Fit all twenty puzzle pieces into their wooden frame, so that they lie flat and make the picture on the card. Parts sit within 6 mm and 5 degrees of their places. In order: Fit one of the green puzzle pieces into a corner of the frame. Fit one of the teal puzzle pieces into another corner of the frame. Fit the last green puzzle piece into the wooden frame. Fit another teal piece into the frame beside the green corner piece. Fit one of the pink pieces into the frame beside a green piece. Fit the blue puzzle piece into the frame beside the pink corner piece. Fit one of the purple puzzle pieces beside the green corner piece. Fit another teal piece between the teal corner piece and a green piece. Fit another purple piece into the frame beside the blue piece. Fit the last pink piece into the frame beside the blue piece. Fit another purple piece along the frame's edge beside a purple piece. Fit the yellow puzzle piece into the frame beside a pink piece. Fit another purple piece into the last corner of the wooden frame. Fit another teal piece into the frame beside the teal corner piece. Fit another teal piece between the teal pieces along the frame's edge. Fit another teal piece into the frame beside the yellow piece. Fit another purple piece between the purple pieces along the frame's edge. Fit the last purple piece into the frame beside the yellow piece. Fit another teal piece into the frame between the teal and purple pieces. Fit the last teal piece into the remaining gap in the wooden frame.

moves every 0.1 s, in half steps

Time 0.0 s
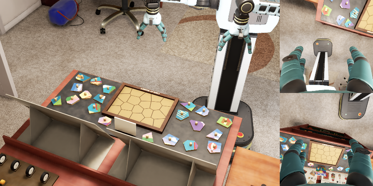C542 R514743615500600500599500484111t519434631i519566631m481566631r481434631e517721684 L607732575500600500401500517111t519566631i519434631m481434631r481566631e683690583

R503498503 L503498503
B501498499
B504492497
B507484494
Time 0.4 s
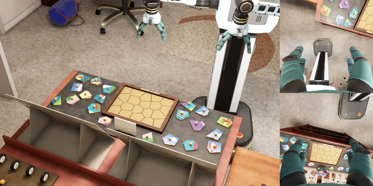C542 R512743615500600500599500483111t519434631i519566631m481566631r481434631e515721684 L605732574500600500401500517111t519566631i519434631m481434631r481566631e681690582

B511476490
B514468487
B518461484
L499500502 B520455482
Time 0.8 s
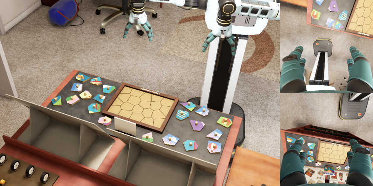C542 R494743617500600500598500479111t519434631i519566631m481566631r481434631e502721685 L585732572500600500402500521111t519566631i519434631m481434631r481566631e664690577

B522451480
B523447479
B525444478
B526441477
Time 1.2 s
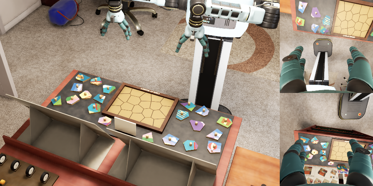C542 R466743620500600500596500473111t519434631i519566631m481566631r481434631e479721688 L554732570500600500404500527111t519566631i519434631m481434631r481566631e634690570

B526441476
B526441476
B525443477
B524446479
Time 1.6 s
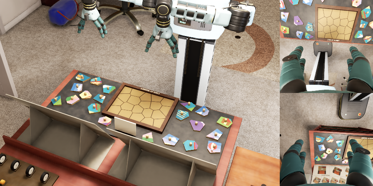C542 R436743627500600500594500466111t519434631i519566631m481566631r481434631e454721694 L520732570500600500406500534111t519566631i519434631m481434631r481566631e600690565

B522450480
B520455482
B518460484
B515467487
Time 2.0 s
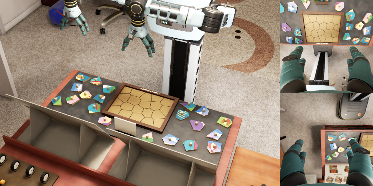C542 R414743633500600500592500461111t519434631i519566631m481566631r481434631e434721699 L495732572500600500408500539111t519566631i519434631m481434631r481566631e573690562

B512474489
B508482492
B504490496
hold
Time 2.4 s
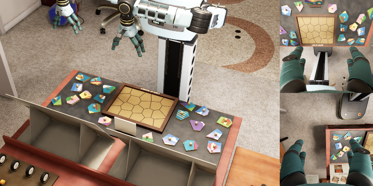C542 R406743635500600500591500459111t519434631i519566631m481566631r481434631e426721702 L486732573501600500409500541111t519566631i519434631m481434631r481566631e562690561

hold
hold
hold
hold
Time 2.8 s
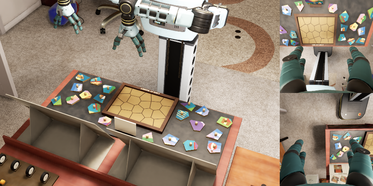C542 R406743635500600500591500460111t519434631i519566631m481566631r481434631e426721701 L487732573500600500409500541111t519566631i519434631m481434631r481566631e561690562

hold
hold
hold
hold
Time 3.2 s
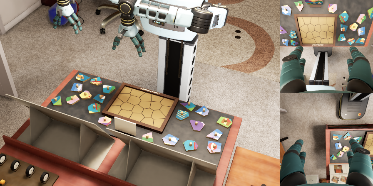C542 R406743635500600500591500459111t519434631i519566631m481566631r481434631e426721702 L486732573500600500409500541111t519566631i519434631m481434631r481566631e561690561

hold
hold
hold
R503500500
R501502496497500500500
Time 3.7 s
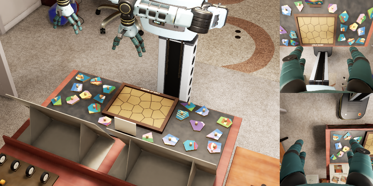C542 R406743635500600500591500459111t519434631i519566631m481566631r481434631e426721701 L486732573500600500409500541111t519566631i519434631m481434631r481566631e561690562

R499508489495498503500
R495516481491496505500
R495524472486494507500e501516498
R492532462482492509500e501522496
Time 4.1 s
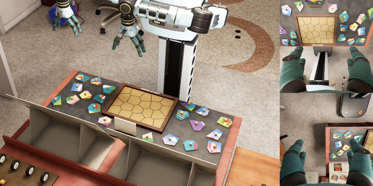C542 R405746632498600496592500461111t519434631i519566631m481566631r481434631e426722702 L486732573500600500409500541111t519566631i519434631m481434631r481566631e561690562

R491538451478490510500e501528496
R490542440474488512500e503532497
R492546428468484513500e502534494
R497548417464480515500e504538495
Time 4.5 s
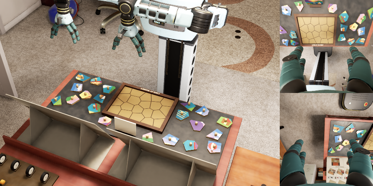C542 R403752623493598483594501467111t519434631i519566631m481566631r481434631e426726701 L486732573500600500409500541111t519566631i519434631m481434631r481566631e561690562

R503548403462476518500e502542488
R511546390456472521500e503548484
R526540376452466523500e502552478
R542532363447460526500e503558471
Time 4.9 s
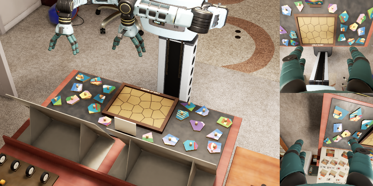C542 R404760606488591461598505480111t519434631i519566631m481566631r481434631e426733698 L486732573500600500409500541111t519566631i519434631m481434631r481566631e561690562

R562518351441456527500e501556467
R578504341434458526500e502558460
R586488332422476518500e500554456
R589472334409500497500e503552456
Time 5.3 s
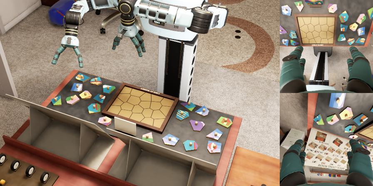C542 R413762581487572432599515497111t519434631i519566631m481566631r481434631e426740692 L486732573500600500409500541111t519566631i519434631m481434631r481566631e561690562

R592460350401512469500e502540460
R598448373398508444500e500528469
R606436401399488434500e496514471
R612424429406464437500e490502471
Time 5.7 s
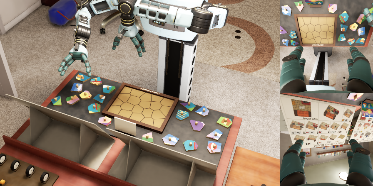C542 R427754558493530405599490489111t519434631i519566631m481566631r481434631e426746686 L486732573500600500409500541111t519566631i519434631m481434631r481566631e561690562

R620424459419436450500e486492467
R630440491439414467500e483484465
R640476526464394483500e480478462
R644520558491382498500e479476459
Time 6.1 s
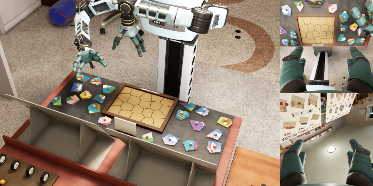C542 R446742553532489406590472534111t519434631i519566631m481566631r481434631e424744681 L486732573500600500409500541111t519566631i519434631m481434631r481566631e561690562

R644556581513376522500e480476449
R629570582521384546500
R608570570516400568500
R581566552510414579500e486480418
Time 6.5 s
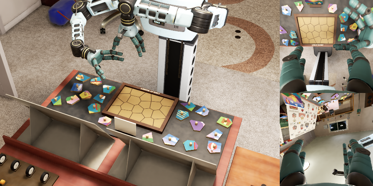C542 R469751565582504443557481580111t519434631i519566631m481566631r481434631e421741673 L486732573500600500409500541111t519566631i519434631m481434631r481566631e561690562

R552562538505426585500e487474416
R522560529505436588500e489466420
R495556522508446587500e492460423
R470550514509456586500e494456432
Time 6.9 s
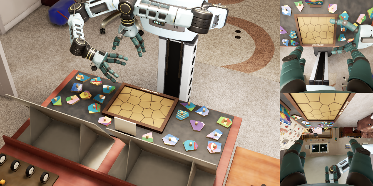C542 R475762571586544476528499596111t519434631i519566631m481566631r481434631e419736661 L486732573500600500409500541111t519566631i519434631m481434631r481566631e561690562

R452540507510466584500e495450441
R438530503509474580500e498452443
R432518500509482573500e499454455
R429508498509486567500e501460462
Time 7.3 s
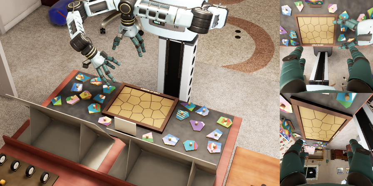C542 R465769572562578492511502599111t519434631i519566631m481566631r481434631e418729652 L486732573500600500409500541111t519566631i519434631m481434631r481566631e561690562

R434500497508492559500e501460467
R441494495507494550500e502466473
R453492497505498541500e502474478
R466492497503498528500e502480486
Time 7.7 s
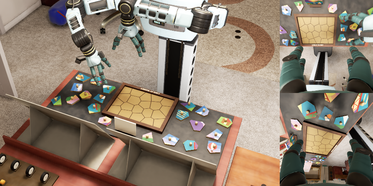C542 R455769572537593497507500600111t519434631i519566631m481566631r481434631e418723648 L486732573500600500409500541111t519566631i519434631m481434631r481566631e561690562

R480494499502500517500
R490496499501500508500
hold
R502498501
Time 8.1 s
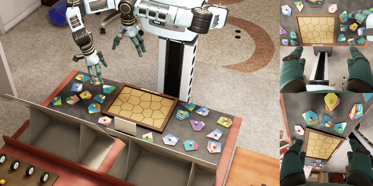C542 R451768571530595498506500600111t519434631i519566631m481566631r481434631e418722647 L486732573500600500409500541111t519566631i519434631m481434631r481566631e561690562

hold
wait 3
R506498502
R506496502
hold
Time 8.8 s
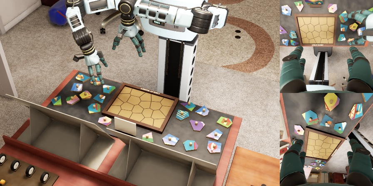C542 R452768571530595498506500600111t519434631i519566631m481566631r481434631e418722647 L486732573500600500409500541111t519566631i519434631m481434631r481566631e561690562

hold
hold
Rt500502500i500498500m500498500r500502500 L508498499t500498500i500502500m500502500r500497500
Rt500512500i500488500m500488500r500512500 L521498497501498498500t500488500i500512500m500512500r500488500
L550498487504494498500t500488500i500512500m500512500r500488500
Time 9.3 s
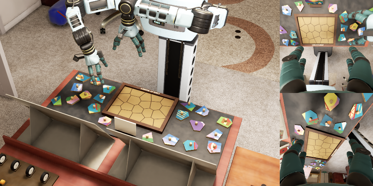C542 R452768571530595498506500600108t519438631i519563631m481563631r481437631e418722647 L487732572500600500409500541109t519562631i519437631m481437631r481562631e562690561

Rt500511500i500489500m500489500r500511500 L580498476507490498500t500489500i500511500m500511500r500489500
R504498501500500497500t500511499i500490499m500490499r500510499 L617498463511484496500t500489500i500511500m500511500r500489500
Rt500511500i500489500m500489500r500511500 L643498453514482496500t500489500i500511500m500511500r500489500
R506498502500500497500t500511500i500489500m500489500r500511500 L663498449515478494500t500489500i500511500m500511500r500489500
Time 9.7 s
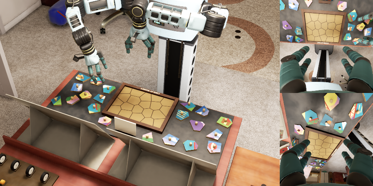C542 R452768571531595498506500600079t519453631i519549631m481549631r481451631e418722647 L502732567501600505406500534079t519547631i519451632m481451632r481548631e576691555

R506498502500500497500t500512500i500488500m500488500r500512500 L670504446516478493500t500489500i500511500m500511500r500489500
R506498502500500497500t500512500i500489500m500489500r500511500 L673530446516478493500t500489500i500511500m500511500r500489500
R504498501499500494500t500512500i500489500m500489500r500511500 L673560446518478494500t500489500i500511500m500511500r500489500e665554502
Rt500512500i500488500m500488500r500512500 L674598445518478494500t500488500i500512500m500512500r500488500e669568519
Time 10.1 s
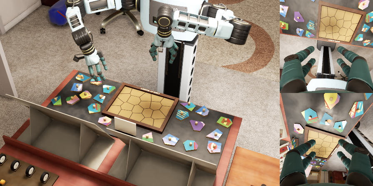C542 R452768572533594498506500600052t519467631i519536631m481536631r481464631e418722647 L528736559502599514403499522053t519534631i519464632m481464632r481536632e602697552

R502502501t500512500i500488500m500488500r500512500 L674630445518476494500t500488500i500512500m500512500r500488500e665576536
R503514503500500497500t500505500i500488500m500488500r500512500 L674654445518478494500t500494500i500512500m500512500r500488500
R503530503500500497500t500505500i500494500m500494500r500506500 L674666448517478496500t500494499i500506499m500506499r500494499
R503556503499500494500t500501500 L674670448517478496500t500498499r500498499
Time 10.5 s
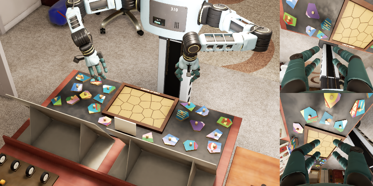C542 R453770571535594498506500600030t519477631i519523631m481523631r481477631e418723648 L555758549501597524401499510030t519523631i519476632m481476632r481524631e627710558

R502578501t500505499i500495498m500495498r500505498 L674666448515478497500t500494499i500506498m500506498r500494498
R502594501t500501500i500499500m500499500r500501500 L674654448515478497500t500501500i500501500m500501500r500499500
R502600501500500497500t500504499i500494499m500494499r500506499 L671638448515478497500t500498499i500505499m500505499r500495499
R502596504500500497500t500499500i500499500m500499500r500501500 L659618453514480499500t500501501i500499501m500499501r500501501
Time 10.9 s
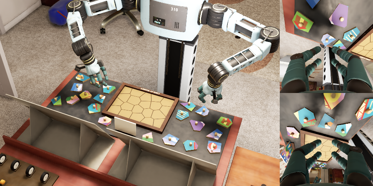C542 R453783571537593498506500600024t519480631i519521631m481521631r481479631e419727648 L581782541498594534400499497025t519521630i519479630m481479630r481521630e642718569

R502586504500500497500 L638598459511482499500t500497499i500504499m500504499r500496499
R500568503 L601572470t500494499i500508498m500508498r500492498
R500552503498500499500 L565552481501492498500t500501500i500500501m500500501r500500501
R499532502 L533532491t500503501i500497501m500497501r500503501
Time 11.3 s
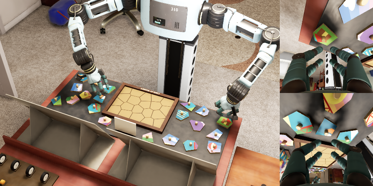C542 R453795571538592498506500600024t519480631i519520631m481520631r481480631e420732647 L599796535495592539401499490016t519517630i519484630m481484630r481516630e645720573

R499520504 L515518497
hold
L502502501500500500500
hold
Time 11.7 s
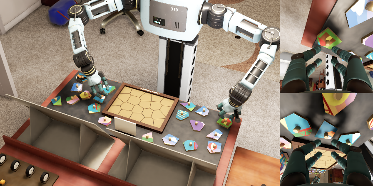C542 R453798572539592498506500600024t519480631i519520631m481520631r481480631e420733647 L601798535495592539401500489024t519521631i519480631m481480631r481520631e645721573

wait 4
R497500503 L500498503
hold
hold
R499498502 L500498503
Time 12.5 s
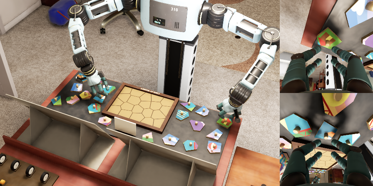C542 R453798572539592498506500600024t519480631i519520631m481520631r481480631e420733647 L601798535495592539401499489025t519521631i519480631m481479631r481520631e645721573

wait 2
R499504502t500504500i500496500m500496500r500504500 L499504502t500495500i500505500m500505500r500496500
R496512502 L497510500
R496518502t500504500 L497518500t500495500r500496500
R496522502t500504500i500496500m500496500r500504500 L497522500t500495500i500505500m500505500r500496500
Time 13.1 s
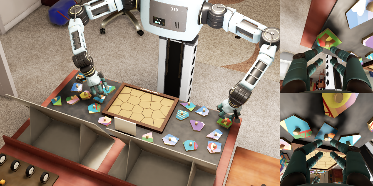C542 R452799571539592498506500600017t519483631i519517631m481517631r481483631e420733647 L601799534495592539401499489016t519516631i519484631m481484631r481517631e644721572

R499520502t500504500i500496500m500496500r500504500 L497520500t500495500i500505500m500505500r500496500
R499514502t500504500r500504500 L499514502t500495500r500496500
Rt500504500i500496500m500496500r500504500 Lt500501500i500505500m500505500r500496500
Rt500504500i500496500m500496500r500504500 L500504503t500501500i500499500m500505500r500496500
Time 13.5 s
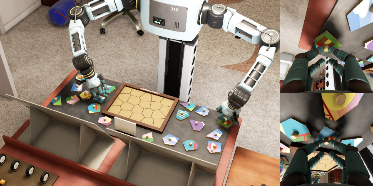C542 R452802571539592498506500600009t519488631i519513631m481513631r481488631e421734647 L601802534495592539401500489009t519512631i519487631m481488631r481513631e643722572

Rt500499500i500501500r500504500 Lr500496500
Rm500496500r500504500 Li500499500m500505500r500496500
Rm500496501r500504501 Lm500505500r500496500
R500500503m500496500r500504500 Lr500496500
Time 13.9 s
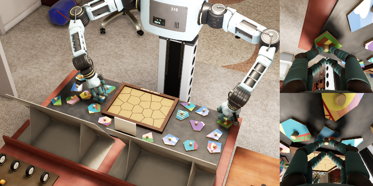C542 R452802571539592498506500600011t519487631i519514631m481509631r481492631e421734647 L601802534495592539401499489011t519513631i519486631m481494631r481509631e643722572

Rm500496500r500504500 Lt500499500i500501500m500501500
Rt500503499i500495499m500496498r500504498 Lt500496499i500507498m500505498r500495498
Rt500505500i500496500m500497500r500503500 Lt500495500i500506500m500502500r500496500
Lt500499500i500502499m500503499r500497499
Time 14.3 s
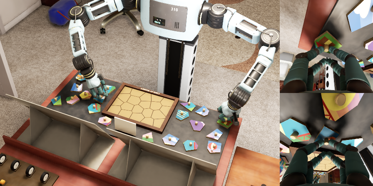C542 R452802571539592498506500600008t519488631i519513631m481507631r481494631e421734647 L601802534495592539401499489008t519512631i519488631m481494632r481507631e643722572

Rt500501499i500497499m500496498r500504498 L499492502500502500500t500496498i500507497m500508497r500492497
Rt500503497i500492496m500491495r500509495 L496482505500506500500t500493496i500512494m500513493r500488494
Rt500507496i500487494m500486493r500514493 L484466510500522500500t500491496i500513494m500514493r500486493
L472452518500540500500i500513494m500514492e492486488
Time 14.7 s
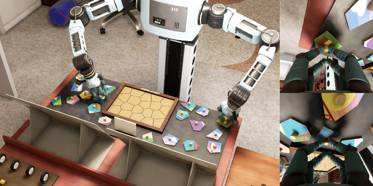C542 R452802571538592498506500600006t519488630i519511630m481506631r481494631e421734647 L600800535496592539400499492006t519511631i519488631m481495631r481506631e643721572

Ri500490496 L453450526500564500500m500514493
L438458534501586498500
L427472538501600498500
L420484540501608498500
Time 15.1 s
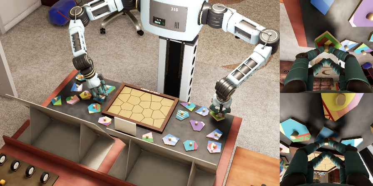C542 R452802571539592498506500600006t519489630i519511630m481506631r481495631e421734647 L592794539513592537406500533006t519511631i519489631m481495631r481506631e640720567

L417492540500612500500
L415496539500614500500e431498448
L415498539502614501500
L414500538502614501500
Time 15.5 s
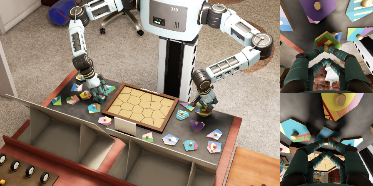C542 R452802571539592498506500600006t519489630i519511630m481506631r481495631e421734647 L579793545532592522443500582006t519511631i519489631m481495631r481506631e629720559

L412500536502612501500
L410500536502612501500
L408498535502612501500
L407500537502614501500
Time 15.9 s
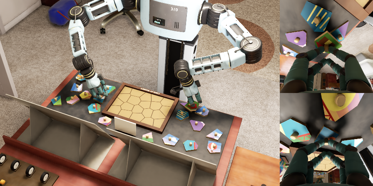C542 R452802571539592498506500600006t519489630i519511630m481506631r481495631e421734647 L565793549540592500501499600006t519511631i519489631m481495631r481506631e616721553

L404500537500614503500e412492474
L404500537500614503500
L402498536499612502500
L404500537500610500500
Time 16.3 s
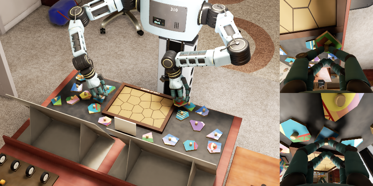C542 R452802572539592498506500600006t519489630i519511630m481506631r481495631e421734647 L549793554532592477560499580006t519511631i519489631m481495631r481506631e603719549

L412504536500600500500
L425510531500586500500
L447514523502562501500
L467516514502540501500
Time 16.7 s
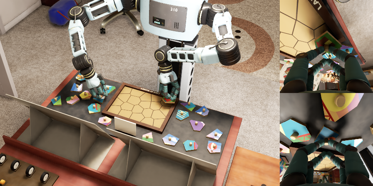C542 R452802572539592498506500600006t519489630i519511630m481506631r481495631e421734647 L536794559517592465591499542006t519511631i519489631m481495631r481506631e592719548

L485514508
hold
L500504503
hold
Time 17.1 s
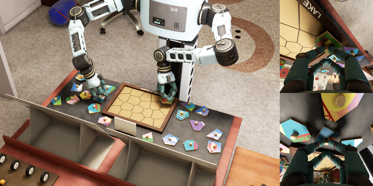C542 R452802572539592498506500600006t519489630i519511630m481506631r481495631e421734647 L534796560514592464594499533006t519511631i519489631m481495631r481506631e591719548

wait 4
L503500500
L504500498
hold
hold
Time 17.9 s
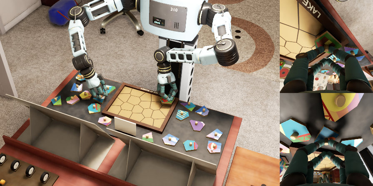C542 R452802572539592498506500600006t519489630i519511630m481506631r481495631e420734647 L534796560514592464594499534006t519511631i519489631m481495631r481506631e591719548

hold
hold
L500500500499498502500
hold
L500504500
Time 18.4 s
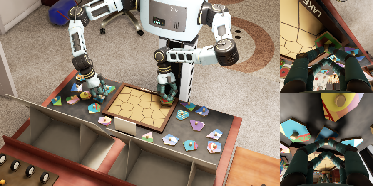C542 R452802572539592498506500600006t519489630i519511630m481506631r481495631e420734647 L534797559514592464594499534006t519511631i519489631m481495631r481506631e591720548

L500506500
L502510501
L502512501
L504514501
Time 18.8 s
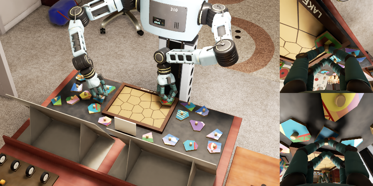C542 R452802572539592498506500600006t519489630i519511630m481506631r481495631e421734647 L534798559514592464594500534006t519511631i519489631m481495631r481506631e591720548

Rt500506498i500489495 L506514502
L507514504
hold
L505506504
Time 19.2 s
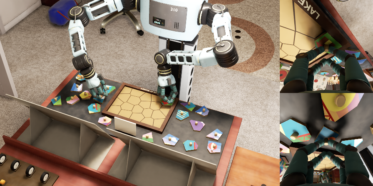C542 R452802572539592498506500600006t519488630i519511630m481506631r481495631e420734647 L534800560514592464594499534006t519511631i519489631m481495631r481506631e591721548

L503502503
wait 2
R504492501500502500500 Lt500496499i500506498m500507497r500493497
R506484502500504500500 Lt500501500i500501500m500501500r500501500
R512468505500512500500 Lt500502500i500498500m500498500r500502500
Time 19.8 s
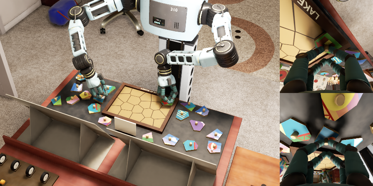C542 R452801572539592497507500600006t519488630i519511630m481506631r481495631e420734647 L534800560514592464594500534008t519512631i519488631m481495632r481507631e591721548

R520456507500522500500 L503496500t500504500i500496500m500496500r500504500
R535454511500538500500 L503484500t500510500i500490500m500485500r500512500
R545462514500550500500 L501472498i500490500
R554476516500560500500e490484534 L498466496500496500500t500504500i500495500m500489499
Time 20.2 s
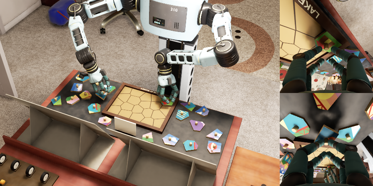C542 R456795573537592491524500597006t519488630i519511630m481506631r481495631e419732652 L534799559514592464594500534024t519520631i519480631m481484632r481516632e591721548

R556486518500564500500e492486532 L496468486502492501500i500499500m500495499r500504499
R557494519500566497500 L485476459506478502500
R557496519500568497500 L475486427510464506500
R557498519500568497500 L461494394515448510500
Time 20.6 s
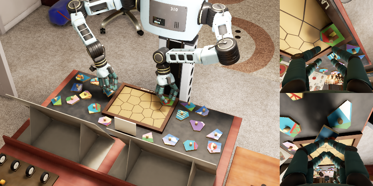C542 R465794575531592478556501583006t519488630i519511630m481506631r481495631e418730656 L532795554516593468590499543025t519520631i519479631m481480631r481520631e592719548

R556498518501568498500 L451498368518436515500
R557498519501568498500 L446500353519428518500
R557498519500568497500 L444502346519424521500
R556498521500568497500 L444502346516422524500
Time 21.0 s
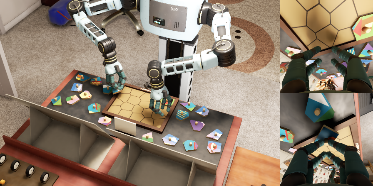C542 R473794577521592468583500556006t519488630i519511630m481506631r481495631e418731657 L524795533518597484568499573025t519520631i519479631m481479631r481520631e588721549

R553500521500566497500 L443504350512424526500
R547502519498560499500 L448508365508430525500
R541506516500552500500e514526465 L456516388506440521500
R529508512500538500500e512520471 L470518420503458515500
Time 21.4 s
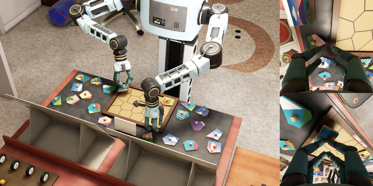C542 R480794580510592463597500526006t519488630i519511630m481506631r481495631e420736653 L515796511509600498535499594025t519520631i519479631m481479631r481520631e574726551

R519510508500524500500e510514479 L483520452499474510500
R510510506e505506488 L491514477498486506500
Re502502494 L496510492
hold
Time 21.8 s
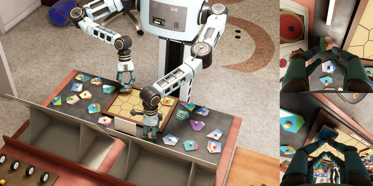C542 R482796581506592462599500516006t519488630i519511630m481506631r481495631e421737651 L512799505505600499524499597025t519520631i519479631m481479631r481520631e566728555

hold
hold
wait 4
R503500500 L505498504
hold
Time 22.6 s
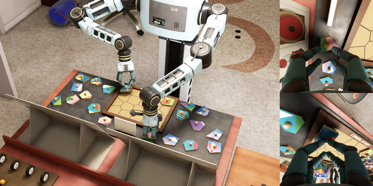C542 R483796581506592462599500516006t519488630i519511630m481506631r481495631e421737651 L512799504505600499524500597025t519520631i519479631m481479631r481520631e566728555

hold
hold
hold
R500500503502504501500 L500504503t500496500i500505500m500505500r500496500
R499500504502506501500 L500512503
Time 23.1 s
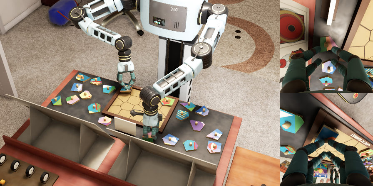C542 R483796581506592462599500515006t519488630i519511630m481506631r481495631e421737650 L512799504505600499524500597023t519520631i519480631m481480631r481520631e566728554

R499504504 L499520504t500495500i500505500r500496500
R500506503 L500522503t500495500i500505500m500505500r500496500
R500510503 L500520503t500496500i500505500m500504500r500496500
R502512501 L503514503t500495500i500505500m500504500r500496500
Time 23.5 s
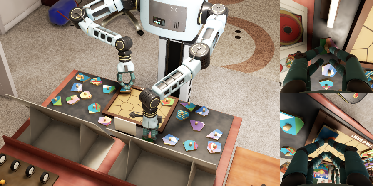C542 R482797581505592462599500513006t519488630i519511630m481506631r481495631e421738650 L512803504505600499523500597011t519513631i519486631m481486631r481515631e564730556

R502514504 L502508504t500495500i500505500m500505500r500496500
R501514506 L503504503t500501500i500501500r500496500
R501514506 Lt500501500m500505500r500496500
R501510506 Lm500505500r500496500
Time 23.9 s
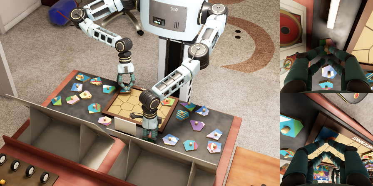C542 R482799582505592462599500513006t519488630i519511630m481506631r481495631e421739651 L512804505505600499524500597010t519513631i519487632m481491631r481510631e564731556

R502506504 Lm500505500r500496500
Lr500496500
Lt500498500i500503499m500501500r500499500
Lt500495498i500508497m500506497r500495497
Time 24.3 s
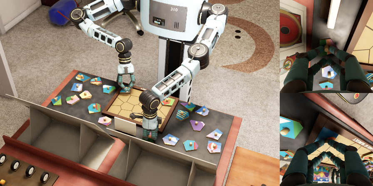C542 R482800582505592462599500513006t519489630i519511630m481506631r481495631e421739651 L512804504505600499524500597009t519513632i519487632m481494631r481508631e564731556

Lt500492497i500513495m500510495r500490495
R502500501 Lt500491496i500515494m500512494r500488494
Rt500505498i500493497m500490495r500510495 L503496503
Rt500502499i500498499m500497498r500503498 L503490503m500512494
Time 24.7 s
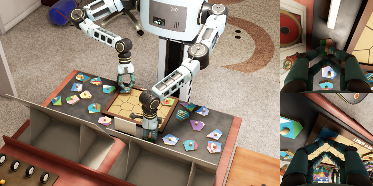C542 R482800582505592462599500513006t518488630i519511630m481506631r481495631e421739651 L512804504505600499524500597006t519512631i519489631m481495631r481507630e564731556

Rt500499500i500501500m500501500r500499500 L502482504
Rt500497500i500503500m500503500r500497500 L501466508499496502500
R502496501t500495500i500505500m500505500r500495500 L499454517499490502500
R502484501t500489500i500511500m500513500r500487500 L495454540500470500500
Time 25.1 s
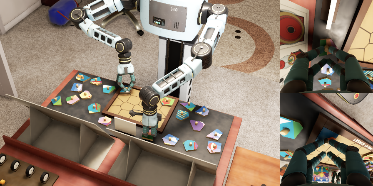C542 R482800582505592462599500513014t518484630i519515630m481510631r481491631e421739651 L511799506505600498521501598006t519512631i519489631m481495630r481507630e567728554

R502472501t500494501i500507501 L489460566502450501500
R496464499i500504501 L479474594502426501500
R484466497 L472486615502408501500
R455474491r500498500 L464494624503396500500
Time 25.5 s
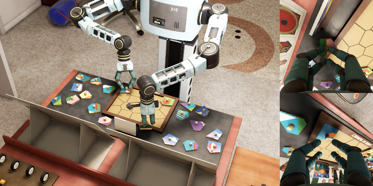C542 R481795582505592462599500513025t518479631i519521631m481520631r481480631e420737652 L507795520505600500481501598006t519512631i519489631m481495630r481507630e573726552

R423484486 L459498624503390500500
R386492478 L451498621503388500500
R358496473500502500500 L447498617503388500500
R339498467 L442498610500388500500
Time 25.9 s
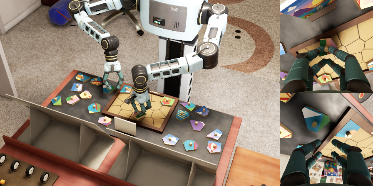C542 R463794578505593463599500513025t518480631i519521631m481521631r481480631e418732660 L500795539504600503428500570006t519512631i519489631m481495630r481507630e572727552

R331498465497502500500 L440500603500388500500
R329496464 L436500595502386501500
R328496466 L434500588502386501500
R328496466497502503500e497484500 L430498580502386501500
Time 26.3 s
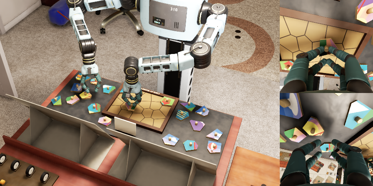C542 R436794572506592462599499513025t518480631i519521631m481521631r481480631e417728666 L489795554501600505401500515006t519512631i519489631m481495630r481507630e565728555

R330498467 L428498573502388501500
R330498467 L428498565502388501500
R335498466499504502500 L428500558502390501500
R351504469 L435504547502400501500
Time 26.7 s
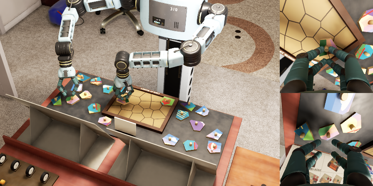C542 R408794567505592462599499512025t518480631i519521631m481521631r481480631e417727663 L477795564498600505410500456006t519512631i519489631m481495630r481507630e556729560

R374510476 L444508536500416500500
R412516484 L460512523500440500500
R448516490 L477514515499462502500
R475514495 L491510508499480502500
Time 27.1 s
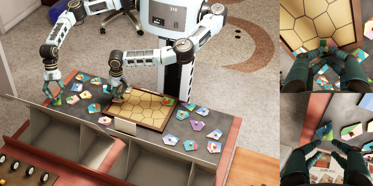C542 R394796564505592461599499511025t518480631i519521631m481521631r481480631e417729656 L470797567497600504429500429006t519512631i519489631m481495630r481507630e549731566

L499506504
R500504500
hold
L502500501
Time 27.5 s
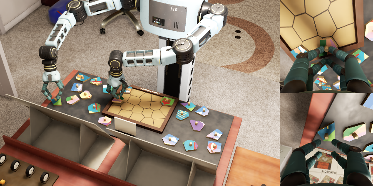C542 R393797564504592461599500511025t518480631i519521631m481521631r481480631e418730655 L470798568496600504431500428006t519512631i519489631m481495630r481507630e548731566

hold
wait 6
R504504501t500505500i500495500m500495500r500506500 L503502500500496500500
R503510503 L501506498502492501500
R503518503t500505500i500495500m500495500 L501510498502492501500
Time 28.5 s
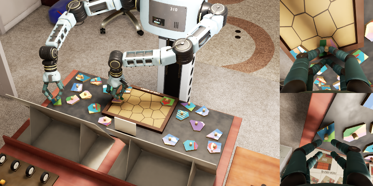C542 R393798564504592461599500511018t518483631i519518631m481518631r481483631e418730655 L470798568496600504432500427006t519512631i519489631m481495630r481507630e548731567

R502522501t500505500i500495500m500495500r500506500 L503512500
R502520501t500505500i500495500m500495500r500506500 L502514501
R502514501t500505500i500495500m500495500r500506500 L502514501
Rt500506500i500495500m500495500r500506500 L499512502
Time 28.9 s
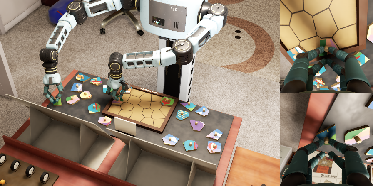C542 R393801564504592461599500511009t518488631i519513631m481512631r481489631e418732654 L469800567496600504434500425006t519512631i519489631m481495630r481507630e548733567

Rt500500499i500499500m500495500r500506500 L499510502
Rt500500499i500500499m500495500r500505500
Rm500495500
Rt500505499i500494498m500497498r500504498
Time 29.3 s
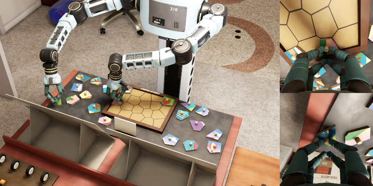C542 R393802564504592461599500511009t518488631i519513631m481508632r481494632e418732654 L469802567496600504434500425006t519511631i519489631m481495630r481507630e547733568

Rt500508497i500488496m500492495r500509495
Rt500511496i500484494m500488493r500513493
hold
Lt500494498i500511496m500509496r500491496
R504492501 Lt500498500i500504499m500503499r500497499
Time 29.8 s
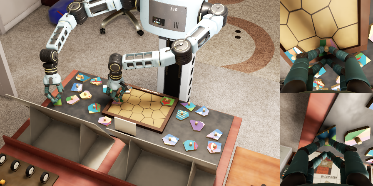C542 R393802564504592461599500511006t518490631i519512631m481507630r481496631e418732654 L469802567496600504434500425006t519512631i519489631m481495631r481507630e547733568

R507482501 Lt500501500i500499500m500499500r500501500
R520462501500496500500 Lt500503500i500497500m500497500r500503500
R539446504500492500500 L504496501t500505500i500495500m500495500r500505500
R570440504500486500500 L504484501t500511500i500491499m500487500r500511500
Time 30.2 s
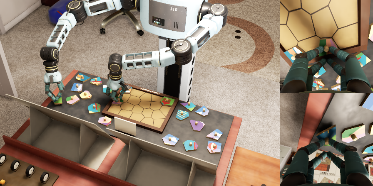C542 R395798564505592461599500512006t518490631i519512631m481507630r481496631e418730656 L469802567496600504434500425012t519515631i519486632m481492631r481509631e547733568

R601444504500480500500 L510472498500502500500t500506500i500493499r500511500
R627458504500474500500 L523466491502512501500m500490500
R640474505500472500500 L545468478502524501500i500499500r500504500
R647488505500470500500 L580478457505546504500
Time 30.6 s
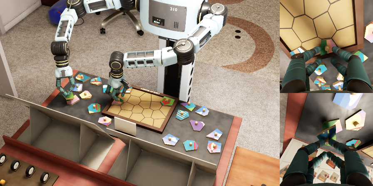C542 R412791564509592462597501524006t518490631i519512631m481507630r481496631e417728660 L471798566496600505430500429025t519521631i519479631m481480631r481520631e550731565

R652496505500470500500 L614486439506566505500
R654498506501468498500 L642494421510582506500
R654500506501468498500e502504478 L660496412513592506500
R653500508501468498500 L668496406515598504500
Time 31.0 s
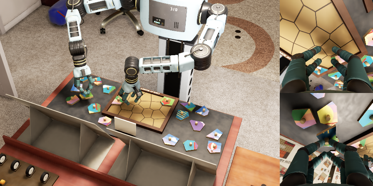C542 R436790565515592464592501539006t518490631i519512631m481507630r481496631e417728660 L491796555495599511408500461025t519521631i519479631m481479631r481520631e569731554

R651498506501470498500 L672498404514600502500
R651498506500470497500 L671498401514600499500
R650498508500470497500 L671498398514600499500
R650500508500470500500 L671498395514602496500
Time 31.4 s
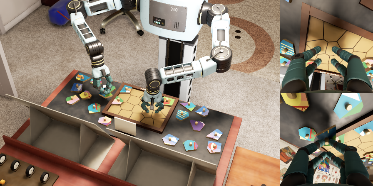C542 R459790566521592467584500554006t518490631i519512631m481507630r481496631e418730653 L517796539503598519401500514025t519521631i519479631m481479631r481520631e589729550

R650500508500470500500 L669498394514602493500
R648500507500470500500 L668498393512602492500
R647498508500468497500e533516420 L666498391511602491500
R647498508500468497500 L665498390510600488500
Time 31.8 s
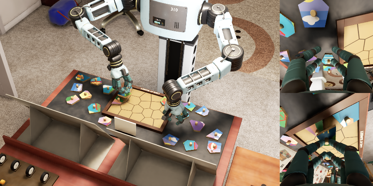C542 R483791566525592471574500567006t518490631i519512631m481507630r481496631e422734642 L543795522516597520424500564025t519521631i519479631m481479631r481520631e599727550

R647498508500470500500 L663498389509600486500
R647502508500470500500 L660496389507600485500
R644506508500470500500 L656498391504600485500
R630514510498474499500 L642502402503590487500
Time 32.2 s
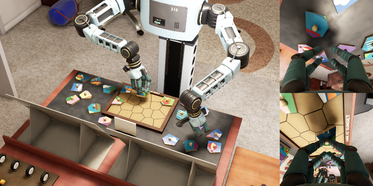C542 R506791567530593476562500579006t518490631i519512631m481507630r481496631e430737628 L569795504531594511468500595025t519521631i519479631m481479631r481520631e605725550

R610520509498478499500 L620506418500578487500
R577524507498484499500 L586510441501556490500
R547524506 L554512464499536492500
R523518504 L525510482
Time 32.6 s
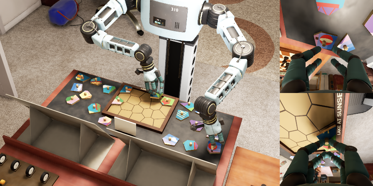C542 R521795568532592479553500585006t518490631i519512631m481507630r481496631e439741620 L585797493537593500502499600025t519521631i519479631m481479631r481520631e609724551

R507512504 L511506493
R503506503501498498500
R500502503
L500500503
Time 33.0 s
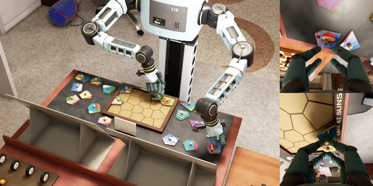C542 R522796568533592480553500585006t518490631i519512631m481507630r481496631e439742620 L586798491539592498506500600025t519521631i519479631m481479631r481520631e609725551

hold
hold
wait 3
R497500503
R496500505 L497496503
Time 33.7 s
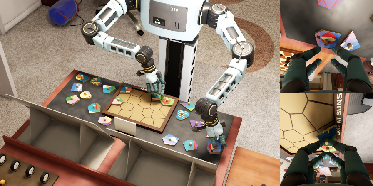C542 R522796568533592480552500585006t518490631i519512631m481507630r481496631e439742620 L586798491539592498506500600025t519521631i519479631m481479631r481520631e609725551

hold
hold
L497498503
hold
hold
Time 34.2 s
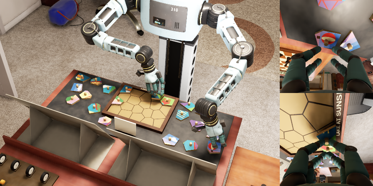C542 R522796568533592480552500585006t518490631i519512631m481507630r481496631e439742620 L586798491539592498506500600025t519521631i519479631m481479631r481520631e609725551

R494500501497498500500 L496504502t500495500i500505500m500505500r500496500
R493500499 L496510502
L493518502t500495500i500505500m500505500r500496500
R496502502 L493520502t500495500i500505500m500505500r500496500
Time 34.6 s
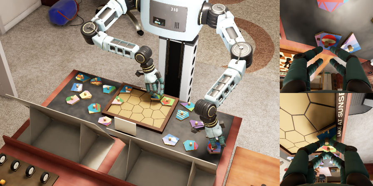C542 R521796568533592480552501586006t518490631i519512631m481507630r481496631e439742620 L585800491539592498506500600015t519516631i519484631m481484631r481516631e608725551

R499506502 L496518502t500495500i500505500m500505500r500496500
R499512502 L499514502t500495500i500505500m500505500r500496500
R502514504 Lt500495500i500505500m500505500r500496500
R503514505 Lt500500499i500500499m500505500r500496500
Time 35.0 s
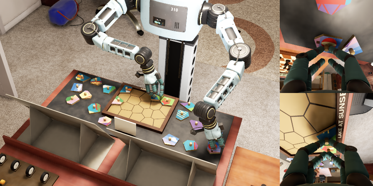C542 R521798568533592480552500586006t518490631i519512631m481507630r481496631e439742621 L585802491539592498506500600008t519512632i519487632m481490631r481512631e607727551

R503512505 Lt500501499i500500499m500505500r500496500
R502510504 Lm500505500r500496500
Lm500504500r500496500
Lr500496500
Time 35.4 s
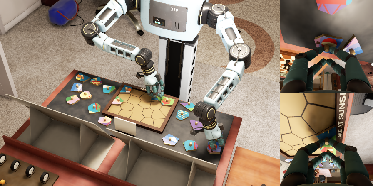C542 R522800568533592479552501586006t518490631i519512631m481507630r481496631e439743621 L585803491539592498506500600010t519514631i519487631m481494631r481508631e607727551

Lr500499500
Lt500496499i500505498m500506497r500495498
Lt500493497i500510496m500511494r500490495
Lt500492497i500513495m500513493r500488494
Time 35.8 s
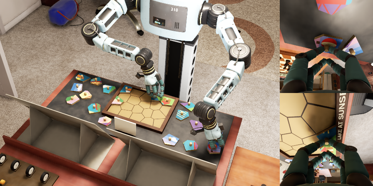C542 R522800568533592480552501586006t518490631i519512631m481507630r481496631e439743621 L585803491539592498506500600007t519512630i519488630m481495631r481507631e607727551

Rt500506497i500488495m500491496r500509495
Rt500502500i500496499m500497499r500503499 L496490505m500512494r500488494
Rt500499500i500501500m500501500r500499500 L491482508500494500500
Rt500497500i500503500m500503500r500497500 L471466520500478500500
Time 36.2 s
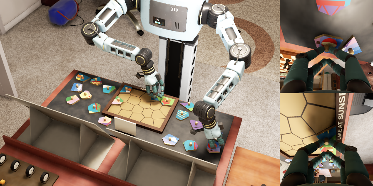C542 R522800568533592480552501586009t518488631i519513632m481508631r481494631e439743621 L584801491539592499504500600007t519512630i519489630m481496631r481507630e607726551

R499496502t500495500i500505500m500505500r500495500 L446452536500460500500
R499486502t500489499i500511499m500511500r500486500 L411452556500434500500
R495472503t500492499i500507499 L383458574500412500500
R478466508t500496500i500503500 L361472585500396500500
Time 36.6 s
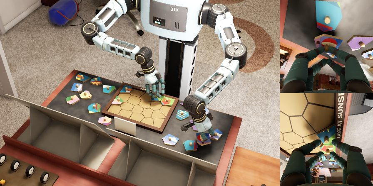C542 R521798569533592480551501586026t518479630i519521631m481518631r481483631e439743621 L570794500536592512468500595007t519512630i519489630m481496631r481507630e602725549

R453468513m500504500r500495500 L348484592500388500500
R412478521e441472555 L341492594501384498500
R378488528e424468585 L340496595503382500500
R347494536500502500500e418462611 L338498594502382501500
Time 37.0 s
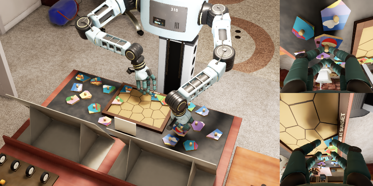C542 R508794571533592479552501586025t518479631i519521631m481520631r481480631e431739628 L545793515523592531419500558007t519512630i519489630m481496631r481507630e589728549

R330496538 L336498593502380501500
R322498541 L336498590502380501500e460514508
R318498543500502500500 L336498587502380501500
R316498542502504501500 L337498586502380501500
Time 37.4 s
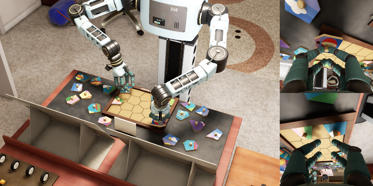C542 R480794578533592479553501585025t518479631i519521631m481520631r481479631e419732649 L519793529500593538400501497007t519512630i519489630m481496631r481507630e582730550

R315500544 L337498583500380503500
R315500541 L338498581500380503500
R316500542500502500500 L338498578500380503500
R318498540499504502500 L339498577501382506500
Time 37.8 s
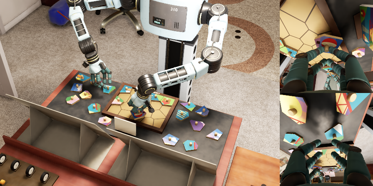C542 R450794584533592479554500584025t518479631i519521631m481520631r481479631e416727667 L492793541477593529422501437007t519512630i519489630m481496631r481507630e577732552

R322500541 L345500574501384506500
R339506537 L360504568501394506500
R364512532 L382510557501410506500
R403516523 L416514542499434504500
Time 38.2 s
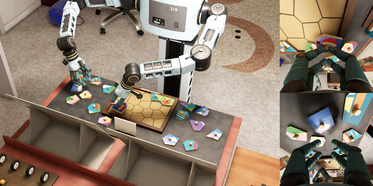C542 R425795590533592478555500584025t518479631i519521631m481520631r481479631e417724675 L470794551464593513467500406007t519512630i519489630m481496631r481507630e566732555

R440516515 L450516526499458504500
R472512508502502501500 L476512514
R492508504
hold
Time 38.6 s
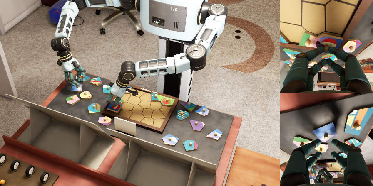C542 R419797591533592478555500583025t518479631i519521631m481520631r481479631e417724675 L465796553462592508480500402007t519512630i519489630m481496631r481507630e562733558

hold
hold
L503500500
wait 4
L504498501
R506498499 L506500499
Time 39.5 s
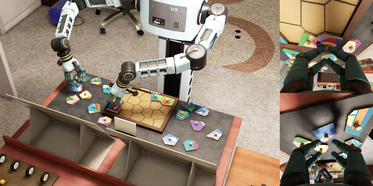C542 R419798591532592478556500583025t518479631i519521631m481520631r481479631e417724675 L465797553462592507480499402007t519512630i519489630m481496631r481507630e562733558

hold
hold
L504498501
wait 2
R502504501t500504500i500496500m500497500r500504500 L502500501500496500500
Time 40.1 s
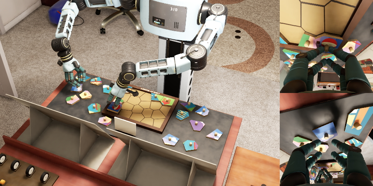C542 R420798591532592478556500583025t518479631i519521631m481520631r481479631e417725675 L466797552462592507480499402007t519512630i519489630m481496631r481507630e562733558

R502510501t500505500i500494500m500496500r500505500 L500500500501494498500
R500518503t500505500m500496500r500505500 L500502500501494498500
R500520503t500505500i500494500m500496500r500505500 L500502500
R502518501t500505500i500494500m500496500r500505500 L502506501
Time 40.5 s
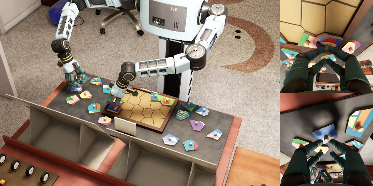C542 R419800591533592478556500583014t518485631i519515631m481516631r481485631e417725674 L465797552462592507483500402007t519512630i519489630m481496631r481507630e561733558

R502514501t500505500i500494500m500496500r500505500 L503510503
Rt500505500i500494500m500496500r500505500 L502514501
R504504501t500500499i500499499m500496500r500505500 L499514502
Rt500500499m500496500r500505500 L499512502
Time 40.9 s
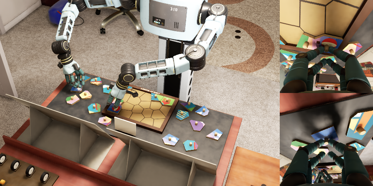C542 R419802591532592478556500583008t518488632i519512632m481512631r481490631e417726674 L465799552462592507483500401007t519512630i519489630m481496631r481507630e561734559

Rm500496500r500505500 L499508502
Rm500496500r500504500
Rm500496500 L502502501
R502498501m500498500
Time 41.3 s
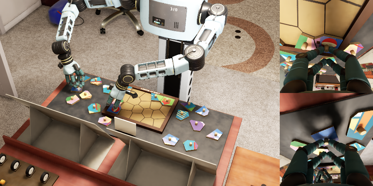C542 R420802591532592478556500583009t518487631i519513631m481508631r481494632e417726674 L465800552462592507483500401007t519512630i519489630m481496631r481507630e560735559

Rt500503499i500495498m500496498r500505497
Rt500505498i500492497m500494497r500508496
Rt500504499i500494498m500495498r500507497
Ri500494498m500495498 Lt500495498i500509497m500509496r500491496
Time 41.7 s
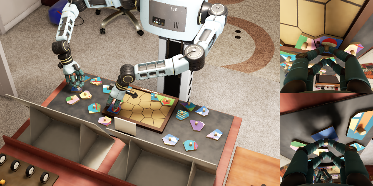C542 R419802591532592478556500583007t518488631i519512631m481508631r481495631e417726674 L465801552462592507483500401006t519512630i519489630m481496631r481507630e560735559

R503490500i500494498 Lt500498500i500503499m500503499r500497499
R506480499m500494497 Lt500501500i500499500m500499500r500501500
R511462496499494502500t500504499i500493498r500507497 Lt500503500i500497500m500497500r500503500
R522448490500488500500t500505498 L503494500t500505500i500495500m500495500r500505500
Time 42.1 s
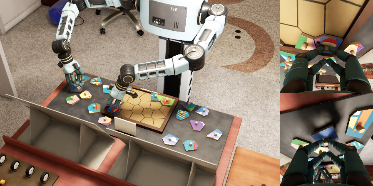C542 R420800590532592478555500583007t518488631i519511631m481508631r481495631e417725674 L465801552462592507483500401010t519513631i519487631m481494631r481509631e560735559

R543442473500476500500i500492497m500493497e496492473 L504484501t500510500i500490500m500486500r500511500
R567444457500464500500r500508496 L509472502499502502500t500506500i500494500
R591460441500450500500 L526466503499508502500t500503500r500508500
R606476432500442500500i500491497 L550468505500516500500
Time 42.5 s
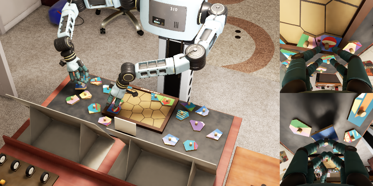C542 R428792585536592484540500591007t518488631i519511631m481508631r481496631e416725669 L465797552462592507482500402025t519521631i519480631m481481631r481518631e562733558

R614488426500436500500t500505498m500492497r500508496 L593478510500530500500
R617494426500434500500i500491496 L632488517500544500500
R618496424500434500500r500509496 L668494520500556500500
R618496424499434502500t500506498m500491496 L688496524501564498500
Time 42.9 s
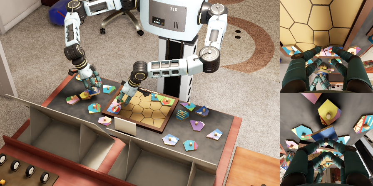C542 R446790573539592498506500600006t518488631i519511631m481508631r481496631e418729650 L483795554464592513463499407024t519521631i519480631m481480631r481520631e579732552

R618498424499436502500i500491496e552512366 L698498525501566498500
R615498424497434500500i500490496m500490496r500510496 L700500526503568497500
R614498426498434499500t500507497i500489495m500489495r500511494 L703500526503570497500
R613498425499434502500t500508497i500487495m500488495r500513494 L703500526503570497500
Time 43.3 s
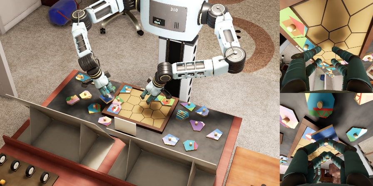C542 R464790561537592512470500595006t518488631i519511631m481507631r481496631e428731629 L514795558471592525433499426024t519521631i519480631m481480631r481520631e605731551

R610500428499438502500m500488494 L704498524503570497500
R603504433499442502500 L698500525503568497500
R585512446497452500500 L679504522504562498500e616470558
R562520460497464500500 L652510520503552500500
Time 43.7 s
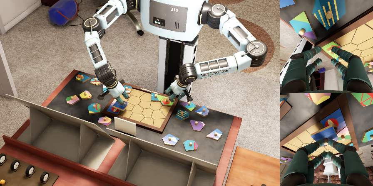C542 R480791550531592524440500580006t518488631i519511631m481507631r481496631e444731611 L545795561482592534411499455024t519521631i519480631m481480631r481520631e628728559

R535524477497478500500 L609512516501538498500
R516526490 L569514511501526498500
R504520498 L536512507
R500514500 L515508504
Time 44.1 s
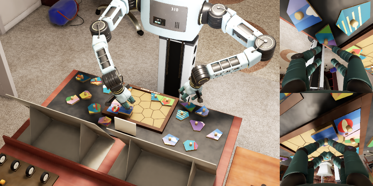C542 R485795547529592526433500574006t518488631i519511631m481507631r481496631e452732607 L559797563488592537404499471024t519521631i519480631m481480631r481520631e636725565

R500506503
hold
hold
hold
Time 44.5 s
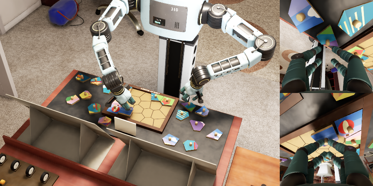C542 R485796547529592526433500574006t518488631i519511631m481507631r481496631e452733607 L560797563489592537404500472024t519521631i519480631m481480631r481520631e636725565

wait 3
R496500505 L496500502
L495500503
hold
hold
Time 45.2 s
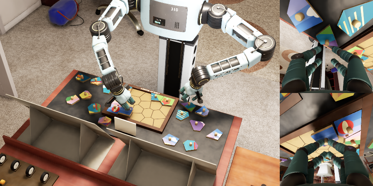C542 R484796547529592526433500574006t518488631i519511631m481507631r481496631e452733607 L560798563489592537404500472024t519521631i519480631m481480631r481520631e636726565

hold
hold
R499500502502504501500 L499504502t500496500i500504500m500505500r500495500
R497500500503508500500 L499512502
R497502500 L499520502t500496500m500505500
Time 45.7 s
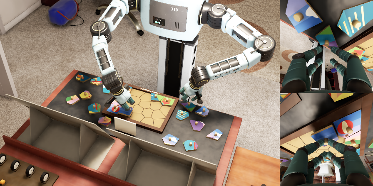C542 R484796547529592526435500576006t518488631i519511631m481507631r481496631e452733607 L559799563489592537404500472018t519517631i519483631m481483631r481517631e636726565

R497504500500506500500 L499524502t500496500i500504500m500505500r500495500
R497508503 L499522502t500496500i500504500m500505500r500495500
R497510503 L499516502t500496500m500505500r500495500
R496514502 Lt500496500i500504500m500505500r500495500
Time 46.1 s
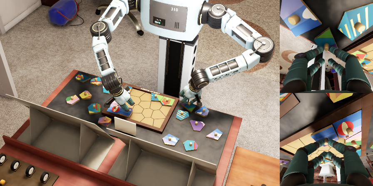C542 R484798546530592525436500577006t518488631i519511631m481507631r481496631e452733607 L559802563489592537404500472010t519513631i519486631m481489631r481512631e635727564

R494514501 Lt500496500i500504500m500505500r500495500
R494512501 Lt500501500i500499500m500505500r500495500
R496510502 L500500503m500505500r500495500
Lt500498499i500503499m500502499r500498499
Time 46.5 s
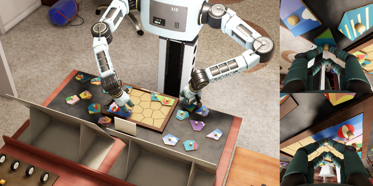C542 R483800546530592525436500577006t518488631i519511631m481507631r481496631e453734607 L559802563489592537404500472011t519513631i519486631m481493632r481507631e635727564

Lt500493498i500509497m500507496r500494496
Lt500491497i500514495m500511494r500489494
Lt500491497i500514495m500511494r500489494
hold
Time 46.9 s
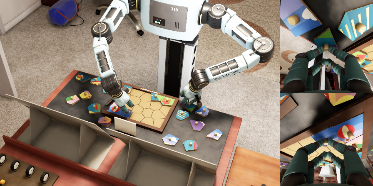C542 R483800546530592525436500577006t518488631i519511631m481507631r481496631e453734607 L559802563489592537404500472006t519511631i519488631m481495630r481506630e635727564

hold
Rt500504498i500494497m500494497r500506497 L499492502500498500500
Rt500499500i500499500m500501500r500501500 L494484501500494500500
R499498504t500498500i500502500m500502500r500498500 L486468498500478500500
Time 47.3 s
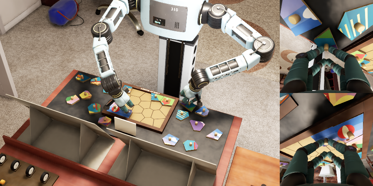C542 R483800546529592525436500577008t518487631i519511631m481509631r481496631e453734607 L559801563488592537405500470006t519511631i519488631m481495630r481506630e635727564

R499494504t500496500i500504500m500504500r500496500 L474456494498460499500
R500484503t500490500i500510500m500510500r500484500 L458456488498434499500
R499472504m500510500 L444464482500412500500
R495466509500498500500t500496500i500506500 L436478477500396500500
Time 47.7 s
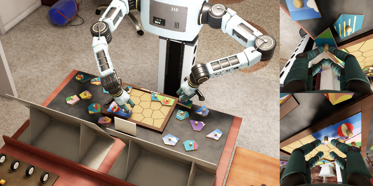C542 R483797546529592525436500577025t518478631i519520631m481518631r481483631e453734607 L552795560476592530422500438006t519511631i519488631m481495630r481506630e636726565

R489466519500496500500m500504500 L431488474500388500500
R477476546500492500500 L429494472500384503500
R461486577501486498500m500501500 L429496472500384503500e482504485
R442494613501480498500 L431496474499382502500
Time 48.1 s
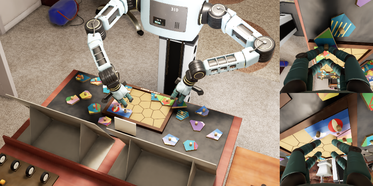C542 R479794553528592526432500574025t518479631i519521631m481520631r481479631e445732611 L541794555463592511473500404006t519511631i519488631m481495630r481506630e635726564

R427496640501476498500 L434496473499382502500
R418498658501472498500 L434498473499382502500
R417500662501472498500 L437498473499384502500
R424506650501472498500 L445500475497396503500
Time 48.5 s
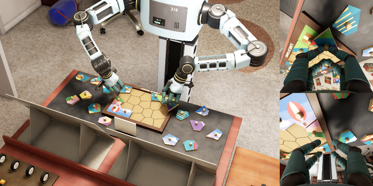C542 R467794577525592529423501563025t518479631i519521631m481520631r481479631e428732629 L531794550465593487535500406006t519511631i519488631m481495630r481506630e627729559

R435512631503476500500 L454504477497410503500
R455516595503482500500 L469508484499434502500e445518478
R473518561 L482510490499458502500e462512486
R487514531 L493510496
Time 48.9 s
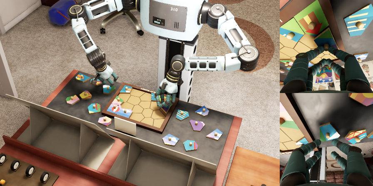C542 R459796591522592532417500556025t518479631i519521631m481520631r481479631e421731644 L526795547471592475565500424006t519511631i519488631m481495630r481506630e618733556

R494510513 L498506499
L502504501500496500500
hold
L502500501
hold
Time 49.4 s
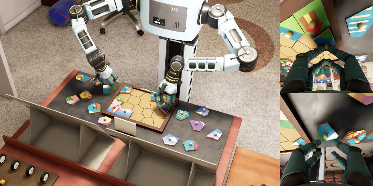C542 R459797592522592532417500556025t518479631i519521631m481520631r481479631e420731645 L526796547472592474567500426006t519511631i519488631m481495630r481506630e617734555

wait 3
R504500501
L504498501
hold
R502498501
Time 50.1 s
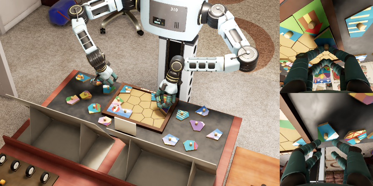C542 R459797592522592533417500556025t518479631i519521631m481520631r481479631e420731644 L526796546472592474567500426006t519511631i519488631m481495630r481506630e617734555

hold
hold
R500506500t500504500i500495500m500495500r500506500 L499502502499502502500
R500512500 L497506500499504502500
R501520498t500504500i500495500m500495500r500506500 L497510500
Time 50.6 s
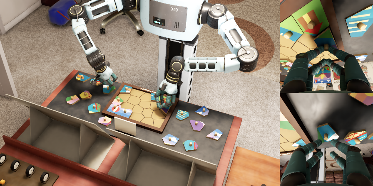C542 R459798592522592533417500556018t518483631i519517631m481517631r481484631e421731644 L526797546471592474566500425006t519511631i519488631m481495630r481506630e617734555

R501524498t500504500i500495500m500495500r500506500 L500514500500504500500
R503522500t500504500i500495500m500495500r500506500 L503514503
R502516501t500504500i500495500m500495500r500506500 L506514502
Rt500504500i500495500m500495500r500506500 L506512502
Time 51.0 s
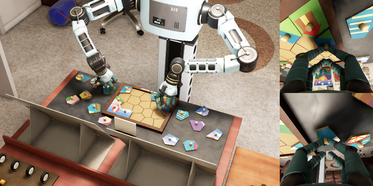C542 R459802592522592533417500556009t518487631i519513631m481511631r481490631e421733644 L526799546471592474565500424006t519511631i519488631m481495630r481506630e617735556

Rt500502500i500499500m500495500r500506500 L506510502
Rt500499500m500495500 L503506503
Rm500495500
Rt500503499i500494498m500497498r500504498
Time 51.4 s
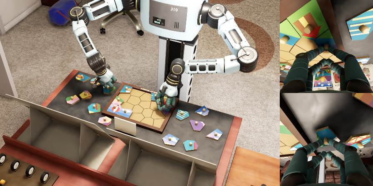C542 R459802592522592533417500556010t518486631i519512632m481507632r481494632e421733644 L526800546471592474565500424006t518511631i519488631m481495630r481506630e617735556

Rt500507498i500489496m500492496r500509495
Rt500510496i500485493m500488493r500514492
Rr500513493
Ri500486494 Lt500495498i500510496m500508497r500492497
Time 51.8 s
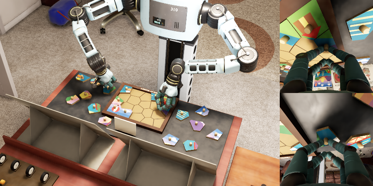C542 R459802592522592533417500556006t518488630i519511631m481507630r481495631e421733644 L526800546471592474565500424006t518511631i519488631m481495630r481506630e617735556

R502492501 Lt500498499i500504499m500503499r500497499
R504482501500504500500t500508497 Lt500501500i500499500m500499500r500501500
R512462495500518500500 L502498501t500503500i500497500m500497500r500503500
R520448488500536500500 L502496501t500505500i500495500m500495500r500505500
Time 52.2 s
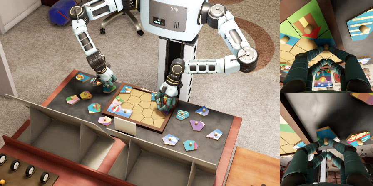C542 R460799591523592531420500560006t518488630i519511631m481507630r481495631e421732644 L526800547471592474565500424011t518513631i519486631m481492631r481508630e617735556

R532442480500558500500 L502484501t500510500i500490499m500488500r500511500
R542446472500578500500 L502472501t500507500i500493499m500489500r500511500
R547460466500592500500e493488515 L501466496500496500500i500496500m500491500
R549476463501600498500e494490513 L503468484500492500500
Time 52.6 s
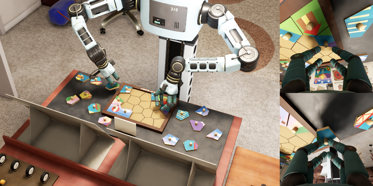C542 R466791586533592519451500587006t518488630i519511631m481507630r481495631e420730646 L526796546471592474566500425026t518521631i519479631m481481631r481519630e618734556

R549488463501602498500 L506478455500478500500r500502500
R551494461501604498500 L510486422500464500500i500501500
R548498462500604500500 L515494385500446500500r500501501
R548498462498604499500 L519496359499432502500
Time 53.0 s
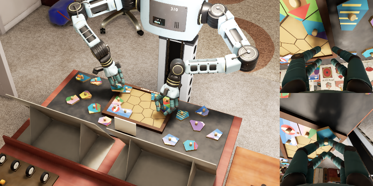C542 R474790579538592499505499600006t518488630i519511631m481507630r481495631e419729648 L528794533477592469580500440025t518521631i519479631m481480631r481520631e617733555

R545500462498602499500 L521498343499424502500e456498484
R544504463498600499500 L523500339497422500500e443498481
R537512468500586497500 L521504350497428500500
R531520476500570497500 L520510373497436500500
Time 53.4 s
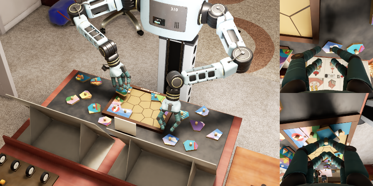C542 R480792573532592479554500584006t518488630i519511631m481507630r481495631e420731647 L531795508491592463597500476025t518521631i519479631m481480631r481521631e609733553

R520524485498546499500 L515514411497454500500
R511524493498526499500 L509516445497470500500
R506518499498512499500 L506512474
R502512501 L503508490
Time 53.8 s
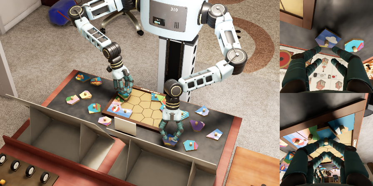C542 R482795571529592474566500575006t518488630i519511631m481507630r481495631e420733646 L533797499497592461600500493025t518521631i519479631m481480631r481521631e603734552

L503504497500498500500
R502502501
hold
hold
R502502501500498503500 L500506503t500496500i500505500m500504500r500494500
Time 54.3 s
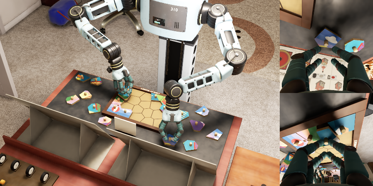C542 R482796571529592474567500574006t518488630i519511631m481507630r481495631e421733646 L533798498498592461600500494025t518521631i519479631m481480631r481521631e603734552

R503506503500496503500 L500512503
R503510500 L499520502t500496500i500505500
R502514501 L499524502t500496500i500505500m500504500r500494500
R499514502 L499520502t500496500i500505500m500504500r500494500
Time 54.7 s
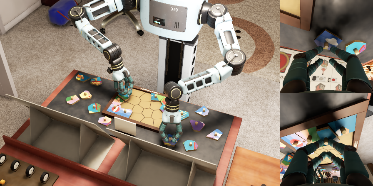C542 R482797571529592475566500575006t518488630i519511631m481507630r481495631e421734645 L532801498498592461600500494015t518516631i519485631m481484631r481515631e602736552

R497512503 L500514503t500496500i500505500m500504500r500494500
R496508505 L502508501t500496500i500505500m500504500r500494499
R495508506 Lt500501500i500501500m500504500r500494500
R495506506 Lt500501500m500504501r500495500
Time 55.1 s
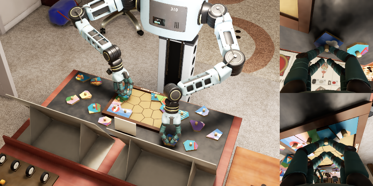C542 R482799571529592475565500576006t518488630i519511631m481507630r481495631e421734646 L532802498498592461600500494009t518513631i519488632m481489631r481508631e602736552

R496506505 Li500500499m500504500
Lm500504500
Lm500505500
Lt500497499i500505499m500504498r500495498
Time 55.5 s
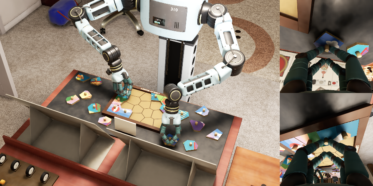C542 R481800572529592475565500576006t518488630i519511631m481507630r481495631e421735646 L532803498498592461600500494011t518515631i519487631m481492631r481506632e602736552

Lt500494498i500510497m500509496r500490495
Lt500491496i500514494m500512493r500485492
Lt500493497i500511495m500510495r500488494
Rt500506498i500489496m500492496r500509496 L500496503m500510495
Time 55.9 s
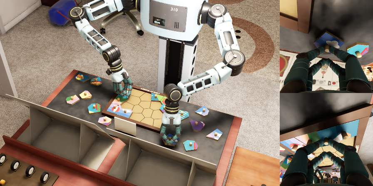C542 R481800572529592475565500576006t518488630i519511631m481507630r481495631e421735646 L532803498498592461600500494006t518513630i519490630m481493631r481504631e602736552

Rt500502500i500496499m500497499r500503499 L499490504500504500500t500493498m500511495r500488494
Rt500499500i500501500m500501500r500499500 L495482509500512500500i500511496
Rt500497500i500503500m500503500r500497500 L483468517500534500500
R502496501t500495500i500505500m500505500r500495500 L471454528500556500500i500511495
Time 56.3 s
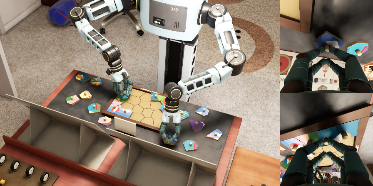C542 R481800572529592475565500576010t518486631i519513632m481509631r481494631e421735646 L531801499495592462599500487007t518513631i519490631m481493631r481504631e603736552

R502486501t500490500i500510499m500511500r500486500 L458454541500584500500i500512495r500487494
R499474502t500494500i500507499 L449462551500602500500m500512494e524478499
R490468502t500498500i500505500m500508500 L443476559500616500500
R477470499500498500500t500501500i500501500 L440486562500622500500
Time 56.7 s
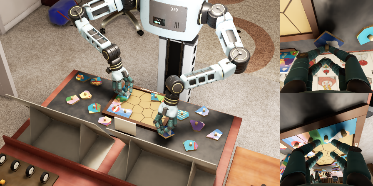C542 R481797572529592475566500576025t518479631i519520631m481518631r481481631e420733647 L524794506478592469581499441006t518513631i519490631m481493631r481504631e606732552

R450478497 L440494565500624500500
R421488494500496500500 L440496565499624502500
R391494493500494500500 L442498566500624503500
R373498493500492500500e488478537 L445498569500626503500
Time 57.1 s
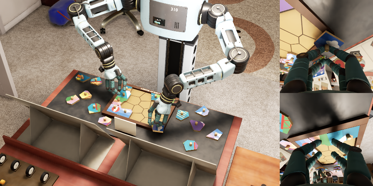C542 R470795571529592475564500577024t518480631i519521631m481520631r481480631e419731651 L514794517463592490526499403006t518513631i519490631m481493631r481504631e604733551

R363498492500492500500 L448498569502626501500
R360498493500492500500 L451498568500626500500
R359496491499492502500 L452498567500626500500
R359498491499492502500 L453498565499626502500
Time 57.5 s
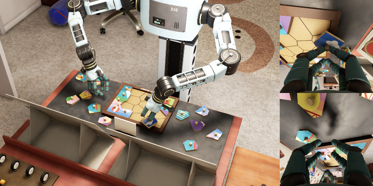C542 R448794569531592477560500580024t518480631i519521631m481520631r481480631e417728656 L506794528465593516459500409006t518513631i519490631m481493631r481504631e594734551

R359498491499492502500 L456498565500626503500
R363500492 L459498565502622501500
R376504493499494502500 L464502559502612501500
R395508495499494502500 L470508548500596500500
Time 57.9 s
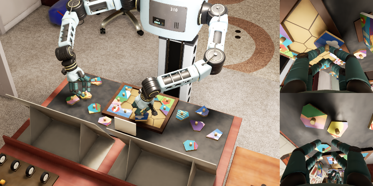C542 R426795568532592478557500582024t518480631i519521631m481520631r481480631e417729655 L499794538482592534411500454006t518513631i519490631m481493631r481504631e578734552

R426512498 L480512533500568500500
R457514498 L489514522499544502500
R480512499
L501508506
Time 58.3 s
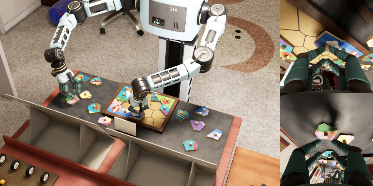C542 R416797567533592478555500583024t518480631i519521631m481520631r481480631e418730652 L496796542493592538401500483006t518513631i519490631m481493631r481504631e568734555

L503504503
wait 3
L503498503500500500500
hold
hold
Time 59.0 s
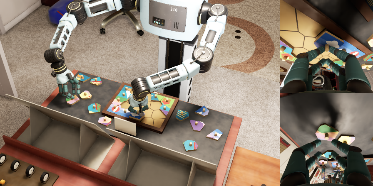C542 R416797567532592478556500583024t518480631i519521631m481520631r481480631e418730652 L496797543494592538401500485006t518513631i519490631m481493631r481504631e568734555

hold
hold
R504498501 L504498501
hold
hold
R503498503
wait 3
R502504501t500505500i500495500m500496500r500505500 L503502503500504500500
R502512501 L503504503
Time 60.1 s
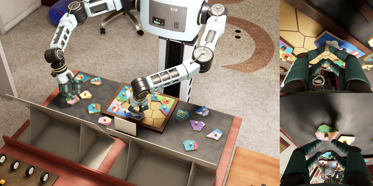C542 R416798567532592478556500583020t518482631i519519631m481519631r481482631e418730652 L496797543494592538401500486006t518513631i519490631m481493631r481504631e568734555

R503520503t500505500i500495500m500496500r500505500 L503510503500504500500
R503522503t500505500i500495500m500496500r500505500 L503512503
R503520503t500505500i500495500m500496500r500505500 L502514501500502500500
R502514501t500505500i500495500m500496500r500505500 L500514500
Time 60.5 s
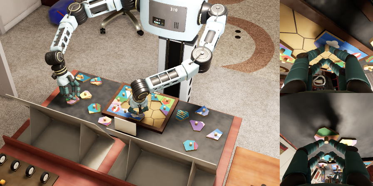C542 R416801567532592478556500583009t518488631i519513631m481514631r481487631e419731651 L496799543495592538401500487006t518513631i519490631m481493631r481504631e567735556

Rt500505500i500495500m500496500r500505500 L500512500
Rt500499500i500500499m500496500r500505500 L500510500
R504502501t500499499i500500499m500496500r500505500
Rm500496500r500505500
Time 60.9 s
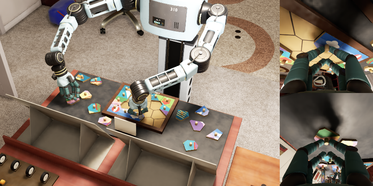C542 R416802568532592478556500583010t518487631i519513631m481510631r481493631e419732651 L496801543495592538401500487006t518513631i519490631m481493631r481504631e566736557

Rm500496501
Rm500496500
Rm500497500
Rt500503499i500495498m500495497r500506497
R502496501i500494498m500495497r500507497 Lt500495498i500510496m500509496r500490495
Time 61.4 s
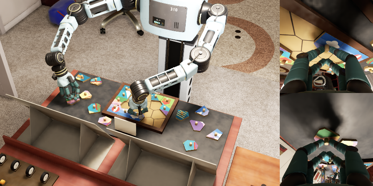C542 R416802567532592478556500583009t518487631i519513631m481508631r481494632e419732651 L496801543495592538401500487006t518513631i519490631m481493631r481504631e565736557

R503490500t500503499 Lt500498500i500503499m500503499r500497499
R506480499t500503499r500507497 Lt500501500i500499500m500499500r500501500
R517462498500506500500t500504499m500494498 Lt500503500i500497500m500497500r500503500
R532446496500512500500 L502496501t500505500i500495500m500495500r500505500
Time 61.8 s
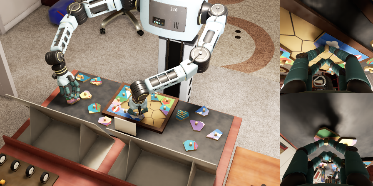C542 R416800567532592478556500583007t518488631i519512630m481508631r481495631e419731652 L496801542495592538401500487010t518514631i519488631m481491631r481506631e565736557

R557440491500524500500i500495498m500494497r500507497 L503482503t500510500i500490500m500489500r500515500
R582446486500532500500i500494498m500493497 L504470501t500506500
R603460479500540500500t500504498i500493497r500508496 L512464502t500502500i500494500
R616476477500544500500t500505498i500492497m500492496r500509496e498488499 L523464504i500498500
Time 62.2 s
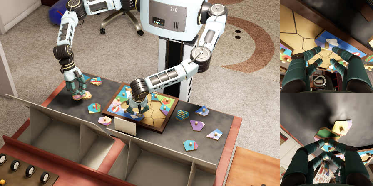C542 R427792565527592473568501573007t518489631i519512630m481507631r481495631e417728655 L496797542495592538401500487026t518522631i519479631m481481631r481519631e567734556

R621488476500548497500 L553474508500498500500
R623494478500550497500t500505498i500491497m500491496r500510495 L588484511500494500500
R624496479500550497500t500506498i500490497m500489496r500511495 L626492514500492500500
R624496479498550499500t500507498i500489496m500488495r500512494 L656496519503492500500
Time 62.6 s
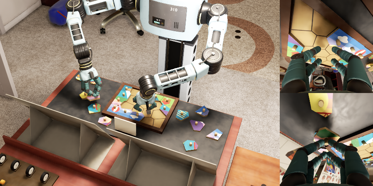C542 R445791561520592467585500553006t518489630i519512631m481507631r481496631e418727653 L507794543494593537401500485025t518521631i519479631m481480631r481521631e581734552

R623496478498550499500t500507497i500488495m500487494r500513493 L677500523503492500500
R623496478498550499500t500508497 L684500523503490500500
R622498479500550497500 L688500524501490498500
R619500479500550497500e538518414 L689498523501490498500
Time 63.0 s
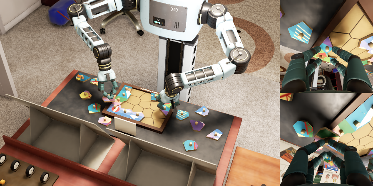C542 R464790557510592463596501528006t518489630i519511631m481507631r481496631e421730643 L534794546491592537402499480025t518521631i519479631m481480631r481521631e610733553

R612502481498546499500 L688500524501490498500
R601504482500542500500 L684500523503492497500
R577512489500532500500 L667506522503492497500
R553520492500522500500 L641512519501494498500
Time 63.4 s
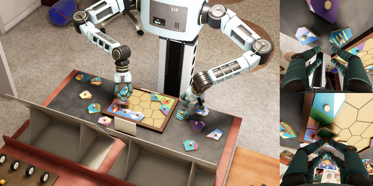C542 R481791554501592462600500505006t518489630i519511631m481507631r481496631e427733630 L563794549489592537403499474025t518521631i519479631m481480631r481521631e635728565

R528526497498512499500 L602516515501496498500
R513526500 L563516511
R502520501 L532514506501498498500
L513510503
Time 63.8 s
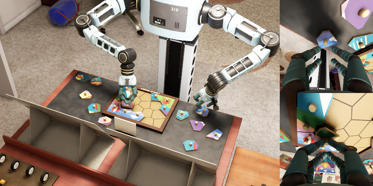C542 R484795553500592461600500500006t518489630i519511631m481507631r481496631e430736628 L576797551489592537404499472025t518521631i519479631m481480631r481521631e643725572

hold
R500502503
hold
hold
R500498503500502500500
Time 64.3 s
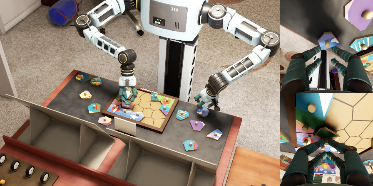C542 R484796553500592461600500500006t518489630i519511631m481507631r481496631e430736628 L577798551489592537404500472025t518521631i519479631m481480631r481521631e643725572

hold
hold
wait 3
R497500503 L497498503
R496500505 L495498503
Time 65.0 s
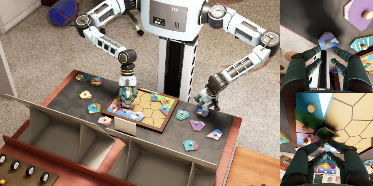C542 R484796553499592461600500499006t518489630i519511631m481507631r481496631e430736628 L577798551489592537404500472025t518521631i519479631m481480631r481521631e643725572

hold
R497500503
hold
hold
hold
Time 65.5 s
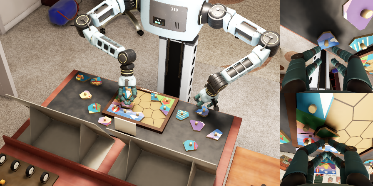C542 R484796553499592461600500499006t518489630i519511631m481507631r481496631e430736628 L576798551489592537404500472025t518521631i519479631m481480631r481521631e643725572

R500500503502494501500 L502506501t500495500i500505500m500505500r500494500
R500500503500488503500 L502512501
R500502503 L502520501t500495500i500505500m500505500r500494500
R500504503499492502500 L500522500t500495500i500505500m500505500r500494500
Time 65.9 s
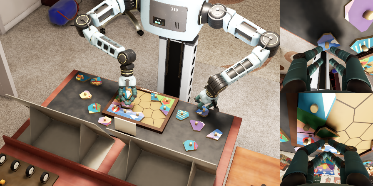C542 R484796553500592462600501503006t518489630i519511631m481507631r481496631e430736628 L577800551489592537404500472015t518516631i519484631m481485631r481515631e643726572

R500508503 L499520502t500495500i500505500m500505500r500494500
R499512504 L499514502t500495500i500505500m500505500r500494500
R495514503 L500508503t500495500i500505500m500505500r500494500
R493516502 L500504503t500501500i500500499m500505500r500494500
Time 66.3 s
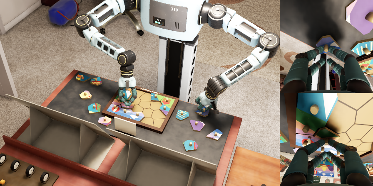C542 R484798553501592461600501505006t518489630i519511631m481507631r481496631e430737628 L576802551489592537404500472008t518512632i519487632m481490631r481508632e642727571

R493512502 Lm500505500
R496510502 Lm500505500
Lt500494498i500506498m500504497r500495497
Lt500491497i500512496m500508495r500490494
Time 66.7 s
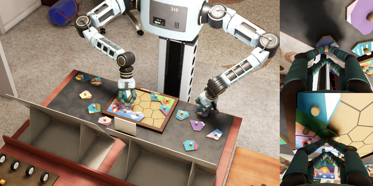C542 R483800553501592461600501505006t518489630i519511631m481507631r481496631e430737629 L577803551489592537404500472008t518512631i519487630m481493631r481506631e642727571

Lt500489496i500515495m500512493r500487493
hold
Lm500511495
hold
Rt500505498i500490496m500490496r500510495 L499498502i500514494
Rt500502500i500497499m500497499r500503499 L497492500500498500500
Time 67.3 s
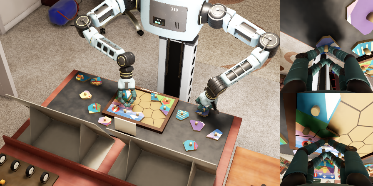C542 R483800553501592461600501505006t518489630i519511631m481507631r481496631e430737629 L577803551489592537404500472006t518511631i519488631m481493630r481505630e642727571

Rt500499500i500501500m500501500r500499500 L493484499500494500500
R499498502t500497500i500503500m500503500r500497500 L477466496500482500500
R499496502t500495500i500505500m500505500r500495500 L457454493500466500500
R499484502t500489500i500511500m500511500r500486500 L426452485500444500500e486492483
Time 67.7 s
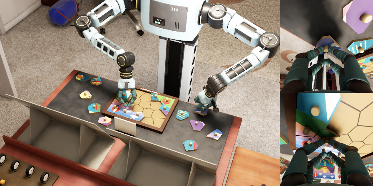C542 R483800553501592461600501505012t518486631i519514631m481510631r481493631e430737629 L574799550486592536407500464006t518511631i519488631m481493630r481505630e642726571

R497472503t500493500i500507500 L405458480500426500500
R489466507i500504500m500508500r500490500 L388472474500412500500
R474468512501502498500e482476516 L381484471500404500500
R444476523 L378492468500400500500
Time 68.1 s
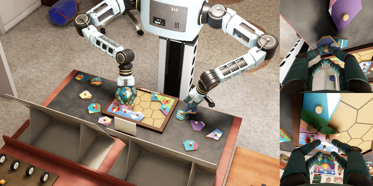C542 R482796554501592461600501504025t518479631i519521631m481520631r481481631e428735630 L557794546473592527430501428006t518511631i519488631m481493630r481505630e638726567

R414486535500504500500 L376496467499400502500
R383492546500506500500 L376496467499398502500
R363498552500508500500 L376498467497398503500
R352498556500510500500 L379498467497398503500
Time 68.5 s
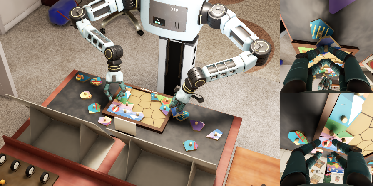C542 R466794560500592461600501502025t518479631i519521631m481521631r481480631e421732642 L538793540463593509478501402006t518511631i519488631m481493630r481505630e629730561

R348498558500510500500 L382498467497398503500
R349498559500508500500e476466607 L384498468499400502500e397520458
R356500557500508500500 L386500468499402502500
R375506549 L398504469499410502500
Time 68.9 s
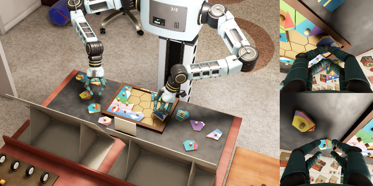C542 R442794569499592461600500497025t518479631i519521631m481521631r481480631e417727660 L519794534464593489532501405006t518511631i519488631m481493630r481505630e614733554

R401512540500506500500 L414510475497422503500
R434516526 L442514482496444502500
R463516516 L465516489497464500500
R485512508499502502500 L484512494
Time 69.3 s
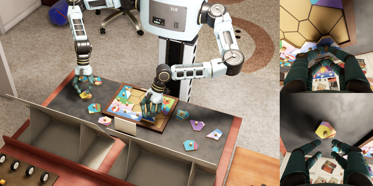C542 R429796574498592461600500495025t518479631i519521631m481521631r481480631e416725668 L508795530470592476563500422006t518511631i519488631m481493630r481505630e600736552

R496508505 L494508498
L500504500
hold
L503500503499500502500
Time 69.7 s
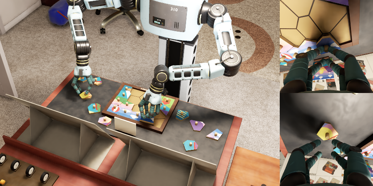C542 R428797574498592461600500494025t518479631i519521631m481521631r481480631e416725668 L507797530471592475566500425006t518511631i519488631m481493630r481505630e598737552

hold
hold
hold
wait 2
R504498501 L503500500
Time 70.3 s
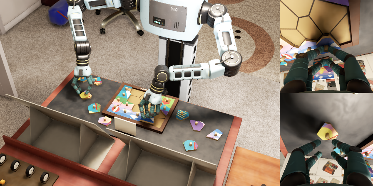C542 R428798574497592461600500494025t518479631i519521631m481521631r481480631e416725668 L507797530471592474566500425006t518511631i519488631m481493630r481505630e599737552

R506498499 Lt500492497i500515493
hold
L504498501
hold
hold
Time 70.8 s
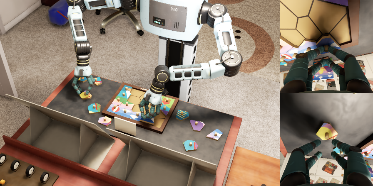C542 R428798574497592461600500494025t518479631i519521631m481521631r481480631e416726668 L507797530471592474566500425006t518511631i519489631m481493630r481505630e599737552

hold
R503504503t500504500i500495500m500494500r500506500 L502500501500502500500
R503512503 L500504503500504500500
R505518504t500504500 L500508503
R503522505t500504500i500495500m500494500r500506500 L500512503
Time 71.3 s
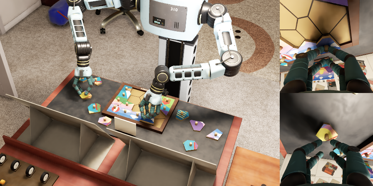C542 R428799574497592461600500494018t518483631i519517631m481516631r481485631e416726668 L507797530471592475564500424006t518511631i519489631m481493630r481505630e599737552

R503520503t500504500i500495500m500495500r500506500 L500514500
R502514501t500504500m500494500r500506500 L498514499
R502508501t500504500i500495500m500494500r500506500 L498512499
Rt500504500i500498500m500494500r500506500 L498510499
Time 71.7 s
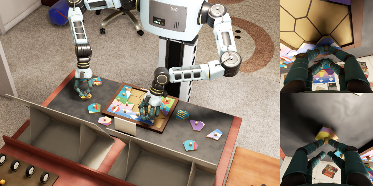C542 R428802574497592461600500494009t518487631i519513631m481509631r481491631e416727667 L506800529470592475564500423006t518511631i519489631m481493630r481505630e598738552

Rt501500500i500499500m500496500r500503500
Rt500503499i500494498m500496498r500505498
Rt500506497i500489495m500491495r500509495
Rt500508496i500486494m500488493r500512493
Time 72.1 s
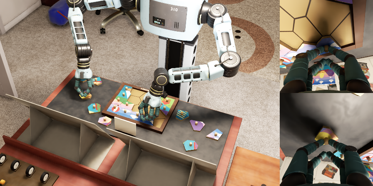C542 R428802574497592461600500494008t519488631i519512631m481507631r481494631e416727667 L506800529470592475564500423006t518511631i519489631m481493630r481505630e598739552

hold
Rt500508497m500488494r500512494
Lt500494498i500511495m500508496r500491496
R504490501500498500500 Lt500498500i500504499m500503499r500497499
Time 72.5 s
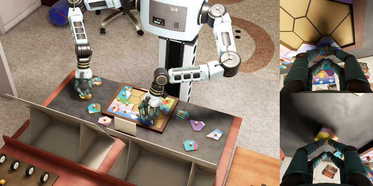C542 R428802574498592461600500494006t519488630i519511631m481506630r481495630e416727667 L506800529470592475564500423006t518511631i519488631m481493630r481505631e598739552

R508482499500494500500 Lt500501500i500499500m500499500r500501500
R524462494500482500500 Lt500503500i500497500m500497500r500503500
R543448486500466500500 L503496500t500505500i500495500m500495500r500505500
R568442478500444500500 L502484501t500510499i500489500m500489500r500513500
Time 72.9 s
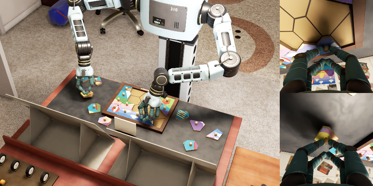C542 R432797573502592461600500505006t519488630i519511631m481506630r481495630e416726667 L506800529471592475564500423014t518515631i519485631m481489630r481509631e598739552

R591446472500426500500 L504472501t500507499i500492500r500513500
R606460466500412500500e502498442 L508464499t500504500i500496500
R615476466500406500500 L519466495500496500500m500496500
R616488464500402500500 L548476486500490500500i500501500
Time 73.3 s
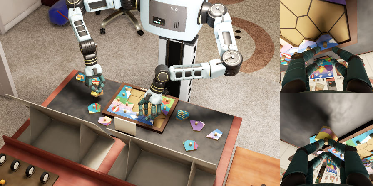C542 R449791568519592467587500550006t519488630i519511631m481506630r481495630e416726660 L508795529471592475565500424026t518521631i519479631m481480631r481520631e599737552

R616494467500400500500 L582486477500482500500
R616496467498400499500 L622494464500472500500e597480516
R617496470498400499500 L651498457500464500500
R615498471498400499500 L669498451500460500500
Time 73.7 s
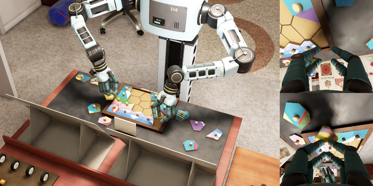C542 R467791563534592482548500588006t519488630i519511631m481506630r481495630e420728645 L526794523474592470576500435025t518521631i519479631m481480631r481520631e613734554

R615498471498400499500 L677500450500458500500
R612498471498400499500 L681500448500458500500
R610498472500400500500 L681498448500458500500
R607500472500402500500 L681500448501458498500
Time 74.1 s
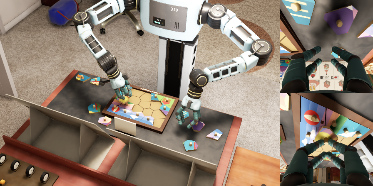C542 R485791558539592503495499600006t519488630i519511631m481506630r481495630e429731628 L555794514481592465589501454025t518521631i519479631m481480631r481520631e632730563

R601504473498406499500 L677500450501458498500
R586514478498418499500 L659506456501462498500
R568522484498434499500 L636510462498468499500
R545526490497456500500 L596514476498478499500
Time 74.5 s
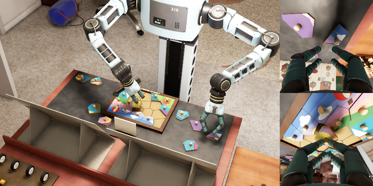C542 R498793555534592520452499588006t519488630i519511631m481506630r481495630e443733613 L580796507488592463596501472025t518521631i519479631m481480631r481520631e644725572

R524524496497476500500 L560514485498486499500
R508518499 L531512494
R502512501i501486494 L511508499
hold
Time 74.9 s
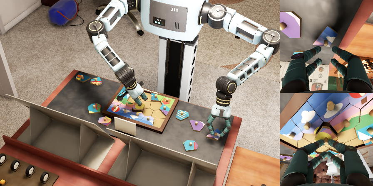C542 R500796554533592521446500584006t519488630i519511631m481506630r481495630e447734610 L585798505490592462597500476025t518521631i519479631m481480631r481520631e646724575

hold
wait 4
R497498503 L497498503
R496498505i501487494 L496496505
hold
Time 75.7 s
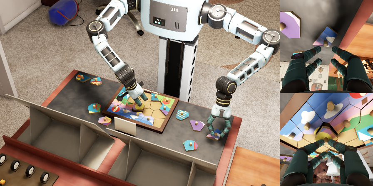C542 R500796554533592521446500584006t519488630i519511631m481506630r481495630e447734610 L585798505491592462597500476025t518521631i519479631m481480631r481520631e646724575

hold
Ri501487494 L499498502
Ri501487494
Ri501487494
Ri501487494
R499502502i501487494 L497502503t500494500i500504500m500504500r500496500
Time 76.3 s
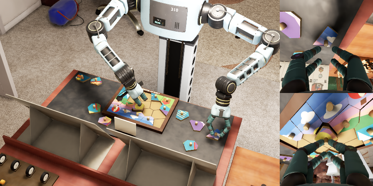C542 R500796554533592521447500584006t519488630i519511631m481506630r481495630e447734610 L585798505491592462597500476025t518521631i519479631m481480631r481520631e645724574

R499504502500498500500i501487494 L497508503
R499508502i501487494 L497516503i500505500r500496500
R499512502i501487494 L499522502t500494499i500505500m500504500r500496500
R497514500i502487494 L499522502t500494499i500504500m500504500r500496500e492502491
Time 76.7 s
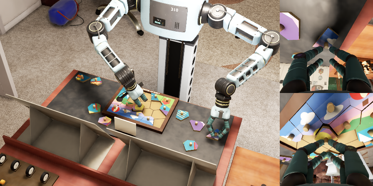C542 R500798554533592521446500584006t519488630i519511631m481506630r481495630e448735610 L585801505491592462597500476012t518513631i519485631m481484631r481516631e645725574

R496516499i502487494 L499516502t500495500i500505500m500504500r500496500
R494514501i502487494 L499510502t500496500i500504500m500504500r500496500
R494512501i502487494 Lt500501500i500499500m500504500r500496500
Ri502487494 Li500499500m500504501r500496501
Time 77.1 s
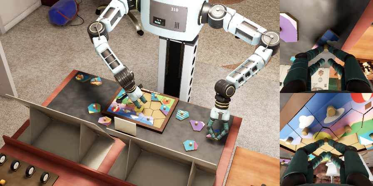C542 R499800553533592521446500584006t519488630i519511631m481506630r481495630e448736610 L585802505491592462597500476010t518512631i519486631m481489631r481511631e644725573

Ri502487494 Lm500504500r500496500
Ri502487494 Lm500504500r500495500
Ri502487494 Lm500505500r500495500
Ri502487494 Lt500497499i500506498m500504498r500496498
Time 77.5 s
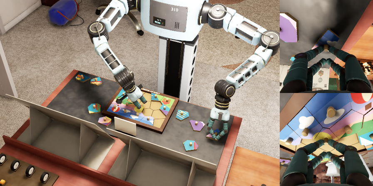C542 R499800553533592521446500584006t519488630i519511631m481506630r481495630e448736610 L585803505491592462597500476011t518513631i519485631m481493631r481507632e644725573

Ri502487494 Lt500494498i500511496m500508496r500492496
Ri502487494 Lt500491496i500515494m500512493r500488493
Rt500504499i501493498m500494498r500506498 L497494503i500513495
Rt501500500i500499500m500499500r500499500 L496488505500502500500m500511495
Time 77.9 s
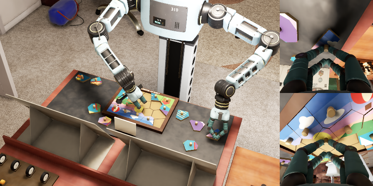C542 R499800553533592521446500584007t519488631i519511631m481506631r481494631e448736610 L585802505491592462597500476006t518511630i519488631m481494630r481506630e644725573

Rt500498500i500502500m500502500r500498500 L489474507500512500500t500492497
R499498502t500496500i500504500m500504500r500496500 L475458511500526500500
R500490503t500491500i500509500m500512500r500488500 L455452517500546500500r500489495
R500478503t500491500i500509500m500512500r500488500 L433456524500568500500
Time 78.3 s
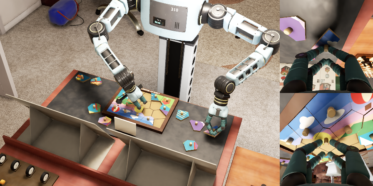C542 R499800553533592521446500584019t519481631i519517631m481513631r481487631e448736610 L580797507485592464592500461006t518511630i519488631m481494630r481506630e645724574

R496468505t500496500i500505500 L416466532500586500500
R489466509m500505500r500495500 L407480537500596500500
R472472524 L405490538500602500500
R447480544500502500500 L404496540500604500500
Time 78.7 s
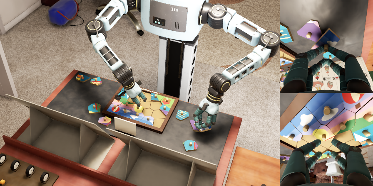C542 R497795555533592521446500584025t519479631i519520631m481520631r481480631e446734611 L566794512470592477561500421006t518511630i519488631m481494630r481506630e642725571

R417488568500504500500m500501500 L406496541500604500500
R387494591e404486589 L406496544499604502500
R367498606501506498500 L407496542499604502500
R357500615501506498500 L409498544499604502500e426520448
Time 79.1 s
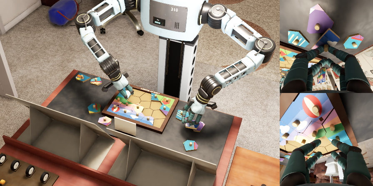C542 R480794568533592519448501586025t519479631i519520631m481520631r481480631e431732624 L551794519462592497508500400006t518511630i519488631m481494630r481506630e635728565

R355500621503506500500 L410498542502604501500e420516449
R353500622503506500500 L413498542500604500500
R353500622 L414498540500604500500
R351500623503506500500 L416498542499604502500
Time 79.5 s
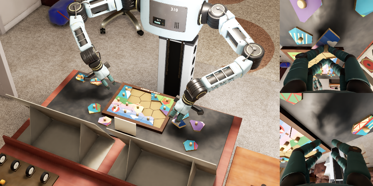C542 R457794587534592518451501587025t519479631i519520631m481521631r481480631e419729647 L537794526467592519453501412006t518511630i519488631m481494630r481506630e622731557

R352500621502506501500 L417498540499604502500
R352500621502506501500 L420498540499604502500
R363502615502504501500 L425502537500598500500
R377508603502504501500 L435506531500586500500
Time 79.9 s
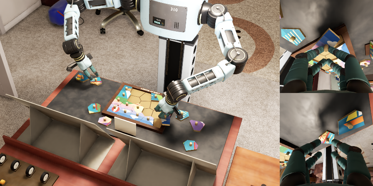C542 R434794605535592517454501589025t519479631i519520631m481521631r481480631e416724668 L525794532481592534413501450006t518511630i519488631m481494630r481506630e604733551

R405514579 L450510526500568500500
R437518554502502501500 L467514517499546502500
R466516531 L482512509499526502500
L495510503
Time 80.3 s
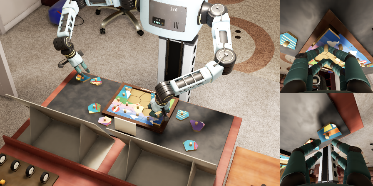C542 R423797613535592517455500589025t519479631i519520631m481521631r481480631e417723676 L519796534490592538404501474006t518511630i519488631m481494630r481506630e591734551

R496506507
hold
hold
hold
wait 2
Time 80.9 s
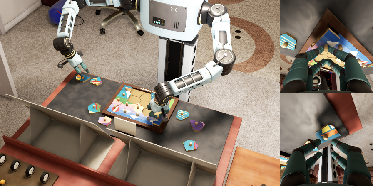C542 R423798614535592518455500589025t519479631i519520631m481521631r481480631e417723676 L519796534490592537403500474006t518511630i519488631m481494630r481506630e591734551

hold
R506498499 L506500499
L507500501
R506498499
hold
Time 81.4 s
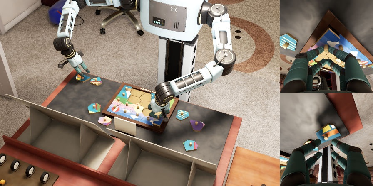C542 R423798614535592518455500589025t519479631i519520631m481521631r481480631e417723676 L519797534490592537403500474006t518511630i519488631m481494630r481506630e591734551

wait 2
R503504500t500504500i500495500m500495500r500505500 L502502501502498501500
R504510501 L502506501503494500500
R504518501t500504500i500495500r500505500 L502510501
R504520501t500504500i500495500m500495500r500505500 L502514501
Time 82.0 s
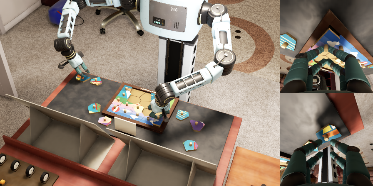C542 R424799614535592518455500589017t519483631i519516631m481516631r481484631e417723676 L519797534490592538404501472006t518511630i519488631m481494630r481506630e591735551

R503518500t500504500i500495500m500495500r500505500 L501514498
R503514500t500504500i500495500r500505500 L503514497
R502508501t500504500i500495500m500495500r500505500 L501512496
Rt499500500i500499500m500495500r500505500 L503510497499500502500
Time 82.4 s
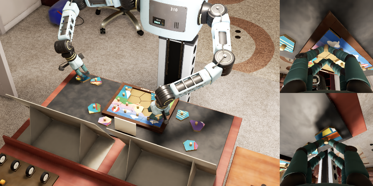C542 R424802614535592518455500589009t519487631i519512632m481512631r481489631e417724675 L519800534490592538404501472006t518511630i519488631m481494630r481506630e590736551

Rt500499500r500505500
Ri500500499m500495500r500505500
Ri500498499m500497500r500502500
Rt500504499i500493498m500496498r500504498
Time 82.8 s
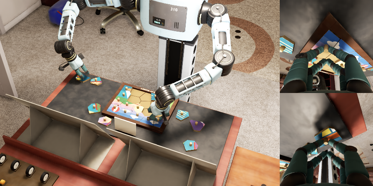C542 R424802614535592518455500589010t519486631i519512631m481507631r481493632e417724675 L519801534489592538404500472006t518511630i519488631m481494630r481506630e590736551

Rt500506498i500491496m500494496r500506496
Rt500505498i500493497m500496497r500505497
Ri500493498m500495498 Lt500495498i500510496m500508496r500492496
R503492500i500493498r500505498 Lt500498500i500503499m500503499r500497499
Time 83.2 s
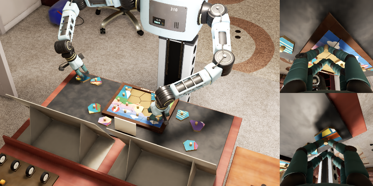C542 R424802614535592518455500589007t519487631i519511631m481507630r481494630e417724675 L519801534489592538404500472007t518511630i519488631m481494630r481506630e590736551

R506482499 Lt500501500i500499500m500499500r500501500
R515462494i500492497 Lt500503500i500497500m500497500r500503500
R533446489500498500500t500505499m500494498r500506498 L502496501t500505500i500495500m500495500r500505500
R567440473500496500500i500491497 L502484501t500510500i500490500m500488500r500512500
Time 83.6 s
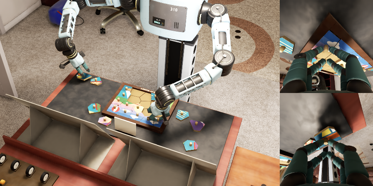C542 R426796612535592518455500589007t519487631i519511631m481507631r481494631e417723676 L519801533489592538404500472015t518515631i519484631m481490630r481510631e590736551

R604444459500494500500m500494497r500506497e496496468 L502472501t500507500i500494500
R638460444500492500500t500506498i500490496m500493497r500508497e495504441 L506464502t500504500i500497500m500491500r500509500
R663476433501490498500t500507497i500489495m500491496r500509496 L515464504500498500500
R677488429501490498500t500508497i500488494m500490495r500510495 L531474513500496500500
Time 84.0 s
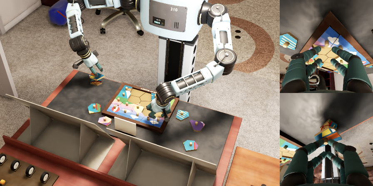C542 R447791603533592520451499587006t519487631i519510631m481507630r481495631e416723669 L520795534489592538404500471025t518521631i519479631m481480631r481520631e592734551

R682494428500490497500t500509496i500486493m500489494r500511494 L550484521500492500500
R685496428498490499500i500486494 L574492530500488500500
R685498428498490499500 L592496540500484500500
R681500430498490499500t500508497m500489495e553528352 L601500545502484501500
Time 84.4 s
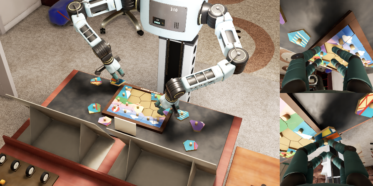C542 R475790592532592522446499584006t519488631i519510631m481506630r481495630e419728648 L531794538486592536406500465025t518521631i519479631m481480631r481520631e604733552

R669504432498490499500e564526361 L605502546503484500500
R639512446498492499500e565522385 L595506543503484500500
R605522462498494499500e558524415 L581512537501486498500
R563526477e540520450 L558516527
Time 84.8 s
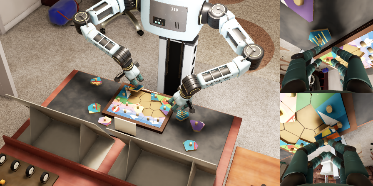C542 R497792583531592523442499581006t519488631i519510631m481506630r481495630e428732629 L545795544483592535410500457025t518521631i519479631m481480631r481520631e622732557

R533526489e522514474 L536518520501494498500
R514520496 L517514511
R503514500
L503504503
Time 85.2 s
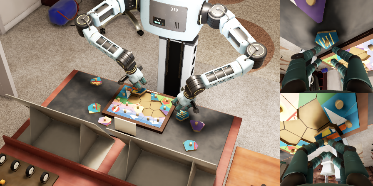C542 R499795582531592523442500581006t519488631i519510631m481506630r481495630e431734625 L549798546483592535410500455025t518521631i519479631m481480631r481520631e626732559

hold
hold
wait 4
R497500503 L496498505
hold
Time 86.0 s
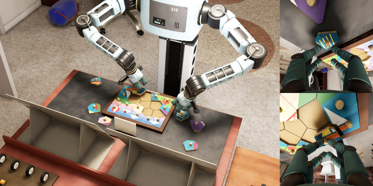C542 R499796582532592523442500581006t519488631i519510631m481506630r481495630e431734626 L549798546483592535410500455025t518521631i519479631m481480631r481520631e626732559

hold
hold
L499500502
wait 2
R499502502500498500500 L499504502t500496500i500505500m500504500r500496500
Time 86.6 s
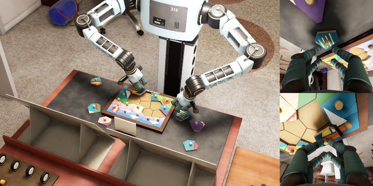C542 R499796582532592523442500581006t519488631i519510631m481506630r481495630e431734626 L548798546483592535410500456025t518521631i519479631m481480631r481520631e625732559

R498506499500496500500 L499512502
R500512500 L500520500i500505500
R500514500 L500522500t500496500i500505500m500504500r500496500
R497514503 L500520500t500496500i500505500r500496500
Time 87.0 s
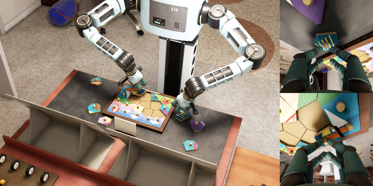C542 R499797582531592524440500580006t519488631i519510631m481506630r481495630e431735625 L548800546483592536410500456015t518516631i519485631m481484631r481516631e625733559

R496512505 L500514503i500505500m500504500r500496500
R494510508 L500508503t500496500i500505500m500504500r500496500
R495508509 Lt500501501i500501500r500496501
R495506509 Lm500504501r500496501
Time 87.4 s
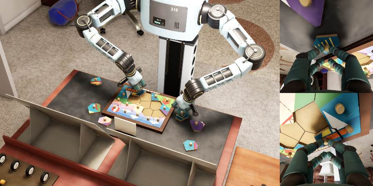C542 R498799582531592523440500580006t519488631i519510631m481506630r481495630e431735626 L548802545483592535410500456009t518514631i519488632m481488631r481512631e625734559

R496506507 Lt500501500r500496500
Lm500504501r500494500
Lm500505500
Lt500498499i500503499m500502499r500498499
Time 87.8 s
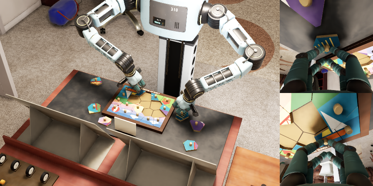C542 R498800583531592523440500580006t519488631i519510631m481506630r481495630e431736627 L548803546483592535410500455011t518515631i519488631m481492632r481507631e625734559

R499500502 Lt500495498i500508497m500506497r500495497
Lt500492497i500512495m500511494r500490494
Lt500491497i500513494m500512494r500489494
Rt500506498i500489495m500492496r500508496
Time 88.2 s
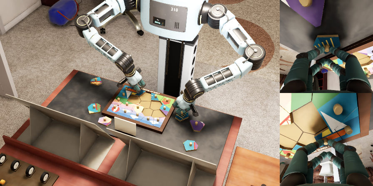C542 R498800583531592523440500580006t519488631i519510631m481506630r481495630e431736627 L548803546483592535410500456007t518513630i519490631m481494630r481505630e625734559

Rt500502500i500496499m500497499r500503499 L497492503500504500500
Rt500499500i500501500m500501500r500499500 L494482508500512500500
R500498503t500497500i500503500m500503500r500497500 L486462514500532500500
R500496503t500495500i500505500m500505500r500495500 L475448524500556500500
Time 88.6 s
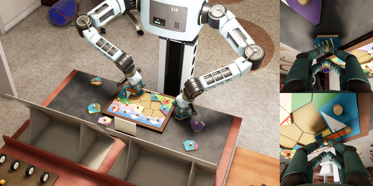C542 R498800583531592523440500580010t519486631i519512631m481508631r481493631e431736627 L548800546485592536408500461006t518513631i519490631m481494630r481505630e624733558

R500484503t500490499i500510499m500511500r500487500 L465442533500582500500
R497472503t500494500i500508500m500511501 L457446539500602500500e414486462
R493466505t500498500 L451460543500614500500
R488468508500502500500i500502500r500495500 L447476542500618500500
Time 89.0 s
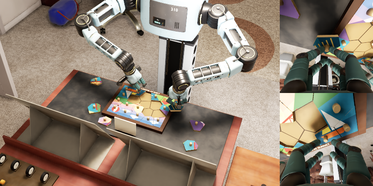C542 R498797583531592523440500580025t519478631i519520631m481518631r481482631e430734627 L542792552504592539400500510006t518513631i519490631m481494630r481505630e612732553

R467478517500504500500m500502500 L445488540500620500500
R444486526500506500500 L447494539500622500500
R415494539500508500500 L445498538500622500500
R396496549500508500500 L444498539498622499500e389476496
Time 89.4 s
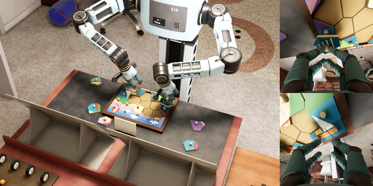C542 R490794586532592522443500582025t519479631i519521631m481520631r481479631e425732633 L534791557527592528428500569006t518513631i519490631m481494630r481505630e594731550

R384498554500510500500 L441498537500622500500e391460500
R377500556500510500500 L442498535499622502500e395444504
R376500558502512501500 L441498534500622500500
R376500558502512501500 L439498532499622502500
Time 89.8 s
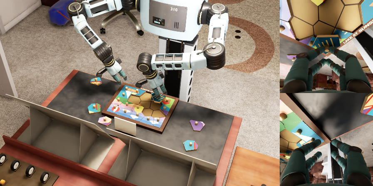C542 R471794595534592520447501585025t519479631i519521631m481520631r481479631e418729651 L524791562539592505487500599006t518513631i519490631m481494630r481505630e578725550

R378500559502512501500 L437500531500622500500
R380500556502510501500 L437504531500618500500
R392506551502510501500 L442514529500608500500
R407512542500508500500 L450522526500592500500
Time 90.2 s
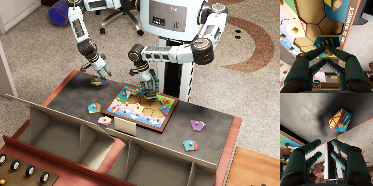C542 R452794603535592518453500588025t519479631i519521631m481520631r481479631e416725666 L514792567534592480550500587006t518513631i519490631m481494630r481505630e566722554

R435516531 L465526520500566500500
R459518521 L480524512500542503500
R481514510 L492518506
L497512503
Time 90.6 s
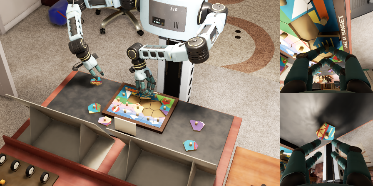C542 R443797607536592517455501589025t519479631i519521631m481520631r481479631e416725671 L509795569527592471573500568006t518513631i519490631m481494630r481505630e562722556

hold
L502502501
L502500501500500500500
hold
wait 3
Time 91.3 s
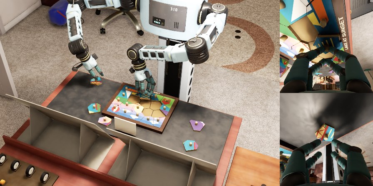C542 R443798607535592517455500589025t519479631i519521631m481520631r481479631e416725671 L509796569526592471574500567006t518513631i519490631m481494630r481505630e561723556

R504498501 L504498501
R506498499 L506498499
hold
hold
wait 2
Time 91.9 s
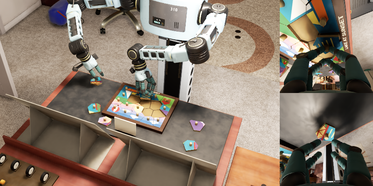C542 R443798607535592517455500589025t519479631i519521631m481520631r481479631e416725671 L509796569526592471574501567006t518513631i519490631m481494630r481505630e562722556

R503506503t500505500i500495500m500495500r500504500 L504502501500494500500
R503512503 L504502501500486500500
R504520501t500505500i500495500m500495500r500504500 L504504501
R504522501t500505500i500495500m500495500r500504500 L504506501
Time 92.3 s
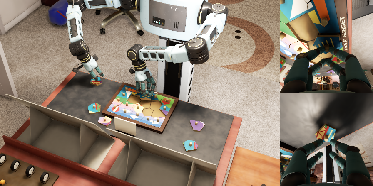C542 R443800607535592518455500589015t519485631i519516631m481516631r481483631e416725670 L509797569528592472570500571006t518513631i519490631m481494630r481505630e562723556

R503520500t500505500i500495500m500495500r500504500 L504510501500496500500
R502514501t500505500i500495500m500495500r500504500 L504512501
Rt500505500i500495500m500495500r500504500 L503512503
Rt499500500i500500499m500495500r500504501 L503512505
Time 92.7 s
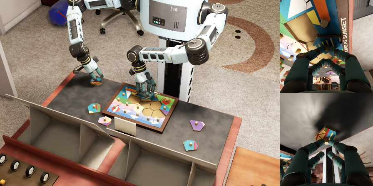C542 R443802607535592517455500589008t519489632i519513632m481510631r481488631e416726670 L510799569528592473569500572006t518513631i519490631m481494630r481505630e561724556

Rt500499499i500500499m500495500r500504500 L505510507
Rm500495500r500505500 L506508508
Rr500505500 L505506507
Rr500505500 L505506507
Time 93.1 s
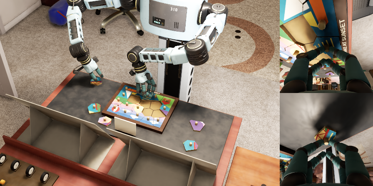C542 R443802607535592517455500589010t519487631i519514631m481506632r481492631e416726670 L510800570528592473569500572006t518513631i519490631m481494630r481505630e561725556

Rt500501500i500498499m500497499r500502499
Rt500504498i500493497m500492496r500506496
Rt500508497i500488495m500487493r500511494
Rt500508497i500488495m500487493r500512494
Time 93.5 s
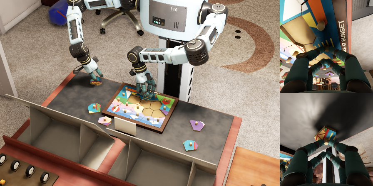C542 R443802607535592517455500589007t519489630i519512630m481504631r481493630e416726670 L510801570528592473569500572006t518512630i519490631m481494630r481505630e561725556

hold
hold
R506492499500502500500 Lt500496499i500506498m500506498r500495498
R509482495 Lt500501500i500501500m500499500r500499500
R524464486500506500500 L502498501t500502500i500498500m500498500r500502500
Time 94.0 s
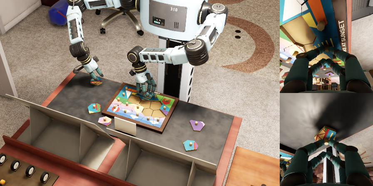C542 R444801607536592517456500590007t519489630i519512630m481504630r481493630e416726670 L510801570528592473569500572009t518513631i519488631m481492631r481506630e561725556

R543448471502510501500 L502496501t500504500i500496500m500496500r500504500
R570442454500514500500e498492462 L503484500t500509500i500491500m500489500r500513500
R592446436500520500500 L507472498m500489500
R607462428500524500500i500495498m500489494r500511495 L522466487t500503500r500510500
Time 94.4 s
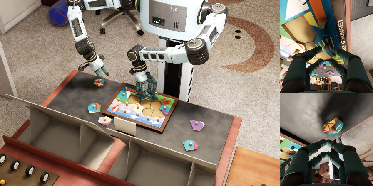C542 R454793599536592514463500593000t519493629i519506628m481504630r481493630e416725665 L510798570528592473569500572024t518522631i519481631m481483631r481516631e562724556

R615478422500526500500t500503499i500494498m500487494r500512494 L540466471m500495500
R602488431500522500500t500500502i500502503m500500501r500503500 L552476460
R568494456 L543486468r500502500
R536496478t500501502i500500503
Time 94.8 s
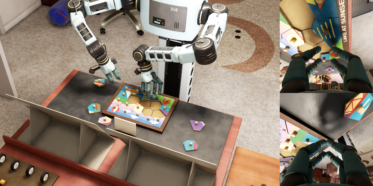C542 R469791589537592511473499596000t519492631i519508630m481506632r481493631e418727653 L517795564528592473569500572025t518520631i519479631m481480631r481520631e569721553

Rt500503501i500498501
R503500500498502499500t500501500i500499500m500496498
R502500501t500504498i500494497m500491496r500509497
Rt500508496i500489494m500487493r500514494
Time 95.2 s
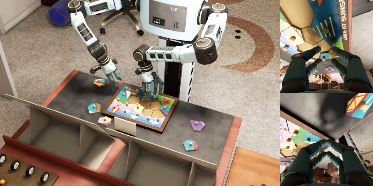C542 R469791589538592510474500597000t519494631i519507631m481506632r481494632e418728652 L517794564528592473569500572025t518520631i519479631m481480631r481521631e570720552

Rt500509496i500487494m500485493r500516493
Rt500505497i500491495m500489494r500511494 L506498499
Rt500495499i500503499m500502498r500498498 L508498496
R502498501t500486500i500513500m500514499r500487499 L522498487
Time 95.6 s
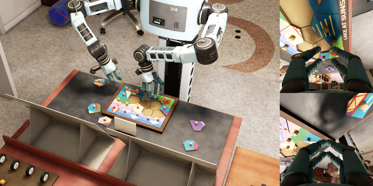C542 R469791589538592510474500597000t519492630i519507630m481507631r481493631e418728652 L518794564528592473569500572025t518520631i519479631m481480631r481521631e570720552

R502496501t500485501i500515501m500516500r500484500 L535498474
R503488500r500487501 L555500460
R503480503 L571500447
R495476509497502500500t500499500m500502500 L581500437
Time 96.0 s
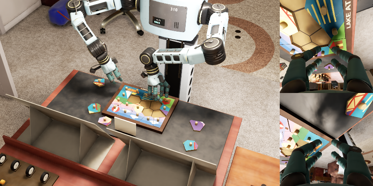C542 R469789589538592510474500597025t519479631i519521631m481521631r481479631e418727652 L526794557528592473569500572025t518520631i519479631m481480631r481521631e578719550

R482478521493504502500r500499500 L586498434
R461484543487508503500r500501500 L586498434
R440492565481512505500r500501500 L588498435
R425498581476516506500 L588498435
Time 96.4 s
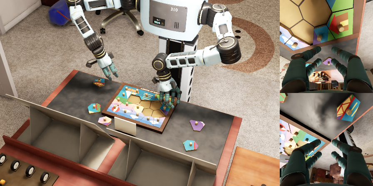C542 R462787595537593501479507598026t519479631i519521631m481521631r481479631e416725663 L539794546528592473569500572025t518520631i519479631m481480631r481521631e593717548

R417500587472518508500 L588498435
R427500577475516508500 L588500433
R443500562481512507500i500499500 L589500431
R464506540488508505500 L589500431
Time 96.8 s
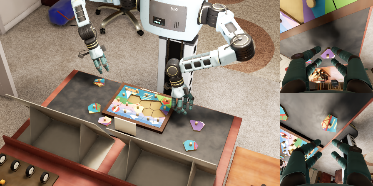C542 R451787606533593485487520597025t519479631i519521631m481521631r481480631e419718686 L553794535528592473569500572025t518520631i519479631m481479631r481521631e607715550

R482516521 L588500433
R492526509 L580506439
R496536505 L571510447500498500500
R500540503 L553516461
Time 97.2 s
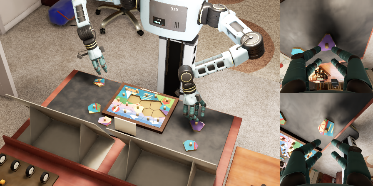C542 R449791608532593483488521597025t519479631i519520631m481521631r481480631e420717690 L565795525528592473569500572025t518520631i519479631m481479631r481521631e619715554

R500536503 L536518475
R502528501 L519516487
L509510495
R502508501
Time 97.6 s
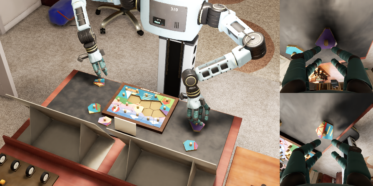C542 R449796608532593483488521597025t519479631i519520631m481521631r481480631e420718688 L569798523528592473569500573025t518520631i519479631m481479631r481521631e621716555

hold
L502500501
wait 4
R500500503 L499500502
hold
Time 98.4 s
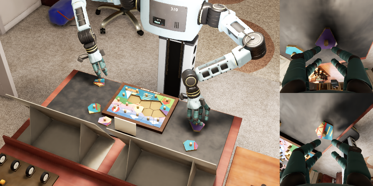C542 R449796608532593483488521597025t519479631i519520631m481521631r481480631e420718688 L569798523528592473569500573025t518520631i519479631m481479631r481521631e621716555

hold
hold
R500498500501500498500 L500504503t500498500i500503500m500502500r500499500
R501498498504500498500 L500512503t500496500i500505500m500505500r500496500
R499498494508500496500 L497518503i500505500
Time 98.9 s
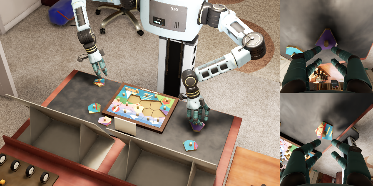C542 R449796608532593484488521597025t519479631i519520631m481521631r481480631e419719688 L568799523528592473569500573021t518519631i519481631m481481631r481520631e621716554

R499498492514500496500 L499522502t500496500i500505500m500505500
R497498487521500494500 L499520502t500496500i500505500m500505500r500496500
R497498485525500492500 L500516503t500496500i500505500m500505500
R496500483526500491500 Lt501496500i500505500m500505500r500496500
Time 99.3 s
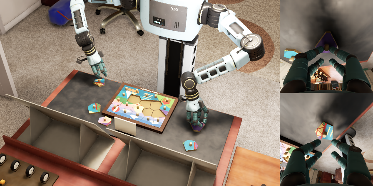C542 R449796606535593493489512599025t519479631i519520631m481521631r481480631e418721682 L568802523528592473569500573010t518514631i519487631m481487631r481515631e619717554

R497502485525500492500 L502504501t501498500i500505500m500505500r500496500
R499504489518500494500 Lt500501500i500500499m500505500
R499506494 Li500500499m500505500r500496500
R501506498 Lm500505500
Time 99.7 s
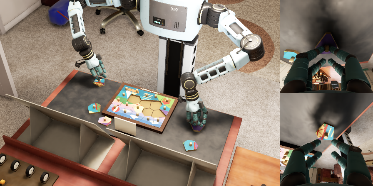C542 R448797604539592503489501599025t519479631i519520631m481521631r481480631e417724675 L568803523528592473569500573010t518514631i519488631m481492631r481511631e619718554

Lr500496501
R502504501 Lr500496500
Lr500496500
Lt500499500i500501500m500502499r500498499
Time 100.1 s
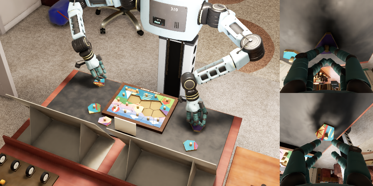C542 R448798604539592504489500599025t519479631i519520631m481521631r481480631e417724675 L568803523528592473569500573010t518514631i519487631m481494631r481508631e619718554

Lt500496499i500506498m500507497r500494497
Lt500492497i500511496m500512494r500489495
Lt500494498i500509497m500510496r500491496
Rt500505500i500495500m500495500r500505500 Li500509497m500510496r500491496
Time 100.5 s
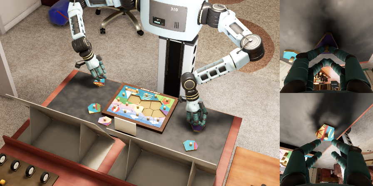C542 R448798604539592504489500599024t519479631i519520631m481521631r481480631e417724675 L568803523528592473569500573007t518513631i519489631m481496631r481508631e619718554

R502504501 Lm500510495
R502512501t500505500m500495500r500505500 Lt500494498i500509496r500490496
R503518500t500505500i500495500m500495500r500505500
R503522500t500505500i500495500m500495500r500505500 Lm500510495
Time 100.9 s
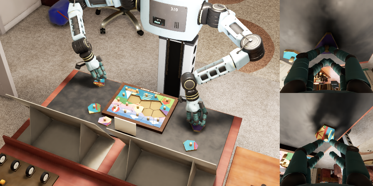C542 R448800604539592504489500599012t519486631i519514631m481515631r481486631e417724674 L568803523528592473569500573007t518513631i519489631m481496631r481508631e619718554

R503520500t500505500m500495500r500505500 Li500509496m500511495
R502514501t500505500i500495500m500495500r500505500 Lr500489495
R502508501t499500500i500501500m500495500r500505500 Li500510496
Ri500499500m500495500r500505500
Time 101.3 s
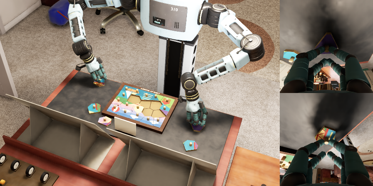C542 R448802604539592504489500599009t518488632i519513632m481509631r481491631e417725673 L568803523528592473569500573007t518513631i519489631m481496631r481508631e619718554

Rt500500499m500495500r500505500 Lt500493497m500512494
Rt500503499i500497499m500498499r500502499 Lr500488494
Rt501506498i500492497m500494497r500506497 Li500511495
Rt500509497i500487495m500490495r500510495
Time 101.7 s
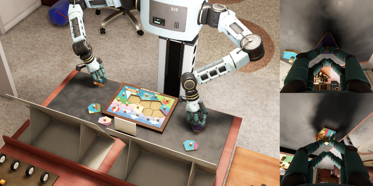C542 R448802604539592504489500599007t519489631i519513631m481507631r481494631e417725673 L568803523528592473569500573006t518512630i519489631m481496631r481507631e619718554

Rt500509497i500485494m500488494r500512494 Lr500488494
Lt500493497i500512495m500513493
hold
R504492501
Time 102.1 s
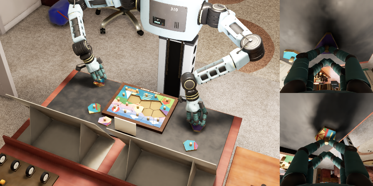C542 R448802604539592504489500599006t518489631i519512631m481506630r481495630e417725673 L568803523528592473569500573006t518512630i519490631m481496631r481508631e619718554

R508482496
R528464482500502500500
R554448464500506500500e497494463
R588442438500508500500
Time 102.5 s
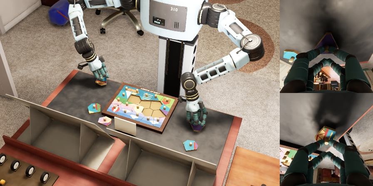C542 R453797600539592503491500600006t518489631i519512631m481506630r481495630e416725672 L568802523528592473569500573006t518512630i519490631m481496631r481508631e619718554

R615444419500512500500
R635460404500514500500
R646474398500514500500
R651488397501516498500
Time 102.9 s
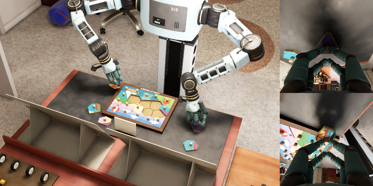C542 R473791585538592501497500600006t518489631i519512631m481506630r481495630e417727655 L568803523528592473569500573006t518512630i519490631m481496631r481508631e619718554

R653494396498516499500
R654500394498516499500e566522352
R650504396498516499500
R635514407498514499500
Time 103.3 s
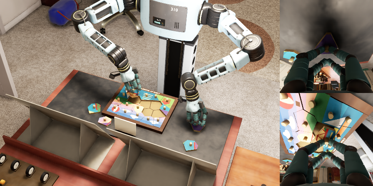C542 R497791568539592499506499600006t518489631i519512631m481506630r481495630e426731631 L568803523528592473569500573006t518512630i519490631m481496631r481508631e619718554

R616522420498512499500
R583524444
R552524466496506499500
R524520484
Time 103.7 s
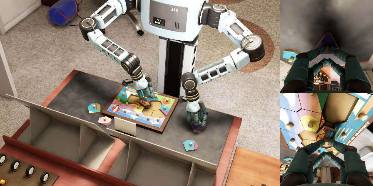C542 R510795559539592497510499600006t518489631i519512631m481506630r481495630e438734618 L568803523528592473569500573006t518512630i519490631m481496631r481508631e619718554

R509514495
hold
hold
hold
hold
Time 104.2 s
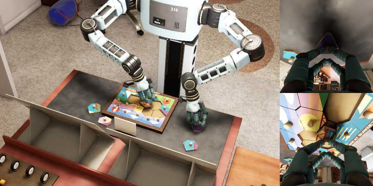C542 R511796558539592495511500599006t518489631i519512631m481506630r481495630e439735617 L568803523528592473569500573006t518512630i519490631m481496631r481508631e619718554

hold
hold
R497498503
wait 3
R497502503500502500500
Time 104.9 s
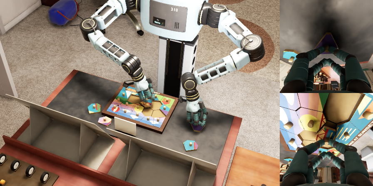C542 R511796558539592495511500599006t518489631i519512631m481506630r481495630e438735618 L568803523528592473569500573006t518512630i519490631m481496631r481508631e619718554

R497506503498504499500
R497510503
R497514503
R496514505
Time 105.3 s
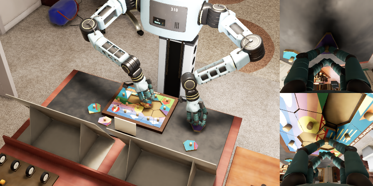C542 R510798558539592494512501599006t518489631i519512631m481506630r481495630e438736618 L568803523528592473569500573006t518512630i519490631m481496631r481508631e619718554

R495512506
R494510508
R492506509
R494506508
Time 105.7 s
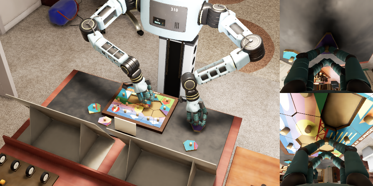C542 R509799559539592494512501599006t518489631i519512631m481506630r481495630e438737619 L568803523528592473569500573006t518512630i519490631m481496631r481508631e619718554

R495506506
hold
hold
hold
Rt500504498i500493497m500495497r500506497 L499492504500496500500
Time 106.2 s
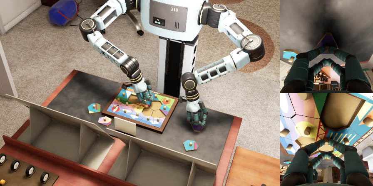C542 R509800560539592494512501599006t518489631i519512631m481506630r481495630e437737620 L568803523528592473569500573006t518512630i519490631m481496631r481508631e619718554

Rt501500500i500501500m500499500r500499500 L495480506500488500500
R499498502t500498500i500502500m500502500r500498500 L487462510500468500500
R499496502t500496500i500504500m500504500r500496500 L477446515500444500500
R500484503t500490500i500510500m500512500r500488500e501498498 L466442521500418500500e450484482
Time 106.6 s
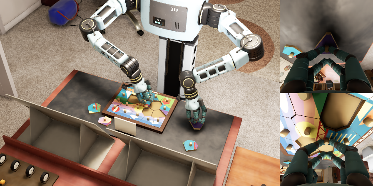C542 R509800560539592494512501599011t518487631i519514631m481508631r481492631e437737620 L567798524531592478558500582006t518512630i519490631m481496631r481508631e618717553

R499472502m500512500r500488500e496486499 L458446528500398500500
R493466499500502500500t500495500i500504500 L452460533500386497500
R487468494500506500500r500495500 L449476536501380498500
R473476485500514500500 L445488538500378500500
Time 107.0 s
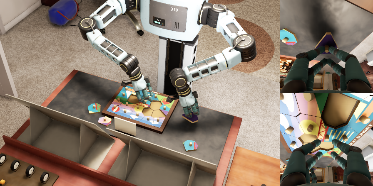C542 R508796559539592494514501599026t518479631i519521632m481519631r481481631e436735620 L560791529539592499503500600006t518512630i519490631m481496631r481508631e608716550

R455486476500520500500 L444494536500378500500
R440494466500528500500 L442498535500376500500
R430498459500532500500 L441498534500376500500
R424498454500536500500 L437500531500376500500e481514497
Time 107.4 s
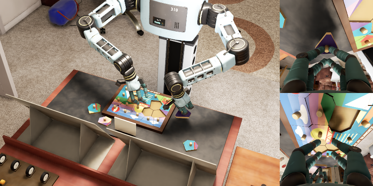C542 R500794554538592489526501596025t518479631i519521632m481520631r481480631e434733622 L551791535531592523440500580006t518512630i519490631m481496631r481508631e603719549

R421498455500538500500 L437500528500376500500
R421498455500538500500 L436498527500376500500
R419500453502540501500 L436498527500376500500
R421500455502538501500 L437498526500376500500
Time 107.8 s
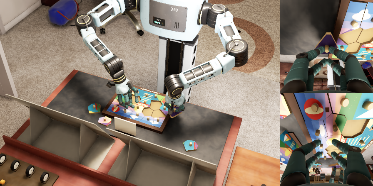C542 R487794546535592482546500589025t518479631i519521632m481520631r481480631e432733624 L540791540510592537403500524006t518512630i519490631m481496631r481508631e603721549

R421500455502538501500 L437498523500376500500
R421498455499538502500 L436498520500376500500
R419498453499538502500 L438498518500376500500t500494498i500513494r500487494e529496506
R419498453499538502500 L439502517499376502500e525492505
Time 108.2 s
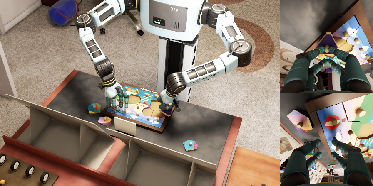C542 R474794538531592475563500577025t518479631i519521632m481520631r481480631e432732624 L529791543485593535409501458006t518512630i519490631m481496631r481508631e607722550

R421500455500538500500 L442504514500382503500e520490504
R430506459500534500500 L450512513500398503500
R440512466499530502500 L461520509500418503500
R457516477499522502500 L475524508500444503500
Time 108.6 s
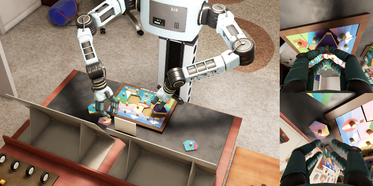C542 R463795531526592470577499564025t518479631i519521632m481520631r481480631e433732622 L520793544468593520448501415006t518513631i519490630m481496631r481508631e609720551

R472516487 L486524504
R488514495 L495518503500486500500
R496508499 L497512503500494500500
L500506503
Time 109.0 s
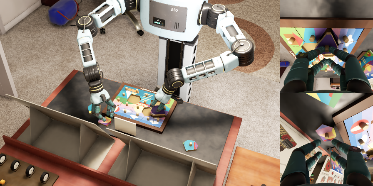C542 R459797529524592469580500560025t518479631i519521632m481520631r481480631e434733621 L518796544465592516460501408006t518513631i519490630m481496631r481508631e609721551

hold
R500500503
hold
hold
R500506503t500505500i500494500m500496501r500504501 L502502501500500503500
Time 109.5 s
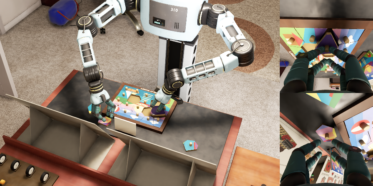C542 R459798529523592469580500560025t518479631i519521631m481520631r481480631e434733621 L518797544465592516460501408006t518513631i519490630m481496631r481508631e609721551

R502512504r500504501 L502504501501500506500
R502518504t500505500i500494499m500496500r500505500 L502510501
R502522504t500505500i500494500m500495500r500506500 L502512501
R502520504t500505500i500494500m500494500r500506500 L503512500
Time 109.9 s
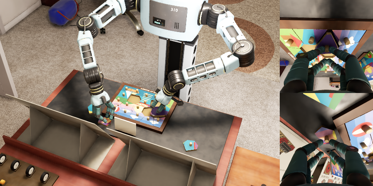C542 R459801529523592469580500560011t518486631i519514631m481515631r481486631e435735621 L518798544463591516460500408006t518513631i519490630m481496631r481508631e610723551

R500514503t500505500i500495500r500506500 L504512501
R500508503i500499500m500495500r500506500 L507510498
Rt500500499m500494500r500506500 L508508496
Rr500506499 L507506495
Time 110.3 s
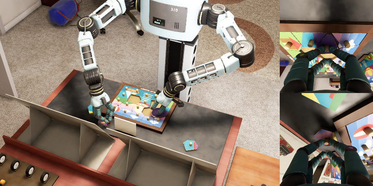C542 R459802529523592469580500560009t518487631i519513632m481509631r481493632e435735621 L519800543463591516460500408006t518513631i519490630m481496631r481508631e610723551

Rm500494500 L504506498
Rt500505499i500494498m500496498r500504498
Rt500508498i500489496m500492496r500509496
Rt500510496i500485493m500488493r500513493 L502500501
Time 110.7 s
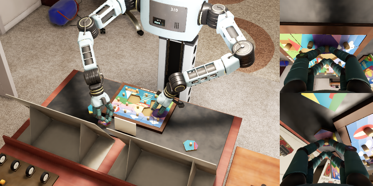C542 R459802530523592469580500560007t518489631i519512632m481507631r481494631e435735621 L519800543463591516460500408006t518513631i519490630m481496631r481508631e610724551

hold
Rt500509497
Ri500485494
hold
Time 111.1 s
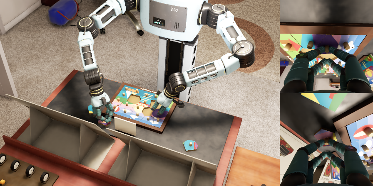C542 R459802530523592469580500560006t518489631i519512632m481506631r481495630e435735621 L519800543463591516460500408006t518513631i519490630m481496631r481508631e610724551

hold
hold
R503498503
hold
hold
R502498501
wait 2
R502492501 Lt500496499i500506498m500506497r500494498
R502482501 Lt500501500i500501500m500499500r500499500
R503462503 Lt500502500i500498500m500498500r500502500
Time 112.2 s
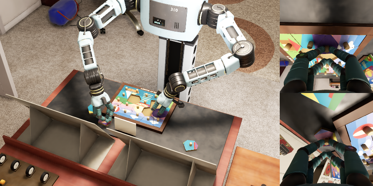C542 R459801529523592469580500560006t518489631i519512632m481506631r481495630e435735621 L519800543463591516460500408007t518513631i519489631m481495631r481508631e610724551

R508446506500496500500 L502496501t500504500i500496500m500496500r500504500
R524442518500482500500 L502484501t500509500i500490500m500487500r500511500
R550446531500462500500 L505472497t500508500m500486500r500511500
R578462547500438500500 L514466483500498500500t500503500i500494500
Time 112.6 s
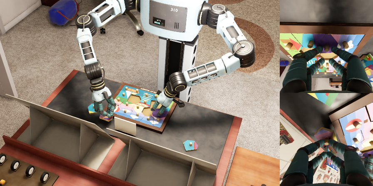C542 R463794531526592471575500566006t518489631i519512632m481506631r481495630e433732622 L520799543463591516460500408023t518521631i519482631m481486631r481516631e611723551

R600476558500420500500 L528468463500496500500
R615488562502406501500 L545478436500492500500
R619496560503396500500 L559488414500492500500
R617498553501392498500 L571494400498490499500
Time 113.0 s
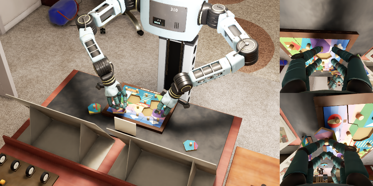C542 R479791541535592485538500593006t518489631i519512632m481506631r481495630e434732621 L525795534462591515463500407024t518521631i519480631m481480631r481520631e615722552

R613500545501392498500 L576498394498490499500
R608500536501392498500 L580498389498488499500
R602500528501392498500 L580500389498488499500
R595500517501394498500 L578498388498488499500
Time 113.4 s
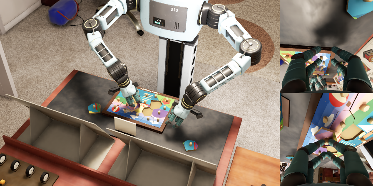C542 R496791547538592509479499598006t518489631i519512632m481506631r481495630e444733612 L537795517462592513469500405024t518520631i519480631m481480631r481520631e618723554

R586504509501398498500 L575500391498488499500e482500493
R571512502498412499500 L568504403498490499500e475504492
R555520499498428499500 L559508417497490497500
R534524500498452499500 L540512442
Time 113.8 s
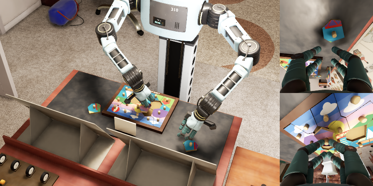C542 R509792548529592527434499575006t518489631i519512632m481506631r481495630e461732603 L549796500461592511474500403024t518520631i519480631m481480631r481521631e615723553

R517524501 L524514465
R506518502500488500500 L511510483498498499500
R500512503 L504506495
hold
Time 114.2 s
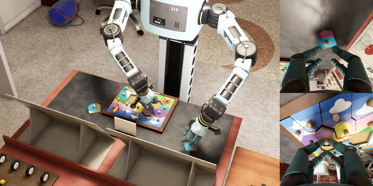C542 R511796547526592530426499567006t518489631i519512632m481506631r481495630e467733601 L552798495462592509476500403024t518520631i519480631m481480631r481521631e613725552

R500502503497500500500 L500500503
hold
hold
hold
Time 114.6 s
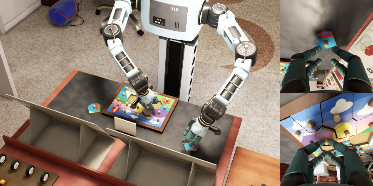C542 R511796547526592529425500567006t518489631i519512632m481506631r481495630e467733601 L552798495462592509476500403024t518520631i519480631m481480631r481521631e613725552

hold
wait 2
R498498506 L496498505
hold
hold
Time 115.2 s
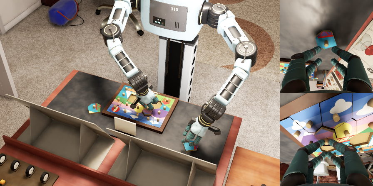C542 R511796547526592529426500567006t518489631i519512632m481506631r481495630e466733601 L552798495462592509476500403024t518520631i519480631m481480631r481521631e613725552

L499496504
hold
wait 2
R497500503500498500500 L500504503t500496500i500504500m500506500r500495500
R497504503 L500512503
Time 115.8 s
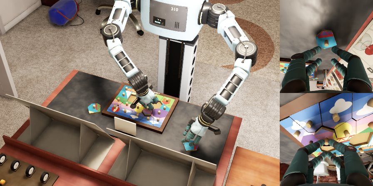C542 R511796548526592529425500567006t518489631i519512632m481506631r481495630e466733601 L552798495462592509476500403023t518520631i519480631m481481631r481520631e613725552

R497508503 L500520503t500496500r500495500
R497512503 L500524503t500496501i500504501m500506500r500495500
R497514503 L499520502t500496500i500504500m500506500r500495500
R499514504 L499514502t500495500i500504500m500506500r500495500
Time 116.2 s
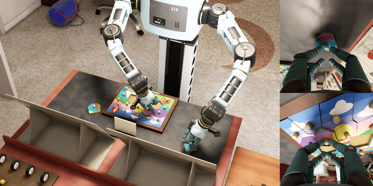C542 R511798547526592530425500566006t518489631i519512632m481506631r481495630e467734601 L552801495462592509476500403013t518514631i519485631m481488631r481514631e612727552

R499512504 L497506503t500494500i500505500m500506500r500495500
R499510504 L499502504i500505500m500506500r500495500
Lt500501500i500499500r500495500
Li500499499r500495500
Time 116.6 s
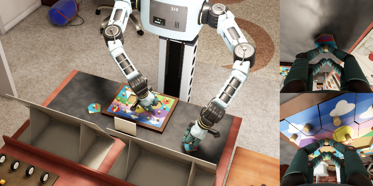C542 R511800548526592530425500566006t518489631i519512632m481506631r481495630e468735601 L552802495462592509476500403009t518512632i519487632m481494632r481508631e612727552

Lt500494498i500506498m500504498r500496498
Lt500490497i500512496m500509495r500492496
Lt500488496i500516494m500514493r500488493
hold
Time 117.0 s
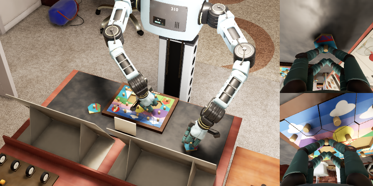C542 R511800548525592530425500566006t518489631i519512632m481506631r481495630e468735601 L552803495462592509476500403006t518510631i519487631m481495631r481507631e612727552

Rt500506498i500488495m500491496r500509496 Lm500512494
Rt500502500i500496499m500497499r500503499 L499490504t500491496
Rt500499500i500501500m500501500r500499500 L497482510500506500500
R500498503t500497500i500503500m500503500r500497500 L487462528500520500500
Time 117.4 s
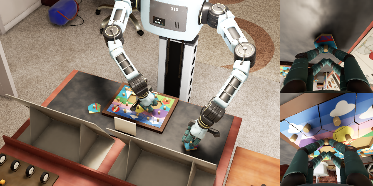C542 R511800548525592529425500566009t518488632i519513632m481508631r481494631e468735601 L552801496462592510475500403006t518510631i519487631m481495631r481507630e612727552

R500494503t500495500i500505500m500505500r500495500 L475446549500536500500
R499484504t500489499i500510499m500512500r500487500 L459440578500560500500
R497472503t500493500i500507499 L447444601500580500500
R491466505i500504499r500490500 L440460619500594500500
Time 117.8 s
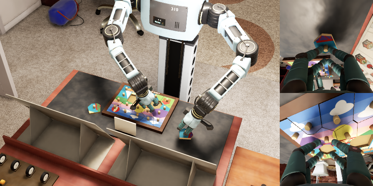C542 R511798547525592529425500566026t518479631i519521631m481518631r481483631e467734601 L546793508467592521445499416006t518510631i519487631m481495631r481507630e614723552

R479466506 L435476628500602500500
R450474510i500499500 L437488632501606498500
R418484514 L435494634501608498500
R377492520500502500500 L435498631501608498500e433500486
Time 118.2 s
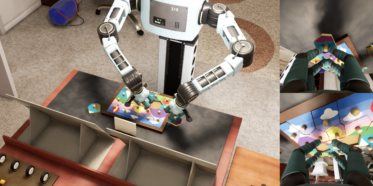C542 R502794548525592529425500566025t518479631i519521631m481520631r481480631e461732603 L536791528484592535409500459006t518510631i519487631m481495631r481507630e608722551

R346496525 L436498629502608501500e423496486
R326498527500504500500 L435498628503608500500
R319498529 L437498625503606500500
R318500528500504500500 L442500616501600498500
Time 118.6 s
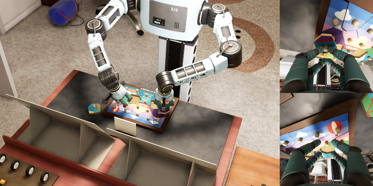C542 R475794552526592529426500568025t518479631i519520631m481520631r481479631e446731610 L526791548507592538401500517006t518510631i519487631m481495631r481507630e596722549

R321500527 L450506604500590500500
R338506526 L462514580500568500500
R363512524502502501500 L475522555502548501500
R402516517 L487526531502526501500
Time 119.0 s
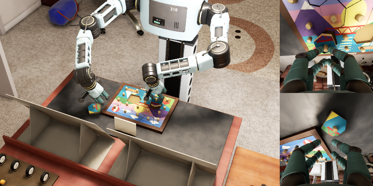C542 R450795556527592528427500569025t518479631i519520631m481520631r481479631e439731616 L520793560521592533415500552006t518510631i519487631m481495631r481507630e584723549

R441518511 L496524515
R472514505 L501518506
L502512501
L502506501
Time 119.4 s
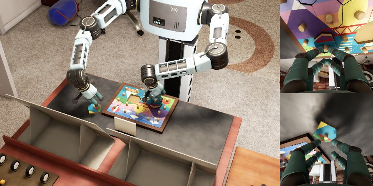C542 R444797556527592529428500569025t518479631i519520631m481520631r481479631e439731616 L520796561521592533416500555006t518510631i519487631m481495631r481507630e582725550

hold
hold
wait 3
R506498502 L504500501
hold
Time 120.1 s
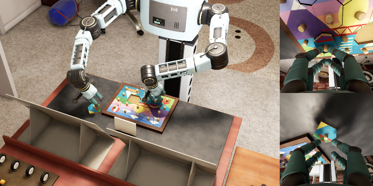C542 R445797556527592529427500569025t518479631i519520631m481520631r481479631e439731615 L520797561521592533416500554006t518510631i519487631m481495631r481507630e582725550

hold
L503500500
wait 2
L502498501
Rt500506500i500495500m500495500r500505500
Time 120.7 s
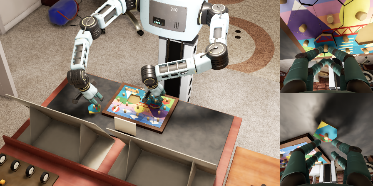C542 R445797556527592529427500569025t518479631i519520631m481520631r481479631e439731615 L520797561521592533416500554006t518510631i519487631m481495631r481507630e582725550

R502506504 L502500501500504500500
R502512504t500506500i500495500m500495500r500505500 L502502501500508500500
R502520504t500506500i500495500m500495500r500505500 L502508501
R502522504t500506500i500495500m500495500r500505500 L502512501
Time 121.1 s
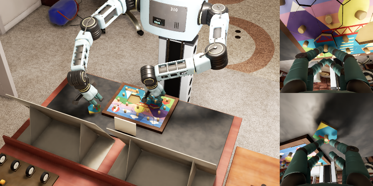C542 R445800556527592529427500569011t518487631i519514631m481514631r481486631e440732615 L520797561522592532418500557006t518510631i519487631m481495631r481507630e582725550

R502520504t500506500i500495500m500495500r500505500 L502514501
R502514504t500506500i500495500m500495500r500505500 L502514501
Rt500500499i500500499m500495500r500505500 L502512501
R502506504i500499499m500495500r500505500 L500510503
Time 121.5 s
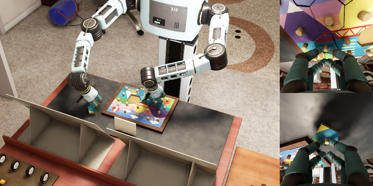C542 R445802557527592529427500569009t518489632i519514632m481509631r481491631e441733615 L520800561522592532418500557006t518510631i519487631m481495631r481507630e581726550

Ri500499499m500495500r500505500
Rt500504499i500496499m500498499r500502499
Rt500507498i500492497m500494497r500506497
Rt500510496i500487495m500490494r500510494
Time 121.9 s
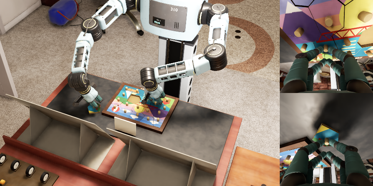C542 R445802557527592529427500569007t518490631i519513631m481506631r481493631e441733615 L520800561522592532418500557006t518510631i519487631m481495631r481507630e581727550

Rt500510496i500485494m500489494r500511494
hold
Lt500494497i500512495m500509495r500492496
R503490503500502500500 Lt500498500i500504499m500503499r500497499
R507482504500506500500 Lt500501500i500499500m500499500r500501500
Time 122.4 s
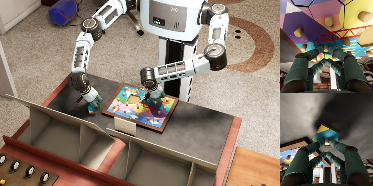C542 R445802557527592529428500569006t518490631i519513631m481506630r481494630e441733615 L520800561522592532418500557007t518511632i519487631m481495631r481508631e581727550

R519462505500520500500 L502496501t500503500i500497500m500497500r500503500
R532446508500538500500 L502492501t500505500i500495500m500495500r500505500
R554440511500562500500 L504478501t500517499i500483499m500481500r500516500
R569446514498582499500 L507460501t500523499i500477499m500472500r500525500
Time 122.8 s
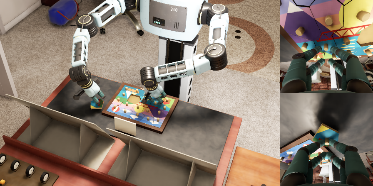C542 R450794557532592522445499583006t518490631i519513631m481506630r481494630e435731620 L520798561522592532418500557028t518522631i519477631m481485631r481517631e581726550

R581460515498598499500 L521432500497500500500i500483499r500522500
R588476516500606497500e451496568 L540410499t500510500i500491500
R591486516501610496500 L564398499495500503500
R591492516501610496500 L583398497493502505500
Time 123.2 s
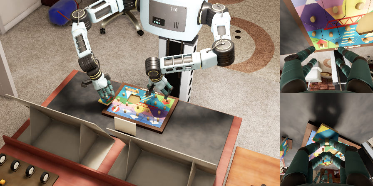C542 R463791559538593500498500600006t518490631i519513631m481506630r481494630e426730631 L526785560521593530418500557055t518536631i519464631m481465631r481534631e588720549

R590496518501610496500 L598416496493500505500
R588498516500610497500 L606438495493500505500
R587498518500610497500 L609464495492500504500e615476521
R584498518498610496500 L610482496492500504500e612484528
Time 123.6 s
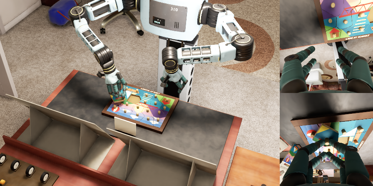C542 R477791560531593479555501583006t518490631i519513631m481506630r481494630e423730638 L542775559518595526418500557056t518536631i519464631m481465631r481535631e606714550

R583500520498610496500 L609492495492502504500
R578504519498608496500 L608500496493500505500
R571510518499598494500 L596506497493500505500
R561518514498584496500 L582510498495500503500
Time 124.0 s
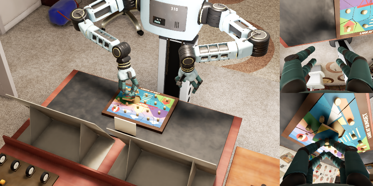C542 R488792563516592464591500541006t518490631i519513631m481506630r481494630e424732636 L559775558514597522418499557056t518536631i519464631m481465631r481535631e624713556

R542522512500562497500 L558514499
R525524508498538499500 L537514500
R512518505498520499500 L517512501498500499500
R503512503 L507508501
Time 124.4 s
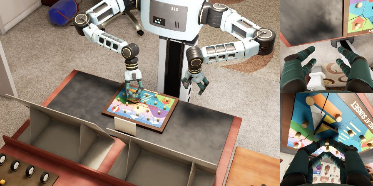C542 R493795564508592461598500520006t518490631i519513631m481506630r481494630e428736632 L565778557514597520418500558056t518536631i519464631m481465631r481535631e631714561

R500506503500504500500
R500502503
L500500503
hold
hold
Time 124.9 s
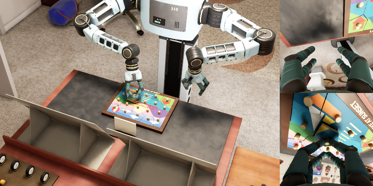C542 R493796564508592461598500519006t518490631i519513631m481506630r481494630e428737632 L565778557514597520418500558056t518536631i519464631m481465631r481535631e631715561

hold
hold
R497500503 L497498503
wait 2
R499500502
L500500503
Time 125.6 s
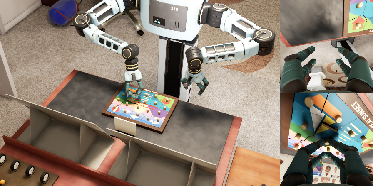C542 R492796564508592461598500519006t518490631i519513631m481506630r481494630e428737632 L565778558514597520418500558056t518536631i519464631m481465631r481535631e631714560

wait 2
R502500504500498500500t500508497
hold
R502502507
R502504504500498500500
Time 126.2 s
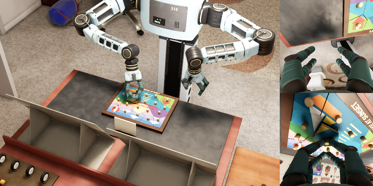C542 R492796564508592461598500520006t518490631i519513631m481506630r481494630e428737632 L565778558514597520418500558056t518536631i519464631m481465631r481535631e631715560

R500508503
R500510503
R500514503
R500514503
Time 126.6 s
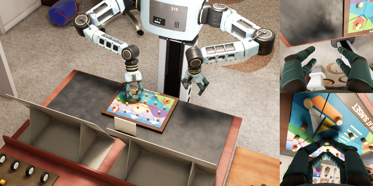C542 R493798564508592462598500520006t518490631i519513631m481506630r481494630e428738632 L565778558514597520418500558056t518536631i519464631m481465631r481535631e631715560

R500512503
R499510502
hold
hold
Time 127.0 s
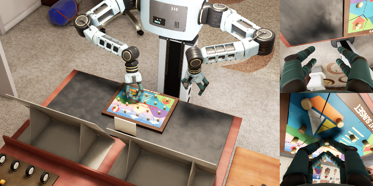C542 R492800564508592461598500520006t518490631i519513631m481506630r481494630e428738632 L565778558514597520418500558056t518536631i519464631m481465631r481535631e631715560

R500500503
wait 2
Rt500504499i500492497m500495498r500505498
Rt499500500i500499500m500499500r500499500
Rt500498500i500502500m500502500r500498500
Rt500496500i500504500m500504500r500496500
Rt501490499i500510499m500513500r500489500
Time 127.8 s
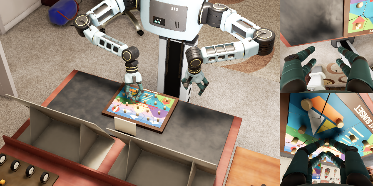C542 R492800564508592462598500520011t518488631i519515631m481508630r481492630e428738632 L565778558514597520418500558056t518536631i519464631m481465631r481535631e631715560

Rt500478499i500522499m500524500r500477500
Rt500474500i500525500m500530501r500471501
Rt500481500i500518500
Rm500514500r500486500
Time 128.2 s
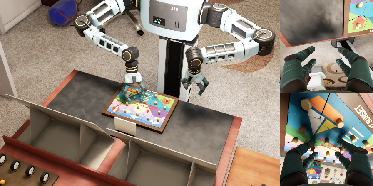C542 R492800564508592462598500520059t518462631i519537631m481534632r481466631e428738632 L565778558514597520418500558056t518536631i519464631m481465631r481535631e631715560

hold
hold
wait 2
R500496503
R499486502
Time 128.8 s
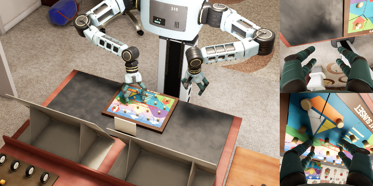C542 R493800564508592462598500520064t518460631i519540631m481540631r481460631e428738632 L565778558514597520418500558056t518536631i519464631m481465631r481535631e631715560

R496470502e493480496
R482446509
R460420516502500501500
R426402529504500501500
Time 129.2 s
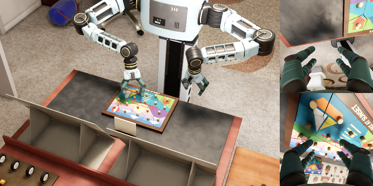C542 R490793565508592462598500520064t518460631i519540631m481540631r481460631e426734634 L565778557514597520418500558056t518536631i519464631m481465631r481535631e631715561

R393394541506500502500
R365404552507500501500
R350424557509500502500
R343450559509500502500
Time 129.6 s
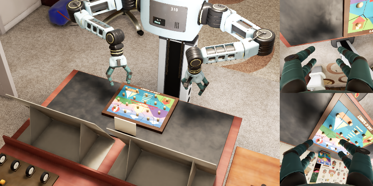C542 R471778572507593465598500520064t518460631i519541631m481540631r481460631e418725650 L565778558514597520418500558056t518536631i519464631m481465631r481535631e631715561

R341472560509500502500
R338486560510500503500
R337494561510500503500
R337498561510500503500
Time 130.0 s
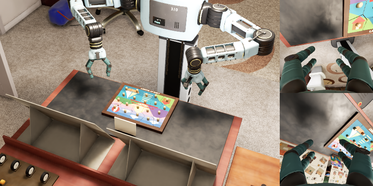C542 R446775581507595469598499520064t518460631i519541631m481540631r481460631e416721670 L564778558514597520418500558056t518536631i519464631m481465631r481535631e631715561

R339500561509500502500
R349504559509500502500
R367508553507500504500
R396512541
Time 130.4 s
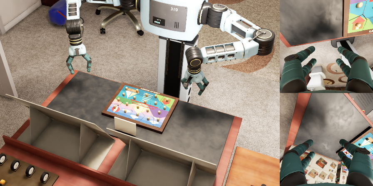C542 R422775590507596474598499521064t518460631i519541631m481540631r481460631e417718681 L564778558514597520418500558056t518536631i519464631m481465631r481535631e631715560

R432514529505502504500
R462514518
hold
R495506503
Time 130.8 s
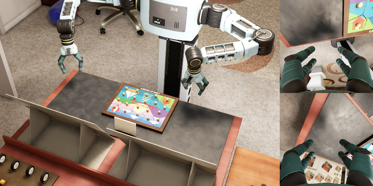C542 R413778594505597476598500520064t518460631i519541631m481540631r481460631e418718683 L564778558515597520418500558056t518536631i519464631m481465631r481535631e631715560

hold
hold
hold
R502498501
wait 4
R504498501
hold
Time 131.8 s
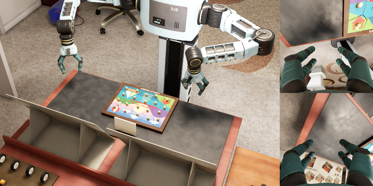C542 R413778594505597476598500520064t518460631i519541631m481540631r481460631e418718683 L564778558515597520418500558056t518536631i519464631m481465631r481535631e631715560

hold
hold
hold
hold
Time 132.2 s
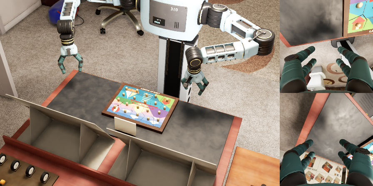C542 R413778594505597476598500520064t518460631i519541631m481540631r481460631e418718683 L564778558515597520418500558056t518536631i519464631m481465631r481535631e631715560

hold
hold
hold
hold
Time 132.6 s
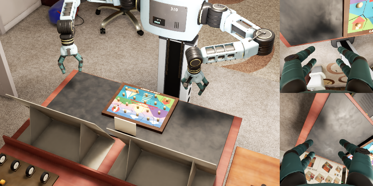C542 R413778594505597476598500520064t518460631i519541631m481540631r481460631e418718683 L564778558515597520418500558056t518536631i519464631m481465631r481535631e631715560

done
